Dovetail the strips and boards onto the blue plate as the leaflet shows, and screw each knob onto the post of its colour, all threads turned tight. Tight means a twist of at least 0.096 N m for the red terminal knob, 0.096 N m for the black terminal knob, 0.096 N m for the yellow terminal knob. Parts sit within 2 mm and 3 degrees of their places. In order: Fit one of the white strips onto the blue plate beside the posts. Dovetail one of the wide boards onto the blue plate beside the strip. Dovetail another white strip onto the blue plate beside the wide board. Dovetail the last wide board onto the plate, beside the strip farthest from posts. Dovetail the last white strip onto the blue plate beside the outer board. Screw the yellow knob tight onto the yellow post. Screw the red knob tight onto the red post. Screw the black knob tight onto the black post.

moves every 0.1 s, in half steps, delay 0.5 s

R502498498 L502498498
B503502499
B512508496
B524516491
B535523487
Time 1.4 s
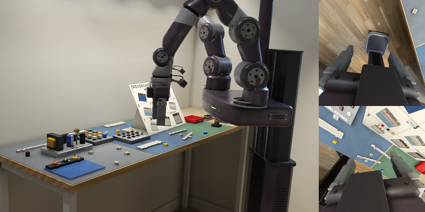C510 R510575737501600500482501598094e539464703 L504573570500600500482500598094e545460573

L492506489 B543528484
B549532483
B552534482
B552533481
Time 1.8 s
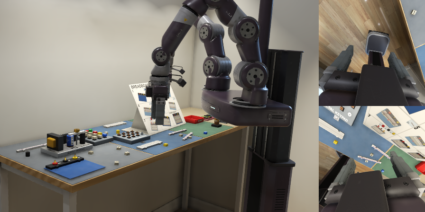C510 R509575735500600499483501599094e535464699 L500572568500600499483501599094e540460569

B548531482
B542527485
B533521488
B522514492
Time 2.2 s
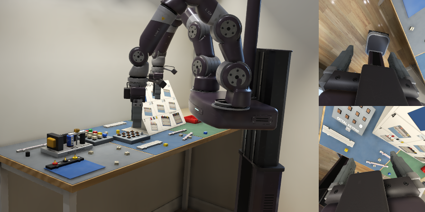C510 R497575723501600500488500599094e526464690 L482573556500600500487500599094e525460559

B509507497
hold
hold
hold
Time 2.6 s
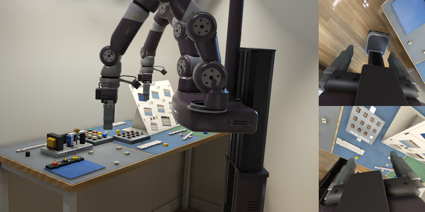C510 R484575711501600500493500600094e509464675 L459573545500600500492500600094e501460545

hold
R494498495
hold
hold
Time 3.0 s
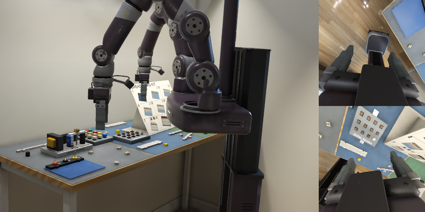C510 R484575710500600499494501600094e507464673 L458573545500600500493500600094e499460543

hold
hold
hold
R516510512500492500494
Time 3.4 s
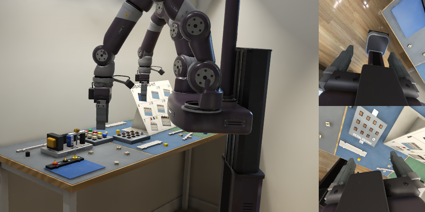C510 R483575710501600500493501600094e507464673 L457573545500600500493500600094e498460543

R534526529500482500482
R555542548501470502500
R567554561502462501470
R577560568502460501500
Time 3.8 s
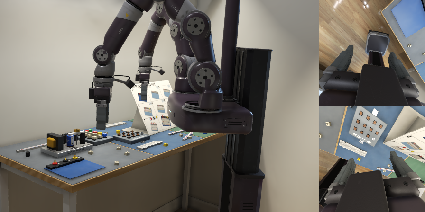C510 R483575710501600499493501600094e507464673 L457573545500600500493500600094e498460543

R582560569502460499486
R582558569502460499500
R582556571504460499490
R585552572504462499500
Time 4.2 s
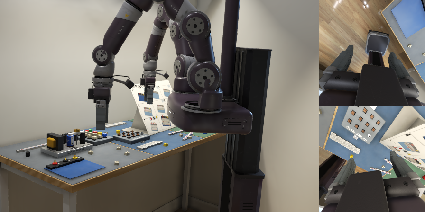C510 R491582718500600499478501597082e509468679 L457573545500600500493500600094e498460543

R587550574502464499491
R587548574502466499500
R586548574504468499493
R577552568503472497500
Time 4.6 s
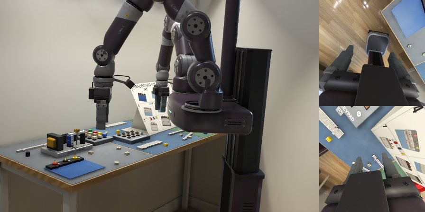C510 R509597735499600499447500585043e518482696 L457573545500600500493500600094e498460543

R566556557503476497500
R540554534502484499500
R516548512502494499500
R502526501
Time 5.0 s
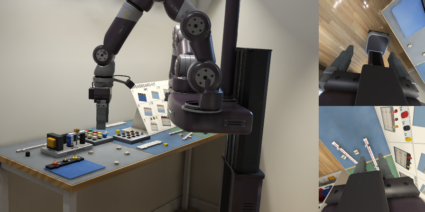C510 R527608750499600499428500569027e529496707 L457573545500600500493500600094e498460543

R499508498
hold
hold
hold
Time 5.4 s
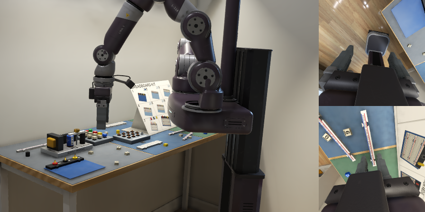C510 R536619758500600499420500561027e534510712 L458573545500600500493500600094e498460543

hold
R501496498
hold
hold
hold
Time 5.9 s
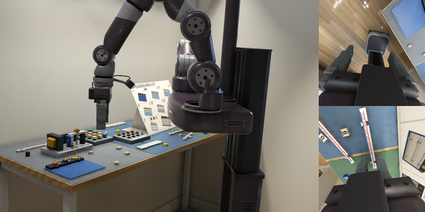C510 R536621758500600500420500561027e534511712 L457573545500600500493500600094e498460543

R499518496
R499536496
R499536496
R499524498
R499510498
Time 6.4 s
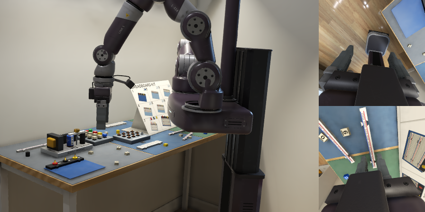C510 R536620758500600500420500561027e534510712 L457573545500600500493500600094e498460543

hold
hold
hold
R502498499500500500482
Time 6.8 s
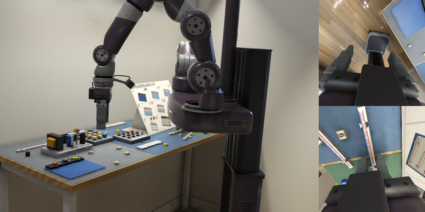C510 R536627758500600500420500561027e534516713 L457573545500600500493500600094e498460543

hold
hold
R499498498500500500496
R499494498
R499470498501500502496
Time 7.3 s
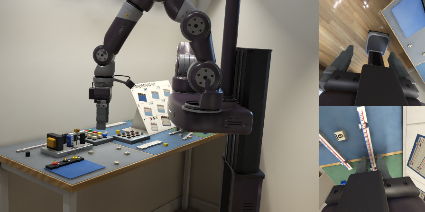C510 R536628758500600500420500561027e534517713 L457573545500600500493500600094e498460543

R498444494
R483418478
R462410457500500500500
R438436433
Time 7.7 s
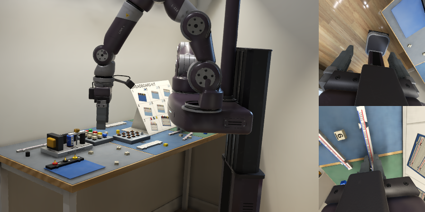C510 R536627758500600500420500561012e534517713 L457573545500600500493500600094e498460543

R417472415
R409492407
R408498405
R407500403
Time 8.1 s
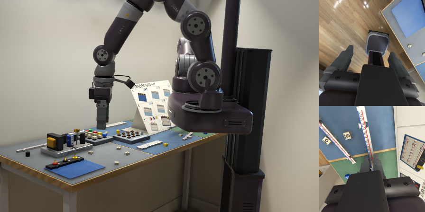C510 R532613754499600501421499561012e532501709 L458573545500600500493500600094e498460543

R407500403
R409498400
R410498398
R414500397
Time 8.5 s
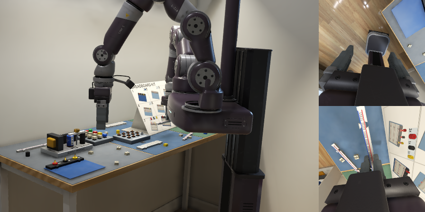C510 R514609736500600501421499561012e520491701 L457573545500600500493500600094e498460543

R416500396
R418498396
R419498393498498501500
R418498391
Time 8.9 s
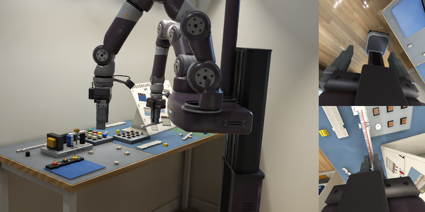C510 R497609718500600501421499561012e509487695 L457573545500600500493500600094e498460543

R420500391
R422500390
R424498389
R425498387
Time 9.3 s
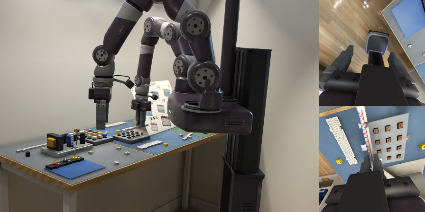C510 R477609695500600501420500560012e490484679 L457573545500600500493500600094e499460543

R425500387
R429500386
R433498383497498503500
R436498381
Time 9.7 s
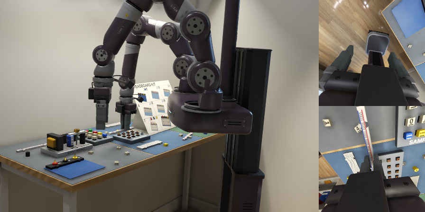C510 R460609673501600502420500560012e478485662 L457573545500600500493500600094e499460543

R438498381
R442498378
R443500377
R446500379
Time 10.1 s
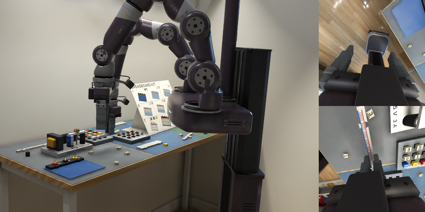C510 R445609649500600502420499560012e470487645 L457573545500600500493500600094e499460543

R447502380
R451514387
R460530404
R476544442
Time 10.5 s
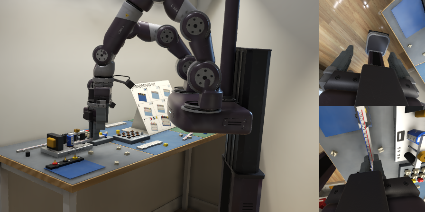C510 R432609625500600502420499559012e466491628 L457573544500600500493500600094e499460543

R491548478
R499532496
R502512501498500501500
hold
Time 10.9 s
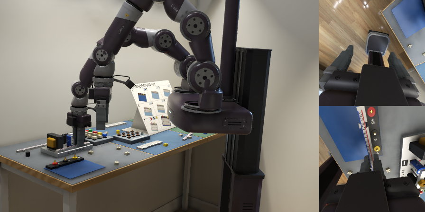C510 R423611604500600502420499559012e464497617 L457573544500600500493500600094e499460543

hold
hold
hold
R504506505
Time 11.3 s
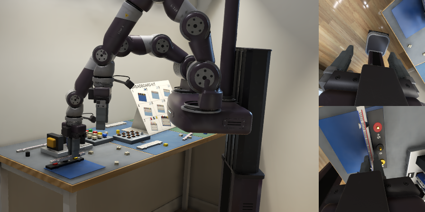C510 R420619599500600500420500559012e461507612 L457573544500600500493500600094e499460543

R505516509500498500500
R504520507
R505516503
R502508501
R502502501
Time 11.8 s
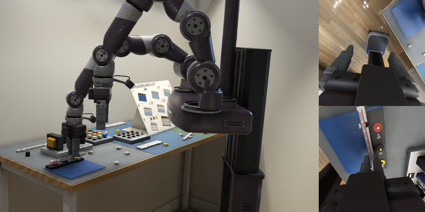C510 R420620599500600500420500559012e461507612 L457573544500600500493500600094e499460543

hold
hold
hold
hold
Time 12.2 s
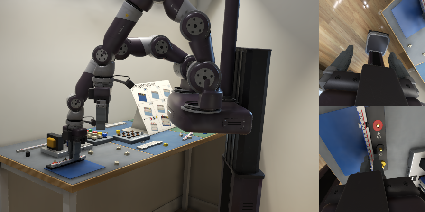C510 R421624600500600500419500559012e461510613 L457573544500600500493500600094e499460543

R502498501
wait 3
R502506501
R502512501
hold
R502502501
hold
hold
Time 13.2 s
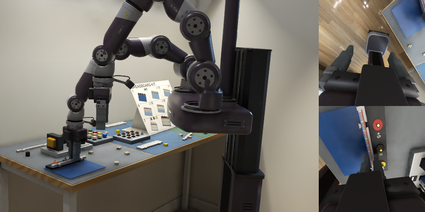C510 R421624601500600500419500559012e460510613 L457573544500600500493500600094e499460543

R502498501500500500510
hold
hold
hold
hold
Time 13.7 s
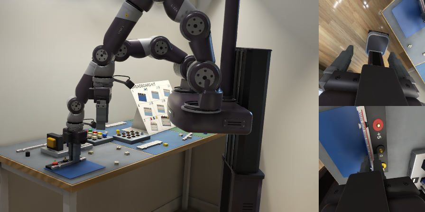C510 R421625601500600500419500559012e460511613 L457573544500600500493500600094e499460543

R502498499500500500492
hold
hold
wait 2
R502472501
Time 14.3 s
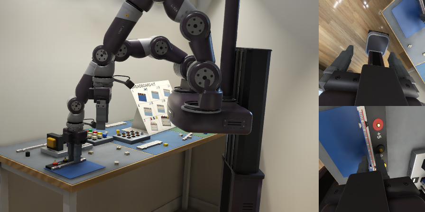C510 R421625601500600500419500559022e460511613 L457573544500600500493500600094e499460543

R506444506
R525434532500500500503
R549444563500500500505
R569466588
R580486603499500498503
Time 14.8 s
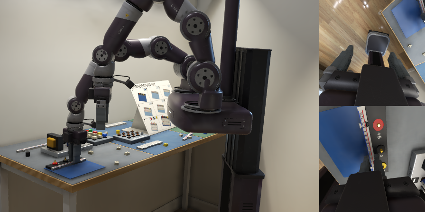C510 R421625601500600501419500559014e461510613 L457573544500600500493500600094e499460543

R580498609
R576500613502500499504e507472571 Le500500500
R571500616
R566498620502500499504
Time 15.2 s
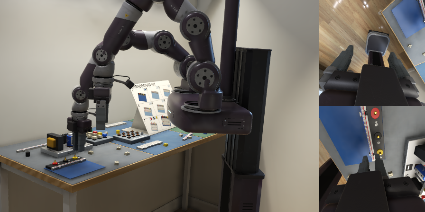C510 R428613609499600500419499559019e465495620 L457573544500600500493500600094e499460543

R559500624
R555500625501500498505
R555500625
R559498624502500499505
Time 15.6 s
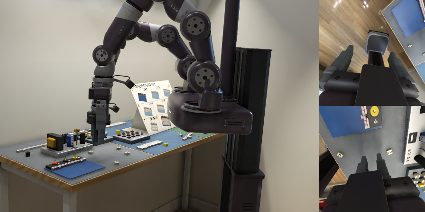C510 R442612629500600499419500559026e467490631 L457573545500600500493500600094e499460543

R571498616
R586500603504500499505
R605500577
R622500548502500499504
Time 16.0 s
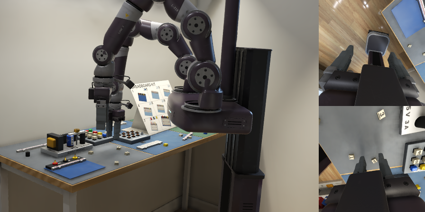C510 R455612657500600499419501558035e473487655 L457573545500600500493500600094e499460543

R623504525
R612512510
R571530501
R529542498
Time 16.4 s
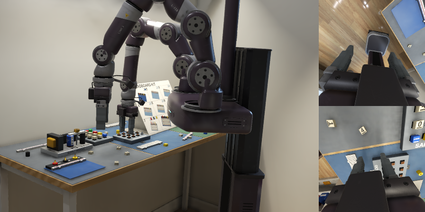C510 R468612678500600500419500558045e480486670 L457573545500600500493500600094e499460543

R504530501
hold
hold
hold
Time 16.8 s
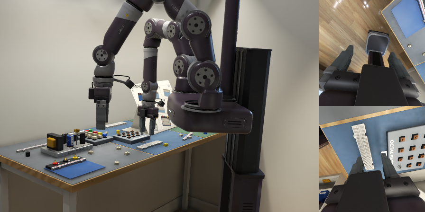C510 R495615684499600500419500558049e500490678 L457573545500600500493500600094e498460543

R502516493
R501534491
R502534493
R501522496
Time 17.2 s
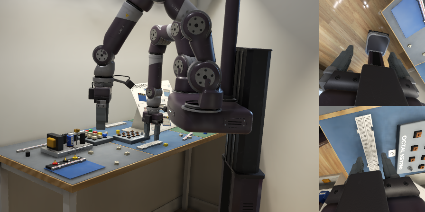C510 R496621684500600500419500558049e502494676 L457573545500600500493500600094e499460543

hold
R502500499
hold
hold
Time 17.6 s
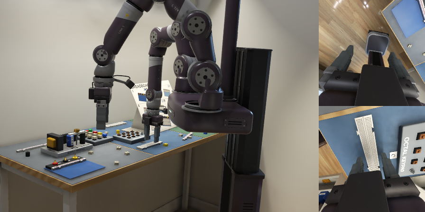C510 R496625683500600500419500558049e502499675 L457573545500600500493500600094e499460543

R502498499500500500481
hold
hold
hold
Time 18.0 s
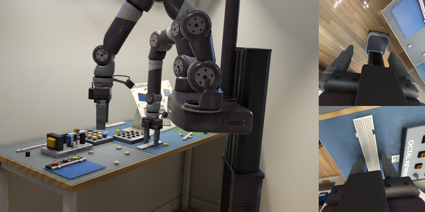C510 R496627683500600500419500558049e502501675 L457573545500600500493500600094e499460543

R501494498
R501472498500500500494
R496446499
R477422499
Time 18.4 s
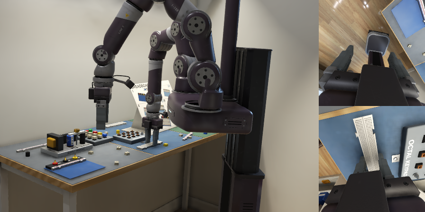C510 R496627683500600500419500558034e502501675 L457573545500600500493500600094e499460543

R451414498
R431440494498500501500
R418474492
R417492488
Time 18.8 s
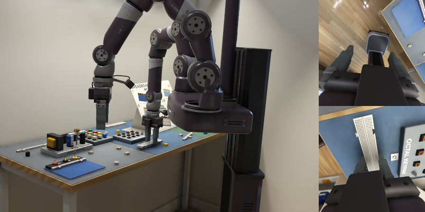C510 R496622683500600500419500558034e502495675 L457573545500600500493500600094e499460543

R429496480
R443498470
R450498465
R453498462
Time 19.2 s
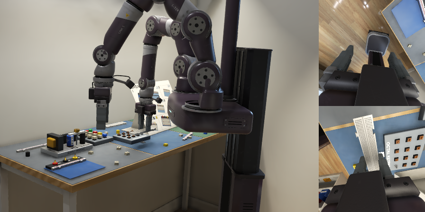C510 R485610683500600500419500559034e496484673 L457573545500600500493500600094e499460543

R444498440
R439498410
R442498386
R452498377
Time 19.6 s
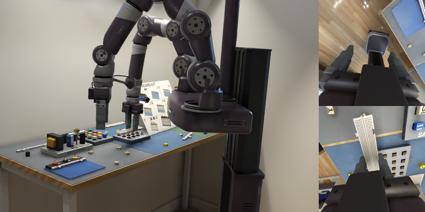C510 R469609678500600500419500558034e486485666 L457573545500600500493500600094e499460543

R459498372
R461498374496502501500
R457498375
R452500377
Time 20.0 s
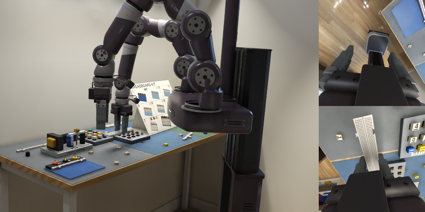C510 R457609661501600501419500559034e479486653 L457573545500600500493500600094e499460543

R447500380
R441498382
R436498386
R432500389
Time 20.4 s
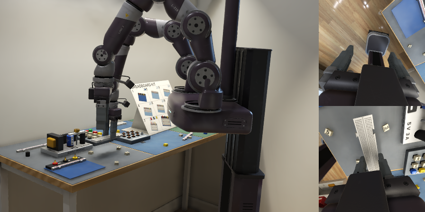C510 R448609636500600501419500559034e474487635 L457573545500600500493500600094e499460543

R438518402
R449540417
R470554449
R487554479
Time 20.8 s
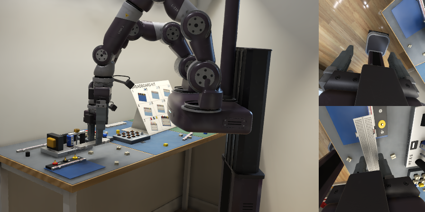C510 R435609611500600501419500559034e470492620 L457573544500600500493500600094e499460543

R499536496
R502514501
hold
hold
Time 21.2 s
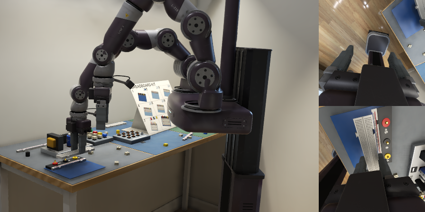C510 R424617594501600501419500559034e465505610 L457573544500600500493500600094e499460543

R501506502
R501512502
R501510504
R501502502502500501500
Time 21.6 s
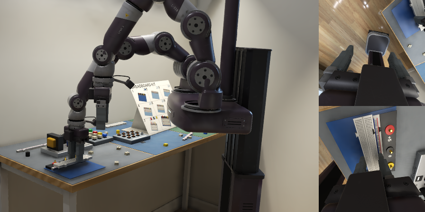C510 R424622594500600500419500559034e464509609 L457573544500600500493500600094e499460543

R502498501
hold
hold
hold
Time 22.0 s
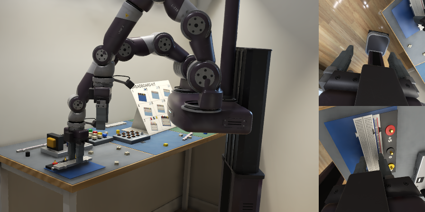C510 R424623594500600500419500559034e464510609 L457573544500600500493500600094e499460543

R502504501
R502510499
R500508500
hold
R501498502
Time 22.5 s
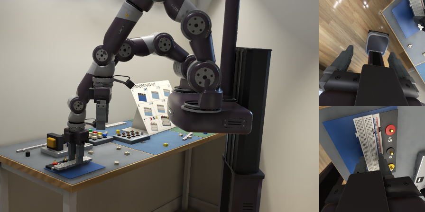C510 R424624594500600501419499559034e464511609 L457573544500600500493500600094e499460543

hold
hold
R502498501500500500510
hold
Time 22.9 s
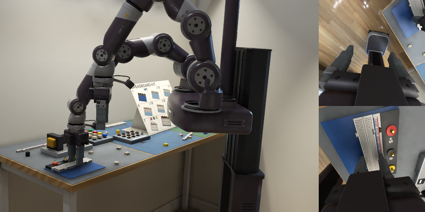C510 R424625594500600501419499559034e464512609 L457573544500600500493500600094e499460543

hold
hold
hold
R502498499500500500492
hold
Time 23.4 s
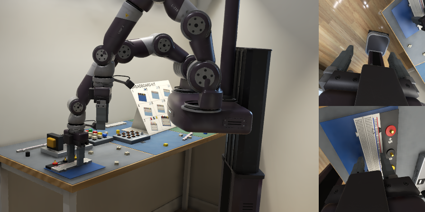C510 R424625594500600501419499559044e464512609 L457573544500600500493500600094e499460543

hold
hold
hold
R502470501498500501500 L505492475500490500500
R505442509 L511484446500480500500
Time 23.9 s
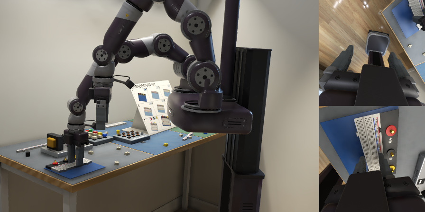C510 R424625594500600501419499559036e464512609 L457573544500600500493500600094e499460543

R516434539498512499500 L517476418500470500500
R532444576498526499500 L521472397501464502500
R543468606499536498500 L526470387498460501500
R548488621500540500500 L530470388498458499500
R550498629502544499500 L537470390498456499500
R553500630501548498497 L546470392498456501500
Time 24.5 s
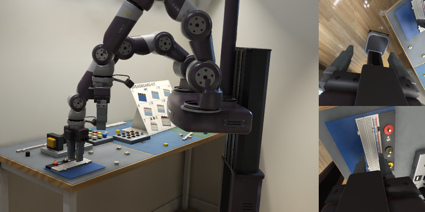C510 R424618596499600500420499560036e466504612 L458571537500600500484500599094e501458538

R556500627501552498500 L558468396498456499500
R558500627502554499500 L571468403498458499500
R560500626502556499500 L585468417498458499500
R563500625502558499500 L597468435498456499500
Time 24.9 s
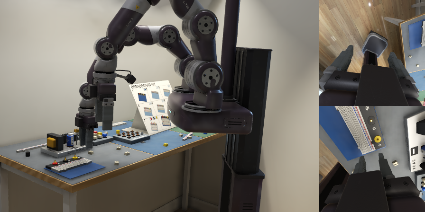C510 R433612617499600499438500579036e468494626 L464565514500600501456499590094e508456529

R567500624502562499500 L604470451498456499500
R571500623502564499500 L606472463497460497500
R576500617502566499500 L589476477497468497500
R581500613502566499497 L565482486499476498500
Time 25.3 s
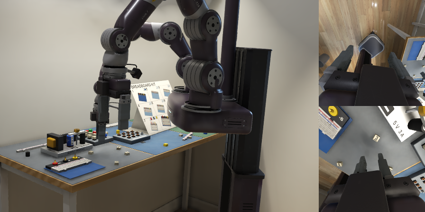C510 R442612640500600499467501594033e471491639 L474560495499600501433499574094e514454524

R585498612501566498500 L536492493499488498500
R588500609501568498500 L513498496
R591500604501568498500
R596500600502568499500 L502498499
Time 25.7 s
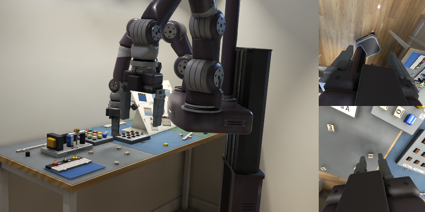C510 R458612669499600499516501599033e480489662 L497553483499600500412499548094e528450526

R603500596502566499500
R607500590501564498500
R610498585501564498500
R614498578501562498497
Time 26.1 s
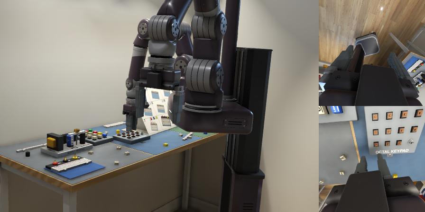C510 R475612691499600499560502580030e493488679 L503552482499600500409499541094e530450527

R618498572501560498500
R622500565501558498500
R626500562501558498500
R626502557501556498500
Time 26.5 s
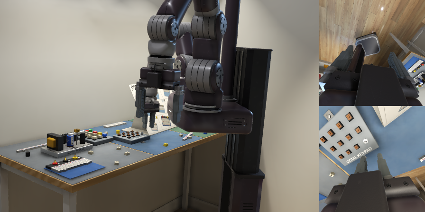C510 R496612711499600499590502544030e509489691 L503552482500600500409500541094e530450528

R621506553501550498500
R610514544501544498500
R571532526501528498500
R528546510501512498500
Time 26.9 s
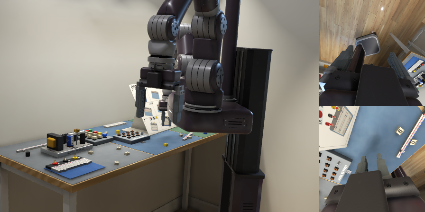C510 R521612725498600500600502502027e527492698 L503552482500600500409500541094e530450528

R502534501
R498512499
R499500498
hold
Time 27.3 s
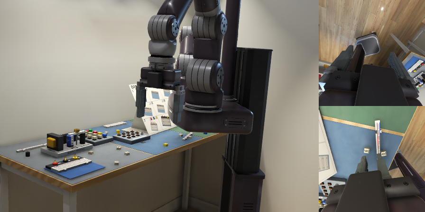C510 R544615736499600500595501468027e541498702 L503552482500600500409500541094e530450528

hold
hold
R498498499
L499500496
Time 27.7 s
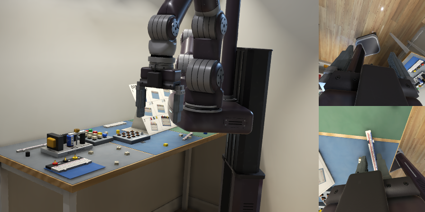C510 R546620736499600500594501466027e541501703 L503552483500600500409500541094e530450528

hold
L499500496
hold
hold
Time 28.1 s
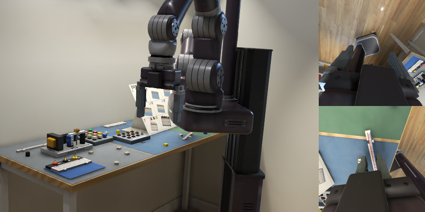C510 R546620736500600500594500466027e541501703 L503552483500600500409500541094e530450528

R501520498
R501538496
R501536498
R502522499
R499510498
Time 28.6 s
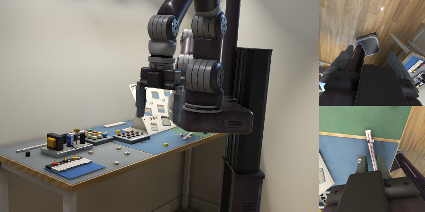C510 R546620736500600500594500466027e541501703 L503552482500600500409500541094e530450527

hold
hold
hold
R499498498499500498482
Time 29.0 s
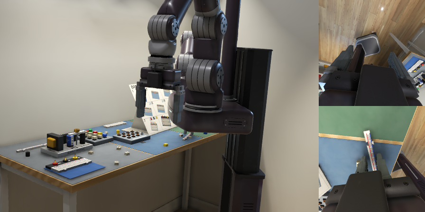C510 R546627736500600500594500466027e541507705 L503552482500600500409500541094e530450527

hold
hold
R499498498500500500496
R499494498
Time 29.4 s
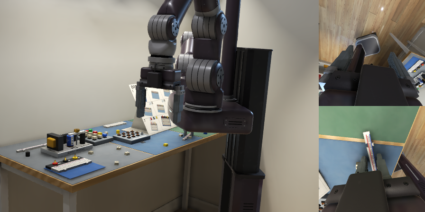C510 R546628736500600500594500466027e541508705 L503552482500600500409500541094e530450527

R500472500500500500496
R495444497
R476418489
R451410477498502501500
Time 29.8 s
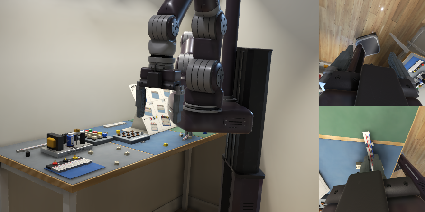C510 R546628736500600500594500466012e541508705 L503552482500600500409500541094e530450527

R418436465498504501500
R391472452498504501500
R379494445498504501500
R378498443499506502500
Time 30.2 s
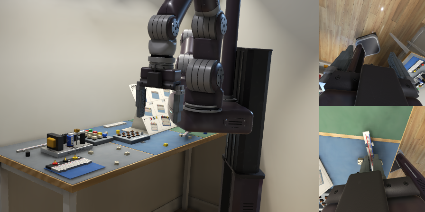C510 R544618735500600500594500466012e539498702 L503552482500600500409500541094e530450527

R382500436499506502500
R385500431499506502500
R387500426499506502500
R390498421499506502500
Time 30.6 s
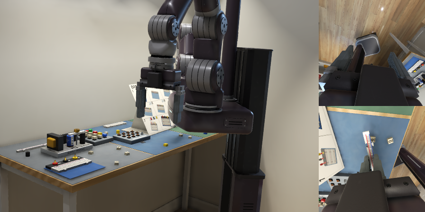C510 R524609727501600500593499464012e526489696 L503552482500600500409500541094e530450527

R394498415499506502500
R401500409499506502500
R406500405499506502500
R411500402499506502500
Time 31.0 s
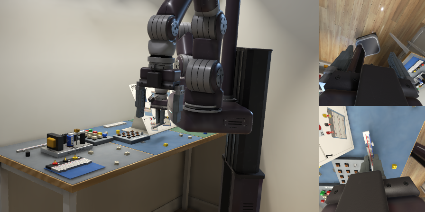C510 R503609715501600500592499460012e513487691 L503552482500600500409500541094e530450528

R414500397499506502500
R419500393499508502500
R424498389
R427498386496506501500
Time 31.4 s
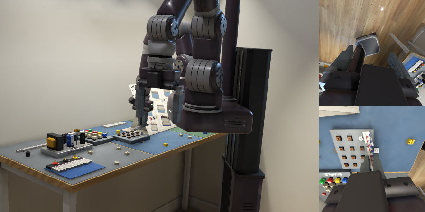C510 R479609695501600500590499456012e493486678 L503552482500600500409500541094e530450528

R433500385496506501500
R438500381496508501500
R442500380499506502500
R445498377499506502500
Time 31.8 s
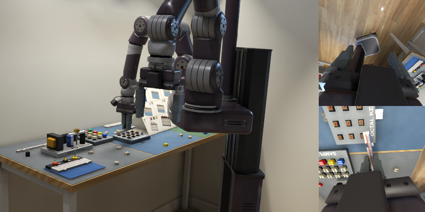C510 R464609676501600501588500452012e484486666 L503552482500600500409500541094e530450528

R453498374496506501500
R459498373496506501500
R461500374498506501500
R463500373
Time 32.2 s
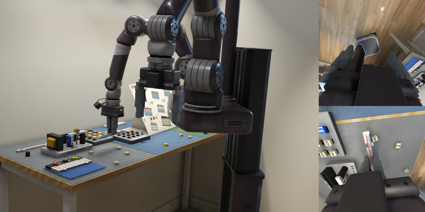C510 R448609649501600501585500447012e473487645 L503552482500600500409500541094e530450528

R465500373496504501500
R466504375496504501500
R470522388498504501500
R476544409498504501500
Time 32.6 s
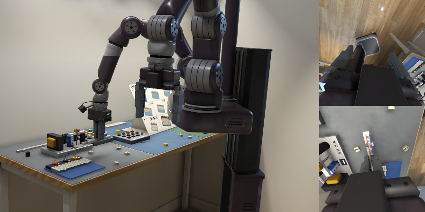C510 R438609623501600501583500444012e470490627 L503552482500600500409500541094e530450528

R488556447
R497554482
R502534499
hold
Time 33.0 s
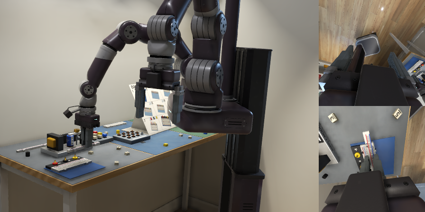C510 R431611598501600501581500442012e468497612 L503552482500600500409500541094e530450528

R502500501
hold
hold
hold
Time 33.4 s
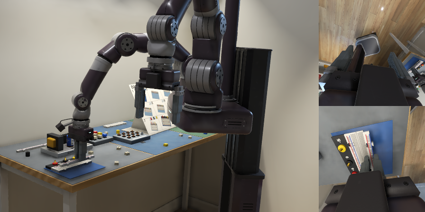C510 R429621591501600500581499441012e466507607 L503552482500600500409500541094e530450528

hold
R504498505
hold
hold
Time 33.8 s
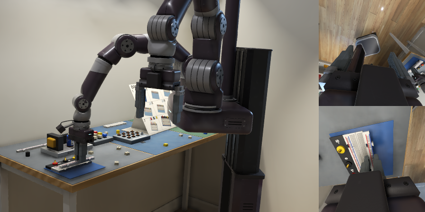C510 R429622591500600500581500441012e466507607 L503552482500600500409500541094e530450527

hold
R498506501
R498514501
R499512502
hold
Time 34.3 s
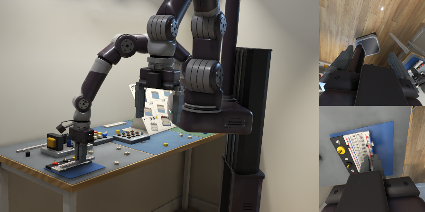C510 R430622591500600500581500441012e466507607 L503552482500600500409500541094e530450527

hold
hold
R502498501
hold
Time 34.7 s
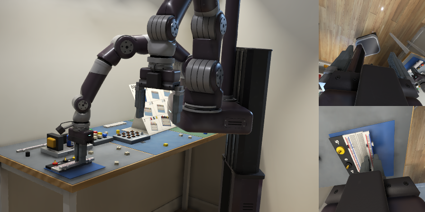C510 R429624591501600500581499441012e465509607 L503552482500600500409500541094e530450527

hold
R502500501
R504504501
R502508501
hold
R501502502
hold
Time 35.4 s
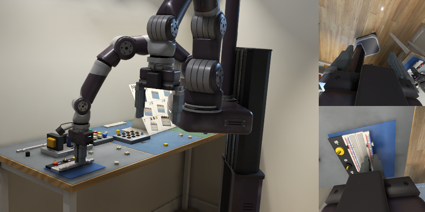C510 R429624591500600500581500441012e465509607 L503552482500600500409500541094e530450527

hold
hold
R502498501500500500510
hold
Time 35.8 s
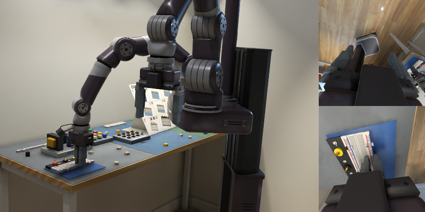C510 R429625591500600500581500441012e465510607 L503552482500600500409500541094e530450527

hold
hold
hold
R501498504500500500492
hold
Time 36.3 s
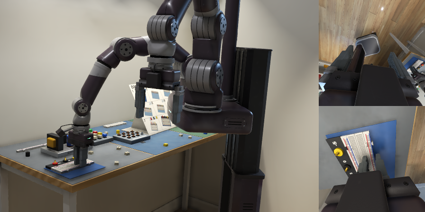C510 R429625591500600500581500441022e465510607 L503552482500600500409500541094e530450527

hold
R502498501
hold
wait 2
R502474501
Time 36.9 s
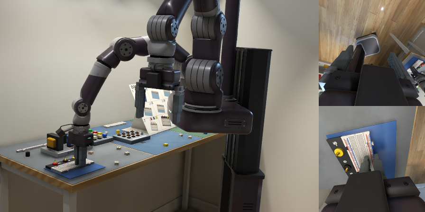C510 R429625591500600500581500441014e465510607 L503552482500600500409500541094e530450527

R502448508
R509436535
R517442568500500500504
R522462598
R526486618500500500503 L501498504
R528498625
R528500625502500499503
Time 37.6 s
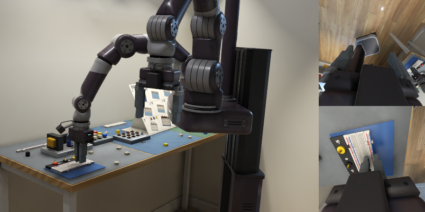C510 R429619592500600500581500441014e467502609 L503552482500600500409500541094e530450528

R529500627
R531500627502500499504
R531500627
R531500627502500499503
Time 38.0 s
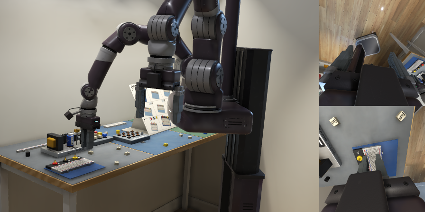C510 R433612610500600499581500441021e468495619 L503552482500600500409500541094e530450527

R529500627
R528500625502500499503
R529500621
R526500613
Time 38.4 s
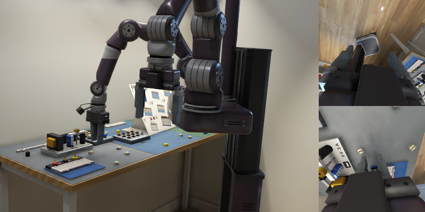C510 R440612639500600499581500441028e469491640 L503552482500600500409500541094e530450527

R522498592
R516498566
R511500534
R505500511
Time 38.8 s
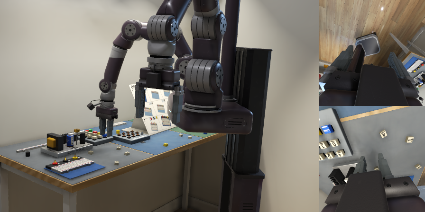C510 R445612661500600499581499441034e472491654 L503552482500600500409500541094e530450527

hold
hold
hold
hold
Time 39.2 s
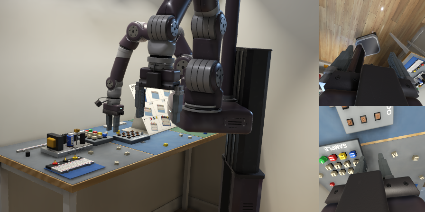C510 R449612681500600499581499441034e476492667 L503552482500600500409500541094e530450527

hold
R501498498
hold
hold
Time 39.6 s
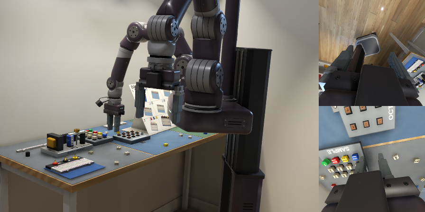C510 R449612682500600499581500441034e476492667 L503552482500600500409500541094e530450527

hold
B503498500
B512493500
B525485501
B537478501
B545473501
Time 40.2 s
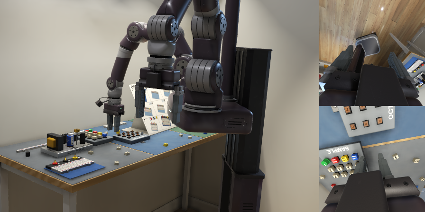C510 R449612682500600499581500441034e476492667 L503552482500600500409500541094e530450527

B550470500
B551469500
B547471501
B539476501
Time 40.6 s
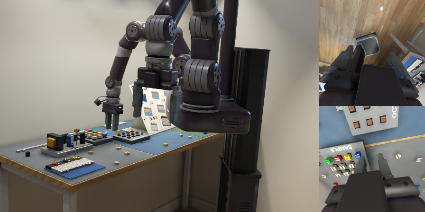C510 R446611683499600500581500441034e471492669 L500552484499600500409499541094e525450530

B528483501
B516491500
hold
hold
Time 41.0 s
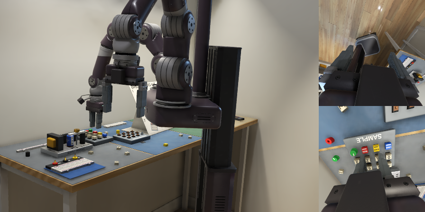C510 R420613696500600499581499441034e445492683 L474552497500600500409500541094e499450544

hold
hold
hold
hold
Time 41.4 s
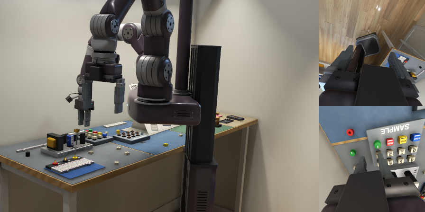C510 R409613702500600499581499441034e437492687 L463552503500600500409500541094e490450548

hold
hold
hold
R513498528500500500503
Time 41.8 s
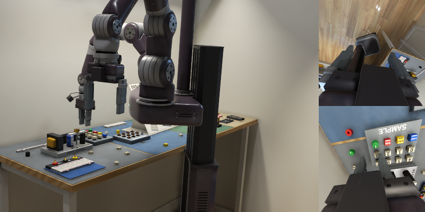C510 R410612701500600500581500441034e437492687 L465552502500600500409500540094e491450548

R524498558500500500506
R536498591
R544498616502500501503
R551498627
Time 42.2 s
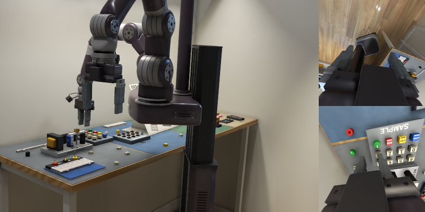C510 R409612701500600499581500441034e436492687 L464552502500600500409500541094e491450548

R551498629
R551498629
R551498629502502499504
R551498629
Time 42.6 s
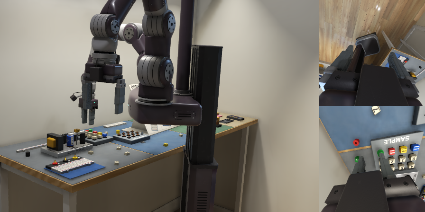C510 R415612715500600499581500441043e442494697 L464552502500600500409500541094e490450548

R551500627
R548504623
R544512612
R530532570
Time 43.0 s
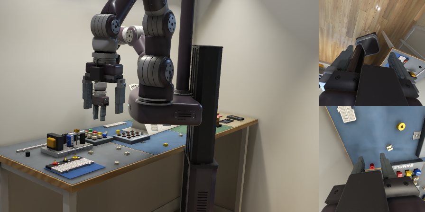C510 R425612742499600499581500441047e451499712 L464552502500600500409500541094e490450548

R512546526502500499503
R501534502
hold
hold
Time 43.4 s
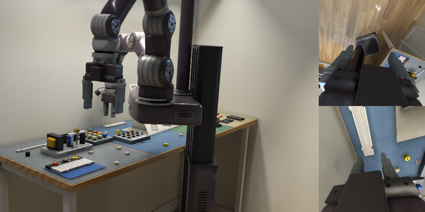C510 R434613766499600499581500441047e458507721 L464552502500600500409500541094e490450548

hold
hold
hold
hold
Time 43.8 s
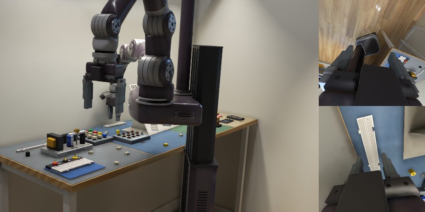C510 R438620775500600499581500441050e460519726 L464552502500600500409500541094e490450548

hold
hold
hold
hold
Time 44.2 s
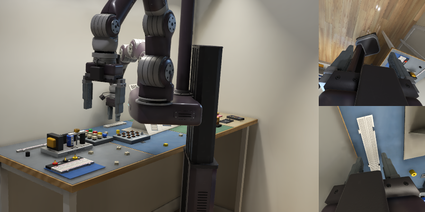C510 R438620775500600500581500441050e460519726 L464552502500600500409500541094e490450548

R499496498
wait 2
R501498498
R501502498
R504518499
R506536500
R506536498
R504524499502500499500
R502510499
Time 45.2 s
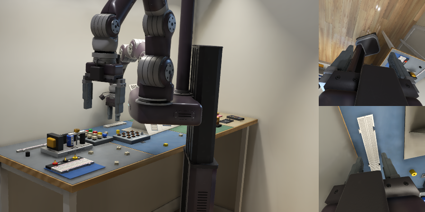C510 R438620775500600500581500441050e460519726 L464552502500600500409500541094e490450548

hold
hold
hold
R501496498500500500480
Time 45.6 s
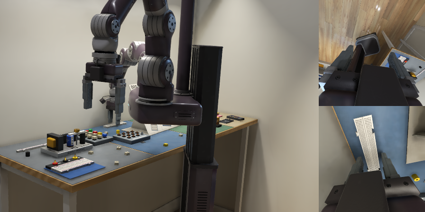C510 R438627775500600500581500441050e460525726 L464552502500600500409500541094e491450548

hold
hold
hold
R499482498500500500494
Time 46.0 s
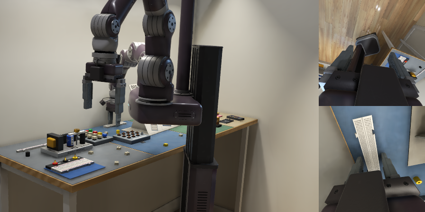C510 R439628775500600500581500441050e460525726 L464552502500600500409500541094e490450548

R499454498
R500420494500498500500
R498390486500496500500
R492378467498490501500
R485384438498482501500
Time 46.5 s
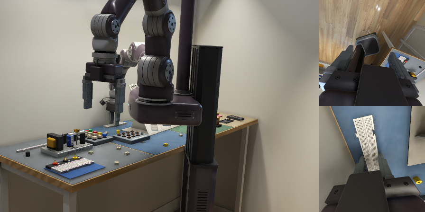C510 R439628775500600500581500441034e460524726 L464552502500600500409500541094e490450548

R477412409498474499500
R471448383498468499500
R467478370498462499500
R465492364498458499500
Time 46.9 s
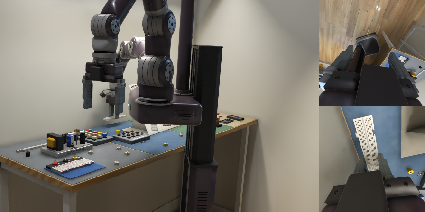C510 R438613774500600501581501442034e460511724 L464552502500600500409500541094e490450548

R465498364498456501500
R465500364498452501500
R465500364498448501500
R465498364498444501500
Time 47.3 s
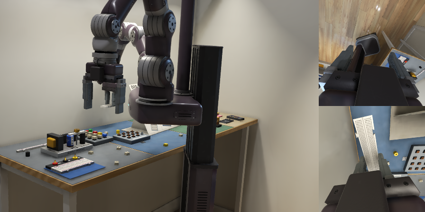C510 R433594753500600501592501460034e458486709 L464552502500600500409500541094e491450548

R467498364498440501500
R469500363498436499500
R471500363498432499500
R473500364498430501500
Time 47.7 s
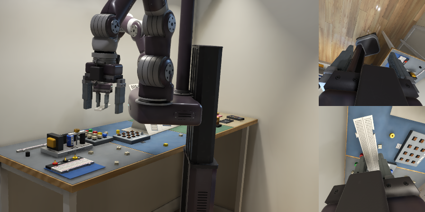C510 R425594726500600501600500492034e452479694 L464552502500600500409500541094e491450548

R477498363498428501500
R479498362498426501500
R483500361496424499500
R487500362496422499500
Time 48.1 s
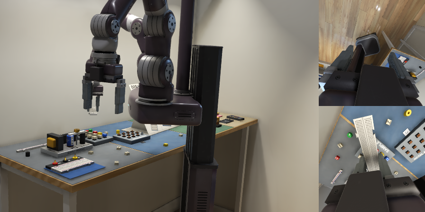C510 R418594698500600501593499535034e447475678 L464552502500600500409500541094e491450548

R494500362498424501500
R499498360498424501500
R510498361498424499500
R521500362498426499500
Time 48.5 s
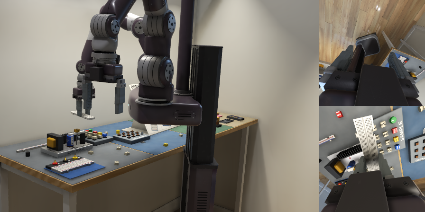C510 R413594669500600501563499578034e443474661 L464552502500600500409500541094e491450548

R530500364496426499500
R539498367496428499500
R551498372498428499500
R565500376498428501500
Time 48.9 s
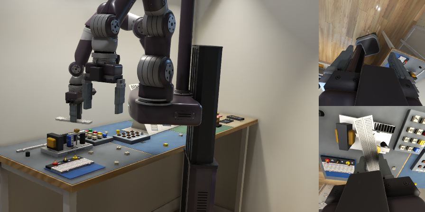C510 R411594640500600501513499599034e444475644 L464552502500600500409500541094e491450548

R570514387498432499500
R569540402498440499500
R553574427498456499500
R532606459498472499500
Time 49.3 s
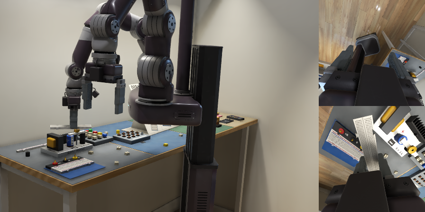C510 R417594612500600501461499592034e449476627 L464552502500600500409500541094e490450548

R516608483
R505588496498496501500
R502554501
R502524501
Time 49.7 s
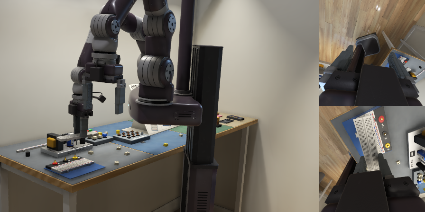C510 R431600590500600501424499565034e454483612 L464552502500600500409500541094e491450548

hold
hold
hold
hold
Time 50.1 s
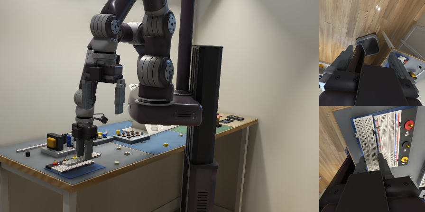C510 R434620586501600501419500559034e450498605 L464552502500600500409500541094e491450548

R501498504
R502500506
R502500506
hold
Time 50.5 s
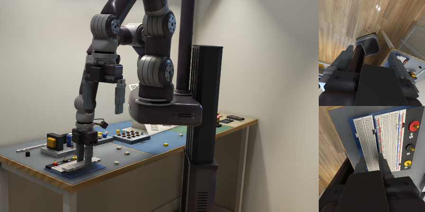C510 R434621586500600500419500559034e450499605 L464552502500600500409500541094e491450548

hold
R499506502
R499512502
R499508502
R499502502498500501500
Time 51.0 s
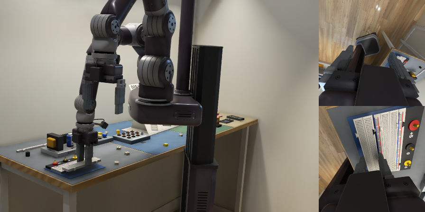C510 R434622586500600500419500559034e450499605 L464552502500600500409500541094e491450548

hold
hold
hold
R502504501
R502510501
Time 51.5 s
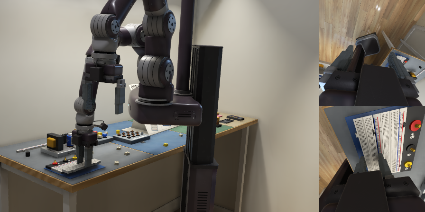C510 R433623587500600501419500559034e449501605 L464552502500600500409500541094e491450548

R501508502
R499502502
hold
hold
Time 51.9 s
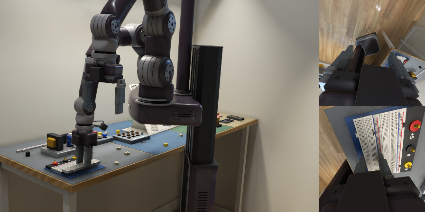C510 R433624587500600500419500559034e449501605 L464552502500600500409500541094e491450548

hold
R501498504500500500510
hold
R502498501
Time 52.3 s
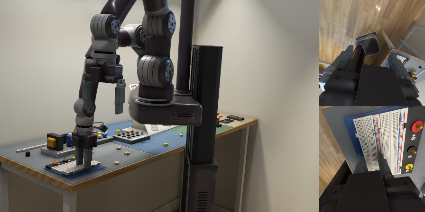C510 R433625587500600500419500559034e449502605 L464552502500600500409500541094e491450548

hold
hold
R501500502500500500492
hold
hold
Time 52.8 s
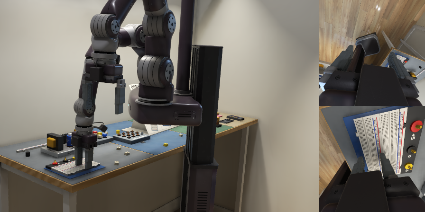C510 R433625587500600500419500559044e449502605 L464552502500600500409500541094e491450548

hold
R501472502
R501442502
R497410505
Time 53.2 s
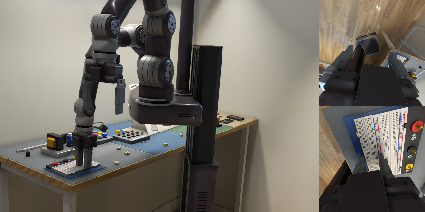C510 R433625587500600500419500559036e449502605 L464552502500600500409500541094e491450548

R491394513
R471398530
R450416549502500499497
R427450568
R412482581
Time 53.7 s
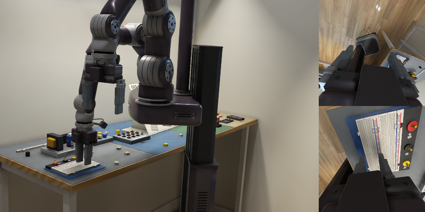C510 R433617587500600500419500559036e451493608 L464552502500600500409500541094e491450548

R403498588
R404500590501500502497
R406498589
R406498589
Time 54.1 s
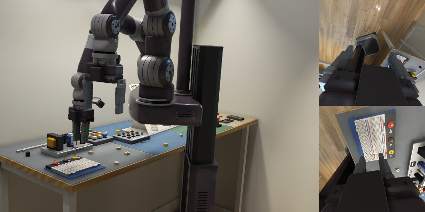C510 R425598594500600499419500559033e450480619 L464552502500600500409500541094e491450548

R405498587
R405500587
R403500588
R406502589502500501497
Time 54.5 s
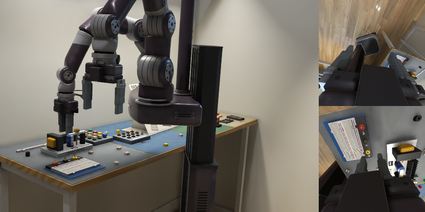C510 R405597611501600499419501559030e439483631 L464552502500600500409500541094e490450548

R411520585
R421544576
R443576555
R466596531
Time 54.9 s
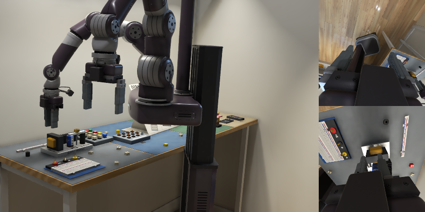C510 R385597629501600499419501559030e429489642 L464552502500600500409500541094e491450548

R486586515
R497562505
R502532501
hold
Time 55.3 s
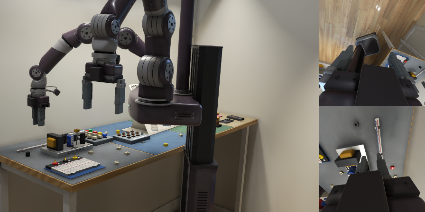C510 R368604645501600500419501559027e419504650 L464552502500600500409500541094e491450548

R500500500
hold
hold
R506520500
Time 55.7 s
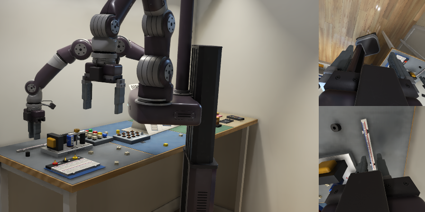C510 R365619648501600500419501559027e416515651 L464552502500600500409500541094e491450548

R509538502
R509536502
R504522501
R502510501
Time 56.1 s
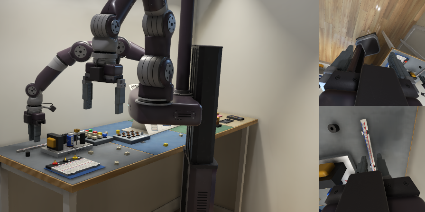C510 R365620648500600500419500559027e416516651 L464552502500600500409500541094e491450548

hold
hold
hold
hold
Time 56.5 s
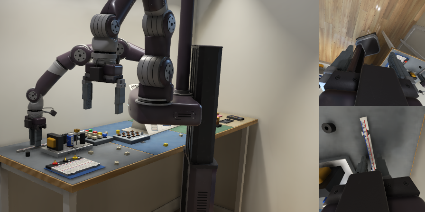C510 R366626648501600500419500559027e416521651 L464552502500600500409500541094e491450548

hold
R502498499
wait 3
R502498501501500502482
hold
hold
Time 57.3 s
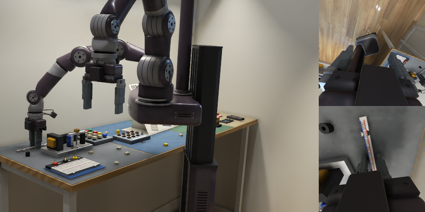C510 R366628648500600500419500559027e416522651 L464552502500600500409500541094e491450548

R502498499500500500496
R502482499498500501496
R501454502
R504420499
R511388495
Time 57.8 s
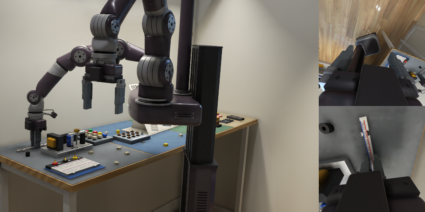C510 R366628648499600500419499559012e416521651 L464552502500600500409500541094e491450548

R525376480
R547382461
R570412441
R591454422
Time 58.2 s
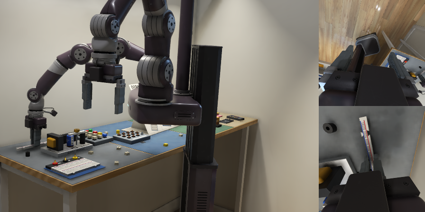C510 R366622648499600500419499559012e417513651 L464552502500600500409500541094e491450548

R604484410
R608496407
R608498409499502498500
R608500409
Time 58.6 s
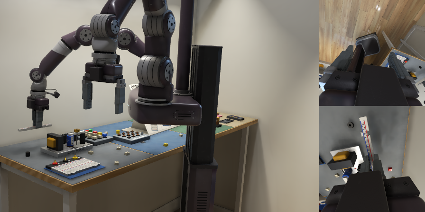C510 R372598642498600500419498559012e426491647 L464552502500600500409500541094e491450548

R608500409
R608498409
R608498409
R608500409497500497500
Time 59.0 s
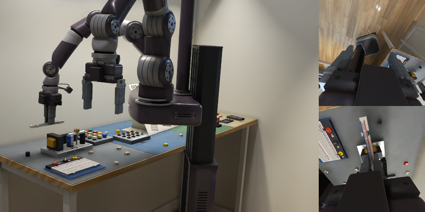C510 R393594623498600500419498559012e437482635 L464552502500600500409500541094e490450548

R603514412
R593538420
R572572441
R542606466
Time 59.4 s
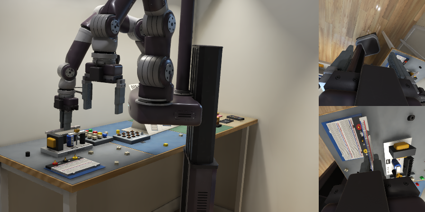C510 R412594606498600501420498559012e446479626 L464552502500600500409500541094e490450548

R519610486
R505588496
R502554501
R503524503
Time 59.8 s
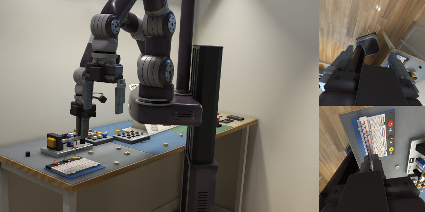C510 R435600586499600501420499559012e457483610 L464552502500600500409500541094e491450548

hold
hold
hold
R499508502
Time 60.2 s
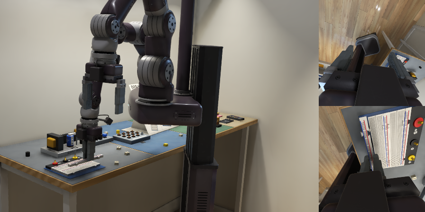C510 R438620583500600500420500559012e454498603 L464552502500600500409500541094e491450548

R499514502500498500500
R499510502
R501504502500498500500
hold
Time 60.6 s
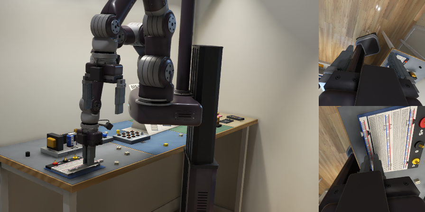C510 R439621583499600500420500559012e454499603 L464552502500600500409500541094e491450548

hold
hold
R500504500
R500508500
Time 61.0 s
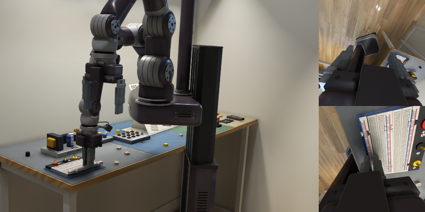C510 R438624583499600500419500559012e453501603 L464552502500600500409500541094e491450548

R501506502
R501502504500500500500
hold
R501498502
hold
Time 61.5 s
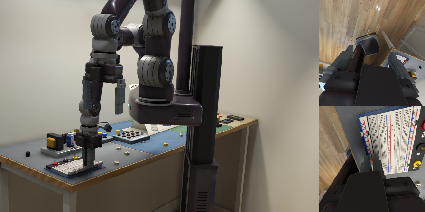C510 R438625583500600500419500558012e453502602 L464552502500600500409500541094e491450548

R501498502
hold
hold
hold
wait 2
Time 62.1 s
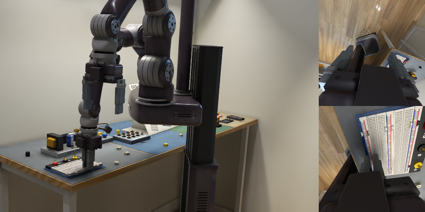C510 R438625583500600500419500558012e453502602 L464552502500600500409500541094e491450548

R501500504500500500510
hold
hold
R501498502
hold
R501498502500500500492
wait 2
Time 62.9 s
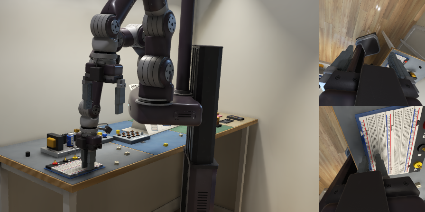C510 R438625583500600500419500558022e452502602 L464552502500600500409500541094e491450548

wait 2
R501470502
R501438502
R498406509
R497388524500498500500
R487396554500494500500
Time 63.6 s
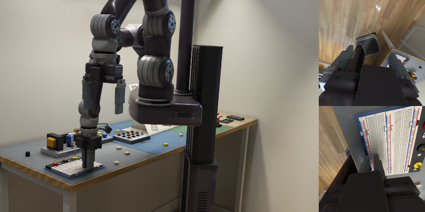C510 R438625583500600500419500558014e452502602 L464552502500600500409500541094e491450548

R476422587502492499503
R472458615502490499500
R472484630502488499500
R478498634502486499500
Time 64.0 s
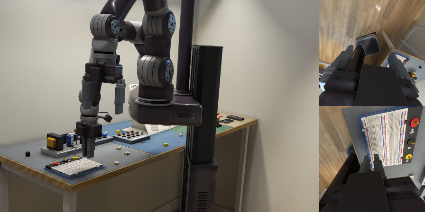C510 R437608585499600500419500558014e456487609 L464552502500600500409500541094e491450548

R485500636502486499503
R492498638502486499500
R498498639503484497500
R504500637503482497500
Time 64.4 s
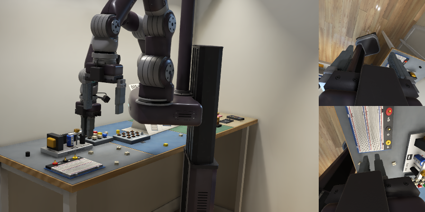C510 R432597607500600499414500552017e454476624 L464552502500600500409500541094e491450548

R505500634503482497504
R508500631504482499500
R509498627504482499500
R511498626501482498500
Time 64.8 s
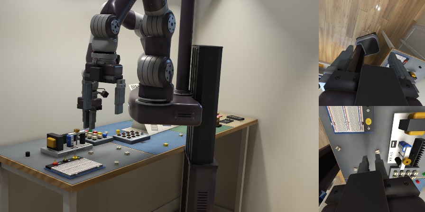C510 R430597631501600499410501544020e450474637 L464552502500600500409500541094e490450548

R512498628501482498503
R515500631503482497500
R516498635503484497500
R523498637503484495500
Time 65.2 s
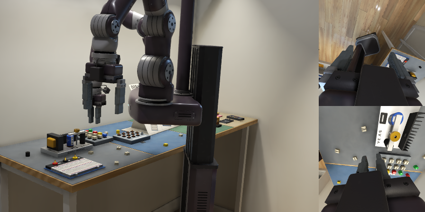C510 R431597658503600499405503531024e448473655 L464552502500600500409500541094e490450548

R529498636503484495503
R534498634503484497500
R540500632504486499500
R546512626502486499500
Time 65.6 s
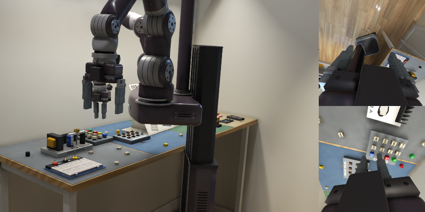C510 R434597684505600499402505519027e449473674 L464552502500600500409500541094e490450548

R547530615502488499500
R536566585502492499500
R522594552
R511590524504498499500
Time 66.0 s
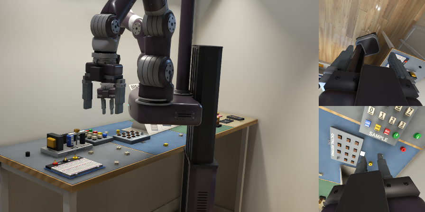C510 R439597712507600499401507508030e454476691 L464552502500600500409500541094e490450548

R504568507
R500536500
hold
hold
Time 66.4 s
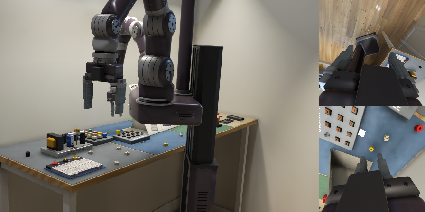C510 R448610733507600499400507501030e459489710 L464552502500600500409500541094e490450548

hold
hold
hold
R501498498
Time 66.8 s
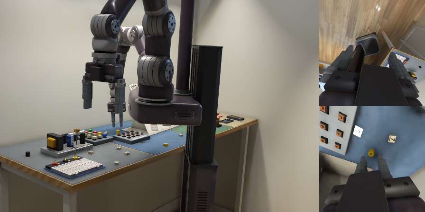C510 R448620734508600500400508500030e457497713 L464552502500600500409500541094e490450548

hold
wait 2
R505520494
R507538489
R506538492
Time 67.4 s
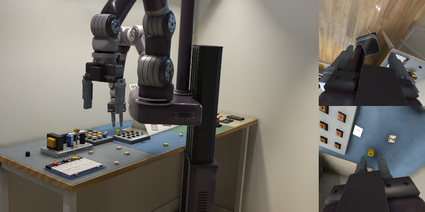C510 R448620734507600500400507500030e457497713 L464552502500600500409500541094e490450548

R501526498
R501514498
hold
hold
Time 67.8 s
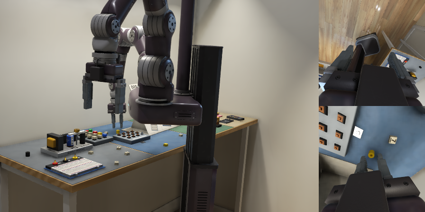C510 R449624733508600500400508500030e457500714 L464552502500600500409500541094e491450548

hold
R500498500500500500483
hold
hold
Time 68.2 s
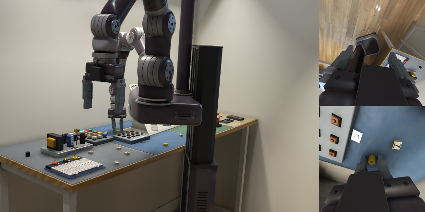C510 R449628733507600500400507500030e456504714 L464552502500600500409500541094e490450548

hold
R502482499
R502454499500500500495
R501420496500498500500
R498388488500496500500
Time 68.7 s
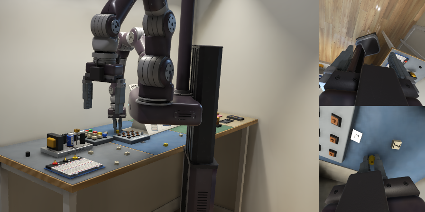C510 R449627733507600500400507500016e456504714 L464552502500600500409500541094e491450548

R491376471498490501500
R483382444496482499500
R474414414496472499500
R463458386496460499500
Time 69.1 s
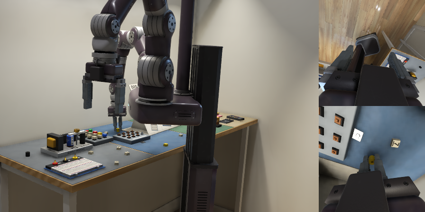C510 R449621733507600501400507500016e457496712 L464552502500600500409500541094e490450548

R461488370494452500500e472476423
R465498362494446502500e472484423
R470500361493442504500e474484422
R475500361493438504500e474486422
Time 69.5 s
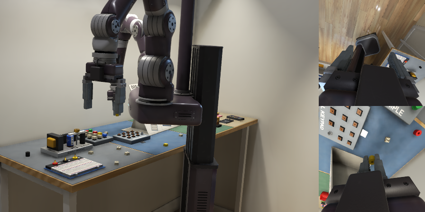C510 R447597725507600501401507490016e460475698 L464552502500600500409500541094e491450548

R476502365493436504500e476492422
R475500368493434504500
R471500371495434504500
R467500372495434504500
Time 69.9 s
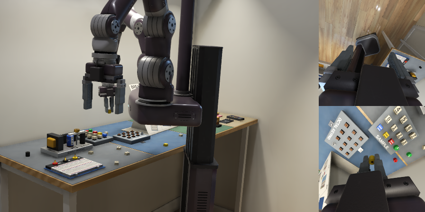C510 R439594698507600502410507456016e454471681 L464552502500600500409500541094e491450548

R465500371495434504500
R464500367495436504500
R465500362495438504500
R470500361496442501500
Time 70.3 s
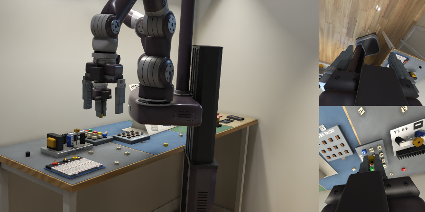C510 R434594674504600501435504424016e451470668 L464552502500600500409500541094e491450548

R477508363496446501500
R485522367496450501500
R490554390496460501500
R493592429496476499500
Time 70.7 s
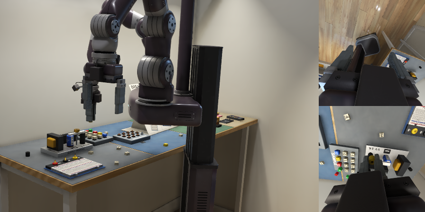C510 R425594644501600501482502402016e447471645 L464552502500600500409500541094e491450548

R497604463496488499500
R498586488
R502554499499498502500
R502524501
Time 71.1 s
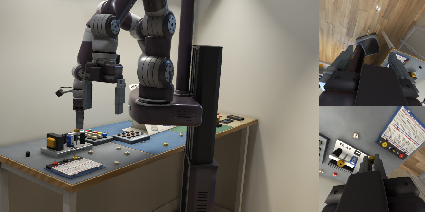C510 R420598616500600501520501402016e445479628 L464552502500600500409500541094e491450548

hold
R502500501
hold
hold
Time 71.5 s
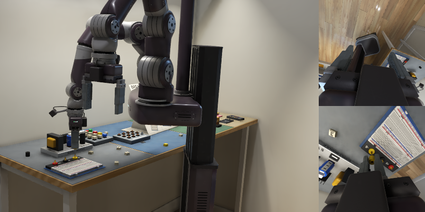C510 R419617609501600500528500404016e438494621 L464552502500600500409500541094e491450548

hold
R504498505
hold
hold
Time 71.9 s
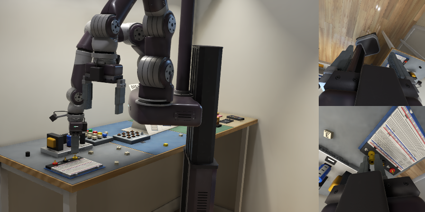C510 R419618609500600500528500404016e438494621 L464552502500600500409500541094e491450548

hold
R501502502
R501504502
R502508501
R502510501
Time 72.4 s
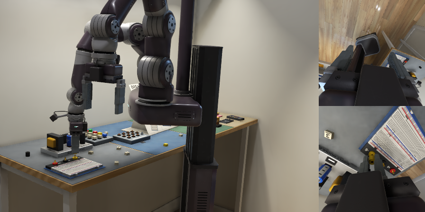C510 R420618609500600500528500404016e438494621 L464552502500600500409500541094e491450548

R502510501
R501510502
R501508502
R501504502
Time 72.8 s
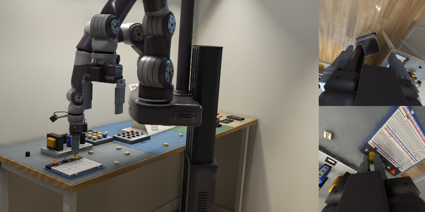C510 R420619609500600500528500404016e437495621 L464552502500600500409500541094e491450548

R501498502
hold
hold
hold
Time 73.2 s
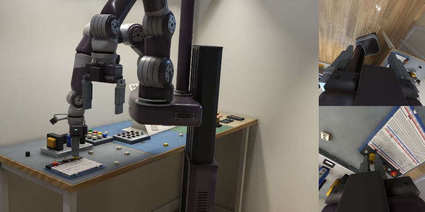C510 R420622609500600500528500404016e437497620 L464552502500600500409500541094e491450548

hold
hold
R501500502500550500500
R501500502500598500500
R501500502499618498500
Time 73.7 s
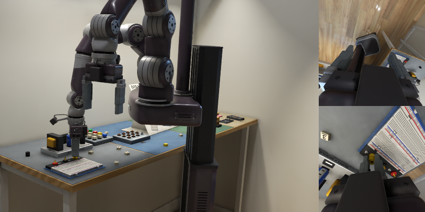C510 R420622609500600500528500404016e437497620 L464552502500600500409500541094e491450548

R501500502498620499500
R501500502498622501500
R501500502500622500500
R501500502499620498500
R501500502498620499500
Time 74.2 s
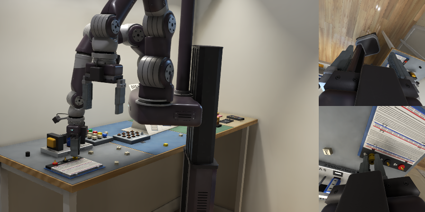C510 R420622609500600500473500404016e437497620 L464552502500600500409500541094e491450548

R501500502500620500500
R501500502500622500500
R501500502498622501500
R502500501498622501500
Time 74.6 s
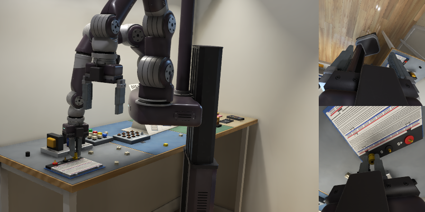C510 R420622609500600500408500460016e436497620 L464552502500600500409500541094e491450548

R502500501500620500500
R502500501498620499500
R502500501498620499500
R502500501500620500500
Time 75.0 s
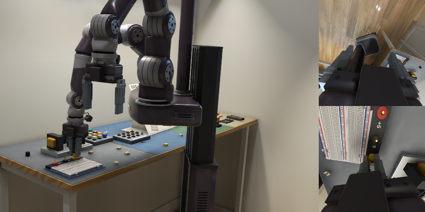C510 R419622609500600500411500546016e436497620 L464552502500600500409500541094e491450548

R502500501500622500500
R502500501498622501500
R502500501498622501500
R502500501498620501500
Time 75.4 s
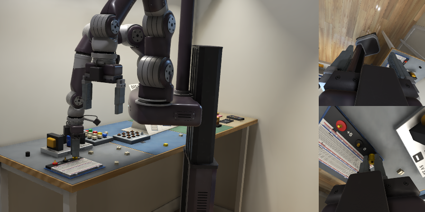C510 R419622609500600500468500595016e436497620 L464552502500600500409500541094e491450548

R502500501498622499500
R502500501498622499500
R502500501498620501500
R502500501500620500500
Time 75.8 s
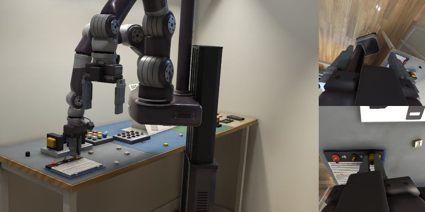C510 R419622609500600501562500578016e436497620 L464552502500600500409500541094e491450548

R502500501500622500500
R502500501498614501510
R502500501498570501508
R501500502500516500500
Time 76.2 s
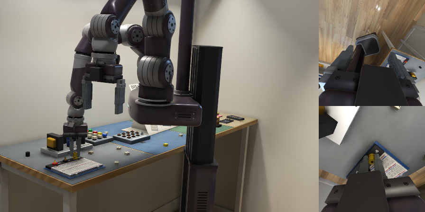C510 R420622609500600500600500501016e436497620 L464552502500600500409500541094e491450548

R501498502500454500500
R501498502500406500500
R501498502500384500500
R501498502501380502500
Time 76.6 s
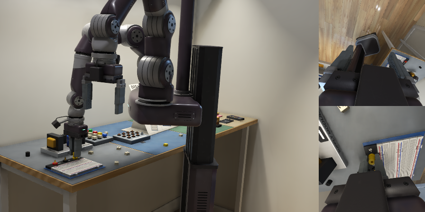C510 R420622609500600500574500433024e436497620 L464552502500600500409500541094e491450548

R502498501501378502500
R502500501500378500500
R501500502500378500500
R501498502500378500500
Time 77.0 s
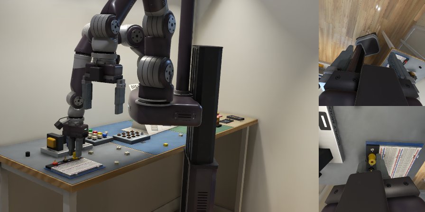C510 R420622609501600500598499482024e436498620 L464552502500600500409500541094e491450548

R501498502500378500500
R501498502500378500500
R501498502501378502500
R502498501501378502500
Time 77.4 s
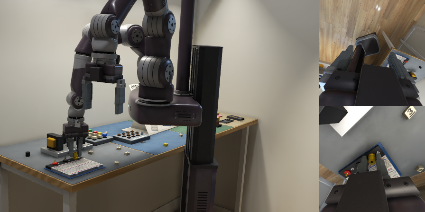C510 R420622609500600500576500565024e436498620 L464552502500600500409500541094e491450548

R502500501500378500500
R502500501500378500500
R501498502500380500500
R501498502501380502500
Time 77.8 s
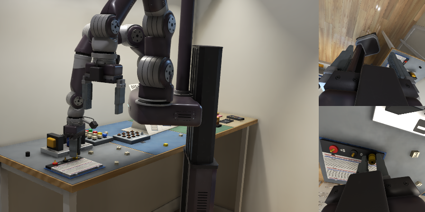C510 R419622609500600500497500600024e436498620 L464552502500600500409500541094e491450548

R501498504501378502500
R503498503501378502500
R503498503500378500500
R502500501500378500500
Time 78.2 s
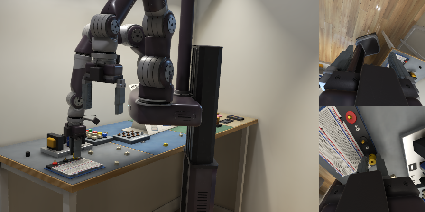C510 R420622609500600500420500560024e436498620 L464552502500600500409500541094e491450548

R501500502501378502500
R501498502501378502500
R501498502501378502500
R502498501500378500494
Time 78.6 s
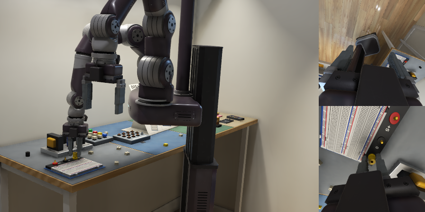C510 R420622609500600500403500476024e436497620 L464552502500600500409500541094e491450548

R502498501500378500500
R501498502501386502490
R501500502501428502500
hold
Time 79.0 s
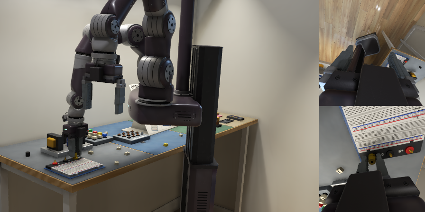C510 R419622609500600500458500409024e436498620 L464552502500600500409500541094e491450548

hold
R501500504498500501495
hold
R501500502500500500500
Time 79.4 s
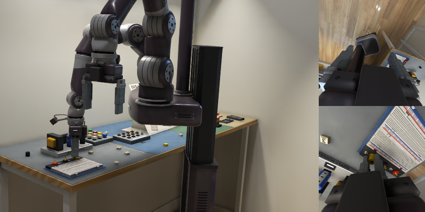C510 R420622609500600500531500405016e437498620 L464552502500600500409500541094e491450548

hold
hold
R502500501500550500500
R501500502500600500500
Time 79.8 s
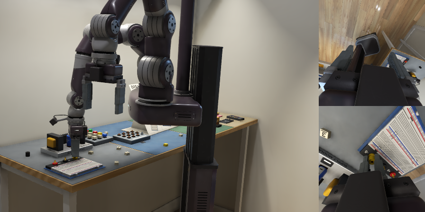C510 R420622609500600500533500406016e437498620 L464552502500600500409500541094e491450548

R501500502498620499500
R501500502498622499500
R501500502500622500500
R501500502500622500500
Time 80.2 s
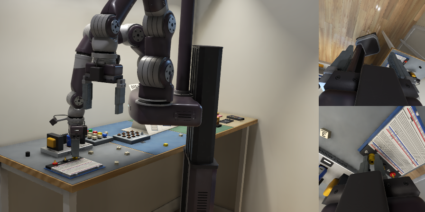C510 R420622609500600500529500404016e437498620 L464552502500600500409500541094e491450548

R502500501498622499500
R502500501498622499500
R502500501500620500500
R502500501500622500500
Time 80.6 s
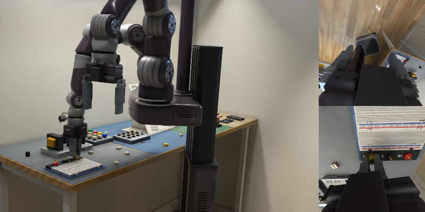C510 R420622609500600500437500422016e436498620 L464552502500600500409500541094e491450548

R502500501498622499500
R502500501498622499500
R502500501499622498500
R502500501499622498500
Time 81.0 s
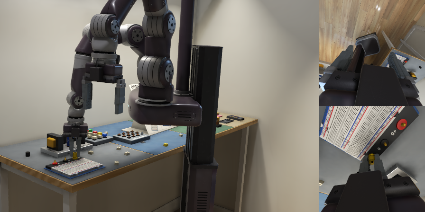C510 R420622609500600500401500489016e436498620 L464552502500600500409500541094e491450548

R502500501498622499500
R502500501498622501500
R502500501500622500500
R502500501498622499500
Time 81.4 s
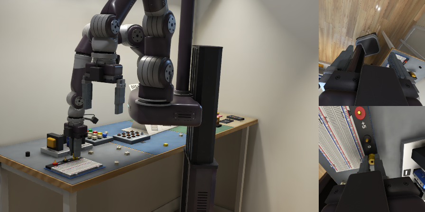C510 R420622609500600500437500578016e436498620 L464552502500600500409500541094e491450548

R502500501498622499500
R501500502500622500500
R501500502500622500500
R502500501498622501500
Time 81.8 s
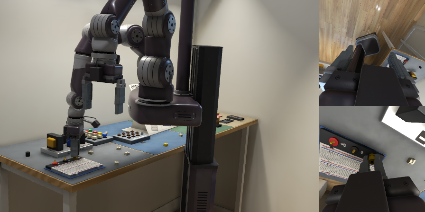C510 R420622609500600501521499598016e436498619 L464552502500600500409500541094e491450548

R502500501498622501500
R502500501498622501500
R502500501498622501500
R502500501499614498510
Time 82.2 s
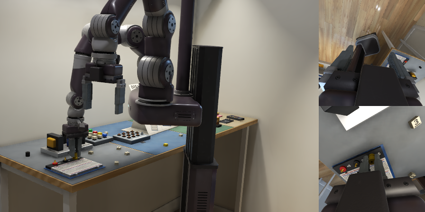C510 R420622609500600501584499555016e436498619 L464552502500600500409500541094e491450548

R502500501499572498508
R501500502498518501500
R501498502499454502500
R501498502501406502500
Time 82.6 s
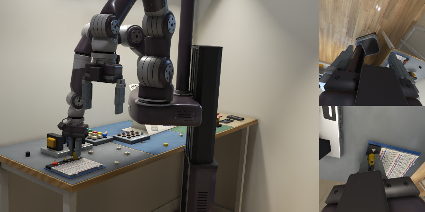C510 R420622609500600500591500459016e436497619 L464552502500600500409500541094e491450548

R501498502501384502500
R501498502500378500500
R502498501500378500500
R502498501500378500500
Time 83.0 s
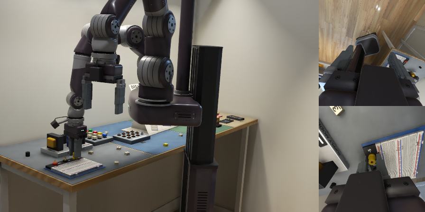C510 R420622609500600500582500443024e435498619 L464552502500600500409500541094e491450548

R501498502500378500500
R501498502500378500500
R503500503500378500500
R503500503501378502500
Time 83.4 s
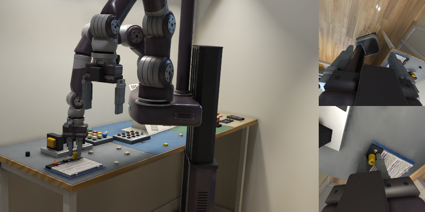C510 R420622609500600500597500526024e436498619 L464552502500600500409500541094e491450548

R501498502501378502500
R501498502500378500500
R501498502500380500500
R503500503500380500500
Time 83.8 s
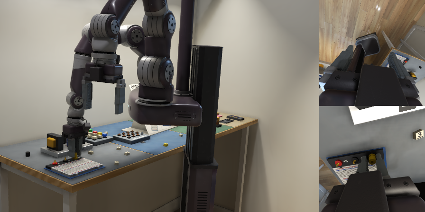C510 R419622609500600500550500586024e436498620 L464552502500600500409500541094e491450548

R502498501501378502500
R501498502501378502500
R501498502501378502500
R501498502500378500500
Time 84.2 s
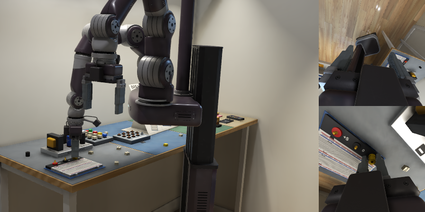C510 R419622609500600500454500589024e436498620 L464552502500600500409500541094e491450548

R502498501500378500500
R502500501501378502500
R501500502501378502500
R501498502501378502500
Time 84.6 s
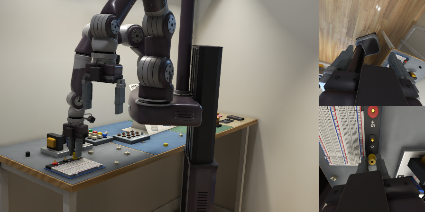C510 R420622609500600500402500520024e436498620 L464552502500600500409500541094e491450548

R501498504500378500500
R503498503500378500494
R502498501501380502500
R501498502501388502490
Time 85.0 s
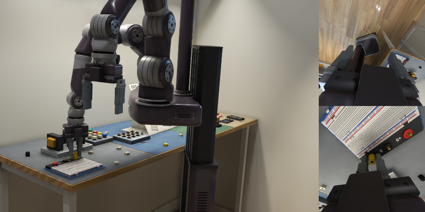C510 R420622609500600500423500436024e436498620 L464552502500600500409500541094e491450548

R501500502500428500500
R501500502500472500500
hold
R501500502498500501494
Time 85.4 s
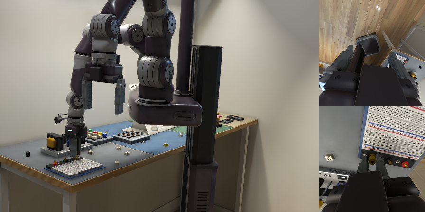C510 R420622609500600500501500400018e437498620 L464552502500600500409500541094e491450548

hold
hold
R501500502500550500500
R501500502500600500500
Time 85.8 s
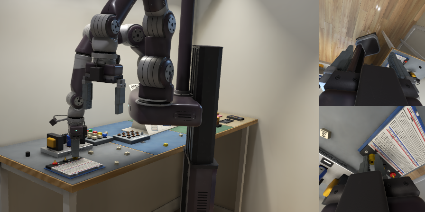C510 R420622609500600500533500406017e436498620 L464552502500600500409500541094e491450548

R501500502500620500500
R501500502500620500500
R501500502500622500500
R501500502498622501500
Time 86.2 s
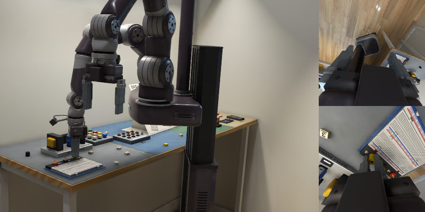C510 R420622609500600500529500404017e436498620 L464552502500600500409500541094e491450548

R501500502498622501500
R501500502498622499500
R501500502499622498500
R501500504500622500500
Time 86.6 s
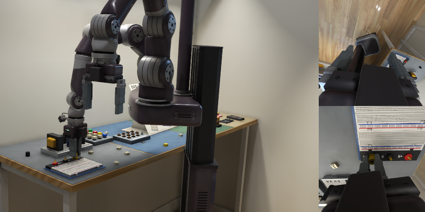C510 R420622609500600500437500422017e436498620 L464552502500600500409500541094e491450548

R501500504500622500500
R502500501499622498500
R502500501499622498500
R502500501498622501500
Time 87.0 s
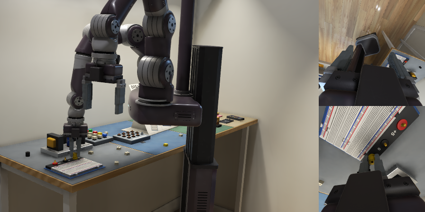C510 R420622609500600500400500500017e436498620 L464552502500600500409500541094e491450548

R502500501498622501500
R502500501499622498500
R502500501499622498500
R502500501498622501500
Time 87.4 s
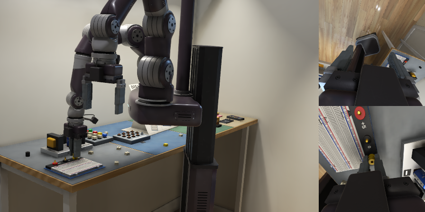C510 R419622609500600500437500578016e436498620 L464552502500600500409500541094e491450548

R502500501498622501500
R502500501500622500500
R502500501500622500500
R502500501498622501500
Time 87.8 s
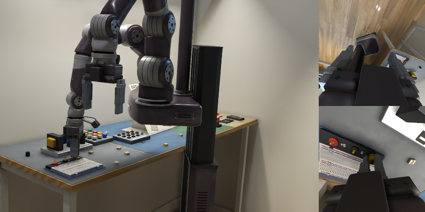C510 R419622609500600500521500598016e436498620 L464552502500600500409500541094e491450548

R502500501498622501500
R502500501498622501500
R502500501498622499500
R502500501498614499510
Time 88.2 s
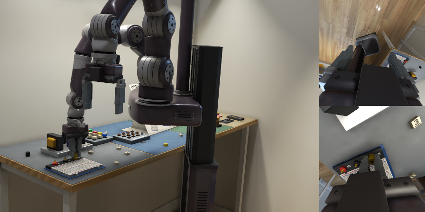C510 R419622609500600501584499554016e436498619 L464552502500600500409500541094e491450548

R502500501500570500508
R501500502500516500500
R501500502500454500500
R501500502500406500500
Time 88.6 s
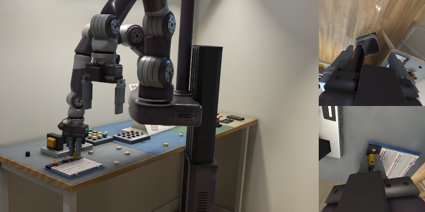C510 R420623609500600500591500458016e436498620 L464552502500600500409500541094e491450548

R502500501500384500500
R501498502501378502500
R501498502501378502500
R502498501500378500500
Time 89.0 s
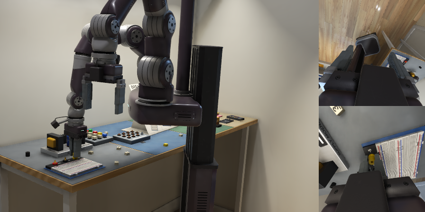C510 R420623609500600500582500443016e435498620 L464552502500600500409500541094e491450548

R502498501500378500500
R501498502500378500500
R501498502500378500500
R501498502500378500500
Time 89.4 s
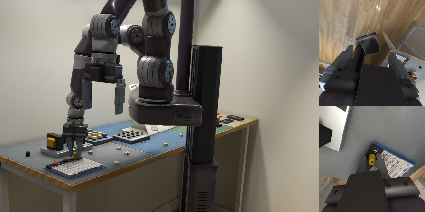C510 R419623609500600500597500526024e436498620 L464552502500600500409500541094e491450548

R501498502501378502500
R501500502501378502500
R502500501500380500500
R503498503500380500500
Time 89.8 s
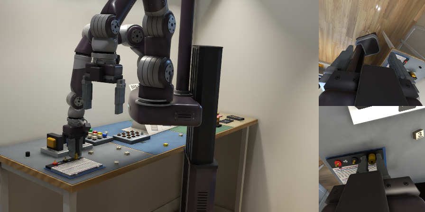C510 R420623609500600500540500591024e436498620 L464552502500600500409500541094e491450548

R501498504500378500500
R501498502501378502494
R501498502501378502500
R502498501501386502494
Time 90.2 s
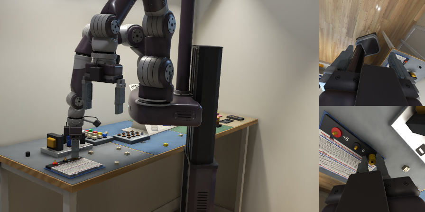C510 R420623609500600500454500589024e436498620 L464552502500600500409500541094e491450548

R502500501500428500500
R502500501500480500500
R502502501500536500500
R502504501500578500494
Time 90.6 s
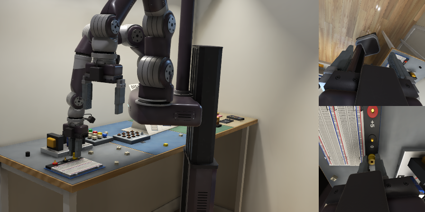C510 R419623609500600500402500520018e436498620 L464552502500600500409500541094e491450548

R502504501499598498500
R502504501499600498500
R502504501500600500500
R502504501500602500500
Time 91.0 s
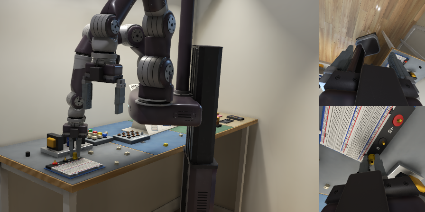C510 R419622609500600500400500493017e436498620 L464552502500600500409500541094e491450548

R502504501498602499500
R502504501498602499500
R502504501500602500500
R502504501500596500500
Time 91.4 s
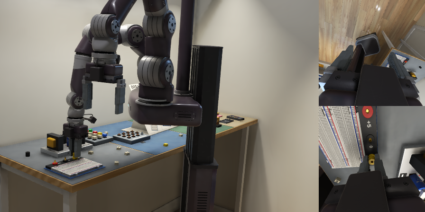C510 R419623609500600500418500558017e436498620 L464552502500600500409500541094e491450548

R502504501498562501500
hold
hold
hold
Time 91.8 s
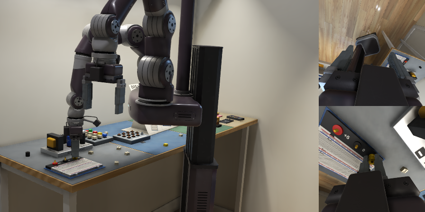C510 R419623609500600500487500599017e436498620 L464552502500600500409500541094e491450548

R502504501499538498500
R502504501499574498500
R502504501500588500500
R502504501500590500500
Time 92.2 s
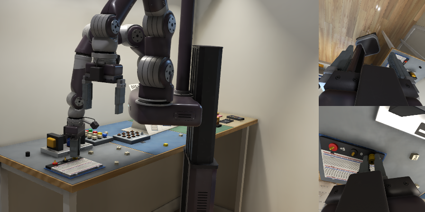C510 R420623609500600500513500599016e436498620 L464552502500600500409500541094e491450548

R502504501498590499500
R501504502498590499500
R501504502500590500500
R501504504500586500500
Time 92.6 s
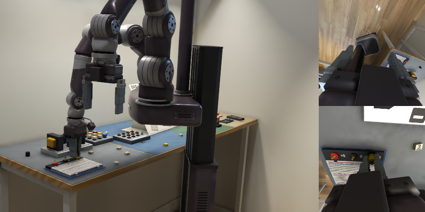C510 R420623609500600500552500586016e436498619 L464552502500600500409500541094e491450548

R501498502500478500500
hold
hold
hold
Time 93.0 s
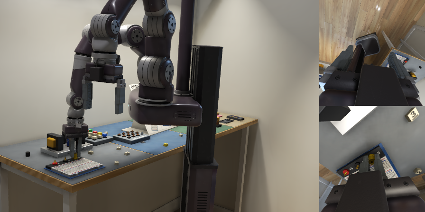C510 R420623609500600500593500538016e436498620 L464552502500600500409500541094e491450548

hold
R502498501500528500500
R502498501500550500500
R502498501498540501500
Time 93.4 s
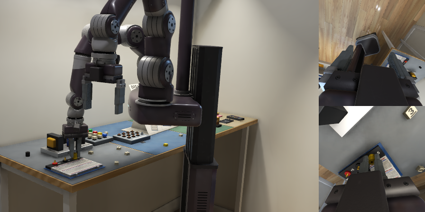C510 R419623609501600500589499546016e436498620 L464552502500600500409500541094e491450548

hold
hold
hold
R501498502500502500516
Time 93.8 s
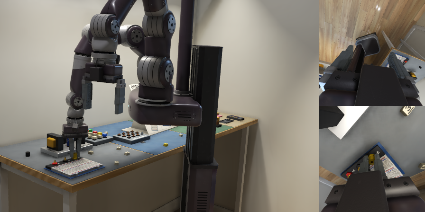C510 R419623609501600500595499530016e436498619 L464552502500600500409500541094e491450548

hold
hold
R501500504500500500500
R503484503
R502458501
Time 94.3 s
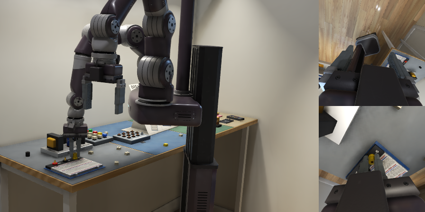C510 R420623609500600500597500524016e436498620 L464552502500600500409500541094e491450548

R500426506500496500500
R496398516500490500500
R489396541501474502500
R478420578500450500500
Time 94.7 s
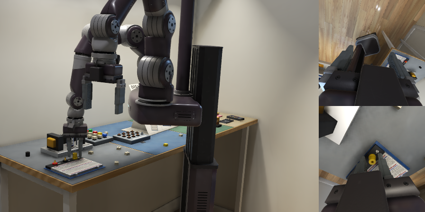C510 R419623609501600500597500523032e436498620 L464552502500600500409500541094e491450548

R470454607500430500500
R469482624502418499500
R477496632502412499500
R487500636502408501500
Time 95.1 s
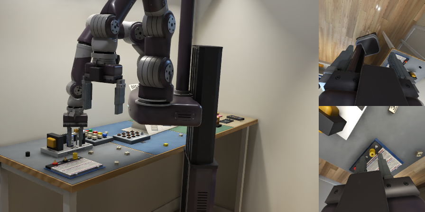C510 R418606611500600499596500529032e442481627 L464552502500600500409500541094e491450548

R496500637502408501500
R502500637504408501500
R504498637504408501500
R502498637504410501500
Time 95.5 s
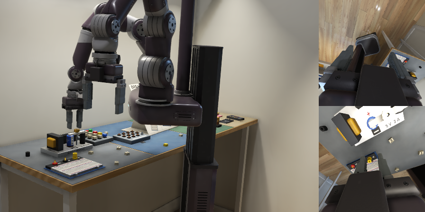C510 R413597633500600499569501572032e440476644 L464552502500600500409500541094e491450548

R500500638504414501500
R499500636504418499500
R497500637502422499500
R496500637502428501500
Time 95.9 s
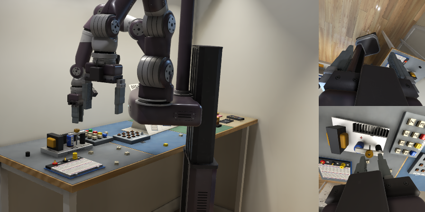C510 R412597661500600499510501600032e439476662 L464552502500600500409500541094e491450548

R492508634504434501500
R491522630504438501500
R491550609504450499500
R495584575502466499500
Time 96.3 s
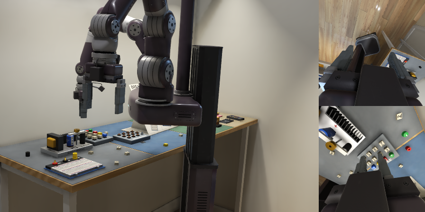C510 R412597686501600499457501590032e440477675 L464552502500600500409500541094e491450548

R498594540502482501500
R500580515
R503550503
R504522499
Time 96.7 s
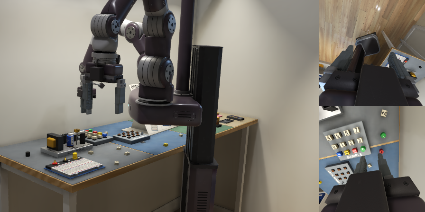C510 R410601716500600499417501555032e440488695 L464552502500600500409500541094e491450548

R502504499
hold
hold
hold
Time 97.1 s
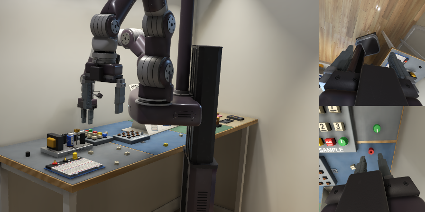C510 R409617724501600499411501545032e437500700 L464552502500600500409500541094e491450548

hold
R501498498
hold
hold
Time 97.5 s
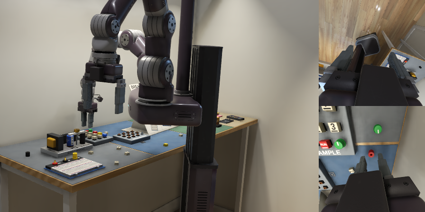C510 R409620723500600500411500545032e437502701 L464552502500600500409500541094e491450548

hold
R501518498
R503536497
R503538497
R502526499
R502512499
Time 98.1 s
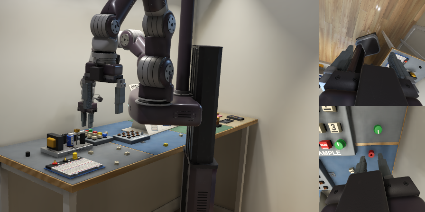C510 R409620723500600500411500545032e437502700 L464552502500600500409500541094e491450548

hold
R502498499
hold
R502498499500498500481
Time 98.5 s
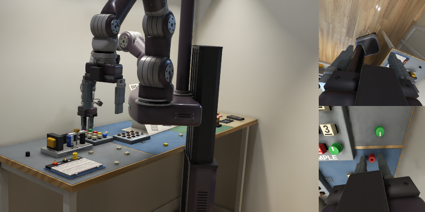C510 R409626723500600500411500545032e435507701 L464552502500600500409500541094e491450548

hold
R502498499500500500500
hold
R502494499500500500494
R502470499
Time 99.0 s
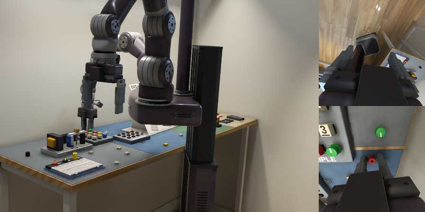C510 R409627723500600500411500545032e435509702 L464552502500600500409500541094e491450548

R501442498
R502410493500498500500
R502386485500494500500
R502380466500486500500
R501392441498474499500
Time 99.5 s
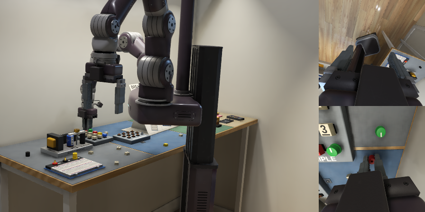C510 R409627723501600500411500545017e435509701 L464552502500600500409500541094e491450548

R499428408498458499500
R497466380499446498500
R497490367499438498500
R497498365498434499500
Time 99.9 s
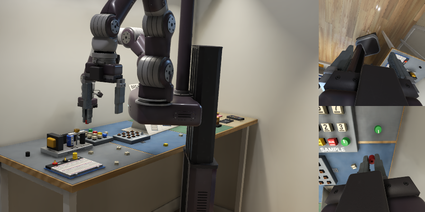C510 R409607721499600501409499542016e440489695 L464552502500600500409500541094e491450548

R499500366498430499500
R499500366498426501500
R499500366498422499500
R499500365498420499500
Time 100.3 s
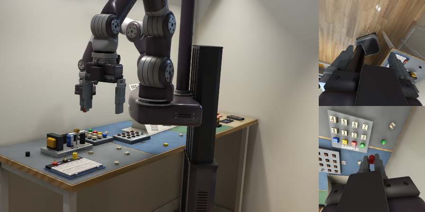C510 R409594704500600501401499517016e442479684 L464552502500600500409500541094e491450548

R499500365498420499500
R499500366496420499500
R497500367496422499500
R497500367498424501500
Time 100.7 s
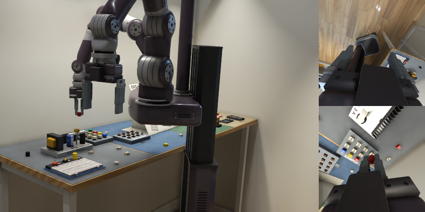C510 R408594677500600502405500467016e440475668 L464552502500600500409500541094e491450548

R499500366498426501500
R499500366498430499500
R499500366496434499500
R499502366496438499500
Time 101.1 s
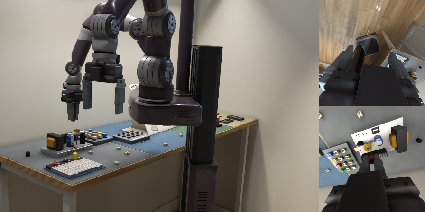C510 R407594649500600501439501421016e439475651 L464552502500600500409500541094e491450548

R499520373498442501500
R499542387498450501500
R500576418498464501500
R501600454498480501500
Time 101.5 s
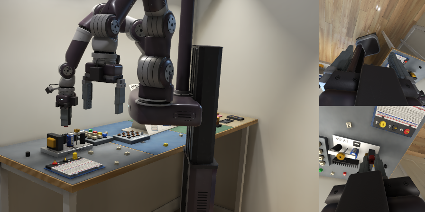C510 R406594621500600502487502401016e440478634 L464552502500600500409500541094e491450548

R501592483496490501500
R501568498
R502536501
hold
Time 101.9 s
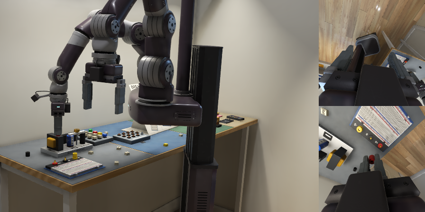C510 R405600593500600501531501405016e439490616 L464552502500600500409500541094e491450548

R504500501
hold
hold
hold
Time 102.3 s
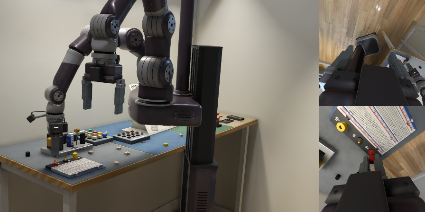C510 R405618589500600500537500407016e436502612 L464552502500600500409500541094e491450548

R501498504
hold
hold
hold
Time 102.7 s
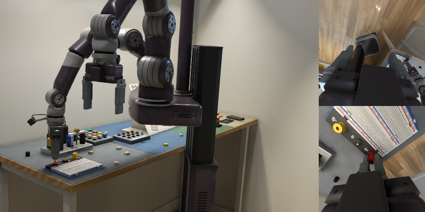C510 R405618589500600500537500407016e436502612 L464552502500600500409500541094e491450548

R501500504
R497504505
R497508505
R499510504
R501510502
R502498501
R501498502
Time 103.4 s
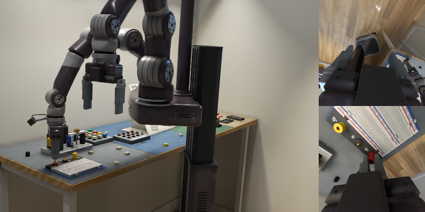C510 R405618589500600500537500407016e435503613 L464552502500600500409500541094e491450548

hold
hold
hold
hold
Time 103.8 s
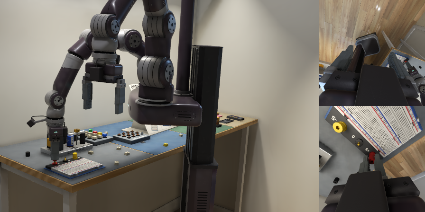C510 R404620589500600500537500407016e435504612 L464552502500600500409500541094e491450548

hold
R501496502
hold
R501500502
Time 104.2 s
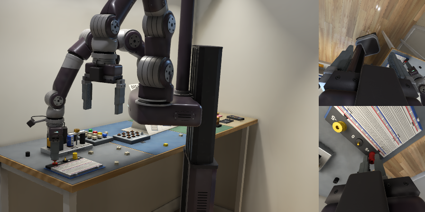C510 R404620589500600500537500407016e435504613 L464552502500600500409500541094e491450548

R501506504
R501510504
R502498501
hold
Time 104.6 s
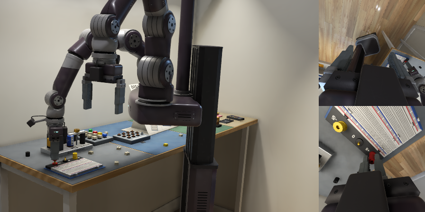C510 R404619589500600500537500407016e435504613 L464552502500600500409500541094e491450548

R501498502
hold
hold
hold
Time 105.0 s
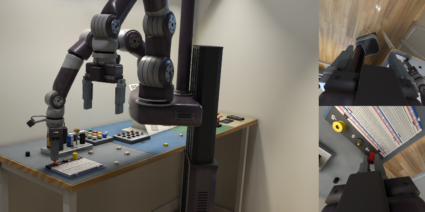C510 R404620590500600500537500407016e435504613 L464552502500600500409500541094e491450548

hold
R501494502
R501496502
R502502501
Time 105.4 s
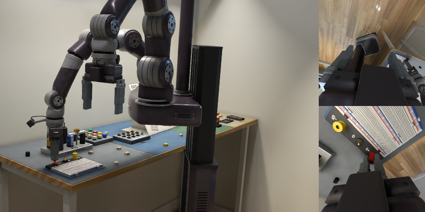C510 R404620590500600500537500407016e435504613 L464552502500600500409500541094e491450548

R502508501
R502510501
R502498501
hold
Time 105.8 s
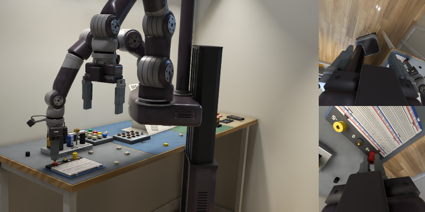C510 R404619590500600500537500407016e435503613 L464552502500600500409500541094e491450548

hold
hold
R501498504
hold
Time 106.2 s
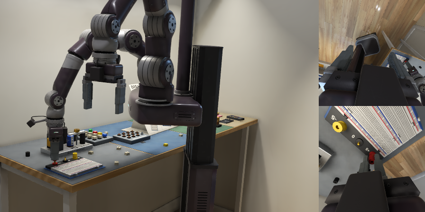C510 R404620590500600500537500407016e435504612 L464552502500600500409500541094e491450548

hold
R501496502
hold
R501500502
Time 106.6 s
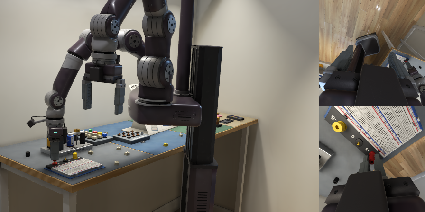C510 R404620589500600500537500407016e435504612 L464552502500600500409500541094e491450548

R501506502
R501510502
R502498501
hold
hold
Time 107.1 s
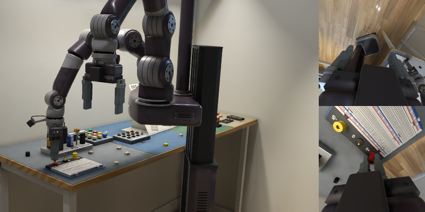C510 R404620590500600500537500407016e435504613 L464552502500600500409500541094e491450548

hold
R501498504
hold
hold
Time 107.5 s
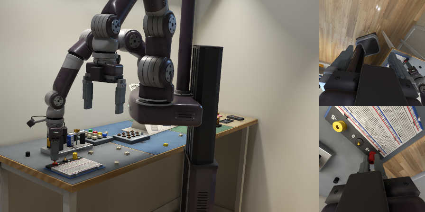C510 R404620590500600500537500407016e435504613 L464552502500600500409500541094e491450548

R502496501
R502494501
R502494499
R504498499
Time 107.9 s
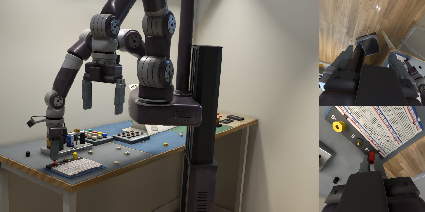C510 R404620590500600500537500407016e435504613 L464552502500600500409500541094e491450548

R504504501
R502508501
R502510501
R502510501
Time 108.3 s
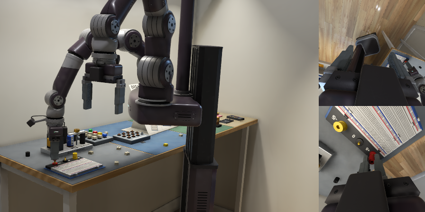C510 R404619589500600500537500407016e435503613 L464552502500600500409500541094e491450548

R502506501
hold
hold
hold
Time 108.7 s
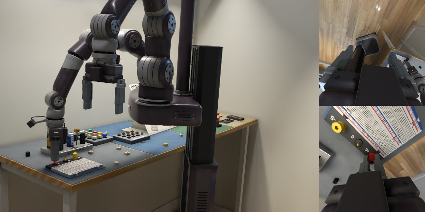C510 R404621589500600500537500407016e435505612 L464552502500600500409500541094e491450548

hold
hold
hold
hold
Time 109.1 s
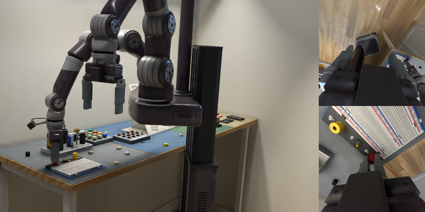C510 R404622589500600500537500407016e435506612 L464552502500600500409500541094e491450548

R501498504499550498500
R501500504499598498500
R501500504499620498500
R501500504499620498500
R503500503499620498500
R503500503500620500500
R503500503498622501500
R503500503498622499500
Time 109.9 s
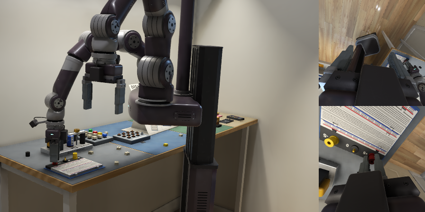C510 R404622589500600500481500402016e435506612 L464552502500600500409500541094e491450548

R503500503499622498500
R503500503499620498500
R502500501498620501500
R502500501498622499500
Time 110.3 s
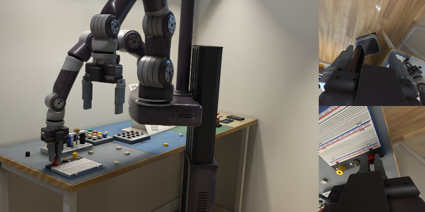C510 R404622589500600500412500452016e435505612 L464552502500600500409500541094e491450548

R502500501498622499500
R502500501499622498500
R502500501499620498500
R502500501498620501500
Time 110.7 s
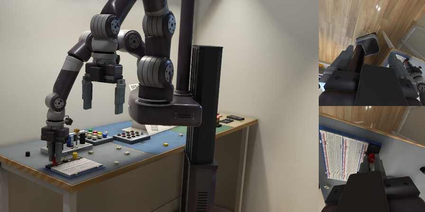C510 R405622589499600500407499538016e435505612 L464552502500600500409500541094e491450548

R502500501498622501500
R502500501498622499500
R502500501498620499500
R502500499498620501500
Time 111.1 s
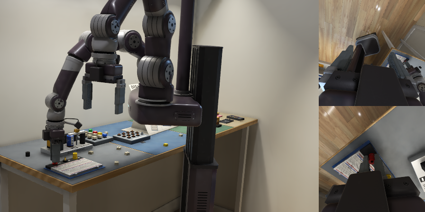C510 R405622589500600500461500592016e435506612 L464552502500600500409500541094e491450548

R502500499498622501500
R502500501498622499500
R501500502498620499500
R501500502498620501500
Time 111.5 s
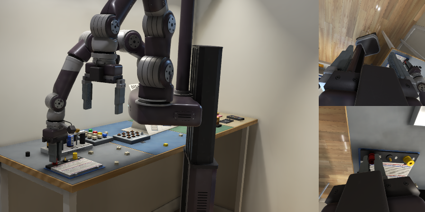C510 R405622589500600500546500589016e435506612 L464552502500600500409500541094e491450548

R501500502500622500500
R501500502498614501510
R501500502498572501508
R500498500500518500500
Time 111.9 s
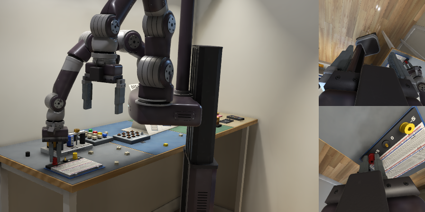C510 R405622589500600500600500509016e435506612 L464552502500600500409500541094e491450548

R502496499501454502500
R502498501501406502500
R502498501500384500500
R502498501500378500500
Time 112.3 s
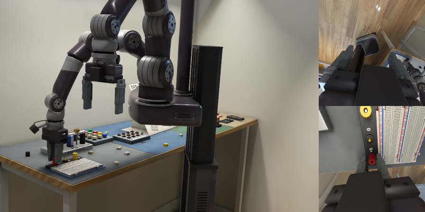C510 R404622589500600500579500439024e435506612 L464552502500600500409500541094e491450548

R501498502500378500500
R503498503500378500500
R503498503500378500500
R502498501501378502500
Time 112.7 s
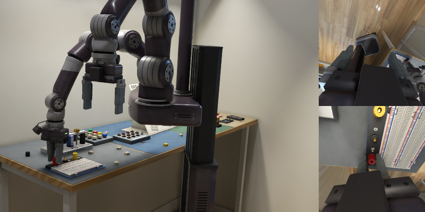C510 R405622589500600501598500478024e435506612 L464552502500600500409500541094e491450548

R501498502501378502500
R501498504500378500500
R503500503502378499500
R502500501502378499500
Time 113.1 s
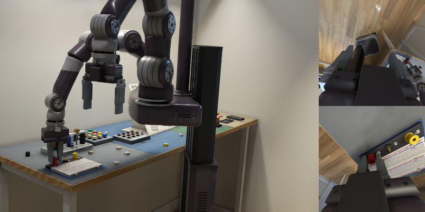C510 R405622589500600500571500571024e435506612 L464552502500600500409500541094e491450548

R501498502500378500500
R501498502501378502500
R501498502501380502500
R503498503500380500500
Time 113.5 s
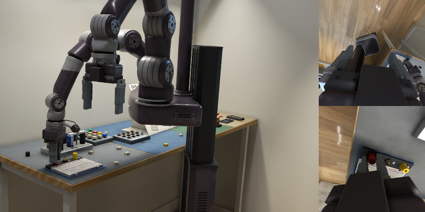C510 R405622589500600500500500600024e435506612 L464552502500600500409500541094e491450548

R501498504500378500500
R501498502501378502500
R501498502501378502500
R502498501501378502500
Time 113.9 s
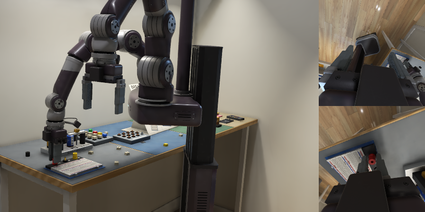C510 R405622589499600500416499554024e435506612 L464552502500600500409500541094e491450548

R502498501501378502500
R502498501502378501500
R501498502502378499500
R501500502500378500494
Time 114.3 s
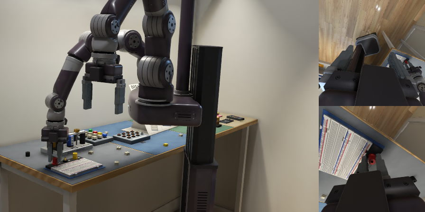C510 R404622589500600500405500469024e435506612 L464552502500600500409500541094e491450548

R501500502500380500500
R502498501501388502495
R502498501501428502500
R502498501498472501494
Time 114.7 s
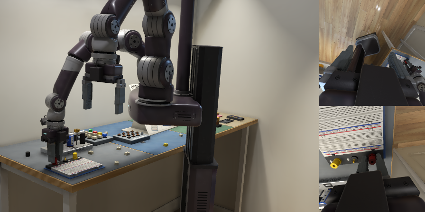C510 R405622589500600500465500406024e435506612 L464552502500600500409500541094e491450548

hold
R502498501500500500500
hold
hold
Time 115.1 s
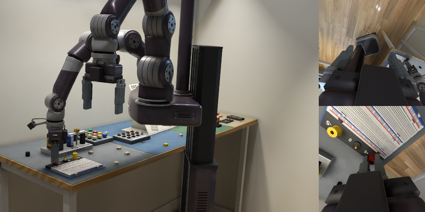C510 R404622589500600500538501407017e435506612 L464552502500600500409500541094e491450548

R502498501500550500500
R502498501498600501500
R502498501498620499500
R502498501498620499500
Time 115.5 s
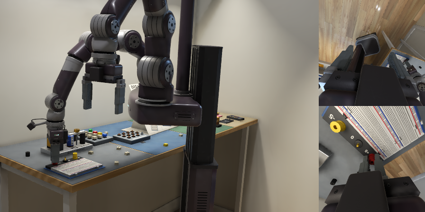C510 R404622589500600500540500408017e435506612 L464552502500600500409500541094e491450548

R502498501499622498500
R502498501500622500500
R502498501498622501500
R502498501498622499500
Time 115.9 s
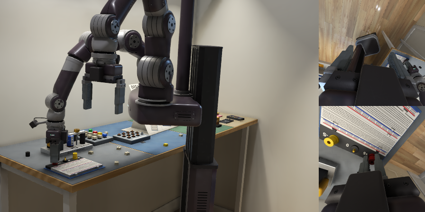C510 R405622589500600500484500401017e435506612 L464552502500600500409500541094e491450548

R501498502498622499500
R501498502500622500500
R501498502500622500500
R502498501498622501500
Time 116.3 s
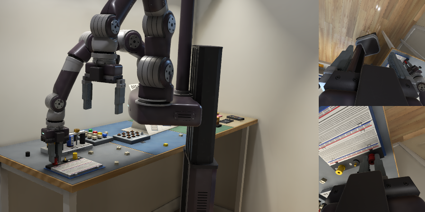C510 R405622589499600500413500450017e435506612 L464552502500600500409500541094e491450548

R502498501498622501500
R501498502498622499500
R501498502498622499500
R501498502498622501500
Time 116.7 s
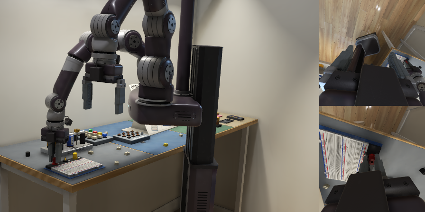C510 R405622589500600500407499536017e435506612 L464552502500600500409500541094e491450548

R502498501498622501500
R502498501498622499500
R502498501498620499500
R502498501498622501500
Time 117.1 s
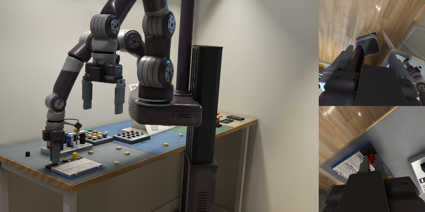C510 R405622589500600500470500595017e435506612 L464552502500600500409500541094e491450548

R502498501498622501500
R502498501498622501500
R503498503498622501500
R503498503498622501500
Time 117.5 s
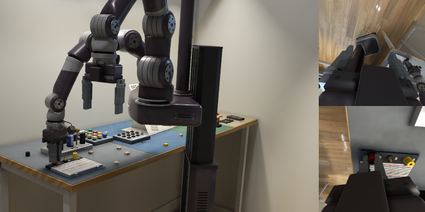C510 R405623589500600500545500589017e435506612 L464552502500600500409500541094e491450548

R502498501499622498500
R502498501499614498510
R502498501500572500507
R502498501500518500500
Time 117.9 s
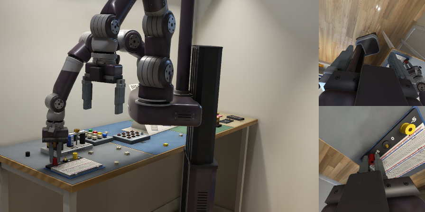C510 R405623589500600500600500510017e435506612 L464552502500600500409500541094e491450548

R501498502500454500500
R501498502500406500500
R501498504501382502500
R503498503501378502500
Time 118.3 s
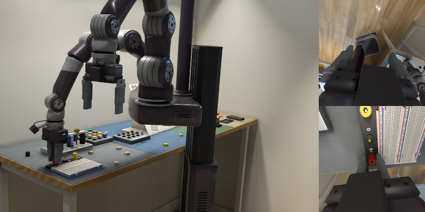C510 R405623589500600500579500439024e435506612 L464552502500600500409500541094e491450548

R502498501500378500500
R500498500500378500500
R501498502500378500500
R501498502500378500500
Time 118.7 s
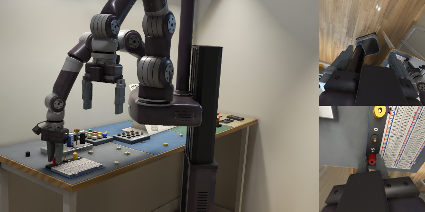C510 R405622589500600501599500490024e435506612 L464552502500600500409500541094e491450548

R501498502500380500500
R502498501501380502500
R503498503501378502500
R502498501500378500500
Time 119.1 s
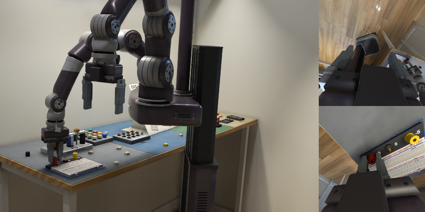C510 R405622589500600500570500571024e435506612 L464552502500600500409500541094e491450548

R501498502502378499500
R501498502502378501500
R501498502501378502500
R502498501500378500500
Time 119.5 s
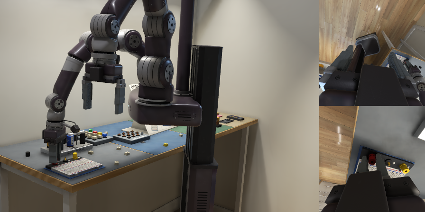C510 R405622589499600500489500599024e435506612 L464552502500600500409500541094e491450548

R502498501500378500500
R502500501501378502500
R501500504501378502500
R501498504501378502500
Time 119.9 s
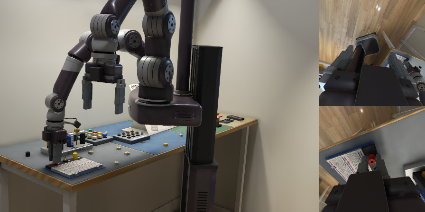C510 R405622589500600500422500563024e435506612 L464552502500600500409500541094e491450548

R501498502500378500500
R502498501500380500500
R502498501501380502500
R502498501501378502495
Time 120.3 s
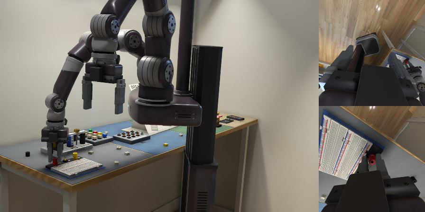C510 R405623589500600500402500479024e435506612 L464552502500600500409500541094e491450548

R501498502501378502500
R501498502501386502489
R501498502500428500500
R502498501500472500500
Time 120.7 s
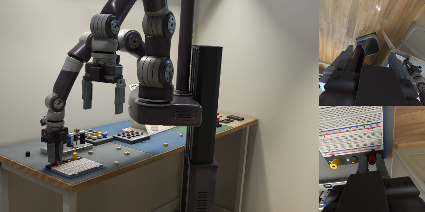C510 R405623589500600500464500407024e435506612 L464552502500600500409500541094e491450548

hold
hold
hold
R503498503500500500495
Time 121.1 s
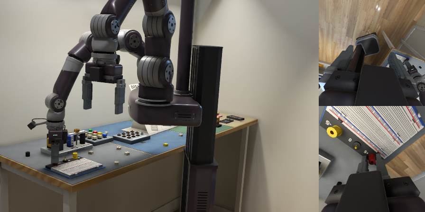C510 R405622589500600500538500408024e435506612 L464552502500600500409500541094e491450548

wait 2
R503498503500550500500
R502498501500600500500
R502498501499620498500
R502498501498620499500
R502498501498622501500
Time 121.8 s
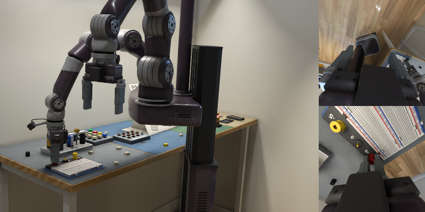C510 R404622589500600500540500408016e435506612 L464552502500600500409500541094e491450548

R502498501500622500500
R502498501498622499500
R502498501498622499500
R502498501498622499500
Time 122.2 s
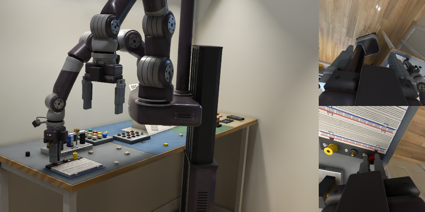C510 R405622589500600500474500404016e435506612 L464552502500600500409500541094e491450548

R501498502500622500500
R501498502498622501500
R501498502498622501500
R501498502498622499500
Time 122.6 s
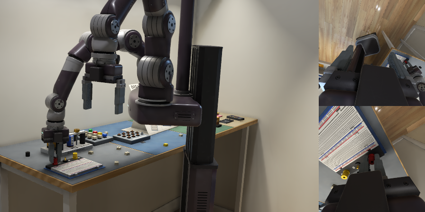C510 R405623589500600500404500470016e435506612 L464552502500600500409500541094e491450548

R501498502498622499500
R501498502498622501500
R502498501498622501500
R502498501498622501500
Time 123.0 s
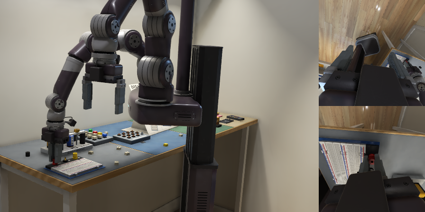C510 R405623589499600500417499556016e435506612 L464552502500600500409500541094e491450548

R502498501498622501500
R502498501498622501500
R502498501498622501500
R502498501498620501500
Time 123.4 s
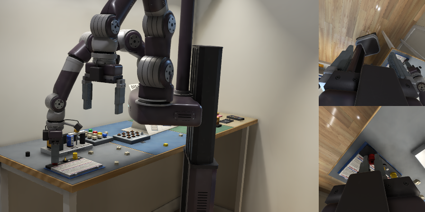C510 R405623589500600501492499600016e435506612 L464552502500600500409500541094e491450548

R502498501498622501500
R502498501498622501500
R502498501498622501500
R502498501498622501500
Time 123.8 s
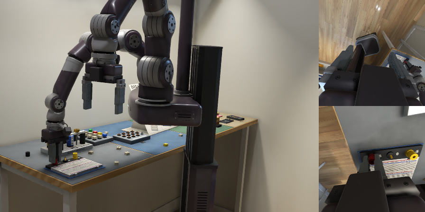C510 R405623589500600501572500569016e435507612 L464552502500600500409500541094e491450548

R502498501498614501510
R502498501498572501508
R502498501498518501500
R501498502500454500500
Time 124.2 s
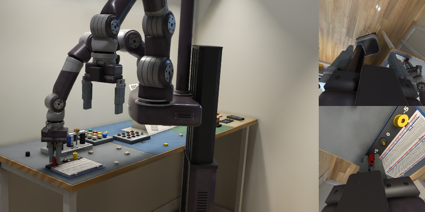C510 R404623589500600501599500487016e435507612 L464552502500600500409500541094e491450548

R501498502501406502500
R501498502501384502500
R502498501500380500500
R502498501500378500500
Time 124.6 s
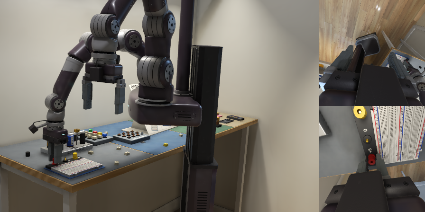C510 R405623589500600500579500439024e435507612 L464552502500600500409500541094e491450548

R501500502500378500500
R501498502501380502500
R501498502501380502500
R503498503502378499500
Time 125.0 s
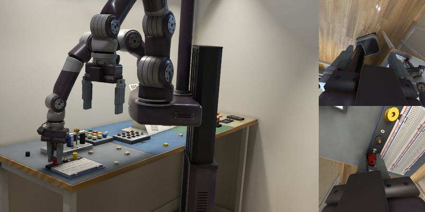C510 R405623589500600500600500500024e435507612 L464552502500600500409500541094e491450548

R503498503502378499500
R501498502500378500500
R501498502500380500500
R502498501501380502500
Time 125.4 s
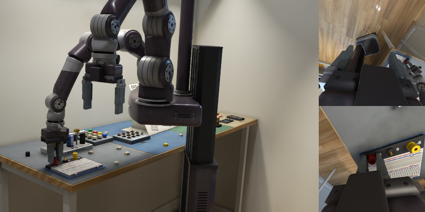C510 R404623589499600500563501578024e435507612 L464552502500600500409500541094e491450548

R502498501501378502500
R502498501500378500500
R501498502500380500494
R501500502501380502500
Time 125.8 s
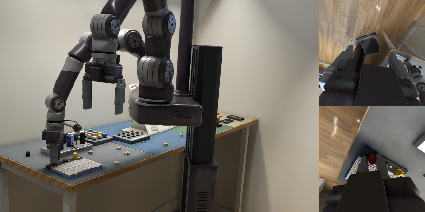C510 R404623589500600500469500595024e435507612 L464552502500600500409500541094e491450548

R501500502501386502494
R502498501501428502500
R502498501500480500493
R502500501500536500504
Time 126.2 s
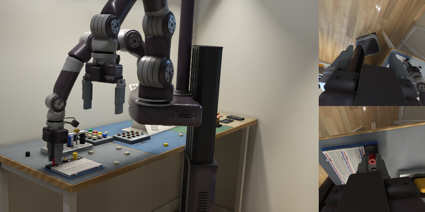C510 R405623589500600500407500536018e435507612 L464552502500600500409500541094e491450548

R502502501500576500500
R502504501500594500500
R502504501500600500500
R502504501500600500500
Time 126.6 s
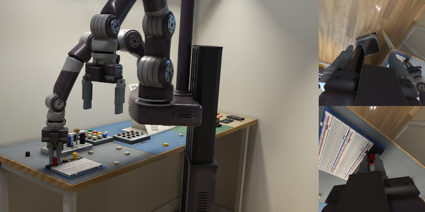C510 R405623589500600500401500484017e435507612 L464552502500600500409500541094e491450548

R502504501498600499500
R502504501498600499500
R502504501500600500500
R502504501500600500500
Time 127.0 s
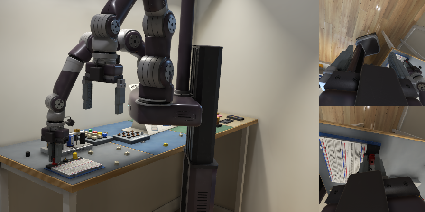C510 R404623589499600500410499544017e435507612 L464552502500600500409500541094e491450548

R502504501498594499500
R502504501498560499500
R502502501498524501500
hold
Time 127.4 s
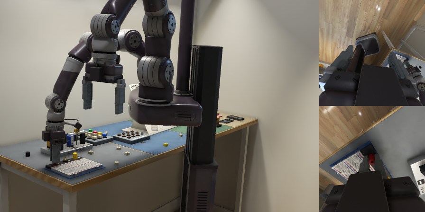C510 R404623589499600501462499592017e435507612 L464552502500600500409500541094e491450548

hold
R502502501500536500500
R502504501500572500500
R502504501498588499500
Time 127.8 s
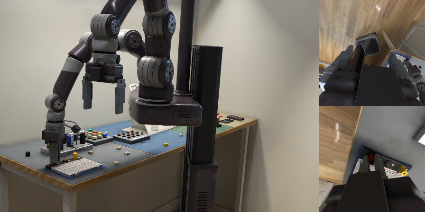C510 R404623589499600500506500600017e435507612 L464552502500600500409500541094e491450548

R502504501498588499500
R502504501498588501500
R502502501500586500500
R502502501500566500500
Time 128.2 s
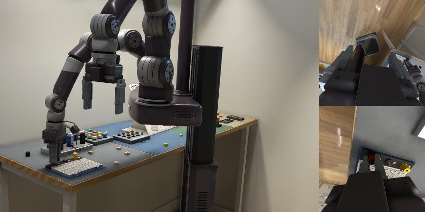C510 R404623589499600501530499595017e435507612 L464552502500600500409500541094e491450548

R502502501498544501500
R501498502500496500500
hold
hold
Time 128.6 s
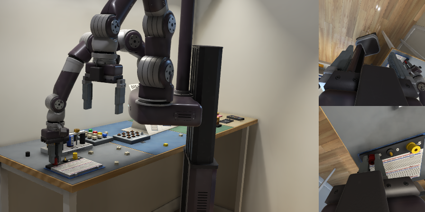C510 R405623589500600501581500559016e435507612 L464552502500600500409500541094e491450548

hold
hold
R501498504500526500500
R501498504500550500500
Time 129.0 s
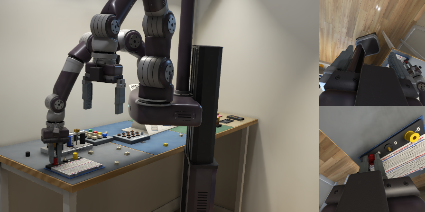C510 R404623589500600501586500552016e435507612 L464552502500600500409500541094e491450548

R503498503500540500500
hold
hold
R502498501
R502498501500502500516
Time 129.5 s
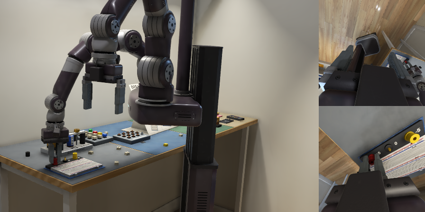C510 R404623589500600501589500546016e435507612 L464552502500600500409500541094e491450548

hold
hold
hold
R501494502
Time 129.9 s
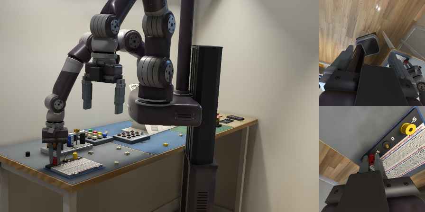C510 R404623589500600501595500531016e435507612 L464552502500600500409500541094e491450548

R501472502
R499450504498494501500
R482446518498466501500
R466458531498434501500
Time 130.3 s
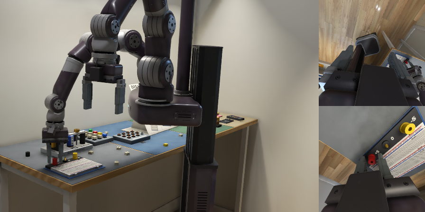C510 R405623589500600501595500530032e435507612 L464552502500600500409500541094e491450548

R454478541500416500500
R451492544500408500500
R448498543500406500500
R448498543501406502500
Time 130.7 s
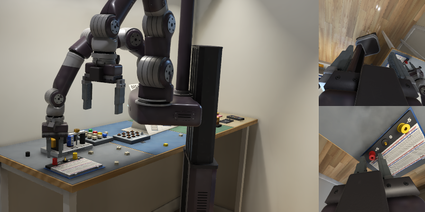C510 R403615591500600500592500539032e436501614 L464552502500600500409500541094e491450548

R451498544501406502500
R451498544501404502500
R451498544502404501500
R449498545502406501500
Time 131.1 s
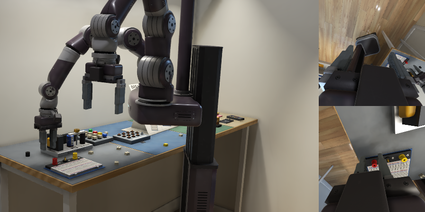C510 R393612599500600499550501587032e431501621 L464552502500600500409500541094e491450548

R451500544501406502500
R451500544501406502500
R453504544501408502500
R455510539501416502500
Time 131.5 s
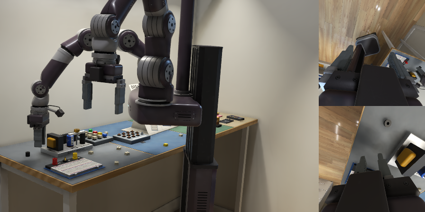C510 R382612608500600499483501598032e426504627 L464552502500600500409500541094e491450548

R472528525501446502500
R491540511501478502500
R501530502
hold
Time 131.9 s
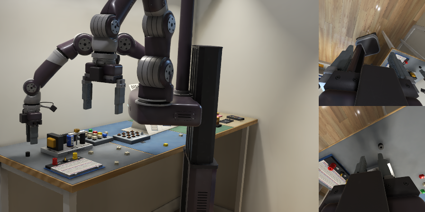C510 R371613617501600500424501566032e421510633 L464552502500600500409500541094e491450548

R502500501500500500500
hold
hold
R502518499
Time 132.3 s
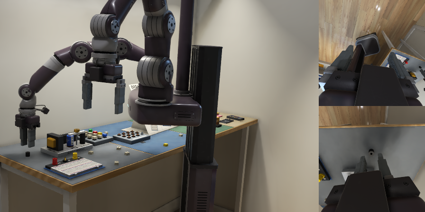C510 R367619620500600500411500545032e418517635 L464552502500600500409500541094e491450548

R501538498
R501540498
R502528499
R502514501
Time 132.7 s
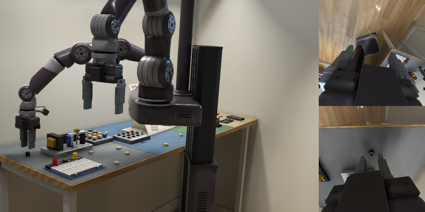C510 R367620620501600500411501545032e418518635 L464552502500600500409500541094e491450548

hold
hold
hold
R502498501500500500481
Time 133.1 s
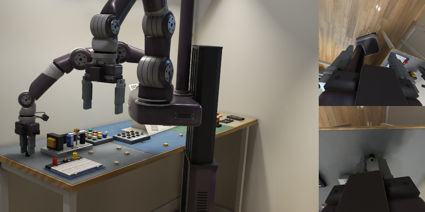C510 R367626620501600500411501545032e418523634 L464552502500600500409500541094e491450548

hold
hold
R501498502500500500495
R501484502
R502456501499500502500
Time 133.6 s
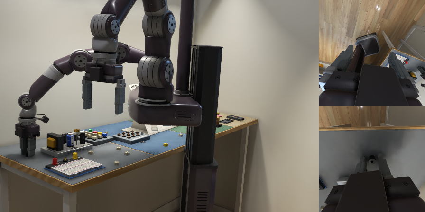C510 R367628620501600500411500545021e418525634 L464552502500600500409500541094e491450548

R511430497499484502500
R530414489500458500500
R549424481502432499500
R561452475502414499500
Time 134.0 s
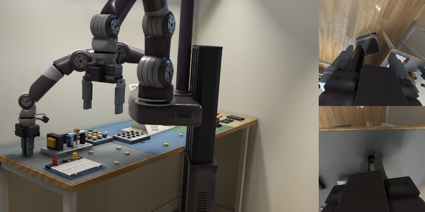C510 R367627620501600500411501545016e418524634 L464552502500600500409500541094e491450548

R567480473501404498500
R567494473499402498500
R565498474499402498500
R565498474500402500500
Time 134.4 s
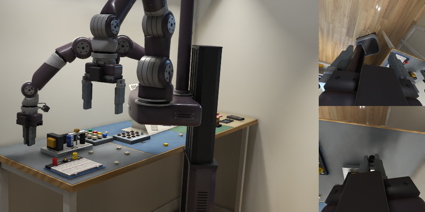C510 R371613618499600500403499526016e420512634 L464552502500600500409500541094e491450548

R567498473500404500500
R567500471500404500500
R567500471500404500500
R565498474500402500500
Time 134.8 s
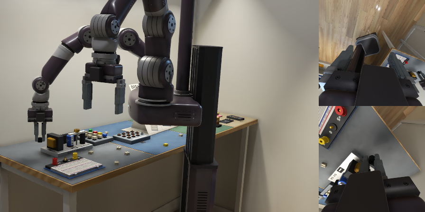C510 R386609611500600500413500451016e428499629 L464552502500600500409500541094e491450548

R565504474500404500500
R563514475499408498500
R547528482499430498500
R525544492500466500500
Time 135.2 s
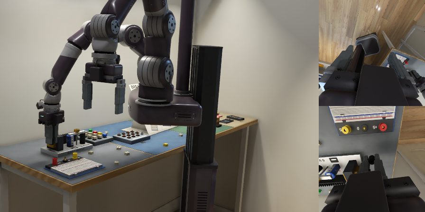C510 R398609606500600500458500409016e432495625 L464552502500600500409500541094e491450548

R506542500
R501522502
hold
R502498501500500500500
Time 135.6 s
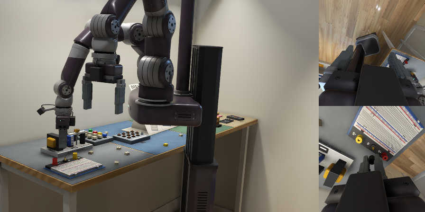C510 R412613600501600500529500404016e439494619 L464552502500600500409500541094e491450548

hold
R501500504
R499502504
R499506504
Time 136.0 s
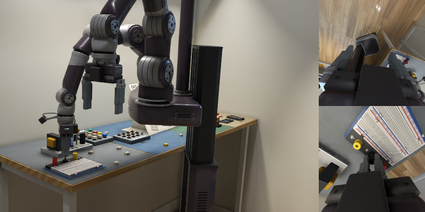C510 R412618599500600500532500405016e438498617 L464552502500600500409500541094e491450548

R501508502
R502510501
R502510501
R501508504
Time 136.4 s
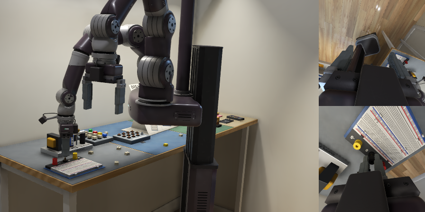C510 R412619599500600500533500406016e437499617 L464552502500600500409500541094e491450548

R501504504
hold
hold
R501500502498548501500
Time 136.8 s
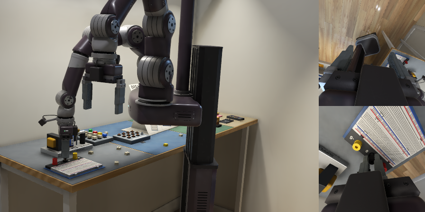C510 R412621599501600500533500405016e437501617 L464552502500600500409500541094e491450548

R501500502498598501500
R501500502500620500500
R501500502500620500500
R501500504500620500500
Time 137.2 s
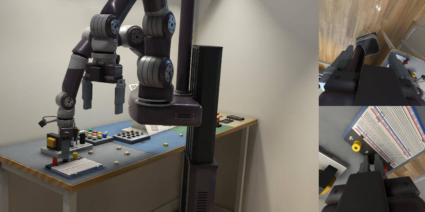C510 R412622600501600500533500405016e437501617 L464552502500600500409500541094e491450548

R501500504500620500500
R501500504500620500500
R503500503500622500500
R503500503500622500500
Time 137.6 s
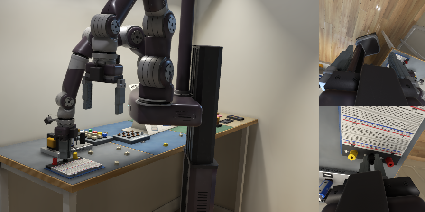C510 R412622600500600500466500406016e437501617 L464552502500600500409500541094e491450548

R503500503500620500500
R503500503500620500500
R503500503500622500500
R505500503500622500500
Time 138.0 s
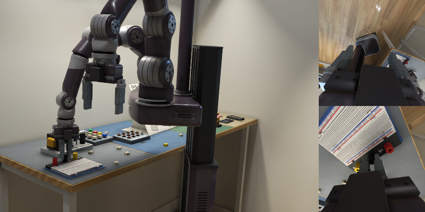C510 R412622600500600500403500477016e437501617 L464552502500600500409500541094e491450548

R505500503500620500500
R505500503498620501500
R505500503498620501500
R505500503499622498500
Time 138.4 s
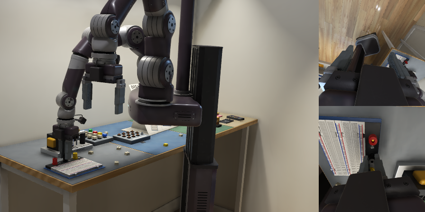C510 R412622600500600501420500561016e437501617 L464552502500600500409500541094e491450548

R504500501499622498500
R504500501500620500500
R504500501500620500500
R502500501498622499500
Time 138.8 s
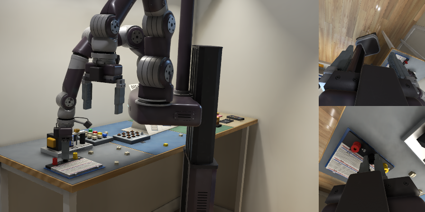C510 R412622600500600500496500600016e437501617 L464552502500600500409500541094e491450548

R502500499498622499500
R502500499500620500500
R502500499500620500500
R502500499498620501500
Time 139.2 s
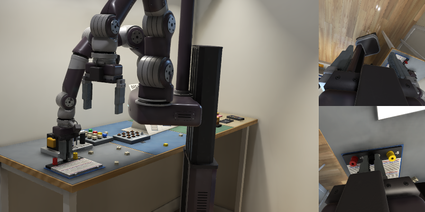C510 R412622600500600501575499566016e437501616 L464552502500600500409500541094e491450548

R502500499500612500510
R502500499500572500508
R500498500500518500500
R501498502498454501500
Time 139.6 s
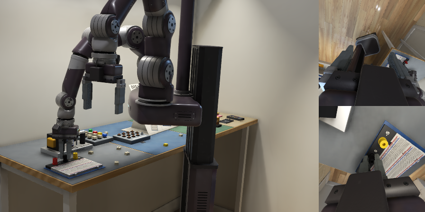C510 R412622600501600500599499484016e437502617 L464552502500600500409500541094e491450548

R501498502498406501500
R503498503500384500500
R502498501500380500500
R502498501500378500500
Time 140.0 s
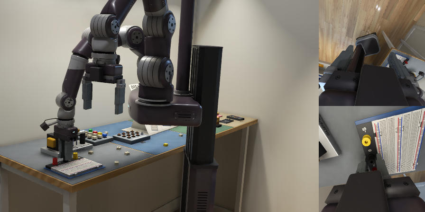C510 R412622599501600500578500437024e437502616 L464552502500600500409500541094e491450548

R501498504500378500500
R501498504500378500500
R503498503498378501500
R502498501498378501500
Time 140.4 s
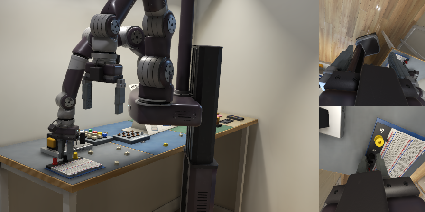C510 R412622599501600500600499508024e437502616 L464552502500600500409500541094e491450548

R501498502500378500500
R501500502500378500500
R501500504500378500500
R501498504501378502500
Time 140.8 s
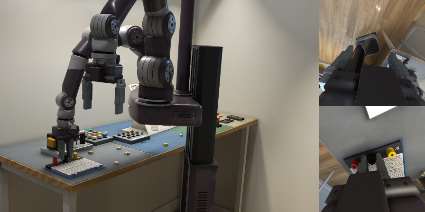C510 R412622600501600501565499576024e437502616 L464552502500600500409500541094e491450548

R501498502501378502500
R502498501500380500500
R501498502500380500500
R501498502500378500500
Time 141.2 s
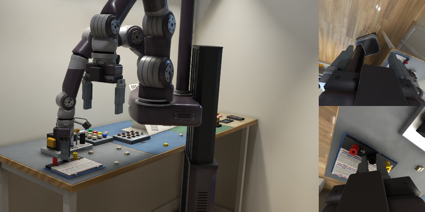C510 R412622600501600500470500596024e437502617 L464552502500600500409500541094e491450548

R501500502500378500500
R502498501500378500500
R502498501500378500500
R501498502499378502500
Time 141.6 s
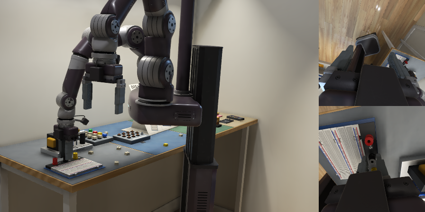C510 R412622600500600500407500537024e437502617 L464552502500600500409500541094e491450548

R501498504498378501500
R501498504500378500500
R502498501501378502494
R502500501501378502500
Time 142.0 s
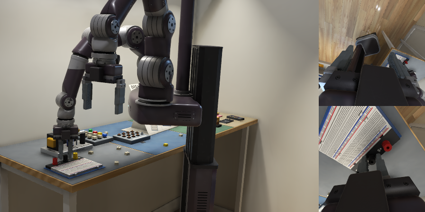C510 R412622600501600500413501451024e437502617 L464552502500600500409500541094e491450548

R502498501500388500495
R501498502500428500500
R501498502498472501494
hold
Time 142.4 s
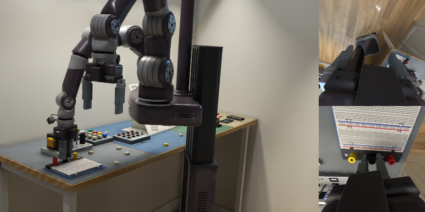C510 R412622600500600500483500401018e437502617 L464552502500600500409500541094e491450548

hold
hold
R501498502500550500500
R501498502500600500500
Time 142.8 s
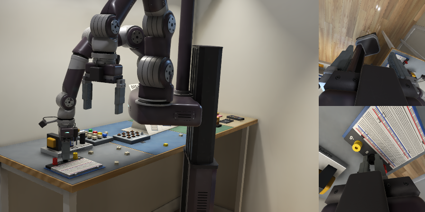C510 R412622600500600500537500407017e437502617 L464552502500600500409500541094e491450548

R501498502500620500500
R501498502500620500500
R501498502500622500500
R501498502500622500500
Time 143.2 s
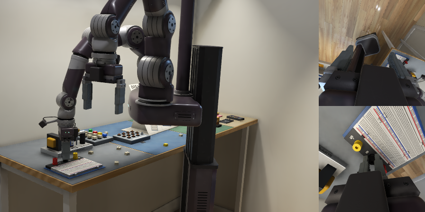C510 R412622600500600500534500406017e437502617 L464552502500600500409500541094e491450548

R501498502500622500500
R501498502500622500500
R501498502500622500500
R501498504500622500500
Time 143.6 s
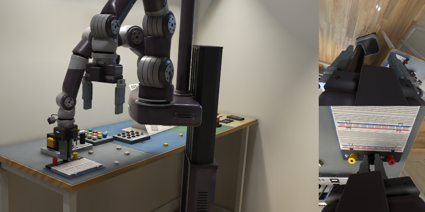C510 R412622600500600500441500420017e437502617 L464552502500600500409500541094e491450548

R503498503500622500500
R503498503500622500500
R502498501500622500500
R502498501500622500500
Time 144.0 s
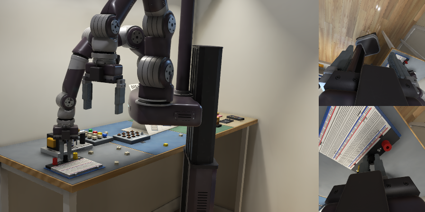C510 R412622600500600500400500496017e437502616 L464552502500600500409500541094e491450548

R502498501500622500500
R502498501498622501500
R502498501498622501500
R502498501500622500500
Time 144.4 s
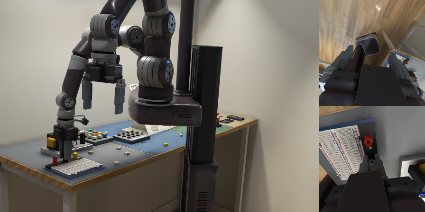C510 R412622600500600501426500567017e437502616 L464552502500600500409500541094e491450548

R502498501500622500500
R502498501498622501500
R502498501498622501500
R502498501500622500500
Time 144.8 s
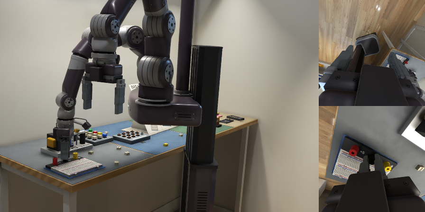C510 R412622600500600501517499599017e437502617 L464552502500600500409500541094e491450548

R502498501500622500500
R502498499498622501500
R502498499498622501500
R502498499500614500510
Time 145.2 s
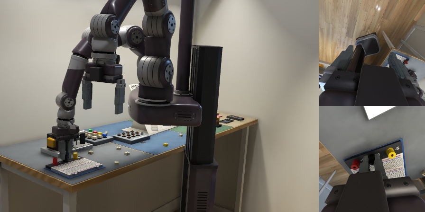C510 R412622600500600500581499558017e437502617 L464552502500600500409500541094e491450548

R502498499500570500507
R502498501498518501500
R501498504498454501500
R501500504500406500500
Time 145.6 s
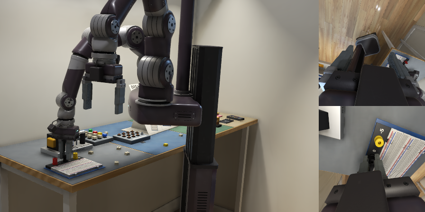C510 R412622600501600500593500462017e436502617 L464552502500600500409500541094e491450548

R502500501500384500500
R502498501500378500500
R501498502500378500500
R501498502500378500500
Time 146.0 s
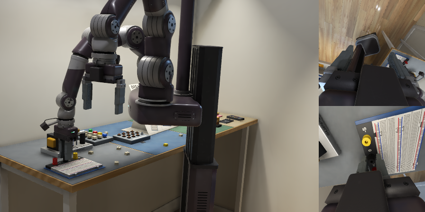C510 R412622599500600500580500440024e437502617 L464552502500600500409500541094e491450548

R501498502500378500500
R503498503498378501500
R503498503498378501500
R501498502500378500500
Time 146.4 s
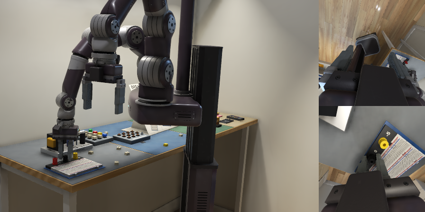C510 R412622600501600500595499530024e437502617 L464552502500600500409500541094e491450548

R501498502500378500500
R502500501500378500500
R502500501501380502500
R501498502501380502500
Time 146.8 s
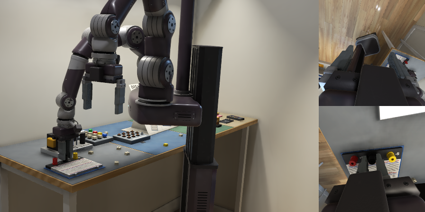C510 R412622600501600500546500589024e437502617 L464552502500600500409500541094e491450548

R501498502500378500500
R501498502500378500500
R502498501500378500500
R502498501500378500500
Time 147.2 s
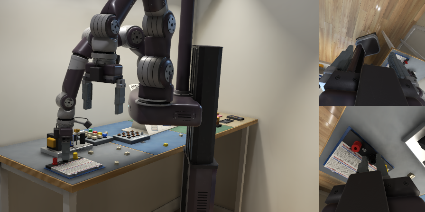C510 R412623600500600500450500587024e437502616 L464552502500600500409500541094e491450548

R501498504500378500500
R501498504500378500500
R502498501499378502500
R502500501499378502500
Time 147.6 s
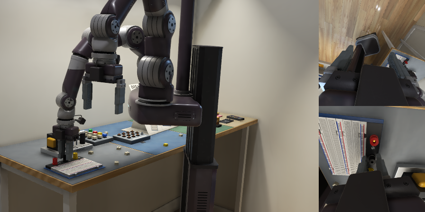C510 R412622600500600500401500516024e437502616 L464552502500600500409500541094e491450548

R501498502500378500500
R501498502500378500495
R501498502500380500500
R503498503500388500494
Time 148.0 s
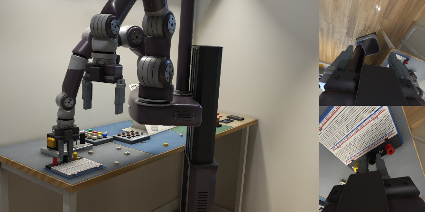C510 R412622600500600500426500433024e437502617 L464552502500600500409500541094e491450548

R502498501500428500500
R501498502498472501500
hold
R501498502500500500494
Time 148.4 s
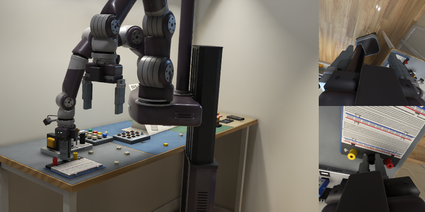C510 R412622600501600500505500400019e437502617 L464552502500600500409500541094e491450548

hold
hold
R501498502500550500500
R501498502500600500500
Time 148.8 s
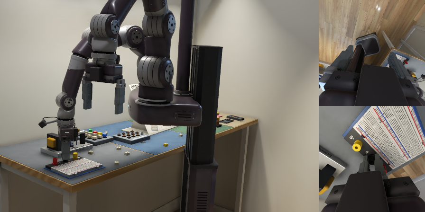C510 R412622600501600500537499407017e436502617 L464552502500600500409500541094e491450548

R501498502500620500500
R501498502500620500500
R501498502500622500500
R501498502500622500500
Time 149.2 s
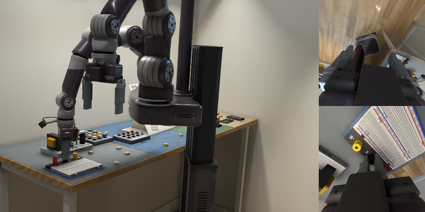C510 R412622600501600500534500406017e436502617 L464552502500600500409500541094e491450548

R501498502500622500500
R503498503500622500500
R503498503500622500500
R503498503500622500500
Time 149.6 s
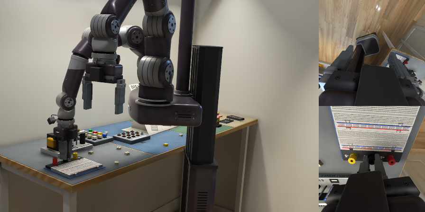C510 R412622600500600500450500413017e436502617 L464552502500600500409500541094e491450548

R502498501500622500500
R502498501499622498500
R502498501499622498500
R502498501500622500500
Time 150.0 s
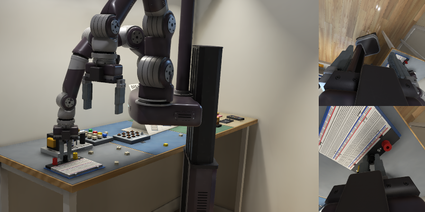C510 R412622600500600500400500496017e437502617 L464552502500600500409500541094e491450548

R502498501500622500500
R502498501498622501500
R502498501498622501500
R502498501500622500500
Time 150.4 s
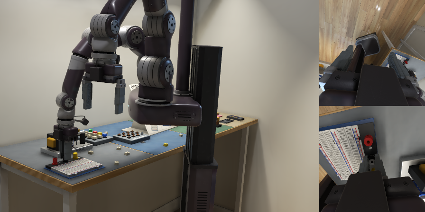C510 R412622600500600501434500575017e437502616 L464552502500600500409500541094e491450548

R502498501500622500500
R502498501498622501500
R502498501498622501500
R502498501500622500500
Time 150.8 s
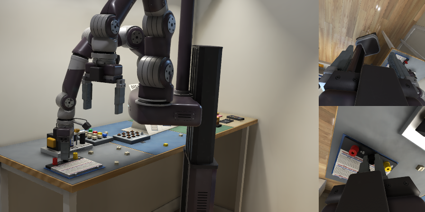C510 R412623600500600501517499599017e437502616 L464552502500600500409500541094e491450548

R502498501500622500500
R502498501498622501500
R502498501498622501500
R502498501500612500510
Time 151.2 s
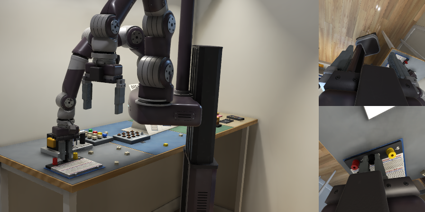C510 R412623600501600500587499549017e436502616 L464552502500600500409500541094e491450548

R502498501500570500507
R502498501500518500500
R501498502500456500500
R501500502498406501500
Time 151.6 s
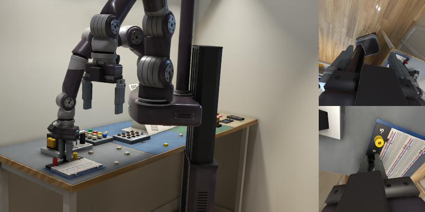C510 R412623600501600500593500462017e436502617 L464552502500600500409500541094e491450548

R501500502498384501500
R501498502500380500500
R502498501500378500500
R502498501500378500500
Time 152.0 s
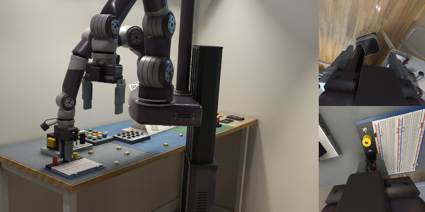C510 R412623600501600500580500440024e436502616 L464552502500600500409500541094e491450548

R501498504500378500500
R501498504500378500500
R501498502500378500500
R502498501500378500500
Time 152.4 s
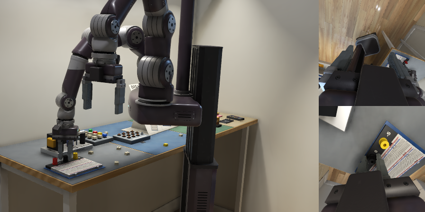C510 R412623600501600500595499530024e436502616 L464552502500600500409500541094e491450548

R502498501498378501500
R502498501498378501500
R501498502500380500500
R501500504501378502500
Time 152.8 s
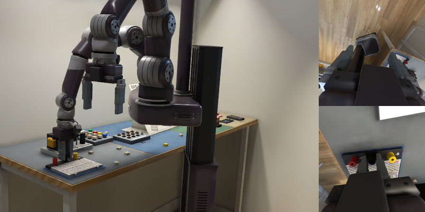C510 R412623600501600501536499593024e436502616 L464552502500600500409500541094e491450548

R501500504501378502500
R502498501500378500494
R502498501500378500500
R501498502500388500495
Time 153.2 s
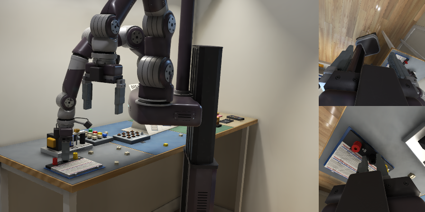C510 R412623599500600500460500592024e437502617 L464552502500600500409500541094e491450548

R501498502500428500500
R501498502501478502500
R501500502501536502500
R501504502500578500495
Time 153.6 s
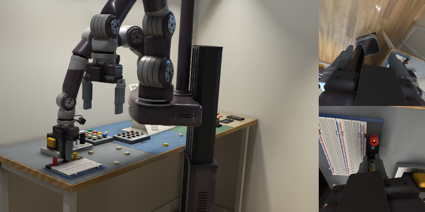C510 R412623600500600500401500516018e436502617 L464552502500600500409500541094e491450548

R501504502500598500500
R501504502500600500500
R501504502500600500500
R502504501500600500500
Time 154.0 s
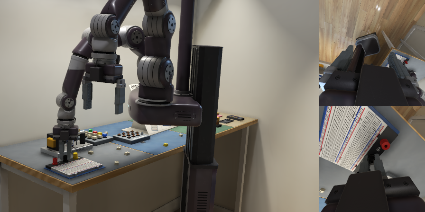C510 R412623600500600500400500495016e437502616 L464552502500600500409500541094e491450548

R502504501500602500500
R502504501498602501500
R502504501498600501500
R502504501500594500500
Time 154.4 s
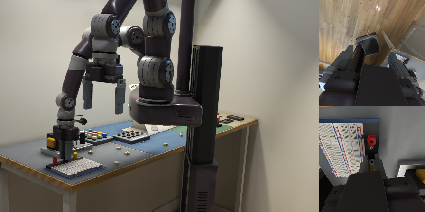C510 R412623600500600501421500562016e436502616 L464552502500600500409500541094e491450548

R502504501500560500500
hold
hold
R502504501500502500500
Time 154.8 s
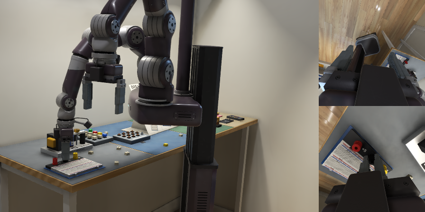C510 R412623600500600500474500597016e437502616 L464552502500600500409500541094e491450548

hold
hold
R502504501499536498500
R502504501499572498500
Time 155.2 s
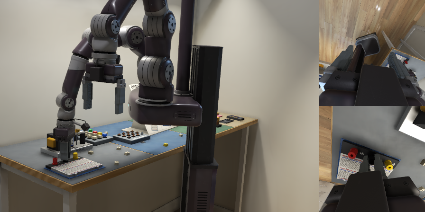C510 R412623600500600501509499600016e437502616 L464552502500600500409500541094e491450548

R502504501498586501500
R502504501498588501500
R502504501500590500500
R502504501500590500500
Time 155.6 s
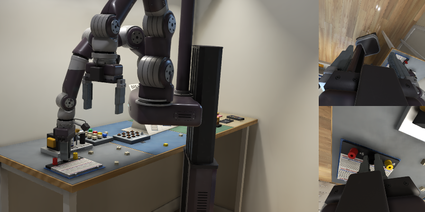C510 R412623600500600501519499598016e436502616 L464552502500600500409500541094e491450548

R502504501498588501500
R502504501498590501500
R501498502500496500500
hold
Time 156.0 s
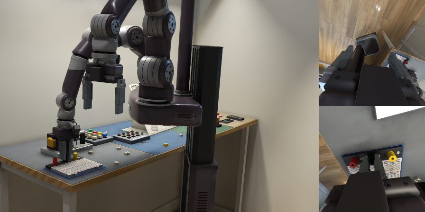C510 R412623600500600501574499568016e436502616 L464552502500600500409500541094e491450548

hold
hold
hold
R502498501500528500500
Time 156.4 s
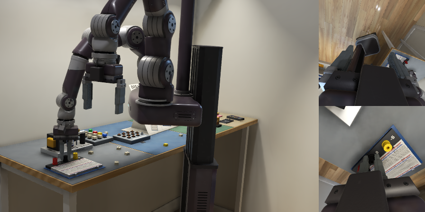C510 R412623600500600500597500525016e437502616 L464552502500600500409500541094e491450548

R502498501500550500500
R501498502500540500500
hold
hold
hold
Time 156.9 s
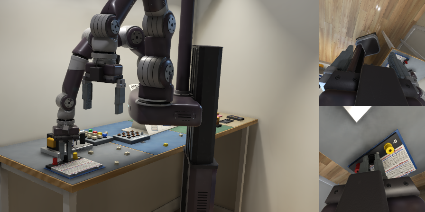C510 R412623600500600500591500541016e437502616 L464552502500600500409500541094e491450548

R501498502500502500516
hold
hold
R503500503
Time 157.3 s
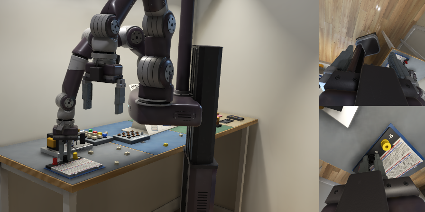C510 R412623600501600501598499520016e436502616 L464552502500600500409500541094e491450548

R503484503
R503458503498500501500
R502426501499500502511
R502398501
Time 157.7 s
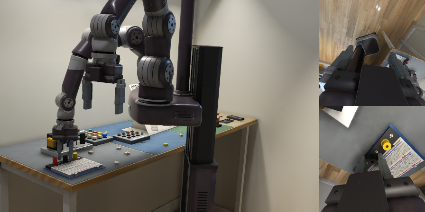C510 R412623600501600501598499519032e436502616 L464552502500600500409500541094e491450548

R502396501500500500509
R502416501
R501448502
R501476502
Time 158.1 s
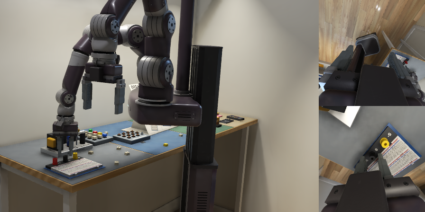C510 R412617600500600500598500519032e437499617 L464552502500600500409500541094e491450548

hold
hold
hold
hold
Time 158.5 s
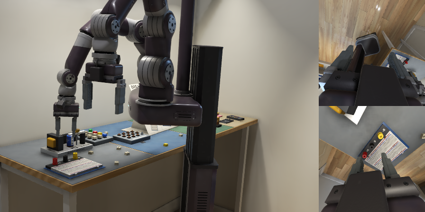C510 R412597600499600500598501519050e445482622 L464552502500600500409500541094e491450548

hold
hold
hold
hold
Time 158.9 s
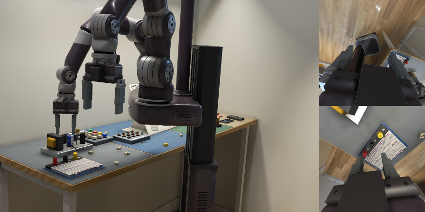C510 R412597599500600500598500519050e445482622 L464552502500600500409500541094e491450548

hold
hold
hold
hold
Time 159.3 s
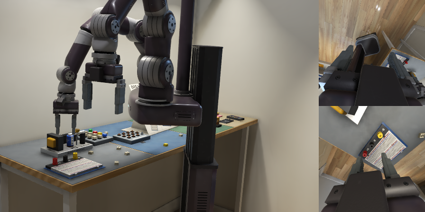C510 R412597599500600500598500519050e445482622 L464552502500600500409500541094e491450548

hold
hold
hold
hold
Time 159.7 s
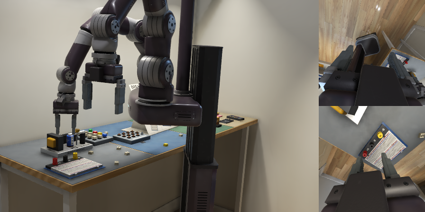C510 R412597599500600500598500519050e445482622 L464552502500600500409500541094e491450548

done
